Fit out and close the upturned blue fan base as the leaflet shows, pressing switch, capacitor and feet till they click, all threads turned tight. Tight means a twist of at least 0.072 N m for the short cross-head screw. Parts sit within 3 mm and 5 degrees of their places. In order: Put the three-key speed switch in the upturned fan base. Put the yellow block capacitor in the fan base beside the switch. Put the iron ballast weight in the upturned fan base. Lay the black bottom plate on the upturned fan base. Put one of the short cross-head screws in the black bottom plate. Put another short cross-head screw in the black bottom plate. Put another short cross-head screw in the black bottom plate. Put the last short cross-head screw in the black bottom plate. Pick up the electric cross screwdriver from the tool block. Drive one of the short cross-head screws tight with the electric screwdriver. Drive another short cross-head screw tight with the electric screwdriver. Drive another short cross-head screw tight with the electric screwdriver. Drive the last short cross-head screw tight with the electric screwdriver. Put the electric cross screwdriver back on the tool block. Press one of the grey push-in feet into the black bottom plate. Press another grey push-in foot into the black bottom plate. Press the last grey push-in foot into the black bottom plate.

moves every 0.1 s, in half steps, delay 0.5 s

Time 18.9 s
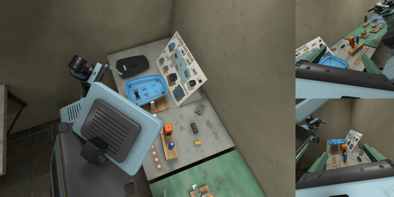C563 R525688248495506600597475507110e506753165 L454685362587530460451542424110e395743403

hold
R500496500 L500496500
R500486500e495480489 L500486500e503488500
R497472500e491464484 L497474500e504476499
R497460500e491452484 L497462500e504464499
R499452498502500499500e495446486 L499452498502500499500e502454503
R499446498e498440487 L500444500e499446506
R500450500e496446491 L499450498e500452503
R500454500e494450495 L497456500499500498500e502460496
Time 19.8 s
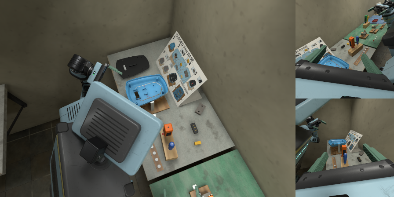C563 R524685248495506600597475507110e506751164 L454683362587529460451542424110e395742403

R499458498499500498500e492454496 L498460501e501464494
R497458500e492452496 L498458501e500460497
R498458501e492452496 L499456498e500458497
R500456500e489452495 L499456498e499458496
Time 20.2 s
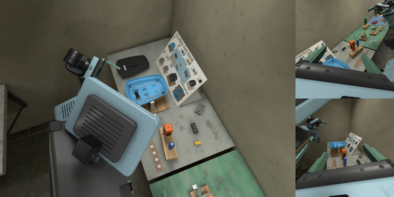C563 R524674247495506600596474507110e505739161 L453672362587529460451543424110e395732404

R499454498502500499500e488452496 L498456501e498458494
R499458498e486454498 L498458501e499462491
R500460500e483454497 L500460500e499464491
R500458500e485450496 L500460500e496462491
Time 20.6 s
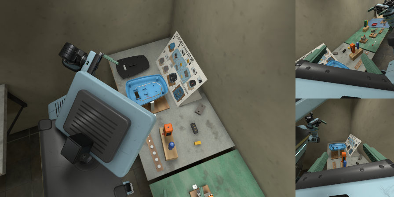C563 R524665247495506600596473507110e504728160 L453663362587528460451543424110e396723403

R500460500e485450496 L500462500e495462489
R503472500498500501500e479456495 L503468500e494470485
R504482502500500503500e473464497 L506480501e493480480
R507498503498500504500e481478497 L507494503500498503500e494490485
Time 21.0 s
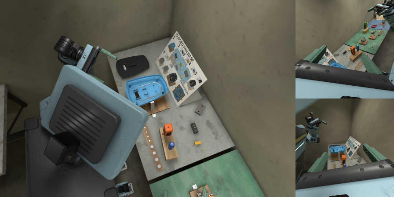C563 R523655247494506600596473507110e501718159 L452653362587528460451543424110e395713402

R507508503e492492496 L505504504e497498495
hold
hold
hold
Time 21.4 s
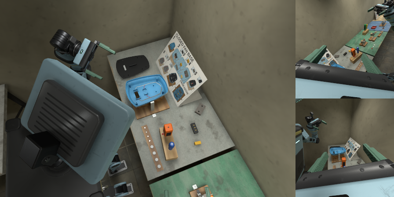C563 R523648247494506600596473507110e498707158 L453646362587528460451543424110e395705400

hold
B500502502
B502506507
B504511515
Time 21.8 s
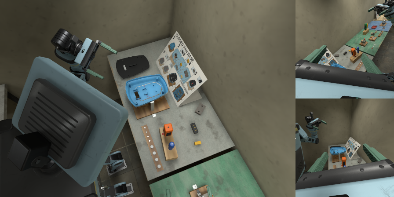C563 R525649248494507600597475507110e495705158 L454646363587530460451542423110e394705397

L501500504 B505517522
B506523529
B507528535
B508531539
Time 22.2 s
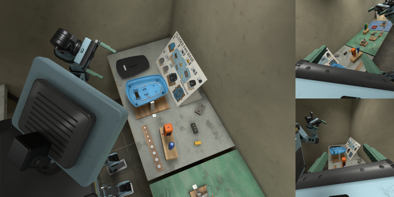C563 R525648248494507600596475507110e495704158 L453646363587530461451542423110e393704398

B509533541
B509535544
B509536545
B509535545
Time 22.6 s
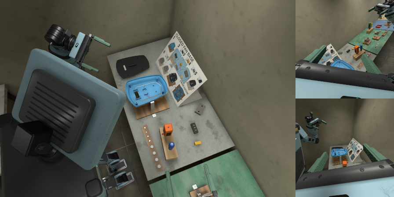C563 R525648265486507599596475515110e501704170 L445646374590529468457542420110e384704404

B509534544
B508531540
B507528535
B506524530
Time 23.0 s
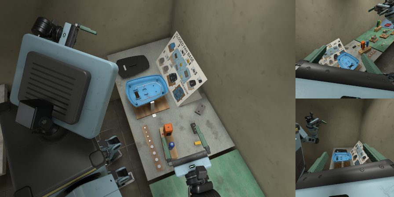C563 R522648295474507596593475527110e511704197 L429646392593529479468542415110e365704413

B505520525
B504514518
B503508511
hold
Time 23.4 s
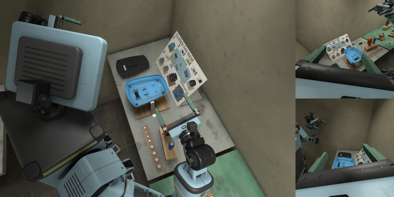C563 R515648324462507592589475539110e517704226 L410646408595529491479542412110e344704421

hold
hold
hold
hold
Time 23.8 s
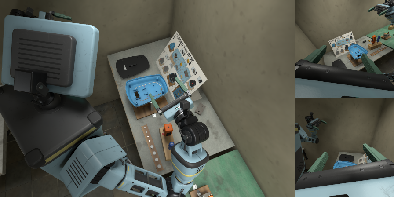C563 R510648338455507589586475545110e518704243 L399646416596529498485542410110e331704424

hold
hold
R522542498489504498460
R544586497481506498460
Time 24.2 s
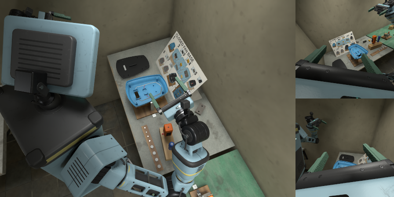C563 R510648338455507589586475545110e519704244 L399645415596529498486542410110e330704424

R555600497477506497460
R555598497477508497460
R552600495477508497470
R550600496475508497500
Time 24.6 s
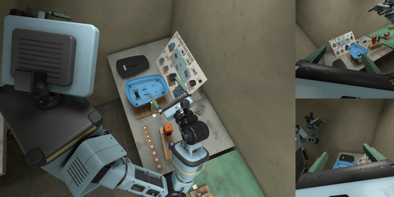C563 R510649338455508589586475545110e519704244 L399645416596529498486542410110e330704424

R552598495475508497500
R552600495477508497500
R552600495477510497500
R552598495475510497500
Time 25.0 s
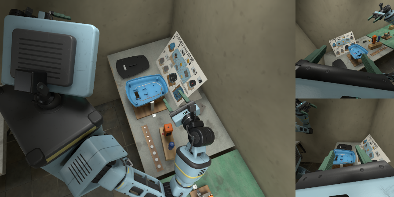C563 R522671338461524589588481544059e515707238 L399645416596529498486542410110e330704424

R554600495475510497500
R554598495477510497500
R554598495477510499500
R552598493475510499500e503510524
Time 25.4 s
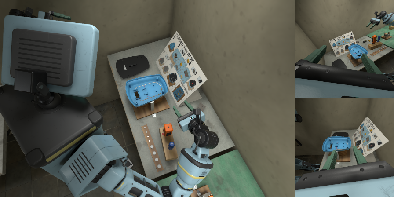C563 R533693337466540585590487542050e513707234 L399645416596529498486542410110e330704424

R552598493475510499500e504512528
R552596495477512497500
R552600495477512497500
R552594493479510498500
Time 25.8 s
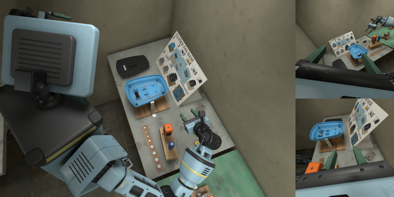C563 R545715336473556579592492537050e513707235 L399645416596529498486542410110e330704424

R542584494481508498500
R528572496487508498500
R514552499494504499500
R504532499498502498500
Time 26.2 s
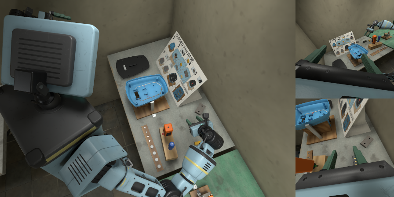C563 R554735334478568570595497532050e514709241 L399646416596529498486542410110e330704424

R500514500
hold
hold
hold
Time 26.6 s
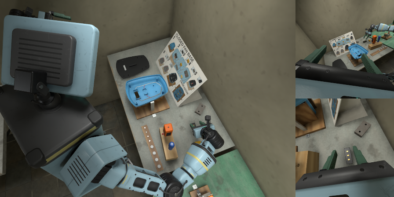C563 R563753333483576562596500526050e515711248 L399645416596529498486542410110e330704424

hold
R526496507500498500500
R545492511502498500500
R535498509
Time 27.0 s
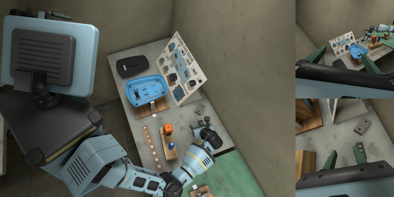C563 R564758333484577561597500526050e515712249 L399645416596529498486542410110e330704424

R511510504
R502508500500500500500
hold
hold
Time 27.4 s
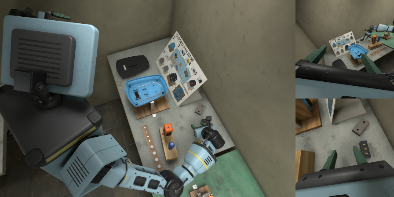C563 R566757334483577561597500526050e516712251 L399645416596529498486542410110e330704424

hold
hold
hold
R536494515494504499500
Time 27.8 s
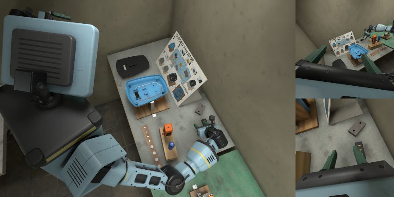C563 R570758335483577562596500527050e517711256 L399645416596529498486542410110e330704424

R569488529489506496500
R565494528489504496500
R544510514489502498500
R521510504
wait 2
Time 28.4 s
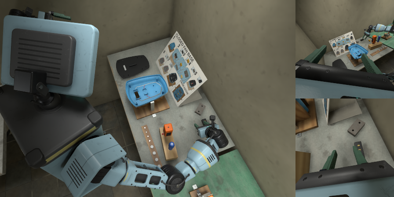C563 R573758336484578561597500525050e519710259 L399645415596529498486542410110e330704424

hold
hold
R500518498
R497536496
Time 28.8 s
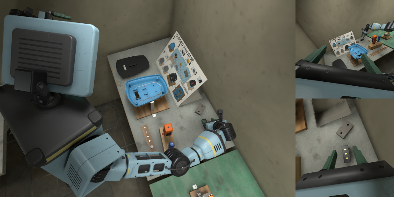C563 R583758340486582556597501524050e523702274 L399646416596529498486542410110e330704424

R497540496
R500532498
R502524500500500498500
R500518502
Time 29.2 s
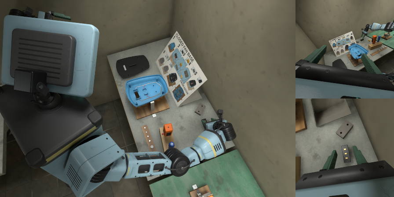C563 R583759340486582556597500524050e523702273 L399645416596529498486542410110e330704424

R500510500
hold
hold
hold
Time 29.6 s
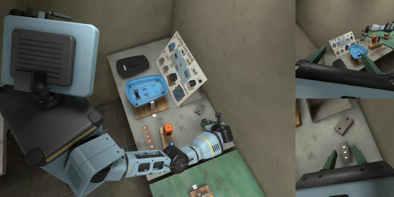C563 R582767339486582556597500524050e522703276 L399645416596529498486542410110e330704424

R500500500500500500460
R500500500500500500460
R500500500500500500460
R500500500500500500465
hold
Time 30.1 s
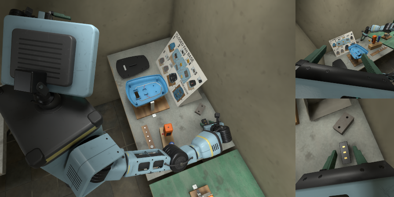C563 R582768339487582556597500524050e522703278 L399645416596529498486542410110e330704424

hold
hold
hold
hold
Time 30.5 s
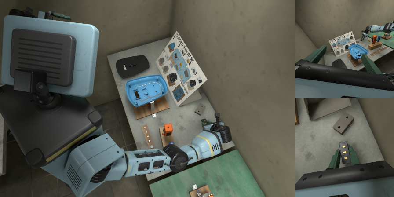C563 R582768339487582556597500524026e522703278 L399645416596529498486542410110e330704424

hold
Re507490494
hold
Re509486492
R498502502
R498502500500500502500e507488494
R498502500e509486496
Re507486496
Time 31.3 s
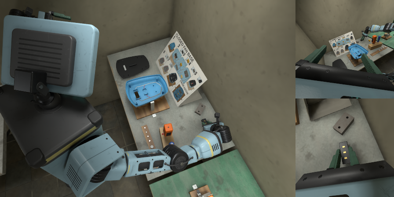C563 R582768339486582556597500524025e522702277 L399645416596529498486542410110e330704424

hold
Re506488499
R498504498
Re506486501
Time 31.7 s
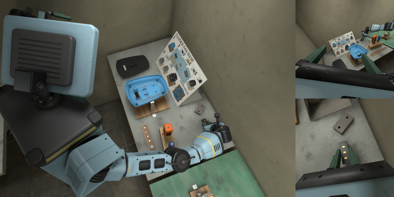C563 R582768339487582556597500524025e524700276 L399646416596529498486542410110e330704424

hold
hold
hold
hold
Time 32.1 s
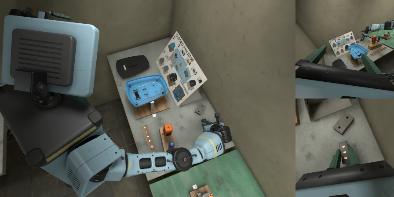C563 R583768339486582556597500524025e525697275 L399646416596529498486542410110e330704424

R498480498
R496454501
R485438507
R464440515e513462442
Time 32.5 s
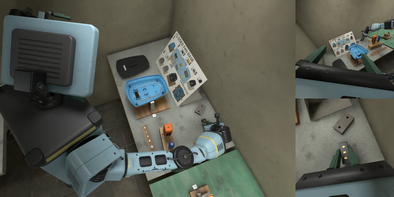C563 R583768339487582556597500524025e526695275 L399646416596529498486542410110e330704424

R440444525500498500500
R421444533
R412444538500498502500
R414444538500496502500
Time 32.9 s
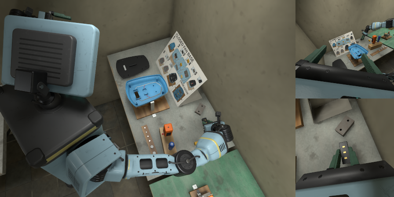C563 R582762339487582556597500524025e528693270 L399645416596529498486542410110e330704424

R414444538
R414442538
R411442535
R413444532500498502500
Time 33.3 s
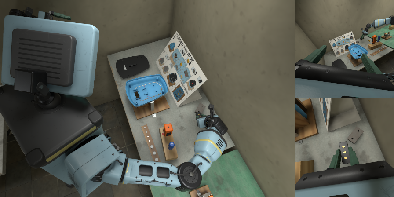C563 R568749345487582556597499524025e529685257 L399645416596529498486542410110e330704424

R413444532e505474505
R413444532e506472511
R413444532
R414446530
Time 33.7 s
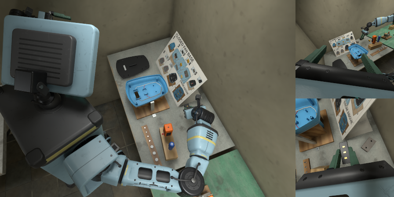C563 R549737354486582555597499526025e530679252 L399645416596529498486542410110e330704424

R412448530502498500500
R411456533
R411472535500498502500
R410488537500496502500e503492556
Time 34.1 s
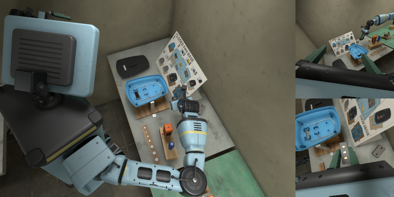C563 R530724361485582556597500526025e531673253 L399646416596529498486542410110e330704424

R408508537500494500500e501498565
R406520540500494500500e496508572
R404528540500494500500e492518579
R408532539500494498500e488520580
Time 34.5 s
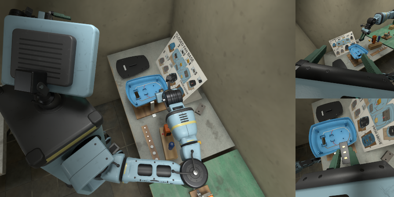C563 R511714368485581556596499527025e532670259 L399645416596529498486542410110e330704424

R417542535500494500500e485526575
R431544531
R457556517500498500500
R481564506
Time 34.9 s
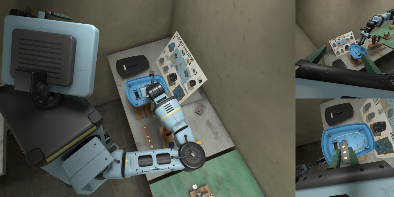C563 R490716376482582555595500531025e532670273 L399645416596529498486542410110e330704424

R494558501
R498540500
R500522500
hold
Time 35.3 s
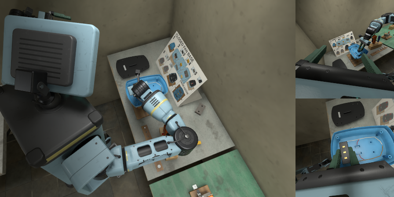C563 R473725383481582554594500534025e529675289 L399646416596529498486542410110e330704424

hold
hold
hold
R504508501
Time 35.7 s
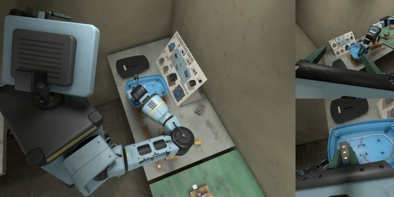C563 R472736384481582554594500534025e527683291 L399645416596529498486542410110e330704424

R509516502
R507520503
R502518502
R500516500
R500516500e498502500
R500520500500500498500
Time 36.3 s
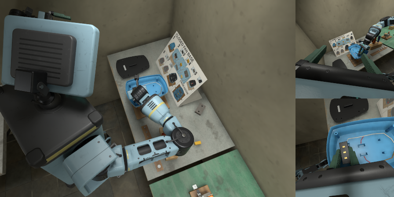C563 R472738384481582554594499534025e527684291 L399645416596529498486542410110e330704424

R500522500498500498500
R502526500496500499500
R502534498493500497500
R502536498
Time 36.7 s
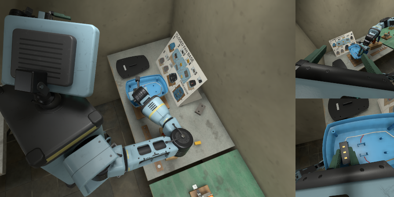C563 R473742384481582554594499534025e526686291 L399645416596529498486542410110e330704424

hold
hold
hold
hold
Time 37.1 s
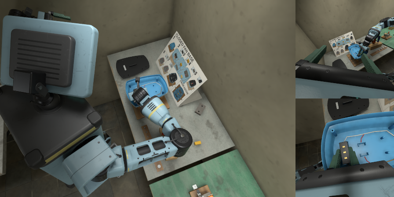C563 R473743384481582554594499534025e526686291 L399645415596529498486542410110e330704424

R500526500494500499500
R500516500496500501500
R500506500498500500500
R500498500500500500500
R500496500
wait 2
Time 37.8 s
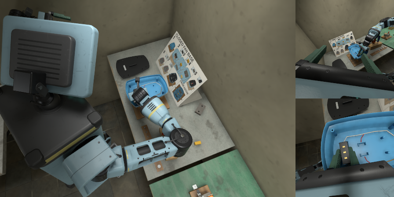C563 R473743384482582554594498534025e526686291 L399646415596529498486542410110e330705424

hold
hold
R500496500500500502514
hold
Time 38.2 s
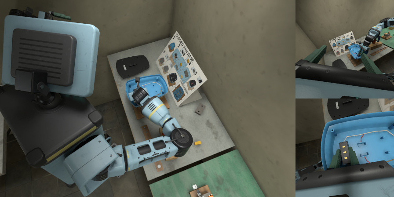C563 R473743384482582554594498534025e526687291 L399645416596529498486542410110e330704424

R500498498500500500500
R500504498
hold
hold
hold
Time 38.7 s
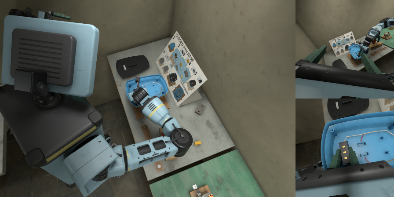C563 R473743384481582554594499534027e526687291 L399645416596529498486542410110e330704424

hold
R500464498
R504428497e512454500
R518422488e517446484
R536438476500500500523
R561456461
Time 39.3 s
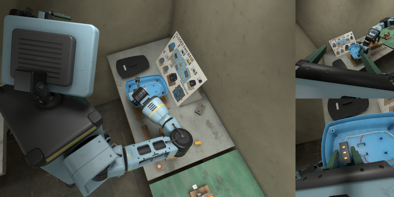C563 R473742384481582554594499534039e526686291 L399645416596529498486542410110e330704424

R579468449
R586478443498502502500
R587482445498502500500
R589492447498502498500e500480420
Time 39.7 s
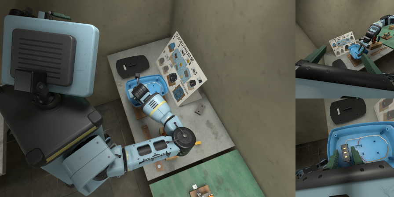C563 R474731383481582555594499534039e528679289 L399645416596529498486542410110e330704424

R590504449496504499500
R592516451494506499500
R592526451492506500500
R594530452491506498500
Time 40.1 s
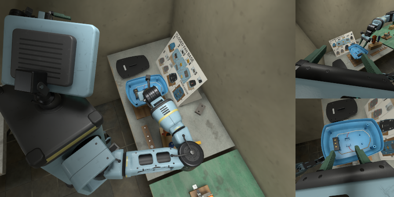C563 R488723374481582555594499534062e532673272 L399645416596529498486542410110e330704424

R594534452491506498500
R592534451491508498500
R592534449491508498500e495498475
R585536446491506498500
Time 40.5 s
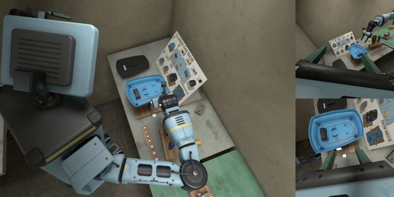C563 R510723361483583553595499531062e532671256 L399645416596529498486542410110e330704424

R580538441491506498500
R570542433489506498500
R564546426489504496500
R560550422489504498500
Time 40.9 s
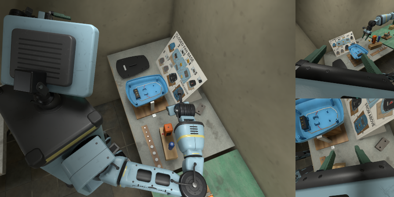C563 R531730351487587548596500526062e530672248 L399645416596529498486542410110e330704424

R557548421489504498500
R555548419489504498500
R551550422491504498500
R541550441493502497500
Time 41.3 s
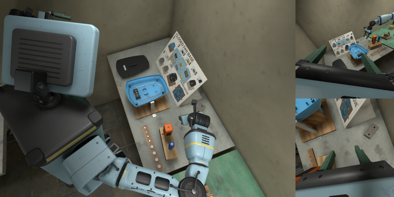C563 R549738337490590543597500522062e529673243 L399645416596529498486542410110e330704424

R530548457493502497500
R514540479e502506508
R505530493
R500514500
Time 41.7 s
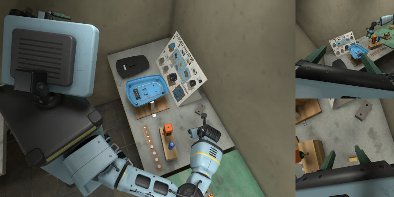C563 R561749320492593536598500520062e527675237 L399645416596529498486542410110e330704424

hold
R500500500
hold
hold
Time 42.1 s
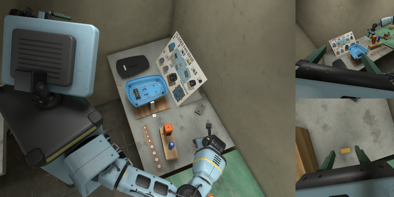C563 R568759310494595532598500518062e526677237 L399645416596529498486542410110e330704424

R500518498
R499536494
R499542496
R500534500
R498526500
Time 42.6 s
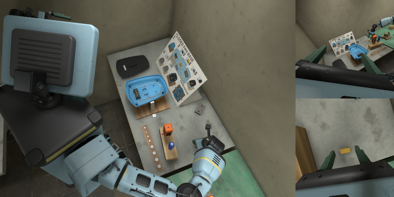C563 R568761310494595532598500518062e526678238 L399645416596529498486542410110e330704424

R500518498
R500510500
hold
hold
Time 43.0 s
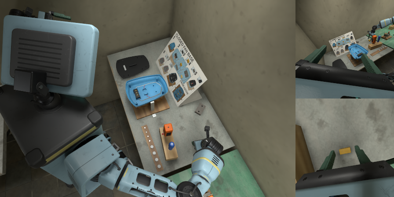C563 R568766309494595532598500518062e526680239 L399646416596529498486542410110e330704424

hold
R500500500500500500460
R500500500500500500460
R500500500500500500460
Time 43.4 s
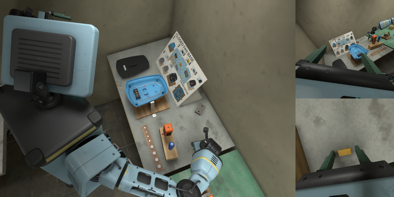C563 R568771309494595532598500518062e526682241 L399645416596529498486542410110e330704424

R500500500500500500460
R500500500500500500490
R500500500500500500490
R500500500500500500490
hold
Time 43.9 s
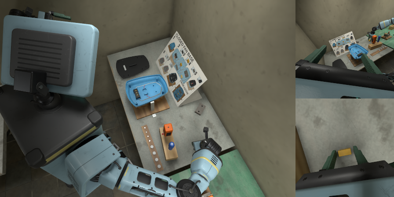C563 R568772309494595532598500518045e526682241 L399645416596529498486542410110e330704424

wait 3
R500476500
R498452502500502500500
R494440511500506500500
R485442526500512502500
R473438548500520502500
R467438566500528500500
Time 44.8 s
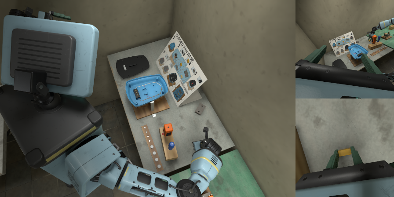C563 R568772309494595532598500518037e526682241 L399645416596529498486542410110e330704424

R460440572500532500500
R456442572500532500500e511478522
R449444570500532500500e512478528
R442448567500532502500e513484532
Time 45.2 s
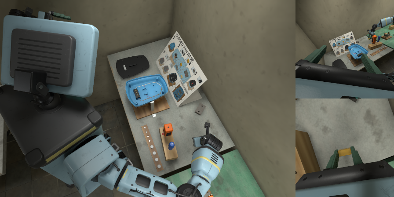C563 R566758313496595532599500511037e526677237 L399645416596529498486542410110e330704424

R437454562500532502500
R431458561500532500500
R429456562500532500500
R427458562500532500500
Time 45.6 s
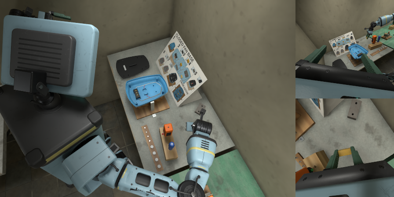C563 R556745329505595532599499488037e528673240 L399645416596529498486542410110e330704424

R427460560500532500500e511484573
R428462558498532502500
R428460558498532502500
R427460560500532500500
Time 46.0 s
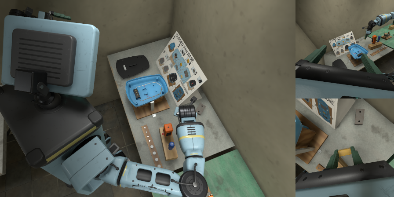C563 R542735343512595530593500465037e530670248 L399645416596529498486542410110e330704424

R429470562500532500500
R427478562500532500500
R427492562500534500500e475490607
R429502563500534500500
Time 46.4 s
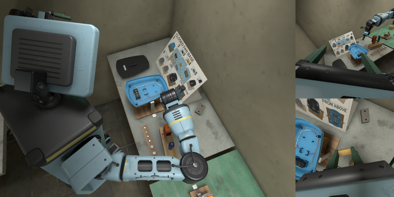C563 R526726356518595526582500443037e533668264 L399645416596529498486542410110e330704424

R428514566500536500500
R428524566502536498500
R438532558502532498500
R452538545502524500500
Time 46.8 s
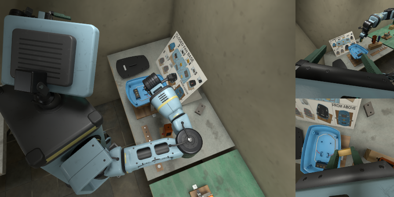C563 R509720369524595521566500425037e531666285 L399646416596529498486542410110e330704424

R471548526502514500500
R486554513502506500500
R495548505
R500534500500500500500
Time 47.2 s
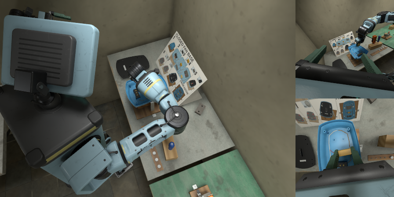C563 R494724383530595514544499410037e521667309 L399646416596529498486542410110e330704424

R500516500
R500506500
hold
hold
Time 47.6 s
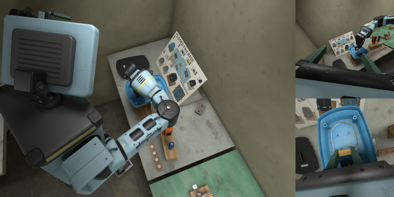C563 R488734388531594511535500406037e514673318 L399645416596529498486542410110e330704424

hold
R497508496498502502500
R495516495
R497516496
R500512500
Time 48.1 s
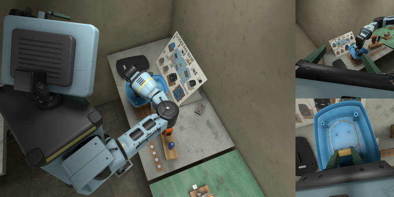C563 R488738389531594511535500406037e514676319 L399645416596529498486542410110e330704424

R500514500
R500516500
R500518500
R500522500498500502500
R500526500
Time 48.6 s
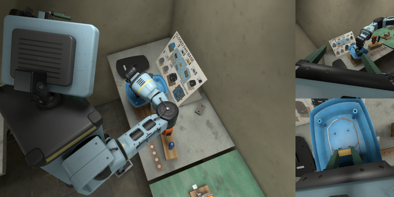C563 R487740388530595510534499406037e513677319 L399646416596529498486542410110e330704424

R498530498499500504500
hold
R498524500
hold
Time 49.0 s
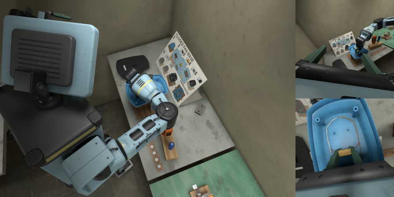C563 R487743388530595510534499406037e513679319 L399645416596529498486542410110e330704424

hold
hold
R500510500498498502500e502496500
R500500500500498500500
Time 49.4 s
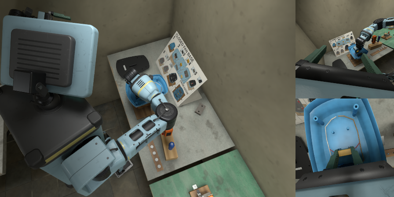C563 R487744388530595510534500406037e513680318 L399646415596529498486542410110e330704424

R500498500
R500496500
hold
hold
hold
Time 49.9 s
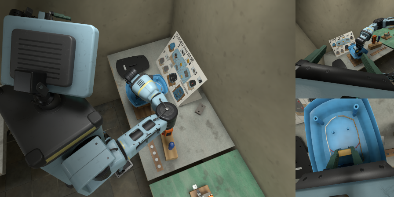C563 R487744388530595510534499406037e513679319 L399646416596529498485542410110e330705424

R500498500500500498514
hold
R500500498500500500500
hold
R500502500
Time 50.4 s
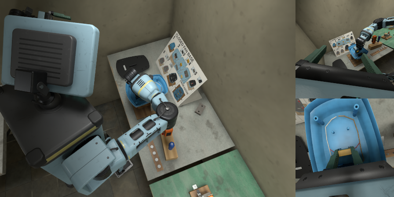C563 R487744388530595510534500406037e513679319 L399645416596529498486542410110e330704424

hold
hold
R500464500
R504428499
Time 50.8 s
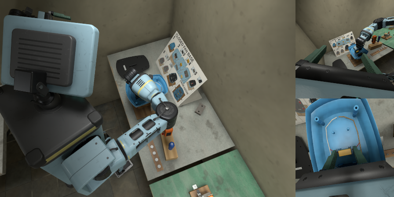C563 R488744388530595510534499406051e513678319 L399645416596529498486542410110e330704424

R522422496503498493500
R545438489505496487517
R576452482510492478500
R598464478513488473500
R605472476512488471500
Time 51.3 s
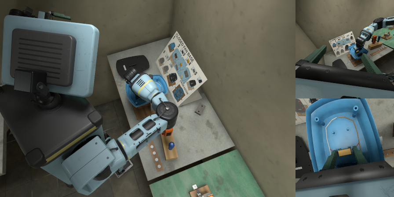C563 R488741388530595510534499406051e514677319 L399646416596529498486542410110e330704424

R605474474512488471500
R599484467511488475500e533482424
R594494462508486480500e530488418
R588508453505484487500e529498410
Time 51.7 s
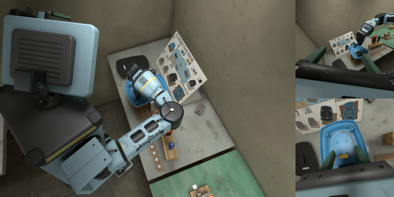C563 R497726386539591516537500407068e519668313 L399645416596529498486542410110e330704424

R581522447505484493500e523508403
R575532440502484500500e516512401
R573538438498484502500e511510402
R570546443498484502500e503514416
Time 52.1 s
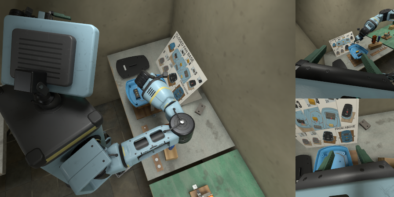C563 R518721381553580527545500411068e527664298 L399645416596529498486542410110e330704424

R572546455498484502500e500514431
R574548473498482502500e499514455
R575558489498482502500e498518482
R576558511500482500500e498518511
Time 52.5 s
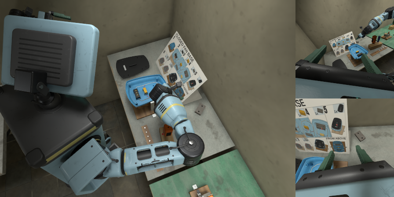C563 R539724369556574538557500418068e532664277 L399645416596529498486542410110e330704424

R575560527502482500500e499520535
R573568536500482500500e499526553
R573564538500482500500e497526566
R559560531502486500500e493526565
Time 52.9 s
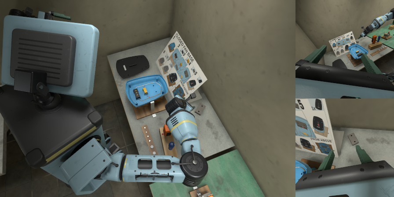C563 R555735359549576543567499426068e533668262 L399646416596529498486542410110e330704424

R541554522502490500500e490528553
R519542512e491526537
R505532503
R500514502
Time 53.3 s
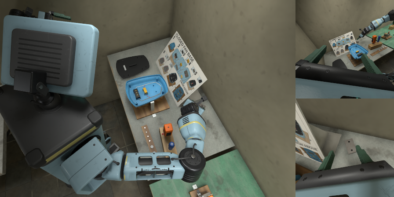C563 R570747362543576549575500434068e532672269 L399646416596529498486542410110e330704424

hold
hold
R500500500
hold
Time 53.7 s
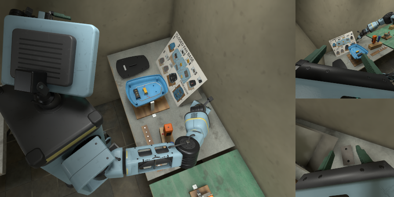C563 R581761368538576553581500442068e530678280 L399646416596529498486542410110e330704424

hold
R502518498
R501536496
R500540498
R500530500
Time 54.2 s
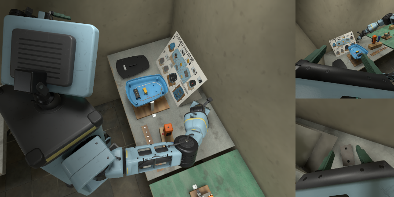C563 R581762368538575553581500442068e530679281 L399645416596529498486542410110e330704424

R500524502
R500518500
R500508500
hold
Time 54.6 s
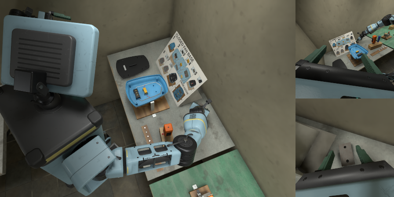C563 R581766368538576553581500442068e529682282 L399646416596529498486542410110e330704424

hold
R500500500500500500460
R500500500500500500460
R500500500500500500460
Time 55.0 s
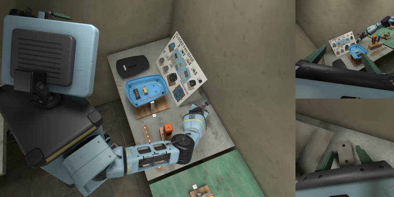C563 R581772368538576553581500442068e528686284 L399645416596529498486542410110e330704424

R500500500500500500460
R500500500500500500490
R500500500500500500490
R500500500500500500490
hold
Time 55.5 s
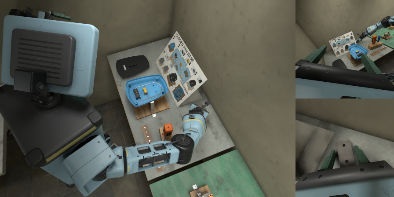C563 R581772368538575553581500442051e528686284 L399645416596529498486542410110e330704424

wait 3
R500476500
R498450498500498500500
R491428498500496500500e518448468
R478422492500490500500e517442462
R464416485498482500500e514438448
R453406481498476500500e510434439
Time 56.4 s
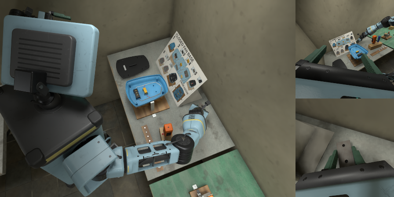C563 R581772368538576553581500442044e528686284 L399646416596529498486542410110e330704424

R443410481498474502500e506440442
R442410487498474502500e503446446
R438416498500474500500e500456459
R433422512502474500500
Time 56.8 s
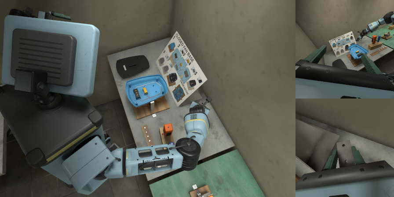C563 R579760367536576554583500445044e531677278 L399645416596529498486542410110e330704424

R428426527504474499500
R420436539504474501500
R415446546504474501500
R414456550504474499500e499480527
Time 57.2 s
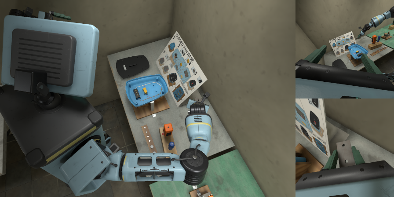C563 R566738363524577559593500463044e533663265 L399646416596529498485542410110e330704424

R412472551504472499500e499484537
R410484551502472500500e499492547
R408504549500472500500e500502551
R406516550500470500500e498510558
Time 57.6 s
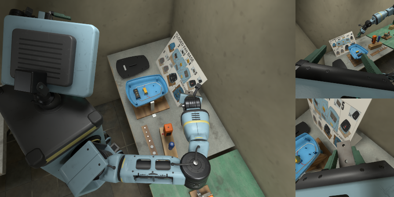C563 R550723369512576564598500482044e532657261 L399645416596529498486542410110e330704424

R406524550500468500500e496516562
R408522549500468500500e493516565
R417534542498474500500e492524561
R435534534500480500500e490524551
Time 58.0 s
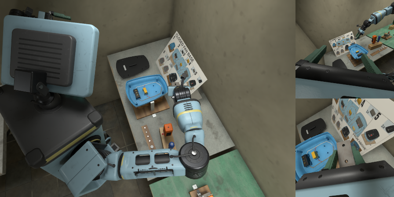C563 R530718381498575566600500503044e532654269 L399646416596529498486542410110e330704424

R459548519500486500500e491530537
R481552508500492500500e494532522
R494546501e497526513
R500534500e499518506
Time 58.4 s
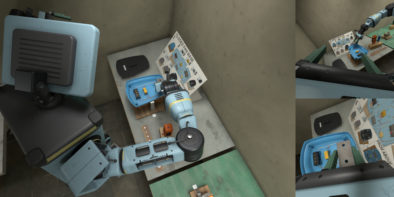C563 R510724391483575563597500526044e531657282 L399646416596529498486542410110e330704424

R500514500e500508502
R500504498e500502500
hold
hold
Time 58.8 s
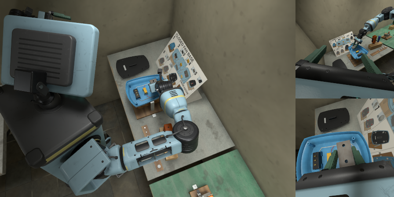C563 R502733395477576561594500535044e529663291 L399645416596529498486542410110e330704424

hold
R502504500502500502500
R502512500
R502514498
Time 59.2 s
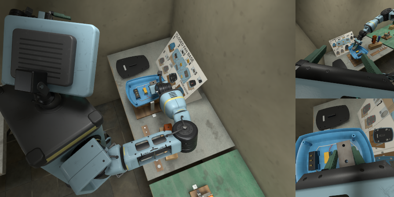C563 R502738395477576561594500535044e529666292 L399645416596529498486542410110e330704424

R500510500
R500512500
R500512500
R500512498
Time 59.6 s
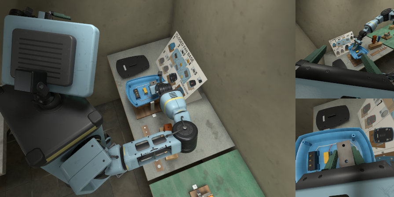C563 R502740395477575562594501535044e529666292 L399645416596529498486542410110e330704424

R500510498
R500506500
R500502500
hold
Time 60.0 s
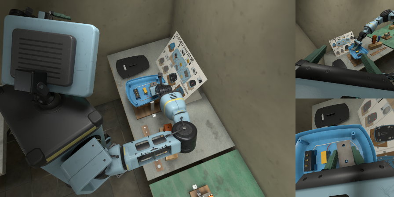C563 R502742395477575562594500535044e529669292 L399645416596529498486542410110e330704424

hold
hold
R500504500500500500513
hold
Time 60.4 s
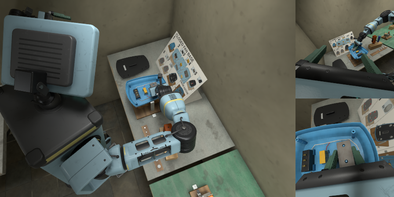C563 R502744395477575562594500535044e528670293 L399645416596529498486542410110e330704424

hold
hold
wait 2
R500464500 L519536523497498507460
R502430498 L537572543493496514460
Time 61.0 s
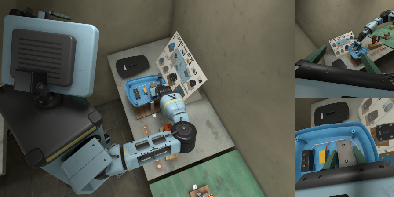C563 R502745395477575562594500535057e528670293 L399646416596529498486542410110e330704424

R514422491500506500500e507450476 L545584550491494516460
R529434480500512500500e507452466 L547586548493490516460
R552446463500520500500e510458449 L548586543493488516467
R571460449500528500500e511466434 L549586541491484514500
R578464443500530500500e508474429 L551586539489482515500
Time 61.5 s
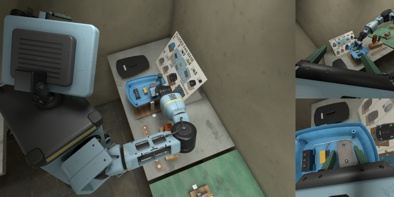C563 R502742395477575562594500534057e529669292 L401648418595531499485541410100e331706423

R578462443500530500500e504476428 L552584536489480515500
R580464441498532500500e502480430 L552586534490478512500
R580468441498532500500e499484435 L550588535490476512500
R580466441500532500500 L552588534488476513500
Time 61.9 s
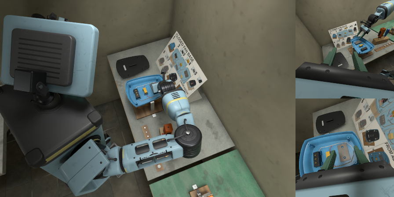C563 R509727391483575564597500526057e531658284 L411667428591542502487534407043e332715417

R573464446500528500500 L552586534490478512500
R557478458498522500500 L552590534488480513500
R538484474500514498500 L552588534488482511500e540522494
R518490488500508498500 L552586532490482510500e545526491
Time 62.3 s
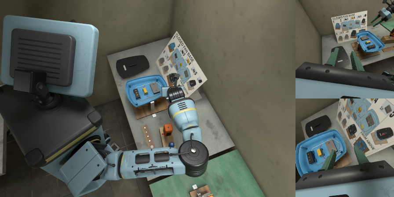C563 R526719378498575566600500502057e532653268 L422686436585551510497525403038e333720413

R505498497 L552586532490484510500e547524490
L552584532489486508500
L551588530489486508500
L551588530489486508500
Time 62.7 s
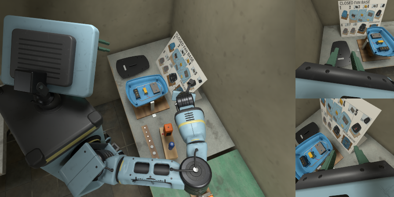C563 R542712366512575565598501481057e531652256 L434705443578560519511517402038e338723412

L553586530489486508500
L551586530489488508500
L549584529489488506500e557510488
L537576523491490506500e548510486
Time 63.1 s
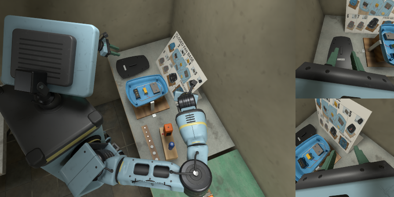C563 R544711365515575564598500478057e531651255 L443721449571567522520511403038e348728410

L525564513495492503500
L512548508
L505530503
L500514500
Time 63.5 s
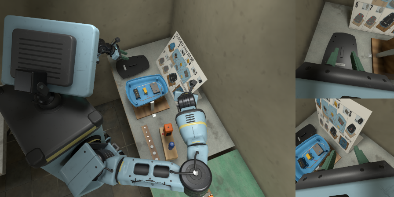C563 R544711365515575564598500478057e531651255 L456743457564574522529503404038e359731409

hold
L500500500
hold
hold
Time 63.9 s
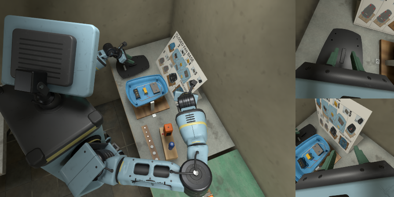C563 R544711365515575564598500478057e531651255 L462756460561577522535500406038e366733406

L502516498500502500500
L502534498
L500538498
L500530500
L500524500
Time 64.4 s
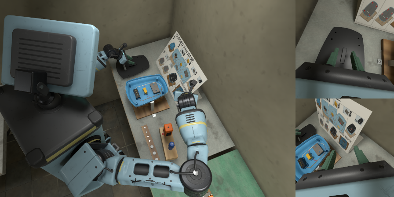C563 R544711365515575564598500478057e531651255 L462759460561576522535500406038e366733406

L500516498
L500508498
hold
hold
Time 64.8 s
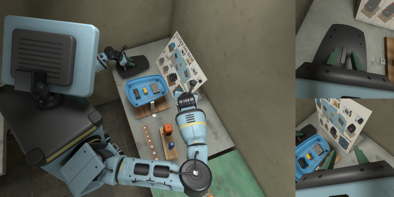C563 R544711365515575564598500478057e531651255 L462765460561576522534500406038e366734405

hold
L500500502500500500461
hold
L500500500
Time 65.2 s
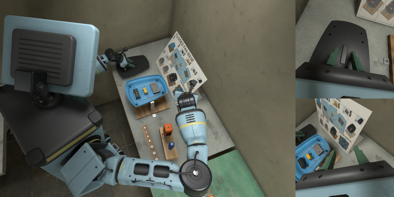C563 R544711365515575564598500478057e531651255 L462768460561576522534500406038e366734404

hold
hold
hold
hold
hold
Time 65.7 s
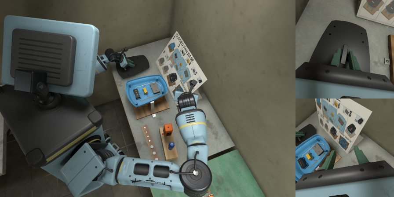C563 R544711365515575564598500478057e531651255 L462768460561576522534500406017e366734404

L500474500
L500448498
L504430491
L508426478e510494508
L513416465e517496505
L519408453
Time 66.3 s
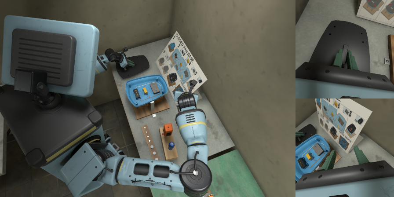C563 R544711365515575564598500478057e531651255 L462768460561577522534500406015e366734404

L519408445
L521410441
L519414435498500502500
L520418430e540480516
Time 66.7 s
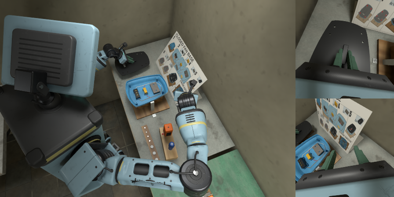C563 R544711365515575564598500478057e531651255 L463753457561576522534500406015e366733406

L521430424e526470529
L520444418500502500500e515460542
L521466412e510462541
L522488410e513468532
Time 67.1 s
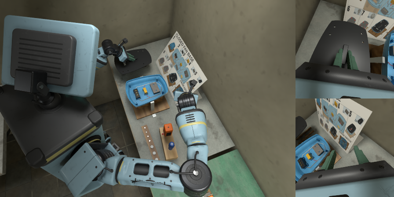C563 R544711365515575564598500478057e531651255 L467733444560576522534500406015e371731408

L523512403e516486509
L523526403500500498500e521500492
L521534412e518506488
L516538429500500498500e513504493
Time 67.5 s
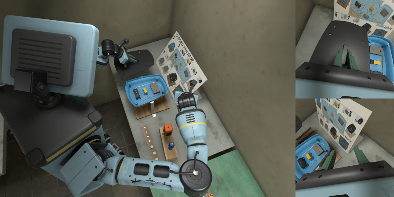C563 R544711365515575564598500478057e531651255 L472719427560577522534501406015e377725414

L510534459e501496504
L503530485e491498506
L500518498
hold
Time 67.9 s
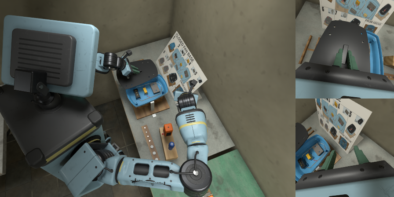C563 R544711365515575564598500478057e531651255 L477722407560577522534500406015e381721416

hold
hold
hold
L517504484
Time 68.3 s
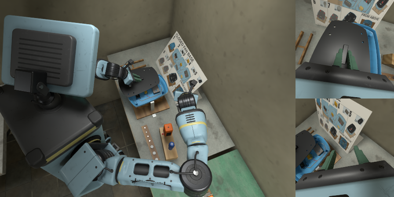C563 R544711365515575564598500478057e531651255 L478729399561576522535500406015e382721416

L536508466
L543506459e547490490
L541506459e545480499
L534508468e537480501
L526510476e527482503
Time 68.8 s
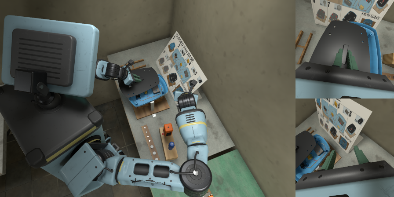C563 R544711365515575564598500478057e531651255 L479730399561576522534500406015e382722416

R500500500 L513512485e513490503
L505514495
L500516500
L500514500
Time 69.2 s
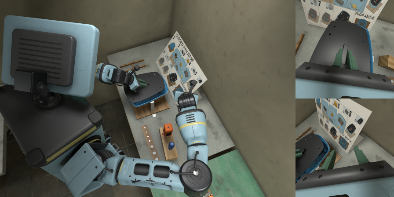C563 R544711365515575564598500478057e531651255 L487731391561576523534500406015e391720414

hold
L498504500
hold
hold
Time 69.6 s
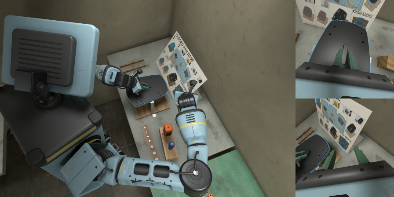C563 R544712365515575564598500478057e531651255 L490735388561576522534500406015e395718414

hold
L498504500500500500513
hold
hold
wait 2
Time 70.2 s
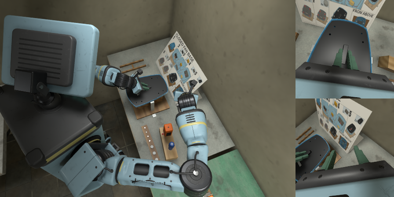C563 R544711365515575564598500478057e531651255 L490736388561576522534500406015e394719414

hold
L498468502
L491440506498502500500
L467440519500508498500
L440464537500512500500
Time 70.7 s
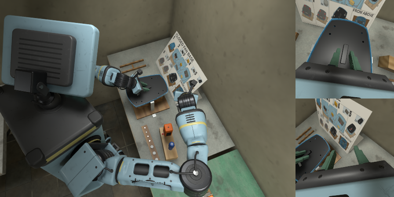C563 R544711365515575564598500478057e531651255 L490736388561576522534500406028e394719414

L426472546500514500500
L422474549500514500500
L424476548502514500500
L426478546502514500500
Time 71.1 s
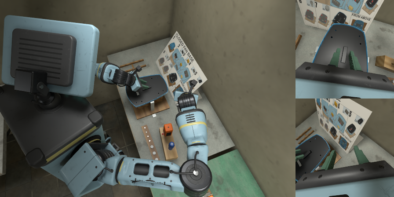C563 R544711365515575564598500478057e531651255 L489728389561576521533499406028e395717415

L435482540500512498500
L448486533500510498500
L471492518
L491496506
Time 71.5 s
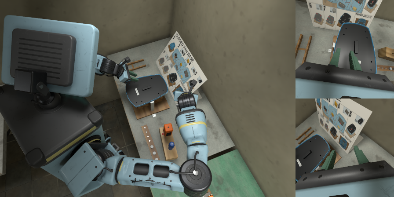C563 R544711365515575564598500478057e531651255 L474723397563576516524500403028e379713425

hold
hold
hold
hold
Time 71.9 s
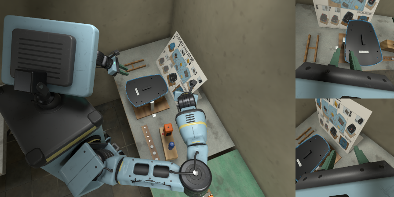C563 R544711365515575564598500478057e531651255 L460719406565575510515500401028e359706431

B499497499
B498493496
L502500498 B496488494
B494483491
B492478489
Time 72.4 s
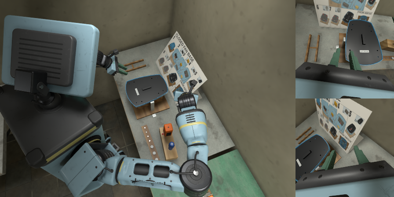C563 R544711365515575564598500478057e531651255 L459718407565575510515500401028e358706431

B491474487
B490471486
B489468484
B488466483
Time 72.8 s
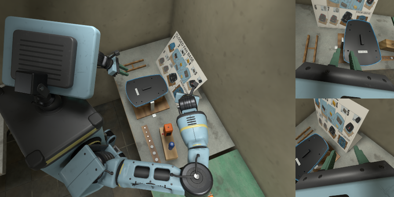C563 R546711361515575564597500477057e531651251 L461718404565575509514500401028e360706429

B487464482
B487464482
B487464482
B488465482
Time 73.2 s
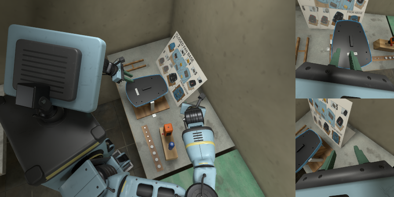C563 R552711345518575563596500473057e534651235 L469718391566575507510500401028e369706420

B488466482
B489468484
B490471486
B491474487
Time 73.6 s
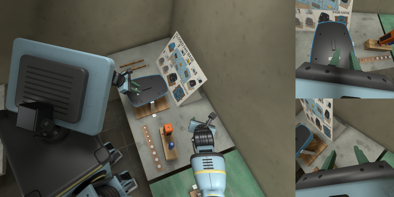C563 R561711321521575562595500468057e536651213 L480718372566575503505500400028e382706406

B492478488
B494482491
B496487494
B497492496
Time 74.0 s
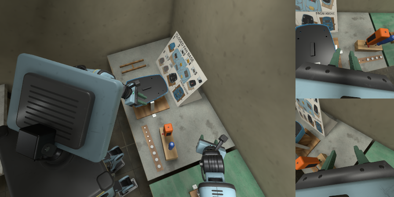C563 R567711298524575561593500463057e537651191 L490718353566575500499500400028e393706393

hold
hold
hold
hold
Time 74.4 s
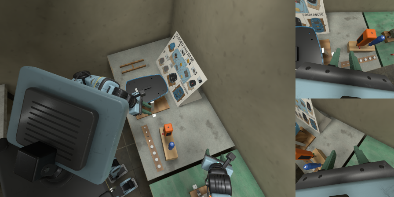C563 R571711282527575560592500460057e537651177 L495718340566575497496500400028e400706383

hold
hold
hold
hold
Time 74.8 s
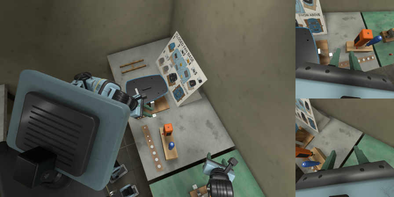C563 R572711279527575560591500459057e537651174 L496718337566575497495500400028e402706381

L489546494500502504494
L477590488502502510500
L470608486501504513500
L472606486500504511500
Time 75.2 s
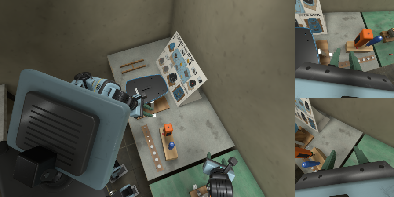C563 R572711279527575560591500459057e537651174 L496718337566575497495500400028e402706381

L472608486500502511500
L475602487501502508500
L483584490500502506500
L491566495500502504500e489512489
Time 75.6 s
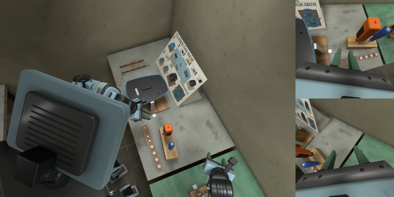C563 R572711279527575560591500459057e537651174 L493731336562578496494500400022e398709380

L497546499e493506494
L498530501
L498514501
hold
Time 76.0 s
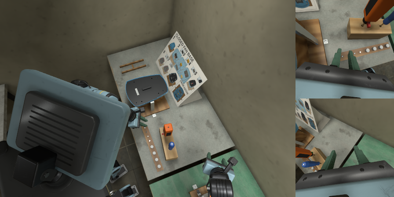C563 R572711280527575560591500459057e537651174 L488753333556582495492500400022e391715375

L500500500
hold
hold
L500516500
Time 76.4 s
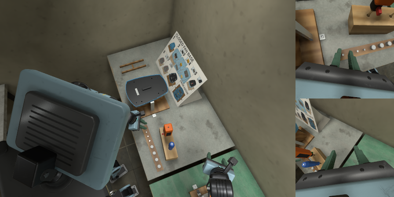C563 R572711280527575560591500459057e537651174 L487762333555583495491500400022e389718373

L502532499
L500534500
L500528500
L500520500
L500514500
L500506500
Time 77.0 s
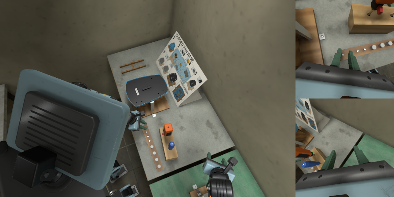C563 R572711280527575560591500459057e537651174 L487764333555583495491500400022e389718373

hold
hold
L500500500500500500478
hold
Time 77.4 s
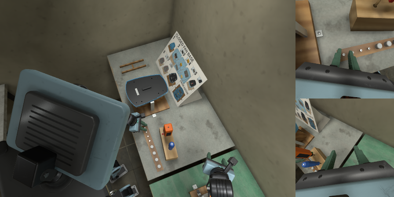C563 R572711280527575560591500459057e537651174 L487770332555583495491500400022e388720371

hold
hold
hold
hold
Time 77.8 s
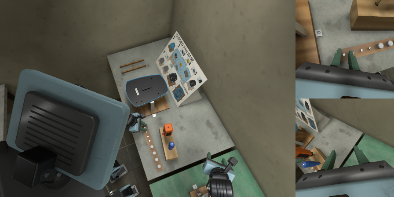C563 R572711280527575560591500459057e537651174 L487771332555583495491500400022e388720371

L503472501500498500500
L507444501500496500500
L519426505502492499500
L532420508501486497500e541490509
L540414513499480498500
L543412521499476498500
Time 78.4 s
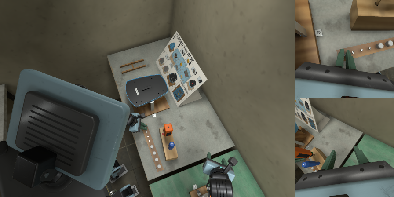C563 R572711280527575560591500459057e537651174 L487771332555583495491500400008e388720371

L538416529499476498500
L531422541499478498500
L520430557500478500500
L510436570500478500500
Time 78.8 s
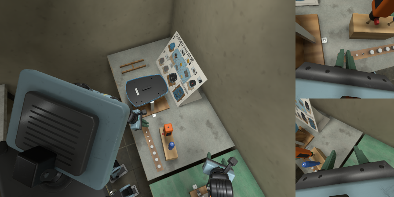C563 R572711280527575560591500459057e537651174 L491756334556583499498500400008e393718373

L502440582500478500500
L498446588501480502500
L497450590501480502500
L496454593499478503500
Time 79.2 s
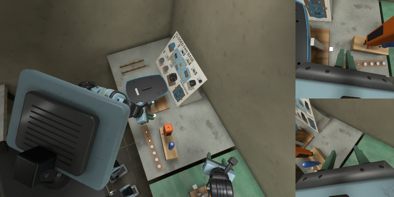C563 R572711279527575560591500459057e537651174 L499738340557582508515500401008e405716374

L499468594499476503500
L502484597501476502500
L505500598500476500500
L506514597500474500500
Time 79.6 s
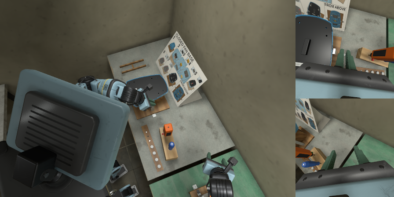C563 R572711280527575560591500459057e537651174 L500724357554582518531500405008e406708379

L507526595502474499500
L508534586502478499500
L505538559500484500500
L503540533500490500500
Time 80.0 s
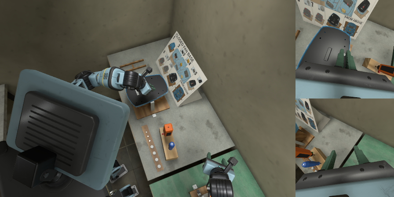C563 R572711279527575560591500459057e537651174 L500717378549583526547500412008e405702382

L502536514502496499500
L502526504
L500512500
hold
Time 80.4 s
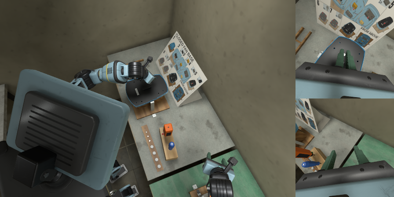C563 R572711280527575560591500459057e537651174 L501722399543583534562500422008e405702383

hold
hold
hold
L514502512
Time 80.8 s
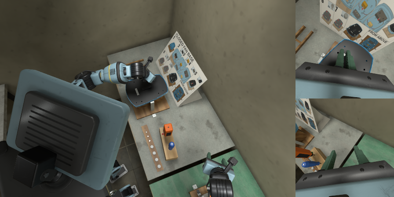C563 R572711280527575560591500459057e537651174 L502730403542583537566500425008e404704382

L525506522
L527508523
L524506520500500500500
L514508513
L507510506
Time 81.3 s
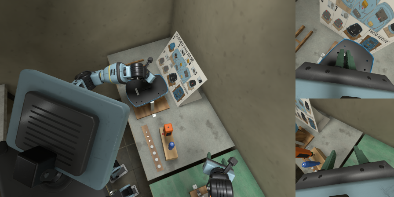C563 R572711280527575560591500459057e537651174 L502730404542583537566500425008e404704382

L501512502
L500514500
L500514500
L500514500
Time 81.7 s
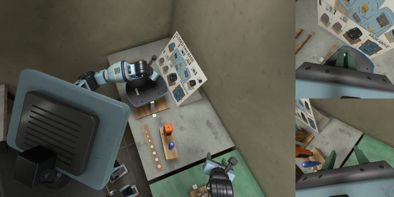C563 R572711280527575560591500459057e537651174 L507732408542583536566500425008e409704381

L498510501
hold
hold
hold
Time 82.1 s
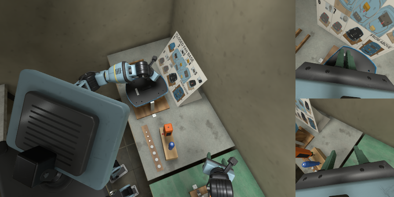C563 R572711280527575560591500459057e537651174 L508735409542583537566500425008e410704380

L497498499500500500514
hold
hold
hold
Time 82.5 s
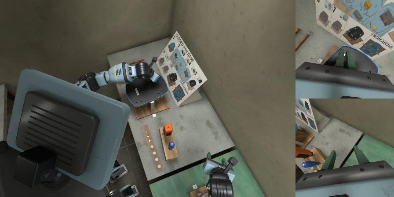C563 R572711280527575560591500459057e537651174 L508736409542583537566500425008e410705380

hold
hold
L501470487500504500500
L502442469502510499500
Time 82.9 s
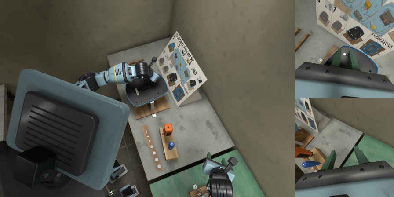C563 R572711280527575560591500459057e537651174 L508736409542583537566500425022e409705380

L500442439503518497500
L498460412501526497500
L497472399501530497500
L497476395503532497500
L493488392501532497500
L490500394500530500500
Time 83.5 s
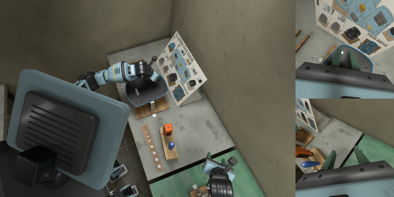C563 R572711280527575560591500459057e537651174 L508730406544583536563500422022e409703381

L486514395499528503500
L483526399498526505500
L478538403499526507500
L474546407499526507500
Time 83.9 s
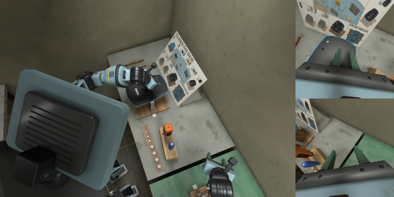C563 R572711280527575560591500459057e537651174 L507722385552581527545500411022e407704381

L472556412498524505500
L470564419497524503500
L469572426498526501500
L467576433500526500500
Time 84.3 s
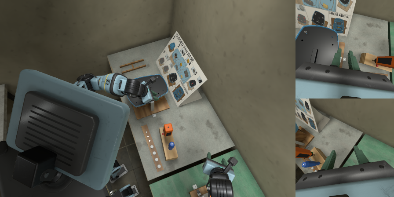C563 R572711280527575560591500459057e537651174 L504725362556582515525500403022e406707379

L467578438499524498500
L468580446499522498500
L477572462499516498500
L486560478500510500500e481512491
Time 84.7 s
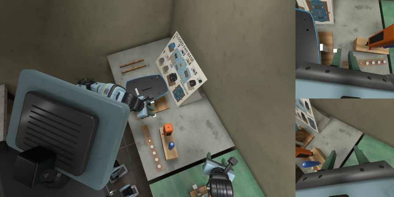C563 R572711279527575560591500459057e537651174 L498737342554584504506500400022e404713376

L493544490e490506496
L497530497
L499514498
hold
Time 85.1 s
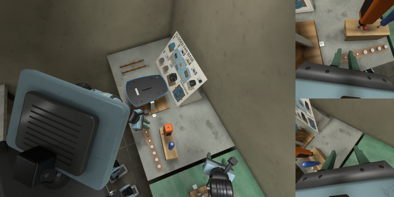C563 R572711280527575560591500459057e537651174 L492752330555584494490500401022e396720372

L501500502
hold
hold
hold
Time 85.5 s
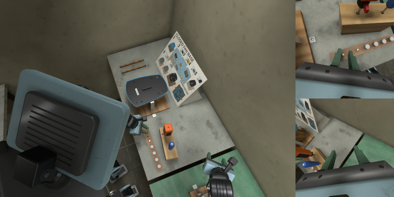C563 R572711280527575560591500459057e537651174 L489764325554583491484500401022e393722370

L500518500
L503534501
L502532499
L500520500
L500510500
hold
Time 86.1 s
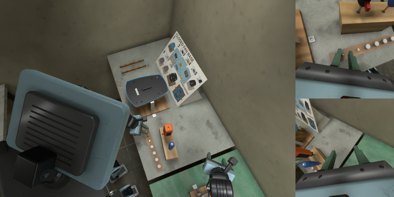C563 R572711280527575560591500459057e537651174 L489764325554583491484500401022e393722369

hold
L500500500500500500478
hold
hold
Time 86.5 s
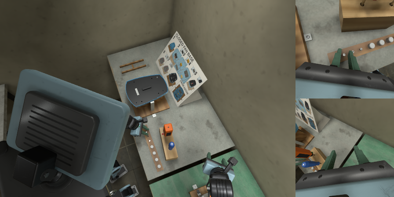C563 R572711280527575560591500459057e537651174 L490771325554583491484500401022e392724368

hold
hold
hold
L503474501
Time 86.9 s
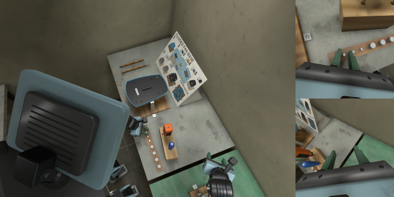C563 R572711280527575560591500459057e537651174 L490771325554583491484500401016e392724368

L505446507499496498500
L516432522501486497500
L524430536501478497500
L533424547499470498500
L533422553499466498500
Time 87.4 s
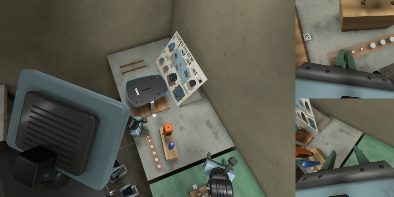C563 R572711280527575560591500459057e537651174 L489771325554583491484500401008e392724368

L531422558499468498500e540480513
L528422560500468500500e540474518
L520422563500470500500e539472516
L515424565499472503500
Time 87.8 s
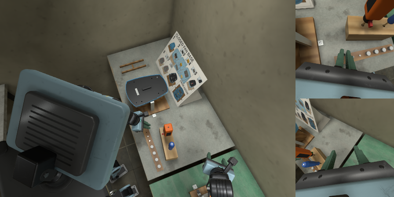C563 R572711280527575560591500459057e537651174 L494755331557582498496500400008e395721370

L513430571500474504500
L513438573500476504500
L518458577499478503500
L522474584500478500500
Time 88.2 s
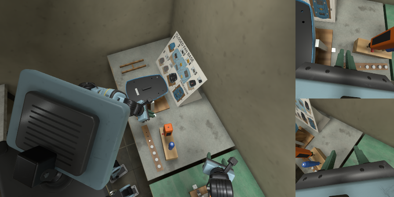C563 R572711280527575560591500459057e537651174 L500738344556582511521500402008e403717373

L527496584502482499500
L529512579502484499500
L520526559502488499500
L511534532
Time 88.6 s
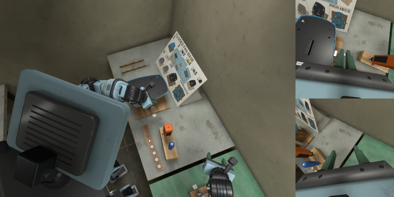C563 R572711279527575560591500459057e537651174 L503724360551583521539500408008e410711376

L505534511
L502524504
L500512500
hold
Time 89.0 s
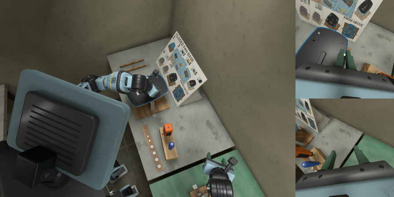C563 R572711280527575560591500459057e537651174 L509724377547584528551500414008e413707378

hold
hold
hold
L515504509
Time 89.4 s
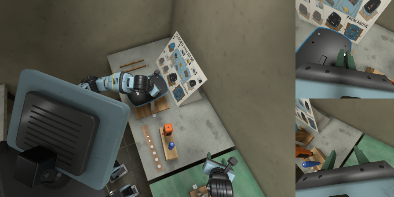C563 R572711280527575560591500459057e537651174 L510730380547583529552500414008e412709377

L531508517
L534508518
L529508516
L518510507
L508510503
L501512502
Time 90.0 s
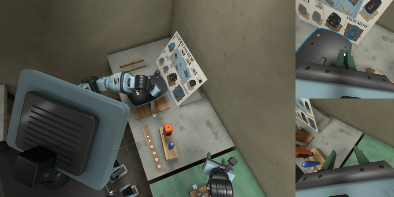C563 R572711279527575560591500459057e537651174 L512731381547583529552500414008e412709377

L500514500
L500516500
L500514500
L500508500
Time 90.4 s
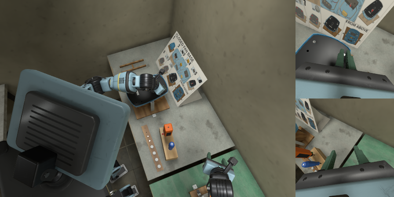C563 R572711280527575560591500459057e537651174 L517733384547583529552500414008e417709376

hold
L499502498
hold
hold
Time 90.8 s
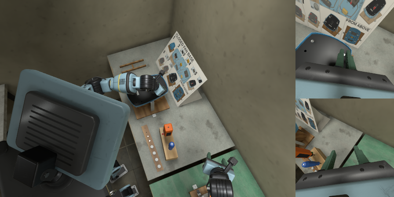C563 R572711280527575560591500459057e537651174 L517736384547583529552500414008e417710375

L499502498500500500514
hold
hold
hold
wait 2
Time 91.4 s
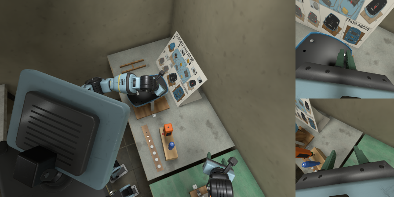C563 R572711280527575560591500459057e537651174 L517736384548583529552500415008e416710375

L496468491500502500500
L492442475500506500500
L485442450500514500500
L476462423498520501500
L473478411498524501500
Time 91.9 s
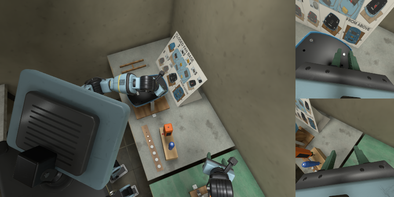C563 R572711280527575560591500459057e537651174 L517737384548583529552500414022e416710375

L472494408501526502500
L470516408501526502500
L468534409498528501500
L468546414498528501500
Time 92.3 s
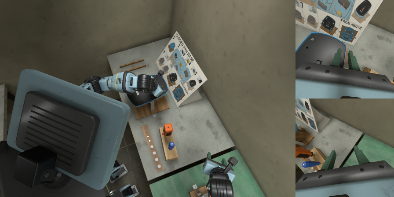C563 R572711279527575560591500459057e537651174 L515727376550583526545500411022e416708376

L468554420500530500500
L470562424500530500500
L469566426500530500500
L467568427500530500500
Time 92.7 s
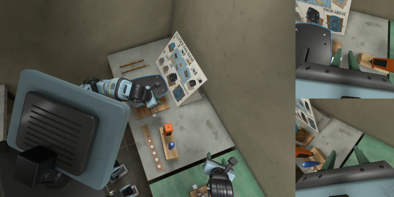C563 R572711279527575560591500459057e537651174 L508727356553583516527501404022e414710376

L465566428500530500500
L467564433500530500500
L473562442499526498500
L480560458498518501500
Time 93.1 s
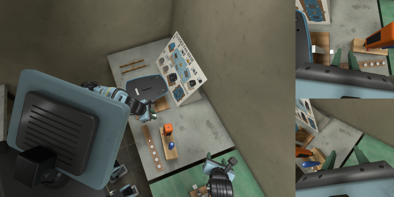C563 R572711280527575560591500459057e537651174 L501739338555583503505500400022e407716373

L488550477498510501500
L495538489
L498526496
hold
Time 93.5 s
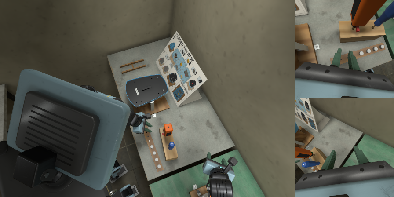C563 R572711279527575560591500459057e537651174 L494754323555583491483501401022e401721370

L500502500
hold
hold
hold
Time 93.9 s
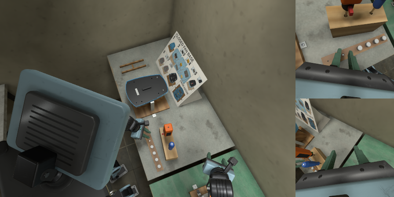C563 R572711280527575560591500459057e537651174 L492763318554583487476500403022e397725367

L500518500
L502534499
L502532499
L500520500
L498512501
hold
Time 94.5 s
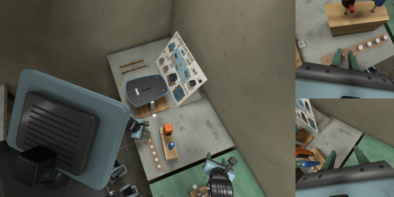C563 R572711280527575560591500459057e537651174 L492764318554583487476500403022e397725366

hold
L500498500500500500478
hold
hold
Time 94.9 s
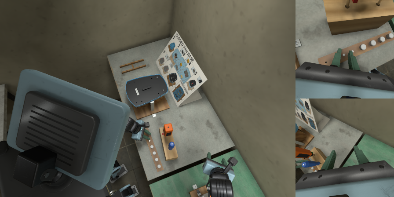C563 R572711280527575560591500459057e537651174 L492770318554583487476500403022e396726365

hold
hold
hold
L501474502
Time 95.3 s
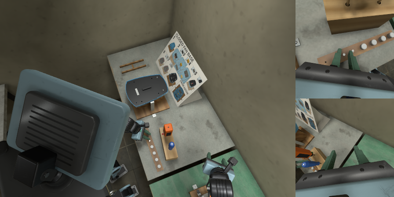C563 R572711280527575560591500459057e537651174 L492771318554583487476500403022e396727365

L500446506501498502500
L501428519502490504500
L503420533500484504500
L502414545500478506500
L497414554500474506500e524468527
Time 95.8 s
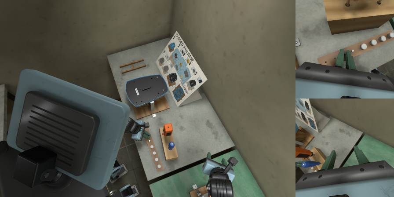C563 R572711280527575560591500459057e537651174 L492770318554583487476500403008e396727365

L487416557500470506500e516466528
L482418560500468504500e508468525
L475420563501466502500e502466525
L470424567501464502500
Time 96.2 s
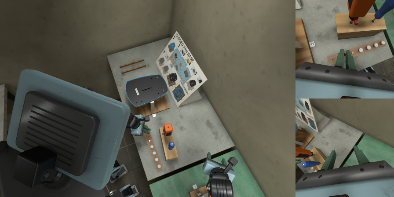C563 R572711279527575560591500459057e537651174 L492754324553584492485499401008e399723368

L466432569501464502500
L463440572500464500500
L458458576502464499500
L454474580502464499500
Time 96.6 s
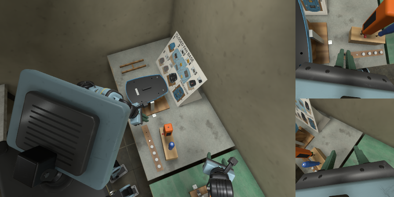C563 R572711280527575560591500459057e537651174 L490737335551586502505500400008e402716374

L450490586501464497500
L446504588503464497500
L443512591503464497500
L443514591505464496500
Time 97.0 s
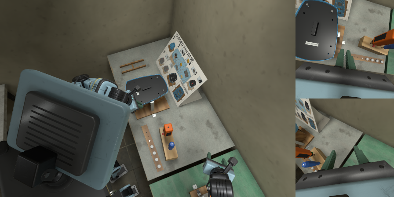C563 R572711279527575560591500459057e537651174 L481721352548586518535500406008e398709380

L448516587503466497500
L452518577503470497500
L465526556504478498500
L479534533502488499500
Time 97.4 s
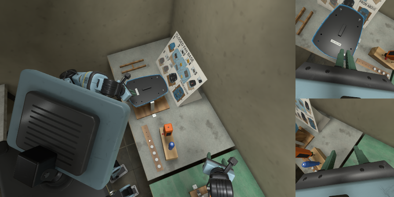C563 R572711280527575560591500459057e537651174 L470720371542585531559500419008e384702383

L491532515500494500500
L495524504
L500514500
hold
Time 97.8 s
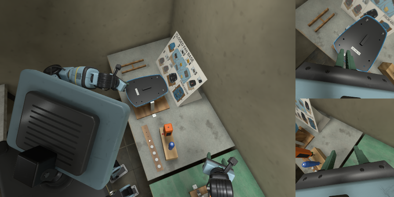C563 R572711280527575560591500459057e537651174 L459724388536583543577500436008e367692384

hold
hold
hold
L512502512
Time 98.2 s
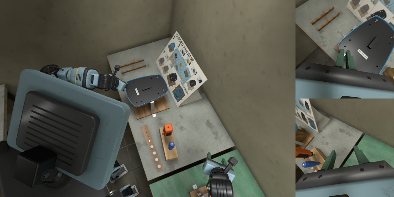C563 R572711280527575560591500459057e537651174 L457730391534583544579500439008e363690383

L522506526
L523508529
L520508526
L513510514
L504512505
L501512502
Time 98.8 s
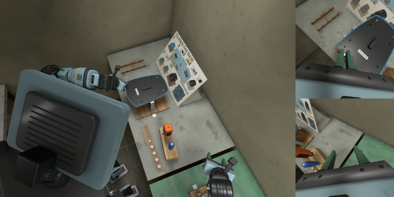C563 R572711279527575560591500459057e537651174 L458730392534583544579500439008e364692383

L501514502
L500514500
L500514500
hold
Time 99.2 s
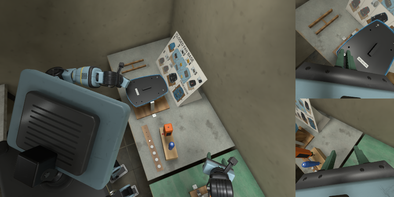C563 R572711280527575560591500459057e537651174 L462732398534583544579500439008e367695382

L500504500
hold
hold
hold
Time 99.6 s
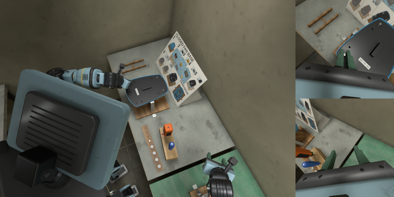C563 R572711280527575560591500459057e537651174 L462735398534583544579500439008e367697382

L500498500500500500514
hold
hold
hold
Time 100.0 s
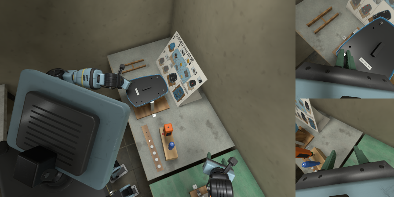C563 R572711280527575560591500459057e537651174 L462736398534583544579500439008e367697382

hold
hold
L506470489500504500500
L512442473500510500500
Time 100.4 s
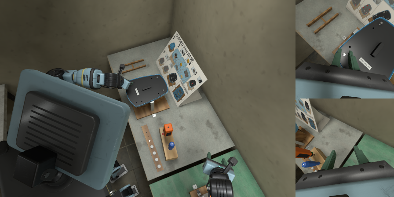C563 R572711280527575560591500459057e537651174 L462736398534583544579500439022e367697382

L524440449499518503500
L533458425497526503500
L541466413497530503500
L542470410499532503500
L543480408498534501500
L544494410498534501500
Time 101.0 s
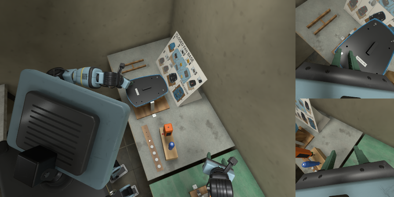C563 R572711280527575560591500459057e537651174 L463732396535583543578500437022e368696383

L546508413498534501500
L548522414500534500500
L547536417500534500500
L546544418500534500500
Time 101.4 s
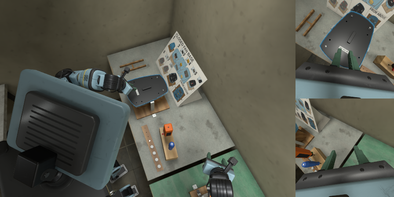C563 R572711280527575560591500459057e537651174 L472721377542584533561501421022e380701383

L538550416499534498500
L530556418499534498500
L522562419499536498500
L517564421498536496500
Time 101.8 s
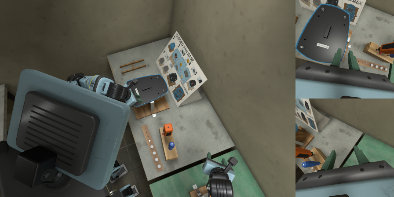C563 R572711280527575560591500459057e537651174 L481722360548585522542500409022e394708380

L510566422498536496500
L506566422499534498500
L506568426499534498500
L504566433499530498500
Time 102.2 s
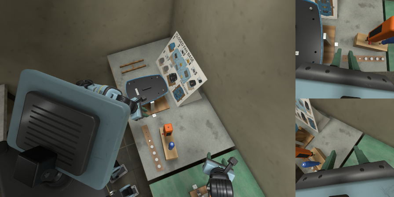C563 R572711280527575560591500459057e537651174 L491734340553585508514500401022e401716374

L502558454499522498500
L502552473499512498500e496508491
L500540489e496504495
L499526498500502500500e494504496
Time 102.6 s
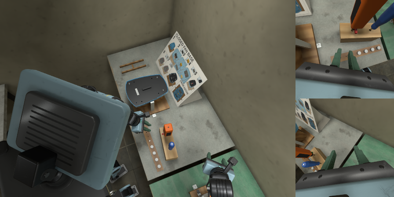C563 R572711280527575560591500459057e537651174 L494748322554584493487500401022e402722369

hold
L500502500
hold
hold
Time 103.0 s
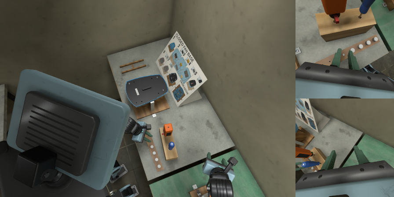C563 R572711279527575560591500459057e537651174 L494761311553583483470500405022e402726364

hold
L502516499
L502532499
L500532500
L500520500
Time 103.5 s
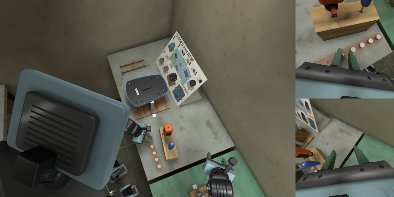C563 R572711280527575560591500459057e537651174 L494765311553583483469500405022e402727364

L500510500
hold
hold
L501498502500500500478
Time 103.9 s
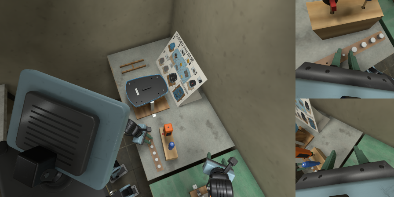C563 R572711279527575560591500459057e537651174 L495769311553583483469500405022e401728363

hold
hold
hold
hold
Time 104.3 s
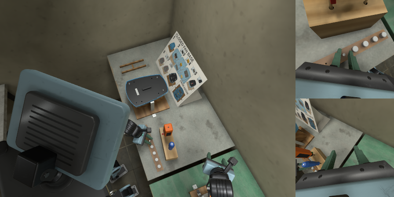C563 R572711280527575560591500459057e537651174 L495771311553583483469500405022e400728362

hold
L499474503
L497448508
L491436525500502500500
L484434544
L479430559500504500500
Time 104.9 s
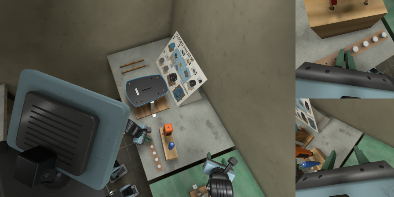C563 R572711280527575560591500459057e537651174 L495771311553583483469500405008e400728362

L478428566500504500500
L476428567
L473428566
L470428563500498500500
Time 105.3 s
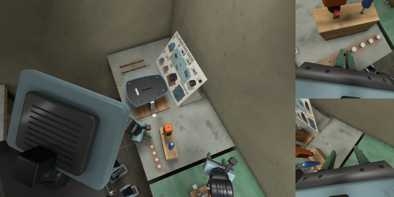C563 R572711279527575560591500459057e537651174 L494763312553583482469500405008e400725366

L469426561500494500500e459434537
L467426562500490500500e455430532
L463432561500488500500
L458448565500488500500
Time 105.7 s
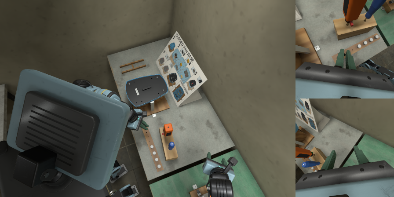C563 R572711280527575560591500459057e537651174 L489748326553583482467500406008e394713377

L456468571500490500500
L453490574500492500500
L455508569500494500500
L469524550500494500500
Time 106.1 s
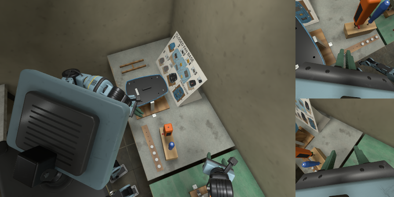C563 R572711280527575560591500459057e537651174 L483732339554583483470500405008e385699385

L484534529
L494534511
L497524503
L498512501
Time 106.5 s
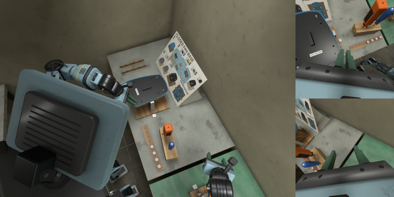C563 R572711280527575560591500459057e537651174 L472722356555583488479500402008e369684387

L500504500
hold
hold
hold
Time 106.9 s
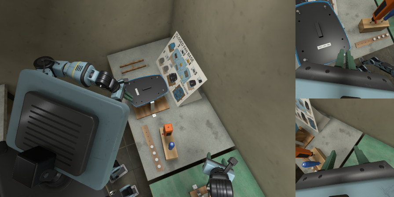C563 R572711279527575560591500459057e537651174 L467728363555583489481500402008e361678385

L518502497
L534506494
L539510494
L533510495
L518510497
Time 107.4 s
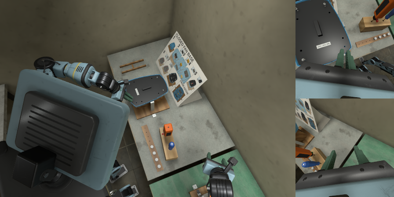C563 R572711280527575560591500459057e537651174 L467730364555583490481500402008e361678385

L506512498
L500512500
L500514500
L500516500
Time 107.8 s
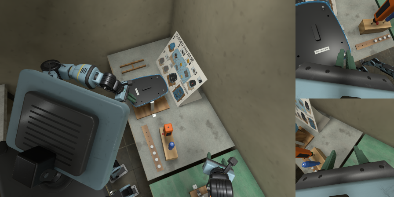C563 R572711280527575560591500459057e537651174 L473731363555583489481500402008e367685386

L500514500
L500508500
hold
hold
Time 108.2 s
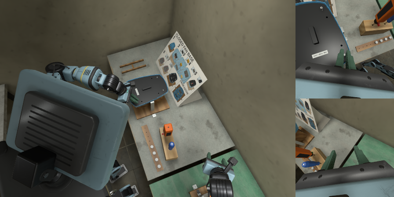C563 R572711280527575560591500459057e537651174 L475734362555583490481500402008e370689386

L500500500500500500514
hold
hold
hold
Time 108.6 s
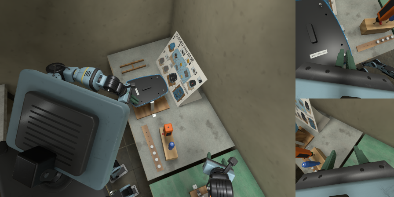C563 R572711280527575560591500459057e537651174 L475736362555583489481500402008e370690385

hold
hold
L506470493501504502500
L513442484502510506540
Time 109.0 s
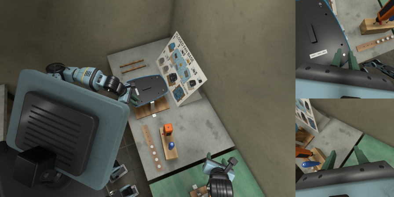C563 R572711280527575560591500459057e537651174 L475736362555583489481500402022e370690385

L526442469504520509540
L534460457505528513540
L542470450506532515540
L544472449506534515540
L545472446507534517533
L550472444509532516500
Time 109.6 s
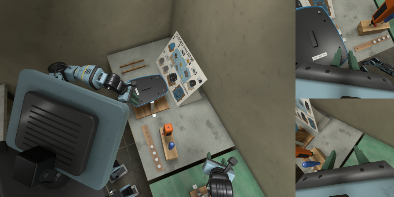C563 R572711280527575560591500459057e537651174 L477728360552584488476501403022e373690386

L555474440510532513500
L558476436510532513500
L560476436513534514500
L562476437512534512500e615464460
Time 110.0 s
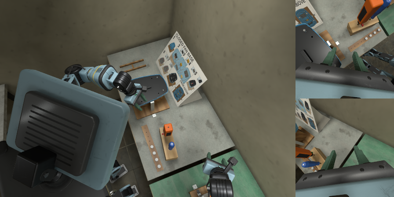C563 R572711280527575560591500459057e537651174 L486722349539590480453501412059e393695387

L556480442513532510500e597448463
L548484449513532510500e582444463
L541484459515534509500e568438465
L535490465514534507500e557448465
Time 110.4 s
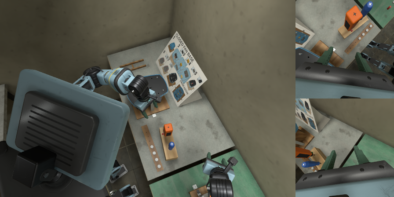C563 R572711280527575560591500459057e537651174 L498716336523595480432501427070e419695382

L530494472513532505500e547456467
L525496476513532505500e541454469
L522496480515532505500e536460467
L521502483513528505500
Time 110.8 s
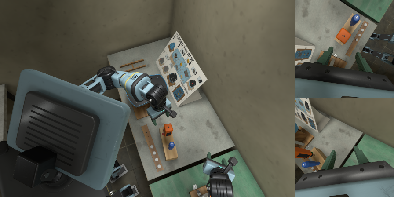C563 R572711280527575560591500459057e537651174 L510712324510598485416501446070e442684374

L514514487508518503500
L505524496503508501500
L500516500
hold
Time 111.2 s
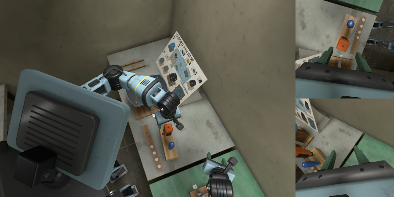C563 R572711280527575560591500459057e537651174 L516711319503600493406501467070e453673366

L500500500
hold
hold
hold
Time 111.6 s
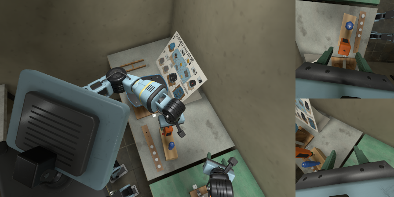C563 R572711279527575560591500459057e537651174 L519714316500600500402500481070e457671361

L501520502502502499500
L501540502
L499552503
L499554503503500501500
L500554500
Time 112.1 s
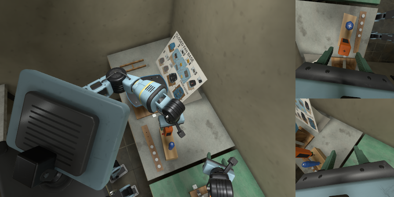C563 R572711279527575560591500459057e537651174 L519714316500600500402500481070e457672361

L501552497
L500540500
L500524500
L501508502
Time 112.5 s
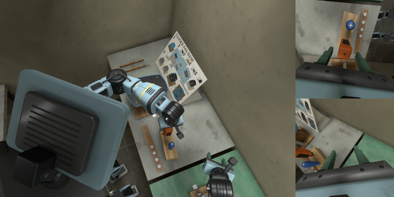C563 R572711279527575560591500459057e537651174 L519721317500600500402500482070e457675362

L500504500
hold
L500500500500500500460
L500500500500500500460
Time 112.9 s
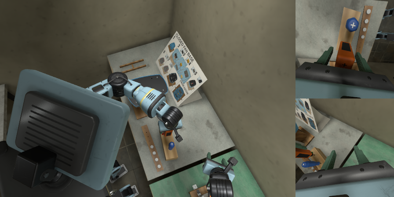C563 R572711279527575560591500459057e537651174 L519732316499600502402500482070e456680361

L500500500500500500460
L500500500500500500460
L500500500500500500490
L500500500500500500490
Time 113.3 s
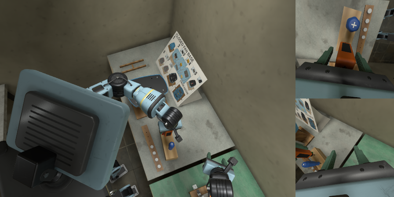C563 R572711280527575560591500459057e537651174 L519733317500600501402500482070e456681361

L500500500500500500490
hold
hold
hold
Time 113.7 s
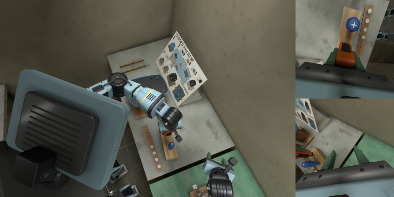C563 R572711280527575560591500459057e537651174 L519733317500600501402500482042e456681361

hold
L500462500
L500426500
L501406497
L498410501
L500416520e497448512
L500424541497498499500e486440523
L498436566
L496442584500498500500e467454536
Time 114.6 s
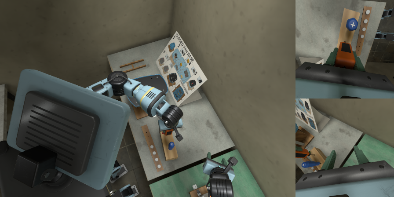C563 R572711280527575560591500459057e537651174 L519726317500600501402500482042e457677361

L495452591500498500500e465454535
L497458595e463464531
L496460597
L496462597498500501500
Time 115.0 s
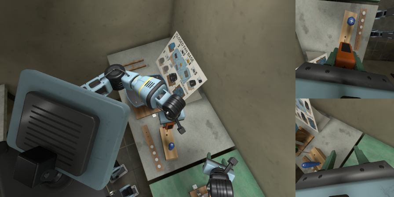C563 R572712279527575560591500459057e537651174 L519708321500600501402500481042e456666364

L496462599
L496464597
L495468596
L493476596
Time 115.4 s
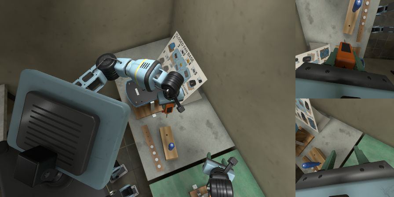C563 R572711280527575560591500459057e537651174 L518698338500600500402500480042e448657371

L492498590502502499500
L494516574504504500500
L497526545
L499522513
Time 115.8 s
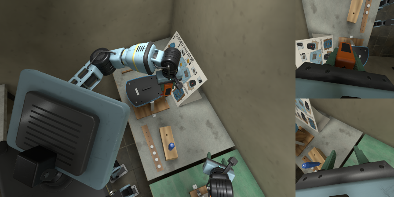C563 R572711280527575560591500459057e537651174 L517689362500600499402500480042e443653375

L499512498
hold
L500498500
hold
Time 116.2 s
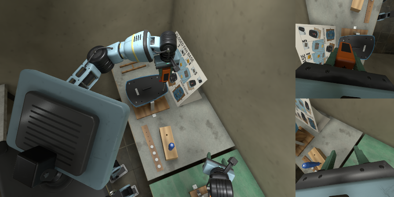C563 R572711280527575560591500459057e537651174 L515688381500600500402500481042e441652376

hold
hold
L501508497
L503516497
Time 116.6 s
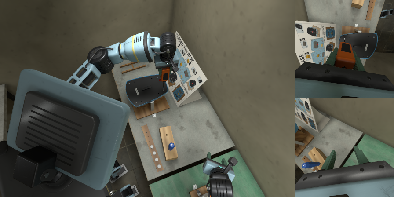C563 R572711280527575560591500459057e537651174 L515691383500600501402500482042e440654377

L502518499
L502512499
L500512500
L499510498
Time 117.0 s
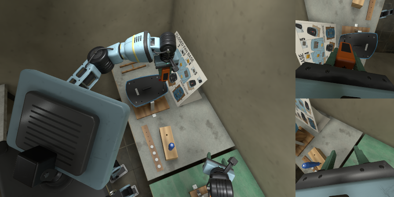C563 R572711280527575560591500459057e537651174 L515691383500600501402500482042e440654377

L500512500
L502514499
L503516501
hold
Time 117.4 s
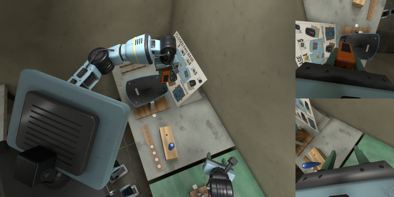C563 R572711280527575560591500459057e537651174 L516695383500600501402500482042e440656377

hold
hold
hold
hold
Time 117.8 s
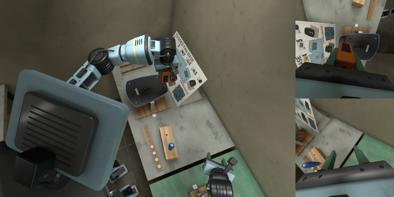C563 R571711279527575560591500459057e537651174 L515696383499600501402500482042e440656377

hold
hold
hold
hold
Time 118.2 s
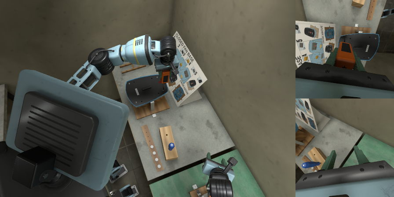C563 R571712279527575560591500459057e537651174 L516696383499600501402499482042e441656377

hold
hold
hold
L500516500
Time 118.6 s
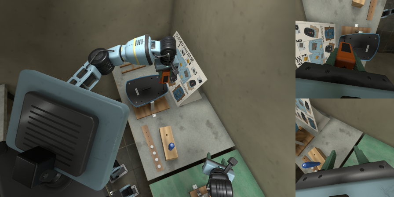C563 R572711279527575560591500459057e537651174 L516696383499600501402499482042e441656377

L500518500
hold
hold
hold
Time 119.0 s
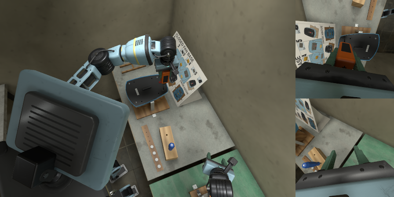C563 R572711279527575560591500459057e537651174 L516696383499600501402499482042e441656377

hold
hold
hold
L500516500
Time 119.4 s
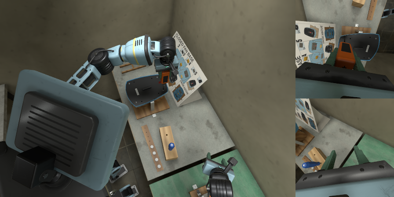C563 R571711279527575560591500459057e537651174 L515697383500600501402500482042e440656377

hold
hold
L503516501
hold
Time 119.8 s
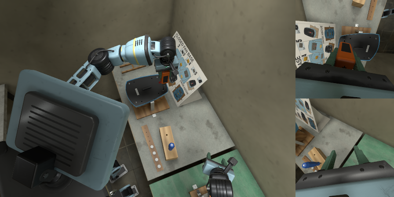C563 R572711279527575560591500459057e537651174 L515697383499600501402500482042e440657377

hold
L500514500
hold
hold
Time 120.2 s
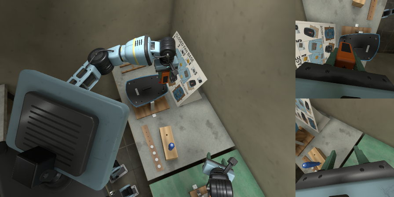C563 R572711279527575560591500459057e537651174 L515697383500600501402500481042e440657378

hold
hold
hold
L500516500
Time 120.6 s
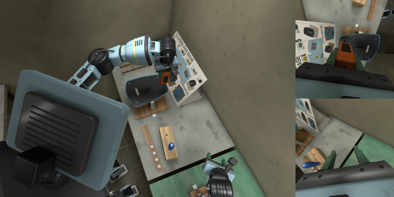C563 R572711279527575560591500459057e537651174 L515697383500600501402500480042e440657378

hold
hold
hold
hold
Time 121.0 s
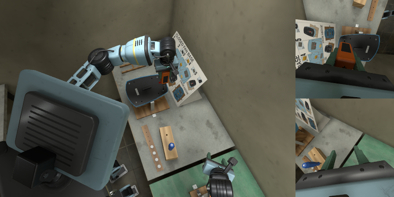C563 R572711279527575560591500459057e537651174 L515697383500600501402500479042e440657378

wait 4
L501492502
L498470510
L489456531
L478446555
L467450577
L466494584
L473504585
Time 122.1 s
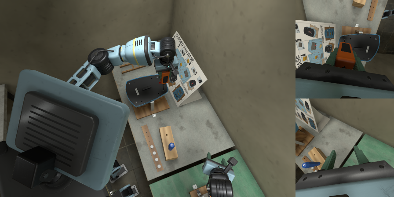C563 R572712279527575560591500459057e537651174 L515697383500600501402500480042e440657378

L478500572
L483504542
L491506515
L499506503
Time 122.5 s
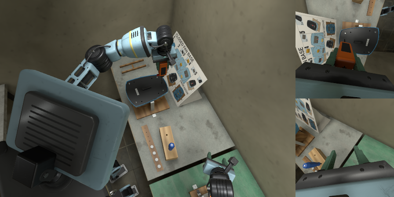C563 R571710279527575560591499459057e537651174 L511689393500600501402500482042e438653378

hold
hold
hold
hold
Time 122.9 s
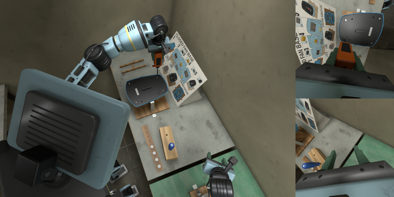C563 R572711280527575560591500459057e537651174 L506690408500600500402500482042e436652379

hold
L502508495
L503516492502500499500
L501518493
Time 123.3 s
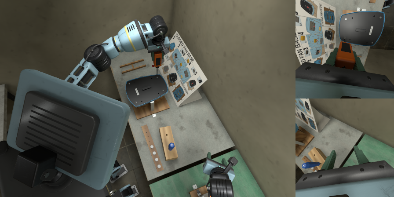C563 R572711280527575560591500459057e537651174 L506691409500600501402500482042e436653380

L500516496501500502500
L501516497
L502512499
L500512500
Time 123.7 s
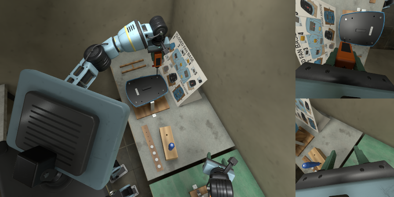C563 R572711280527575560591500459057e537651174 L506692408500600501402500482042e436653380

L499514498
L499516498
L500516500
hold
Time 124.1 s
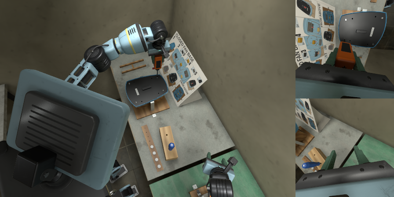C563 R572711280527575560591500459057e537651174 L507696407499600502402499482042e436655380

hold
hold
L500516500
hold
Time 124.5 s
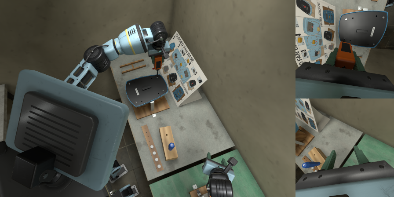C563 R571711279527575560591500459057e537651174 L506696407500600503402500482042e435655380

hold
hold
hold
hold
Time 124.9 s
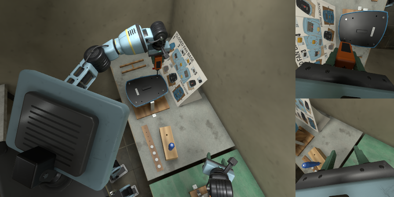C563 R572712279527575560591500459057e537651174 L507696407499600503402500482042e435655380

hold
hold
hold
hold
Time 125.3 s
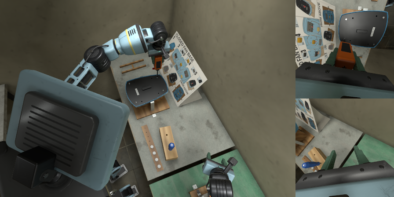C563 R572711279527575560591500459057e537651174 L507696407499600503402500482042e435656380

L500516500
L501518502
hold
hold
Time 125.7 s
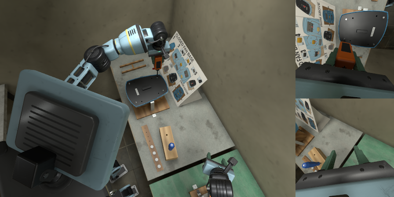C563 R572711279527575560591500459057e537651174 L507696407499600503402500482042e435656380

hold
hold
hold
L500518500
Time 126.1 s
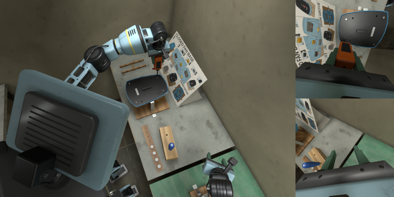C563 R572711279527575560591500459057e537651174 L507696407499600503402500482042e436656380

hold
hold
hold
hold
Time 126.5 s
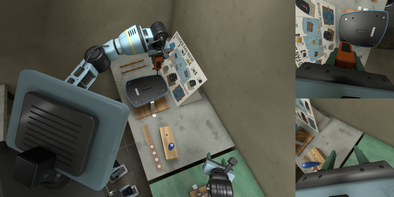C563 R572711279527575560591500459057e537651174 L507697407499600502402500482042e436656380

hold
hold
hold
hold
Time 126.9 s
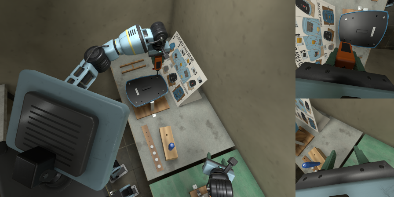C563 R572711279527575560591500459057e537651174 L507697407499600503402500482042e436656380

hold
hold
L500516500
hold
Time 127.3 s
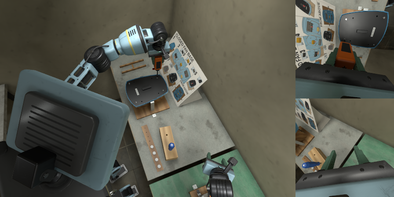C563 R572711279527575560591500459057e537651174 L507697407499600503402500481042e436656380

hold
hold
hold
hold
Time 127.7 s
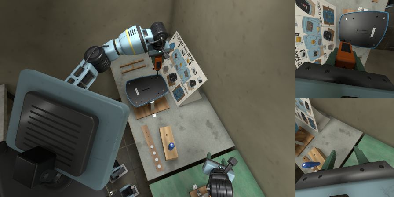C563 R572711279527575560591500459057e537651174 L507697407499600502402500480042e436656380

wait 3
L501518502
hold
hold
L500494500
L493472499
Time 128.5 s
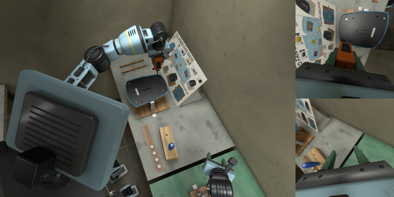C563 R572711279527575560591500459057e537651174 L507697407499600502402500480042e435656380

L471458493
L444448487
L413444478
L401472472500502504500
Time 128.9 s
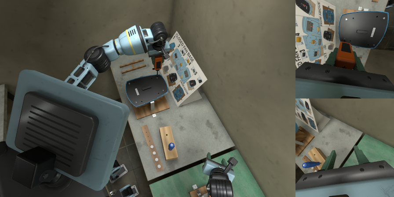C563 R572711279527575560591500459057e537651174 L507697407499600502402500480042e436656380

L405504480
L409500484
L405496481
L406494477
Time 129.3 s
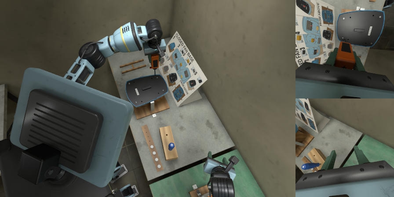C563 R573711280527575560591500459057e537651174 L502693407502600502402502481042e427655385

L413494480e417502505
L428500485e431500501
L459506491
L483510496
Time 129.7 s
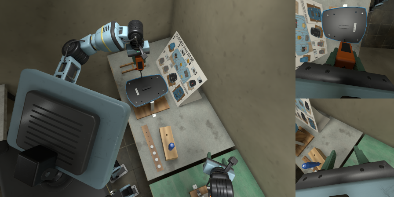C563 R572711280527575560591500459057e537651174 L481690402500600502402501482042e407656391

hold
L500500500
hold
hold
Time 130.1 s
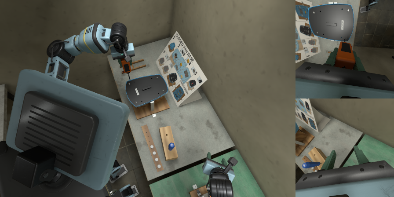C563 R572711279527575560591500459057e537651174 L463689397500600502402501482042e389657392

hold
L501508497
L502516495501500502500
L502518495
L505516496
L503516497
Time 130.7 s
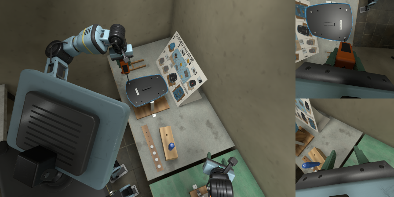C563 R572711280527575560591500459057e537651174 L461691397500600502402500482042e387658392

L501514497
L500512500
L500512500
L500514500
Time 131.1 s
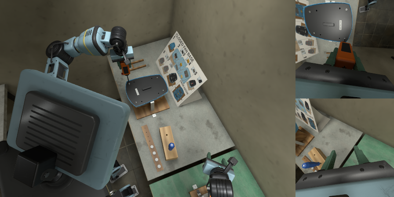C563 R572711280527575560591500459057e537651174 L461694396499600502402499482042e387659392

hold
hold
hold
hold
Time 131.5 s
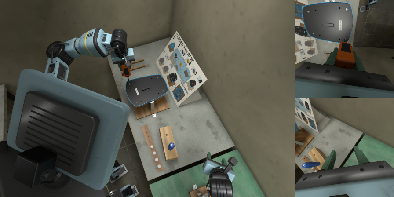C563 R572711279527575560591500459057e537651174 L461696396499600502402499482042e387660392

hold
hold
hold
hold
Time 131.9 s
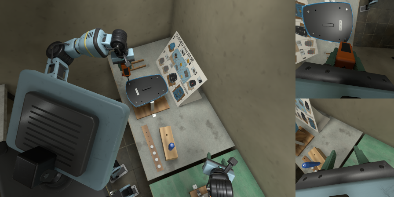C563 R572711279527575560591500459057e537651174 L461696396499600503402499482042e387660392

hold
hold
hold
hold
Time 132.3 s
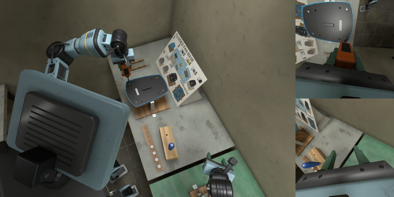C563 R572711279527575560591500459057e537651174 L461696396499600503402499482042e387660392

L501514502
L501516502
hold
hold
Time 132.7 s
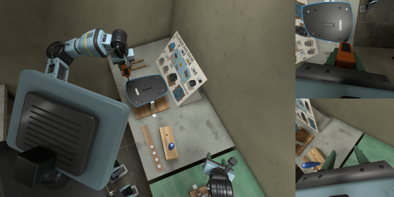C563 R572711279527575560591500459057e537651174 L461696396499600503402499482042e387660393

hold
hold
hold
hold
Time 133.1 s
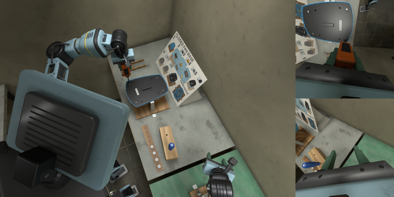C563 R572711279527575560591500459057e537651174 L461697396499600503402499482042e387660392

hold
L501514502
hold
L501514502
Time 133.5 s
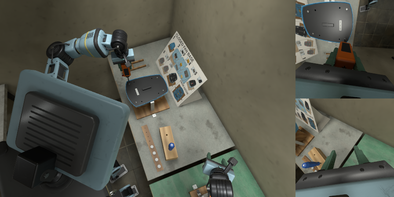C563 R572711279527575560591500459057e537651174 L461697396499600502402499482042e387660393

hold
hold
L501512502
L500512500500500500500
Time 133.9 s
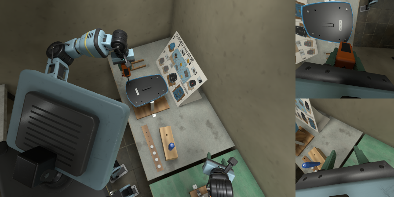C563 R572711279527575560591500459057e537651174 L461697396499600502402499482042e387660393

hold
hold
hold
L501514502
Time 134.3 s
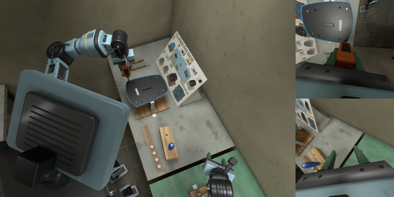C563 R572711279527575560591500459057e537651174 L461697396499600502402499482041e387660393

hold
hold
hold
hold
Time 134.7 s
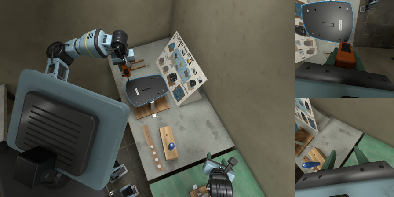C563 R572711279527575560591500459057e537651174 L461697396499600503402499481042e387660392

hold
hold
hold
hold
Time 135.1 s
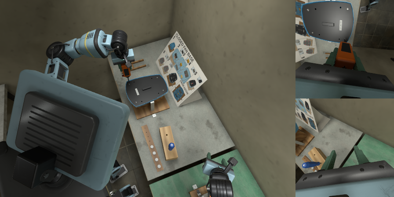C563 R572711279527575560591500459057e537651174 L461697396499600503402499479042e387660392

hold
L500492500
L503470492
L510458472
L517446447499504498500
L525456420
L529492414e539488499
L532498417e540486498
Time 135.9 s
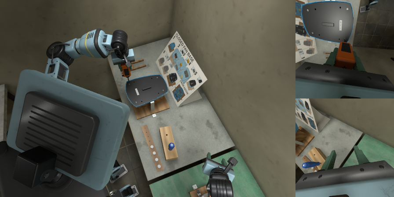C563 R572712279527575560591500459057e537651174 L461697396499600502402499480042e387660393

L532496417
L526498422499500498500
L520500435
L512504462
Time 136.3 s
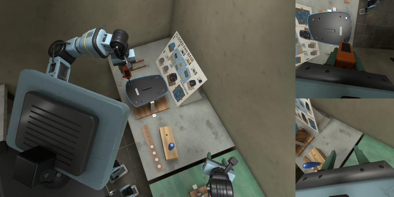C563 R572710279527575560591499459057e537651174 L464690388500600503402500482042e392658393

L505508487
L502506499
L500502500
hold
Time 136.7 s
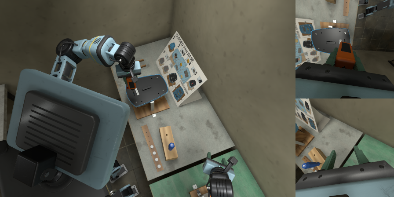C563 R572711280527575560591500459057e537651174 L471689368500600502402500482042e401655392

hold
hold
hold
hold
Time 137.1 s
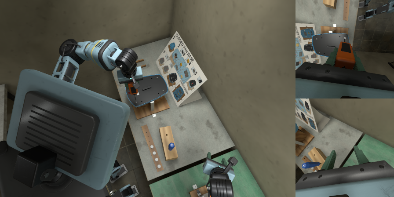C563 R572711280527575560591500459057e537651174 L473691363500600502402500482042e405656391

L501508497
L503516497499500503500
L501518497
L502516499
L502514499
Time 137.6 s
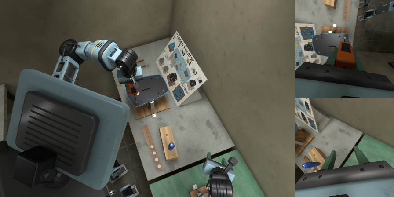C563 R572711280527575560591500459057e537651174 L473691363500600502402500482042e405656391

L501512497
L499512498
L500512500
L500514500
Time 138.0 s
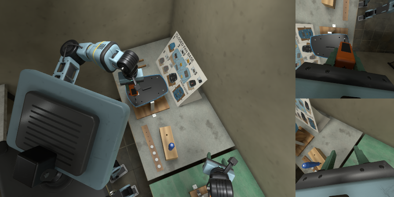C563 R572711280527575560591500459057e537651174 L473694362499600502402499482042e405657392

hold
hold
hold
hold
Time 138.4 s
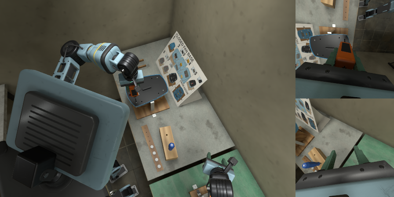C563 R572711279527575560591500459057e537651174 L473696362499600502402499482042e405658392

hold
hold
hold
hold
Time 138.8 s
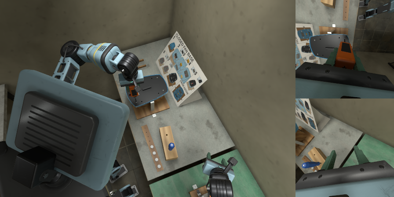C563 R572712279527575560591500459057e537651174 L473696362499600502402499482042e405658392

hold
hold
hold
hold
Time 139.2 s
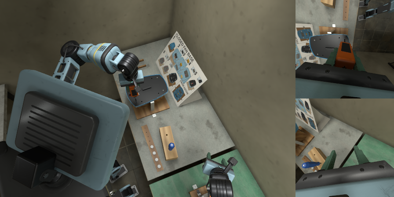C563 R572711279527575560591500459057e537651174 L473696362499600502402499482042e405658392

hold
L500512500
L500514500
hold
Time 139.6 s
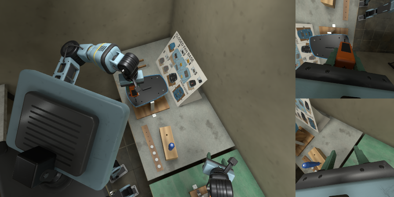C563 R572711279527575560591500459057e537651174 L473696362499600502402499482042e405658392

hold
L501514502
hold
L500514500
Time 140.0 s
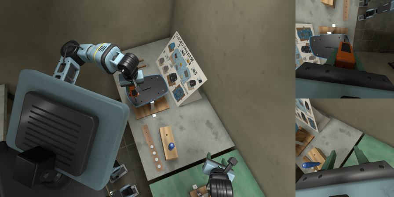C563 R572711279527575560591500459057e537651174 L473697362499600502402499482042e405658392

hold
hold
hold
hold
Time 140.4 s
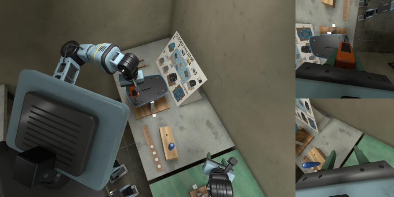C563 R572711279527575560591500459057e537651174 L473697362499600502402499482042e405658392

hold
hold
L500512500
hold
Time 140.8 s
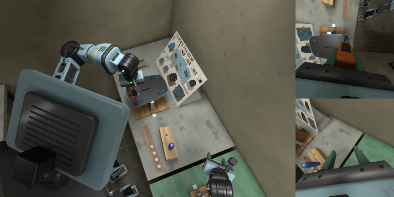C563 R572711279527575560591500459057e537651174 L473697362499600502402499482042e405658392

hold
hold
hold
hold
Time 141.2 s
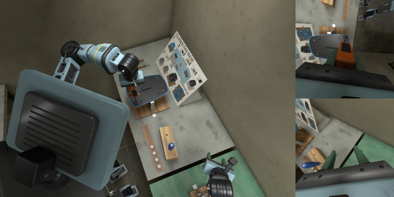C563 R572711279527575560591500459057e537651174 L473697362499600502402499481042e405659392

hold
hold
hold
hold
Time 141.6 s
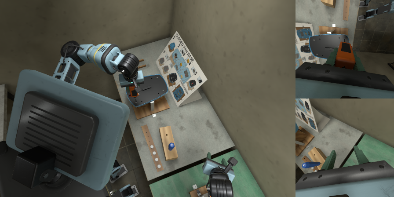C563 R572711279527575560591500459057e537651174 L473697362499600502402499480042e405659392

L500514500
hold
hold
hold
hold
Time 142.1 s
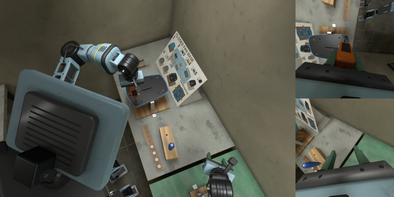C563 R572711279527575560591500459057e537651174 L473697362499600502402499480042e405659392

hold
L502486499
L506460493
L527444471e539466490
L552432443e567442478
L563472423500504500500e581456470
L570512425e586486468
L573528430e587500465
L571538431e586508461
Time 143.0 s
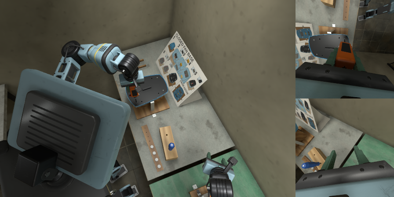C563 R572712280527576560591500459057e537652174 L474697362498600502402498480042e406659392

L570538429
L572538428
L575542431
L573542437499498498500
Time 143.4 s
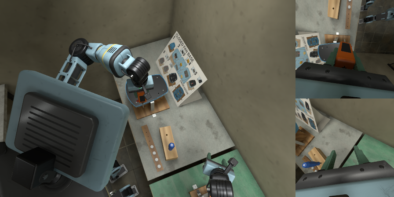C563 R572711279527575560591500459057e537651174 L487689348499600502401500483042e422650386

L564544445
L550544455
L528538473
L509532492
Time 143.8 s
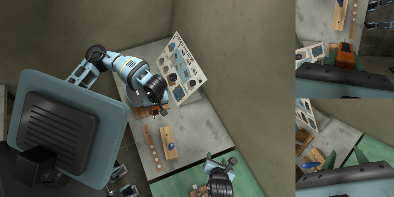C563 R572711279527575560591500459057e537651174 L503698333499600502401499483042e441652376

L501518502
hold
hold
hold
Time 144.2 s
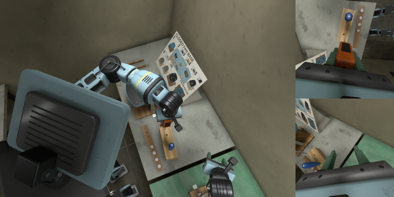C563 R572711280527575560591500459057e537651174 L517707320499600502402500482042e455657365

hold
hold
L503512492
L505524485
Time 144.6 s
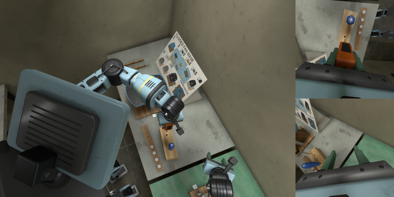C563 R572711280527575560591500459057e537651174 L518712319500600502402500482042e456659364

L503526486
L501522493
L501524497
L500528500
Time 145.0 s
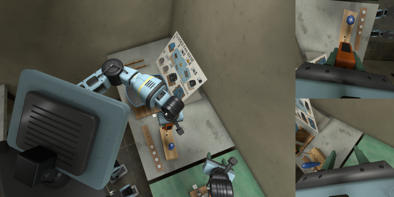C563 R572711280527575560591500459057e537651174 L518712319500600502402500482042e456659364

L500534500
L500542500
L500546500
L499544498
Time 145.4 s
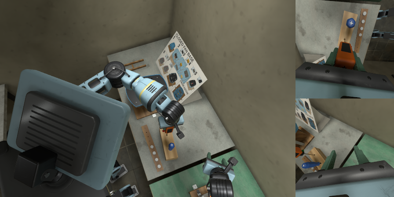C563 R572711279527575560591500459057e537651174 L519718317500600502402500482042e457662363

L499532498
L499520498
L500508500
L500502500
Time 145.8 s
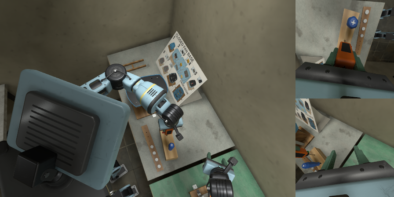C563 R572711280527575560591500459057e537651174 L519727317500600502402500482042e457666362

hold
hold
L500500500500500500524
hold
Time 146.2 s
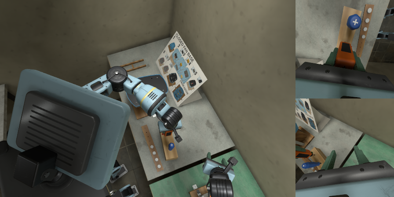C563 R572711280527575560591500459057e537651174 L519733317500600502402500482042e457670362

hold
hold
hold
hold
L500462500
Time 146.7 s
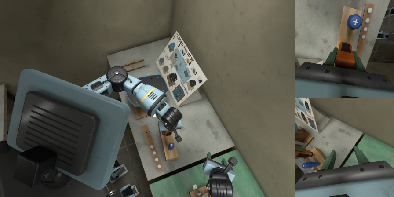C563 R572711280527575560591500459057e537651174 L519733317500600502402500482044e457671362

L500424500
L499414498497496499500
L496426495497492499463
L496446491495482498500e493470505
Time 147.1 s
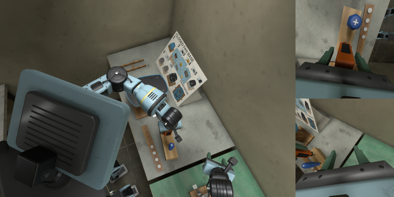C563 R572711280527575560591500459057e537651174 L519733317500600502402500482066e457671362

L495466487490472498500e491480508
L491478484490466496500e488492514
L491482484489466494500
L491482484489466494500
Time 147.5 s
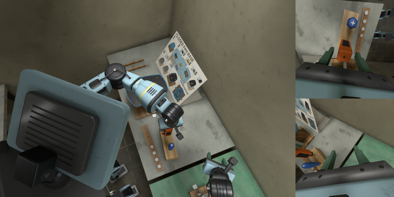C563 R572711279527575560591500459057e537651174 L519721317500600501402501481066e457664363

L491480484489464494500
L490486482489464494500
L490492481489464494500
L486498478490464491500
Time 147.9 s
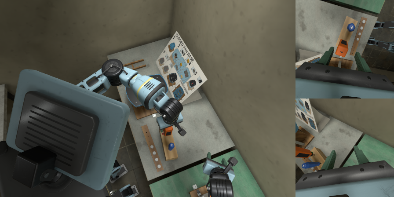C563 R572711280527575560591500459057e537651174 L517712314503600496407501463066e455660364

L484502477489466489500
L481506475491466489500
L480510474491464489500
L480512474492464491500
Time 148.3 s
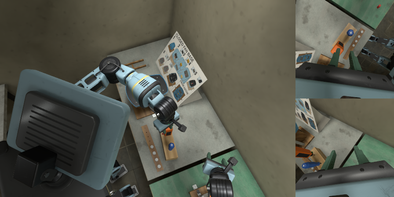C563 R572711280527575560591500459057e537651174 L516708311509599490419502442029e452660368

L478516474493464488500
L480524478495466487500
L480536484495466487500
L482552493495464487500
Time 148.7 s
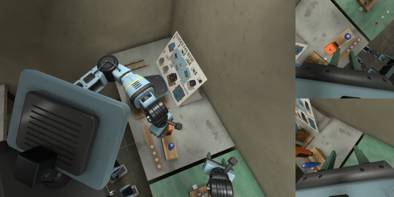C563 R572711279527575560591500459057e537651174 L512708306519597486437502422029e449661371

L481568497496464486500
L484580503497466484500
L483590507499466483500e493564494
L482596510499466483500e493570490
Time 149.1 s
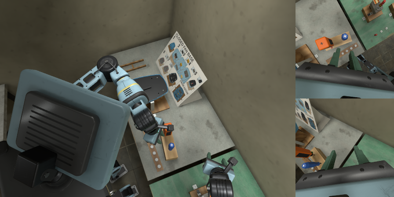C563 R572711279527575560591500459057e537651174 L508711300532594488461502408029e448664372

L483594511500466485500e489576485
L481596512500466485500e486584482
L485588511500470485500e484576478
L488582507500478489500e485564480
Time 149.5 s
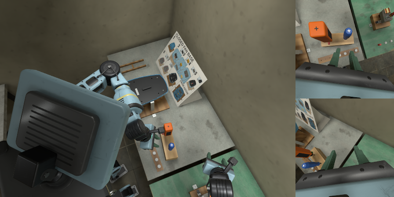C563 R572711280527575560591500459057e537651174 L504724299544590495486502401029e447674372

L493566505501486493500e489546483
L495548504e493528488
L498532501e496514495
L500514500500500500500e499504498
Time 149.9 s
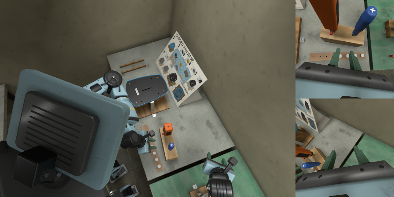C563 R572711280527575560591500459057e537651174 L500747301555583509515501401029e445690369

hold
hold
hold
hold
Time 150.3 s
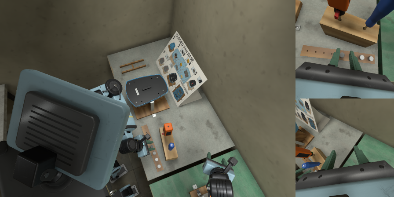C563 R572711280527575560591500459057e537651174 L498761302558580516527500404029e442701365

L500518504e513486499
L500536506e526472494
L502532504e525474492
L501522502e518482492
L498512501e511492495
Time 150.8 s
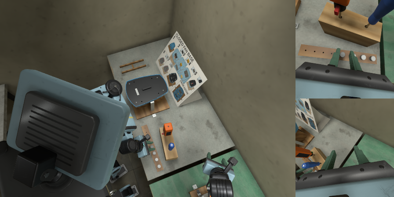C563 R572711279527575560591500459057e537651174 L498764303558580517527500404029e442702365

Le504496498
hold
L500500500500500500471
hold
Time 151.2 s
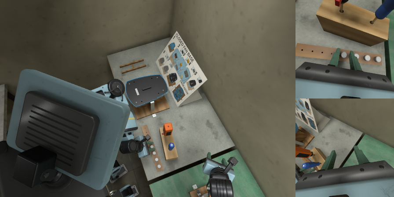C563 R572711280527575560591500459057e537651174 L498770304558579517527500404029e446698364

hold
hold
hold
hold
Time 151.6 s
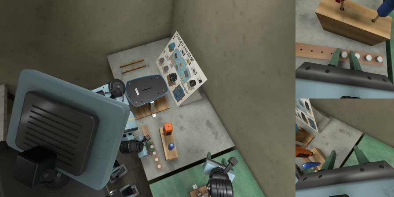C563 R572711280527575560591500459057e537651174 L498771304558580517527500404028e448696363

L500474504
L500448511499498498500
L501438532499496498500e492454532
L499440555500494500500
L499440570500494500500
L499438579502492499500
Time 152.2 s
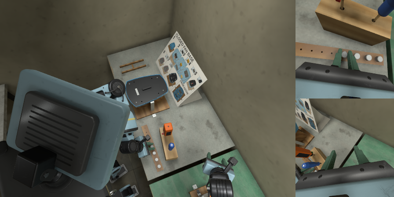C563 R572711279527575560591500459057e537651174 L497770304558580516527500404018e448696363

L498436581502492499500e448440552
L496438582501492497500e442438548
L498438583499490498500e438442544
L499440585500488500500e438448537
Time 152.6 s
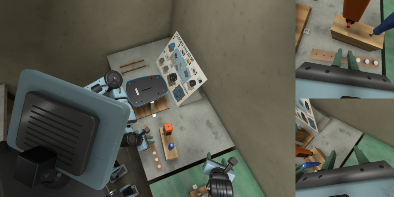C563 R572711279527575560591500459057e537651174 L497757312558579518530500405018e445688370

L499440585500484500500e441454529
L500440587500480500500e445456523
L498444588501474502500e451462517
L496448588499472503500e457468512
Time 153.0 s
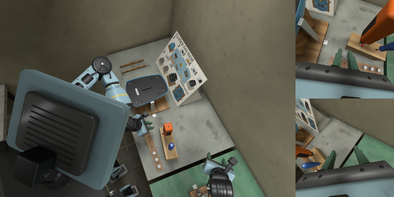C563 R572711279527575560591500459057e537651174 L497743330558578522536500407018e433675381

L498454592499474503500e455472511
L496470593499478503500e456484510
L496478597500482500500e452490510
L492494599500488500500e451500508
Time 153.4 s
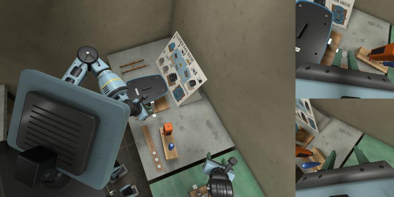C563 R572711279527575560591500459057e537651174 L496730349554579529548499412018e420664388

L493500601502494499500e451502508
L493508601502496499500e457504505
L493514596
L495512585
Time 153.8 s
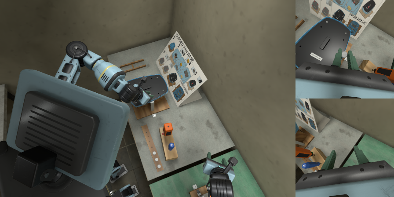C563 R572711280527575560591500459057e537651174 L496721369547580538563500423018e409658391

L495526561500498500500
L497532534
L499528513
L500524504
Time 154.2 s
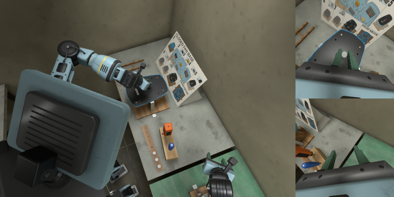C563 R572712279527576560591500459057e537652174 L494722389545580541567500426018e399659392

L500514500
hold
hold
hold
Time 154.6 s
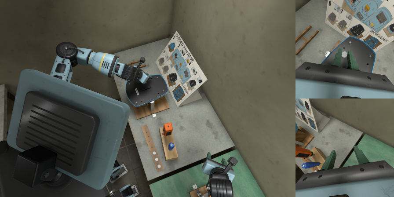C563 R572711280527575560591500459057e537651174 L493727403545579541568500427018e395661393

hold
L511504511
L524508520
L526510521
L523510518e521498498
L514510513e516498497
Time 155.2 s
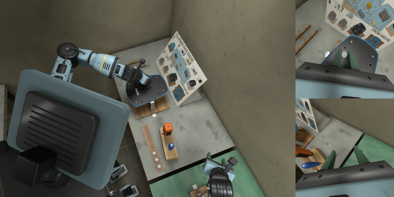C563 R572711280527575560591500459057e537651174 L493730403545579541568500427018e396663393

L507510506
L501512502
L500514500
L500516500
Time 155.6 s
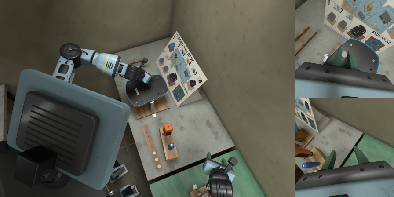C563 R572711280527575560591500459057e537651174 L497731407544580541568500427018e399664393

L499520498499500503500
L499528498495500504500
L501526502495500504500
L500526500
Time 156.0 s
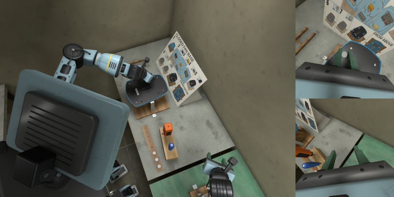C563 R572711280527575560591500459057e537651174 L499734408545579541568500427018e402664392

hold
hold
hold
hold
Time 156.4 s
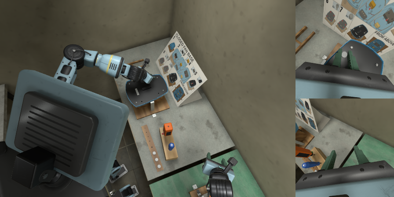C563 R572711279527575560591500459057e537651174 L499736408544580541568500427018e402665392

L500510500500500500500
L501498502502500499500
L501496502
hold
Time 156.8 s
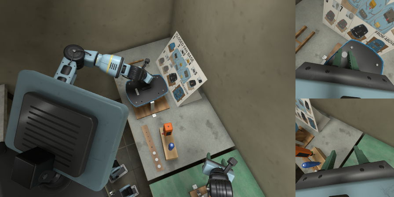C563 R571712279527575560591500459057e537651174 L499736408544580541568500427018e403665392

hold
hold
hold
hold
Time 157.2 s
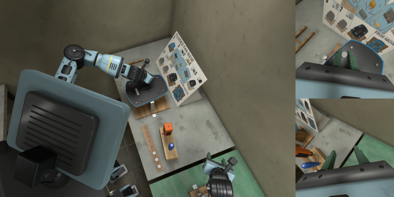C563 R572712280527576560591500459057e537651174 L499736408544580541568500427018e402665392

L501496502502500499511
hold
hold
hold
hold
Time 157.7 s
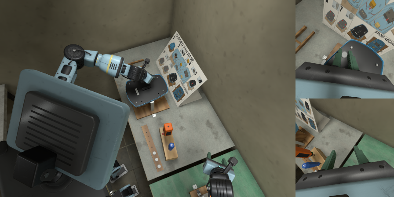C563 R572711280527575560591500459057e537651174 L499736408544580541568500427018e402665392

hold
hold
L498470486498500501500
L497442467e492470501
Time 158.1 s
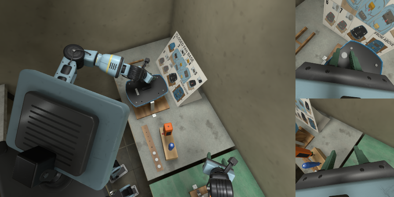C563 R572711280527575560591500459057e537651174 L499735409545579542568500427029e402665392

L498440438499500503500
L494460414495500504500
L495468400495500504500
L495472396497500503500e530480494
L499482394497502503500
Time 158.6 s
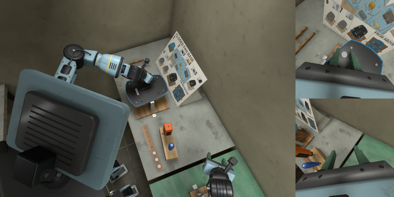C563 R572711280527575560591500459057e537651174 L499733407544580541568500427029e402664392

L500492393
L500504392500504500500
L503510394503506497500e565502483
L504518392505506496500e575504477
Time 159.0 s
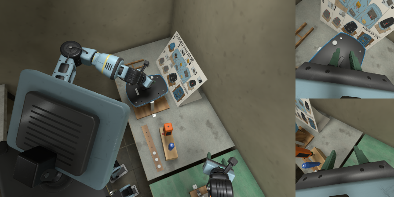C563 R572711279527575560591500459057e537651174 L498722390543581539568500427029e403659392

L504522392505508496500e581512470
L506526396502510495500e578520465
L505538398501512497500e578530463
L506544402501518497500e573534458
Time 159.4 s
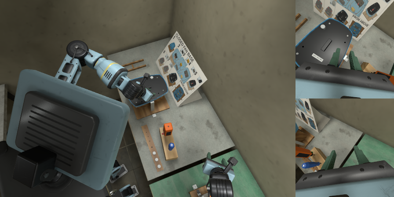C563 R572711279527575560591500459057e537651174 L497720367543582538567500425029e413657390

L504552403502522499500e566540457
L503560405500526500500e559544455
L505564409500528500500e550546455
L503568410498528501500e545550453
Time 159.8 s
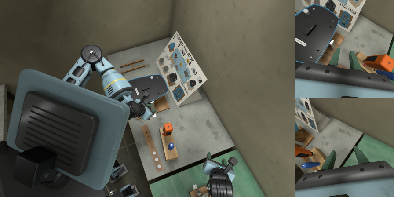C563 R572711279527575560591500459057e537651174 L498725344548579538562500421029e430660384

L504566412498528501500e542548450
L503568414499528503500e537548449
L503566420500526500500e532546452
L501560441500520500500
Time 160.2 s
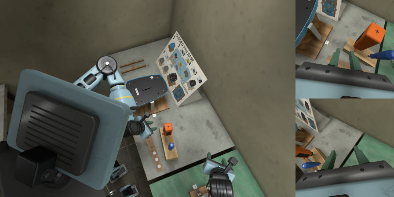C563 R572711280527575560591500459057e537651174 L500735322554578531549500413029e445668374

L500556463498512501500
L500540485498506501500
L500528496
L500514500
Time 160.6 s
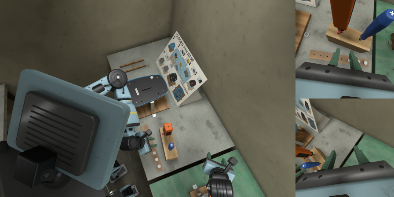C563 R572711280527575560591500459057e537651174 L501751303559579518529500404029e455679363

hold
hold
L500500500
hold
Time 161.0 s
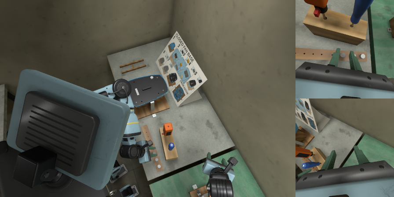C563 R572711280527575560591500459057e537651174 L501762294560579512519500402029e457687357

hold
L501518502
L502534504e500516494
L501534502
L500522500
L500510500
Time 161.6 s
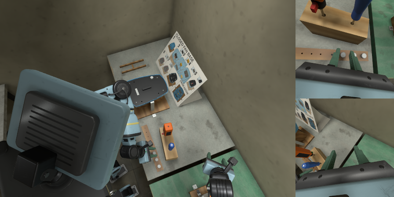C563 R572711280527575560591500459057e537651174 L501764294560579512519500402029e457688357

hold
hold
L500500500500500500471
hold
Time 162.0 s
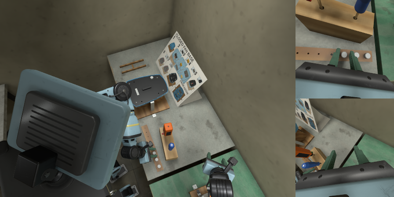C563 R572711280527575560591500459057e537651174 L501770294560579512519500402029e457691356

hold
hold
hold
hold
L500474504
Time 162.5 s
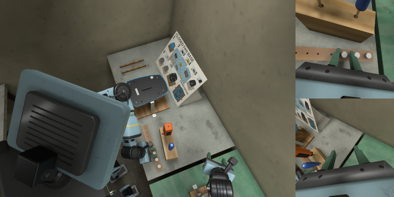C563 R572711279527575560591500459057e537651174 L501771294560579512519500402023e456692356

L501448513
L500438537500498500500e491448534
L500440556500496500500e479442548
L501440574500494500500e466440558
L501440584500494500500e454438561
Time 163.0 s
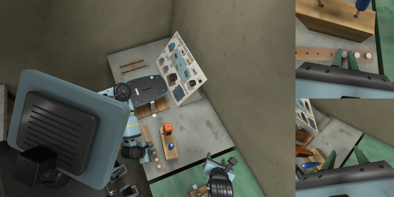C563 R572711279527575560591500459057e537651174 L501770294560579512519500402018e456692356

L502440586500494500500e445438560
L502440588500494500500e441438555
L501442589500492500500e437442551
L501442589500492500500e433444546
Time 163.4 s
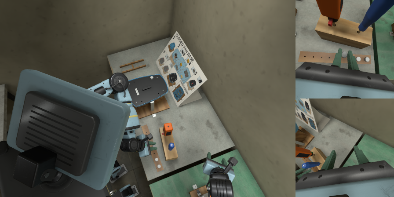C563 R572711279527575560591500459057e537651174 L501757303560579513521500402018e454682363

L503442590500492500500
L503448590501490502500
L505452594503488501500e435460525
L504454596502486499500e437464520
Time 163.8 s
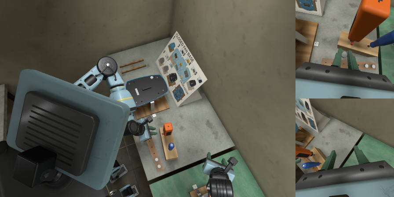C563 R572711280527575560591500459057e537651174 L501744323559579515526500403018e442668376

L505456598500486500500e438470518
L503464599500484500500e445478514
L506474602500482500500e456488510
L505494594500480500500e471500508
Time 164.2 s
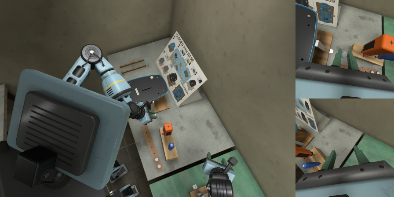C563 R572711280527575560591500459057e537651174 L502732342558579520532500405018e427658385

L501518565502484499500e489510505
L500536530502492499500
L500532511
L499528503
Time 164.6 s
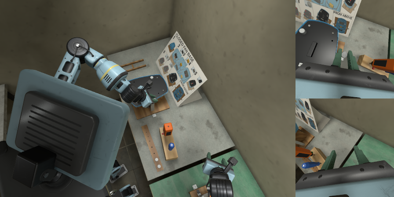C563 R572711280527575560591500459057e537651174 L502723364555579526543500410018e413651389

L500514500
hold
hold
hold
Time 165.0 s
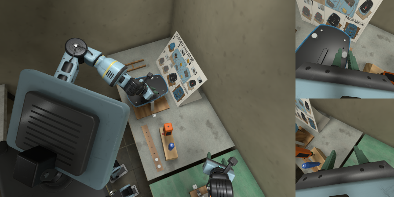C563 R572711280527575560591500459057e537651174 L503727376553579531551500414018e410653390

hold
L514506507
L526510515
L529512518
L526510515
L515508511
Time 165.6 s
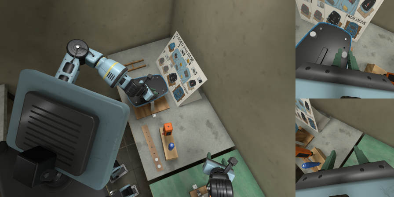C563 R572711279527575560591500459057e537651174 L503730376553579532551500414018e411655390

L506510504e510498498
L501512502
L500512500
L500514500498500501500
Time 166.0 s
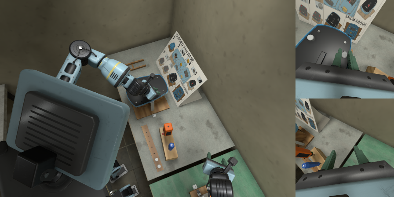C563 R572711280527575560591500459057e537651174 L506731378553579532551500414018e414656390

L500518500
L500520500499500503500
L500528500498500505500
hold
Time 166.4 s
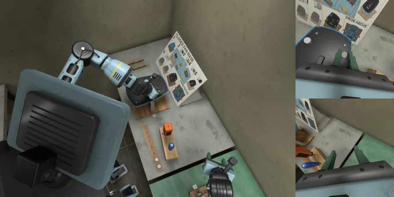C563 R572712279527576560591500459057e537652174 L509734380553579532551500414018e416656389

L500526500
hold
hold
hold
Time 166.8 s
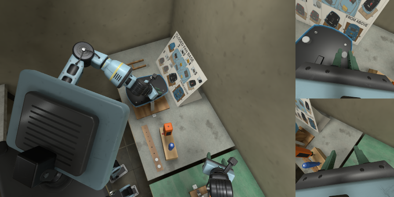C563 R571711279527575560591500459057e537651174 L509735380553579531551500414018e417658389

hold
L500510500498500501500
L500500500500500500500
L500496500
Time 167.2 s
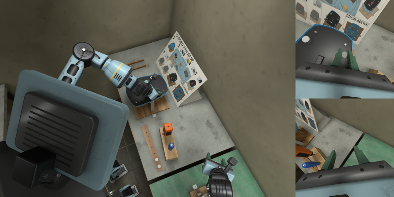C563 R571712279527575560591500459057e537652174 L509736380552579531551500414018e417658389

L500496500499500498500
hold
hold
hold
hold
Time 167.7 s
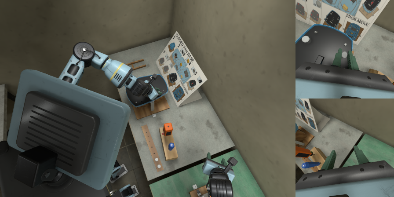C563 R572712279527576560591500459057e537652174 L509736380552579532551501414018e417658389

L500496500500500500511
hold
hold
hold
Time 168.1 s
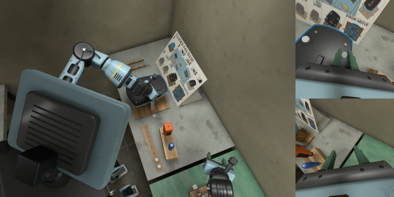C563 R572711280527575560591500459057e537651174 L509736380552579531551500414018e416658389

hold
hold
hold
hold
L498472490500504500500
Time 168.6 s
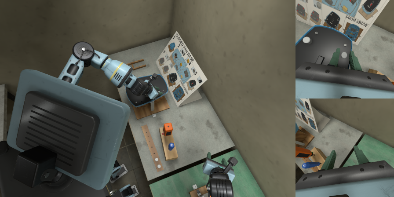C563 R572711279527575560591500459057e537651174 L509735380553579531551500414029e416658389

L494446476500510500500e485466500
L488450451500520500500e485464500
L484470426499528503500
L482486412499532503500
L484488405500536500500
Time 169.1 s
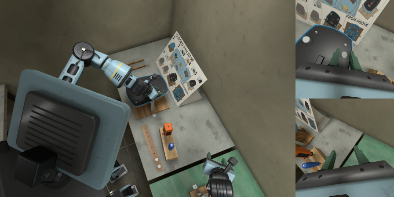C563 R572711280527575560591500459057e537651174 L509735380553579531551500414029e416658389

L482502401500536500500e511496495
L485508398500536500500e523498492
L489516396498534501500e533504490
L489524396498534501500e542512487
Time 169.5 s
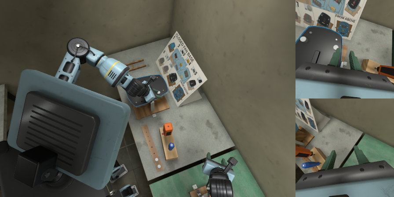C563 R572712279527575560591500459057e537652174 L507725367557580522536500407029e413652389

L492528399500534500500e548518484
L495534402500532500500e553526482
L498544403500530500500e560534477
L502550408499528498500e563540474
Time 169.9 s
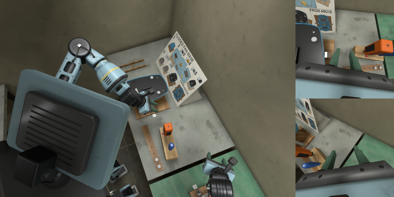C563 R572711280527575560591500459057e537651174 L503726345560579506509500400029e415651389

L505554409499528498500e561546470
L506556411497528499500e559550464
L507554410499528498500e555552460
L504556412500528500500e545568462
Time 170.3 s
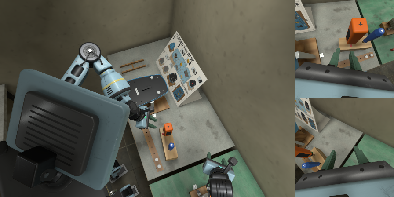C563 R572711280527575560591500459057e537651174 L502733323560580491485500401029e426655385

L504554416500526500500
L503556425499522498500
L503550446499516498500
L500548470500510500500
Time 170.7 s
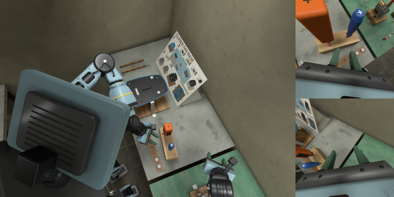C563 R572711280527575560591500459057e537651174 L503744303557579478464500407029e440664378

L499538487e494542492
L498526496e485538500
L499512503
L501504502
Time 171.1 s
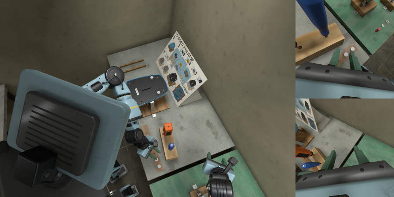C563 R572711280527575560591500459057e537651174 L504757286553579468448500415029e449678369

hold
L500500500
hold
hold
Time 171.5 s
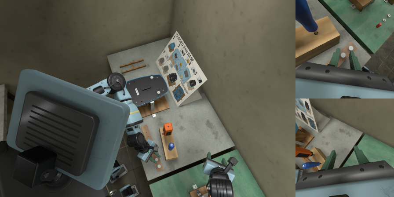C563 R572711280527575560591500459057e537651174 L504764283552579466445500416029e449687366

hold
L501518497
L501534497
L499534498
L500522500
L500512500
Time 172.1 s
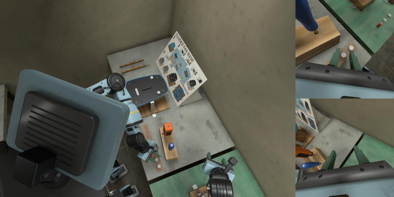C563 R572711280527575560591500459057e537651174 L504764283552579466445500416029e449687366

hold
hold
L500500500498500501471
hold
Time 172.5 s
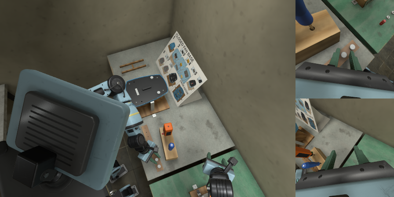C563 R572711279527575560591500459057e537651174 L504769283552579466445500416029e448692365

L500500500500500500500
hold
hold
hold
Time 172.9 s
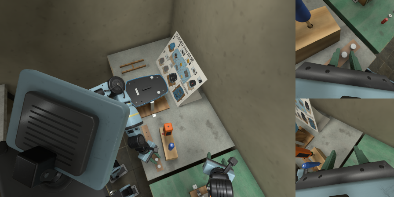C563 R572711280527575560591500459057e537651174 L504771283552579466445500416029e448693365

L498474505
L495450513500496500500
L488444538500486500500
L478450561500478500500
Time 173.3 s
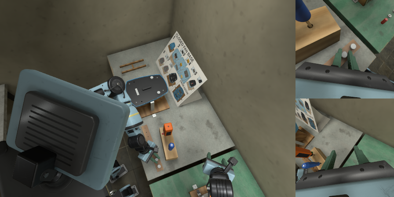C563 R572711280527575560591500459057e537651174 L504771283552579466445500416018e448693365

L472452582499472498500e441478555
L467454592500468500500e433474557
L467454596500468500500e427474553
L470454593500468500500e424470547
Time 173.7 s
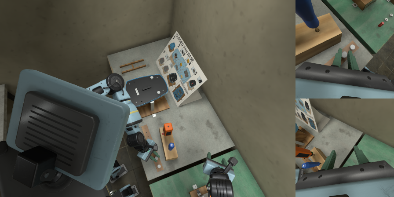C563 R572711279527575560591500459057e537651174 L503764285553578467447500415018e447690367

L470452593500466500500e426468540
L474446593502466499500e428464535
L477444590500466500500e432460529
L483440588501466502500e438456522
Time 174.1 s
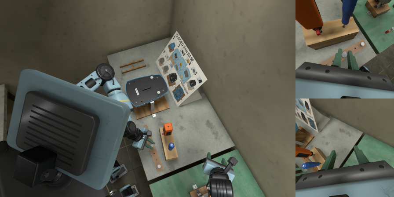C563 R572712280527575560591500459057e537651174 L498755301558578478464500407018e434685379

L487436588501464502500e444456517
L488434585499464503500e447458514
L486438586499464503500e447462509
L485442589501466502500e446466506
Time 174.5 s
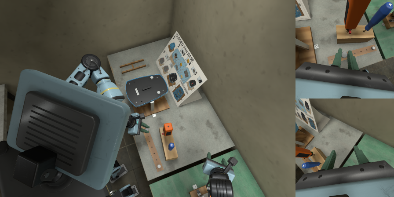C563 R572711280527575560591500459057e537651174 L491743321562578493489500401018e418678388

L477458590501466502500e443478504
L470474593501464502500e441488503
L463488596502464499500e436498499
L457498599502464499500e431500497
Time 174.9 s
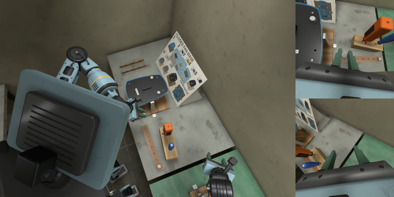C563 R572712279527575560591500459057e537651174 L487728343560579511519499402018e404668392

L451510599500464500500
L451512599500464500500
L452514596502466499500
L456518586502470499500
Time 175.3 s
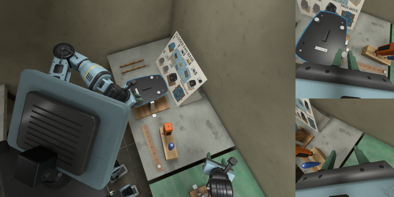C563 R572712279527576560591500459057e537652174 L482720360555580525541500409018e391663393

L467526562502478499500
L481532536500488500500
L492532517500494500500
L497524503
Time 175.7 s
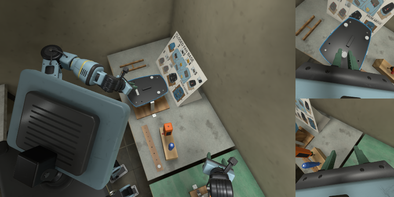C563 R572711280527575560591500459057e537651174 L471722384546579540566500425018e377664391

L501514497
hold
L500500500
hold
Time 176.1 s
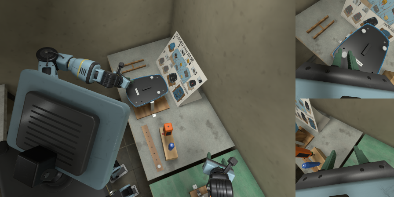C563 R572711280527575560591500459057e537651174 L464727396540579547576500435018e370666390

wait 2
L513504514
L524510527e522494506
L524512527
L519510520
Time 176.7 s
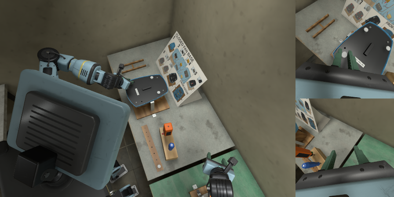C563 R572711280527575560591500459057e537651174 L464730396540579547577500436018e370667390

L508514509
L503512501
L500514500
L500518500
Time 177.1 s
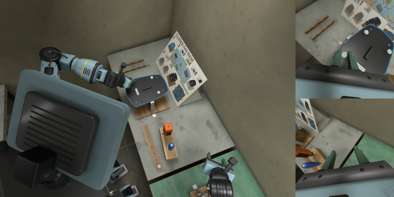C563 R572711280527575560591500459057e537651174 L468731400540579547577500436018e373667390

L500522500499500503500
L497524499495500504500
hold
L497524499
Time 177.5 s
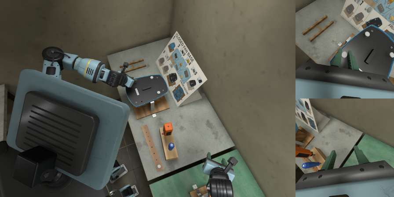C563 R572711280527575560591500459057e537651174 L469734402540579547577500436018e375667391

hold
hold
hold
L500510500499500503500
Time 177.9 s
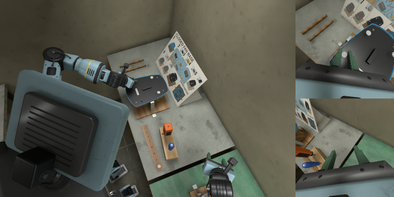C563 R571711279527575560591500459057e537651174 L470736402540579547577500436018e376668391

L500498500500500500500
L500496500
hold
hold
hold
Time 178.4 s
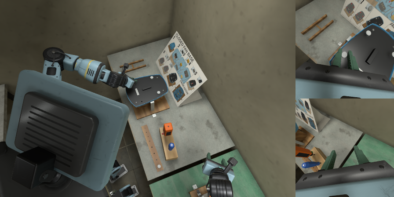C563 R571712279527575560591500459057e537651174 L470736402540579547577500436018e376668391

hold
hold
L500496500502500499511
hold
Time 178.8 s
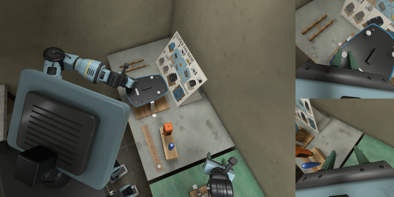C563 R572711280527575560591500459057e537651174 L470736402540579547577500436018e376668391

L500496500500500500500
hold
hold
hold
hold
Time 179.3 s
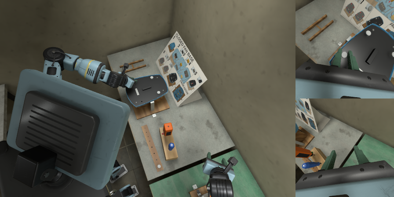C563 R572711280527575560591500459057e537651174 L470735402540578548576500436026e376668391

hold
L503472488500504500500
L510446472498510501500
L520446446499520503500
L530462422499528503500e521484504
L535468407499534503500e528484505
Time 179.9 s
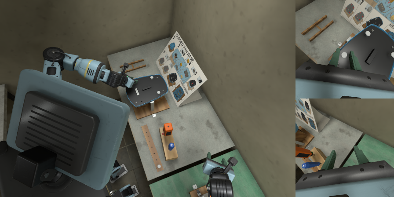C563 R572711280527575560591500459057e537651174 L470735402540579547576500436029e376668391

L535472403497536503500e539486505
L534476401497536503500
L534478401497536503500
L532482402499534503500
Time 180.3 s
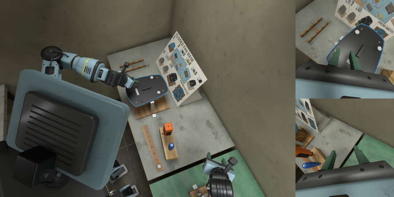C563 R572711279527575560591500459057e537651174 L473726393544579542569500428029e375666391

L530496402499534503500e561490500
L530508401498536501500e566494496
L527516400498536501500e566502496
L523528399498534501500e568512495
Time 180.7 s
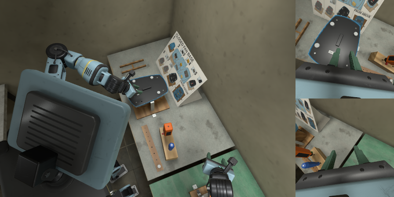C563 R572712279527575560591500459057e537652174 L480720372552581528547500412029e383663392

L521532400500534500500e571516489
L521536400500534500500e574520486
L521538400499534498500e577524481
L520540403499532498500e577528476
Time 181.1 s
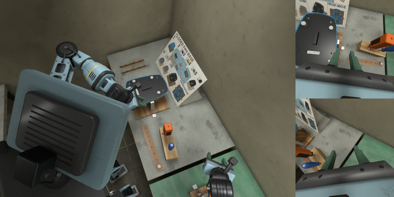C563 R572711280527575560591500459057e537651174 L487719350556582513522500403029e397661393

L523540406499532498500e574530471
L526546407499530498500e572536465
L525548409497530497500e566540461
L525550411497530497500e561542459
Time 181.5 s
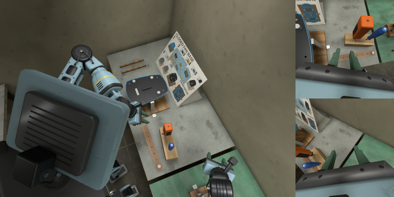C563 R572711280527575560591500459057e537651174 L492726328557582498497500400029e413664390

L526554413498528496500e560544453
L526554413498528496500e556540448
L524554414498528496500e554540447
L524554418498526496500e547538447
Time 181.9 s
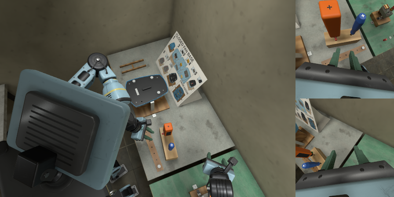C563 R572711280527575560591500459057e537651174 L497736308556581485473500404029e430671384

L522554428498522496500e539536449
L517548452498516496500
L508548473499510498500
L504538490
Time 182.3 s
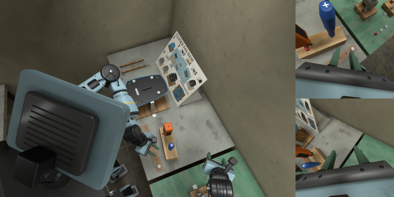C563 R572711280527575560591500459057e537651174 L503748288553580471453500412029e444680374

L501526497
L500512500
L501504502
hold
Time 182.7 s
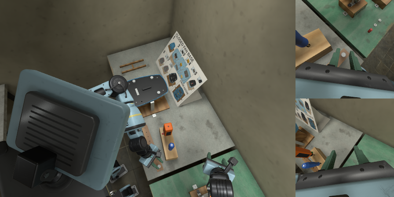C563 R572711279527575560591500459057e537651174 L507759274550578463440500420029e452688363

hold
hold
L502518499
L502534499e499518492
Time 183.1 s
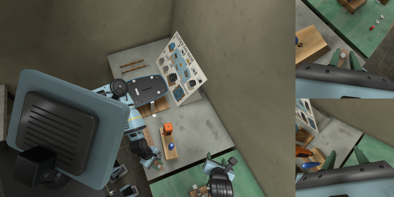C563 R572711280527575560591500459057e537651174 L507764274550578462439500420029e452692360

L502534499
L503522501
hold
hold
hold
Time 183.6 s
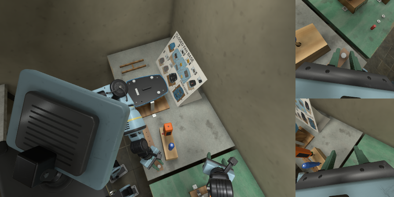C563 R572711280527575560591500459057e537651174 L508767273550578462439500420029e452693360

L500500500500500500471
hold
hold
hold
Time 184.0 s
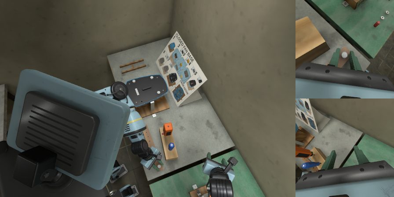C563 R572711280527575560591500459057e537651174 L508771274550578462439500420029e452696359

hold
hold
L500476504
L497450512500498500500
L492444538500490500500e485460537
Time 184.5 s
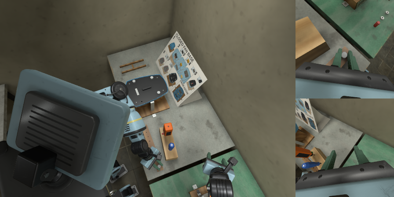C563 R572711280527575560591500459057e537651174 L508771274550578462439500421018e452696359

L485450563500484500500e469464550
L480452580500480500500e452470562
L477454590500476500500e440472562
L477454594499476498500e434468560
L477454594499476498500e431466557
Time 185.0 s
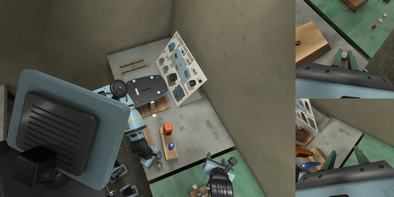C563 R572711279527575560591500459057e537651174 L508765275550578463440500420018e451693361

L474458593500476500500e429468552
L477454594500476500500e425462545
L476452593500474500500e423460539
L474452592500474500500e423462533
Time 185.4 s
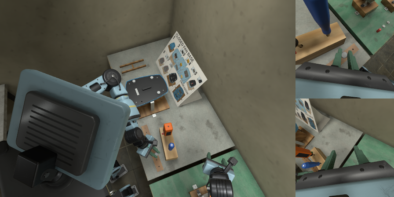C563 R572711280527575560591500459057e537651174 L503754291555578470452500412018e441686373

L471452590500474500500e419462530
L471450590500474500500e419462524
L471448590501474502500
L468450589501474502500
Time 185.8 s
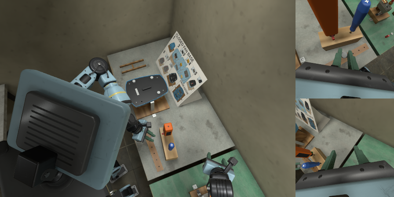C563 R572711280527575560591500459057e537651174 L498744312561577481469500405018e425678385

L466454588501474502500
L461460588501474502500e416476501
L455478584501476502500e414484497
L450498578500478500500
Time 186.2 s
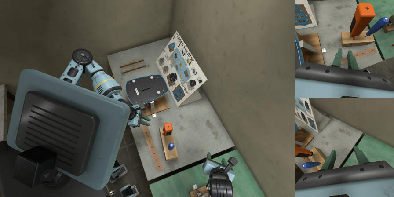C563 R572711280527575560591500459057e537651174 L492733332563577493489500401018e407670391

L464520552500486500500
L481534527500492500500
L494534511
L499526503
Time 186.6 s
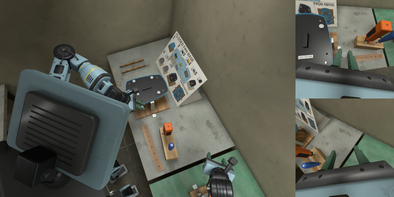C563 R572711280527575560591500459057e537651174 L484723351563578506509500400018e388664393

L500514500
hold
hold
hold
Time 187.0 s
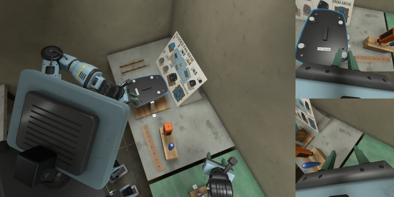C563 R571711280527575560591500459057e537651174 L476726363561578512520500402018e376666391

hold
L519504503
L535508507
L535512507
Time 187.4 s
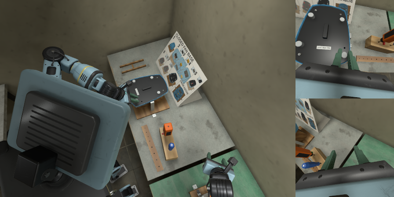C563 R572711280527575560591500459057e537651174 L476730364561578513520500402018e376667391

L528512505
L515512505
L505512502
L500514500e506498500
L500518500501500502500
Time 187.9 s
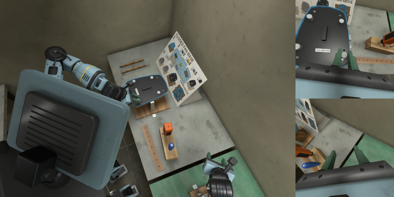C563 R572711279527575560591500459057e537651174 L479731364561578513520500402018e380667392

L500522500500500504500
L498524501498500505500
L496524500
L498522501498500505500
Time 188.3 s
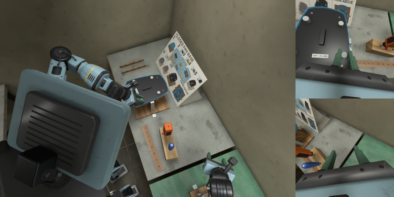C563 R572711280527575560591500459057e537651174 L483733365561578513520500402018e384668392

hold
hold
hold
L498510501498500501500
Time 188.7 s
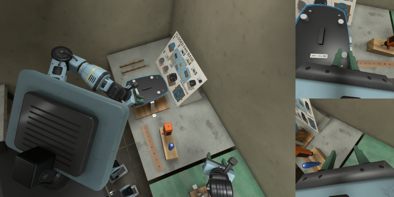C563 R571711279527575560591500459057e537651174 L483735365561578513520500402018e385668392

L500498500499500498500
L500496500
hold
hold
hold
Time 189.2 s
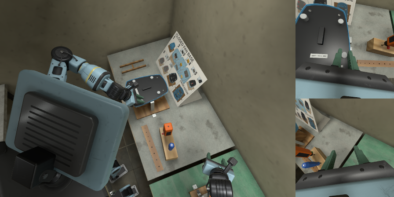C563 R571712279527575560591500459057e537651174 L483735365561578513520500402018e385668392

hold
L500496500500500500511
hold
hold
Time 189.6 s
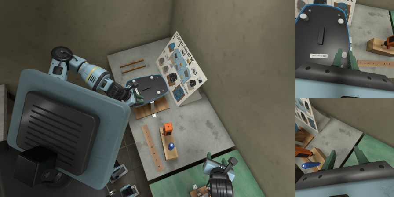C563 R572711280527575560591500459057e537651174 L483735365561578512520500402018e385668392

hold
hold
hold
hold
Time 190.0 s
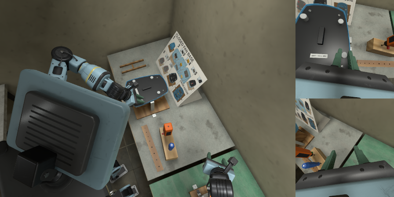C563 R572711280527575560591500459057e537651174 L484735365561578513520500402025e385668392

hold
L497470499
L493440499
L484426498
L476426495
L475432493500500500500
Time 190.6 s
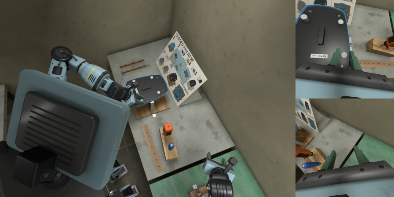C563 R572711280527575560591500459057e537651174 L484735365561578513520500402029e385668392

L476440495e467478494
L483458496
L490474498
L495490498
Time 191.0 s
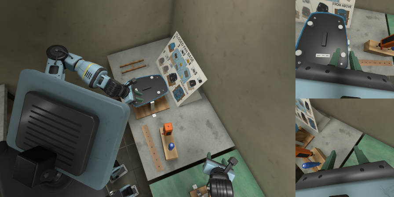C563 R572711280527575560591500459057e537651174 L482724365561578513520500402029e381665392

hold
hold
hold
hold
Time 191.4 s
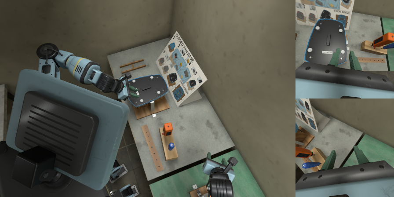C563 R572711280527575560591500459057e537651174 L477711364561578513520500402029e374661391

hold
hold
hold
hold
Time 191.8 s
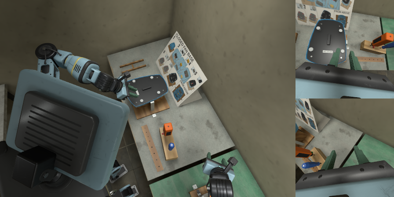C563 R572711280527575560591500459057e537651174 L476710363561578513520500402029e373660390

hold
hold
hold
hold
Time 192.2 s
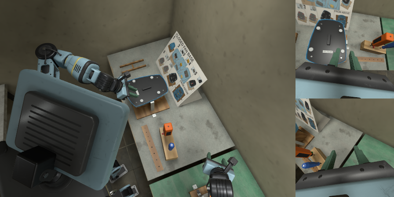C563 R572711280527575560591500459057e537651174 L476710364561578513520500402029e373660390

hold
hold
hold
hold
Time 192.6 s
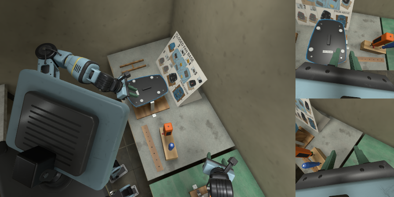C563 R572711280527575560591500459057e537651174 L476710364561578513520500402029e373660390

done
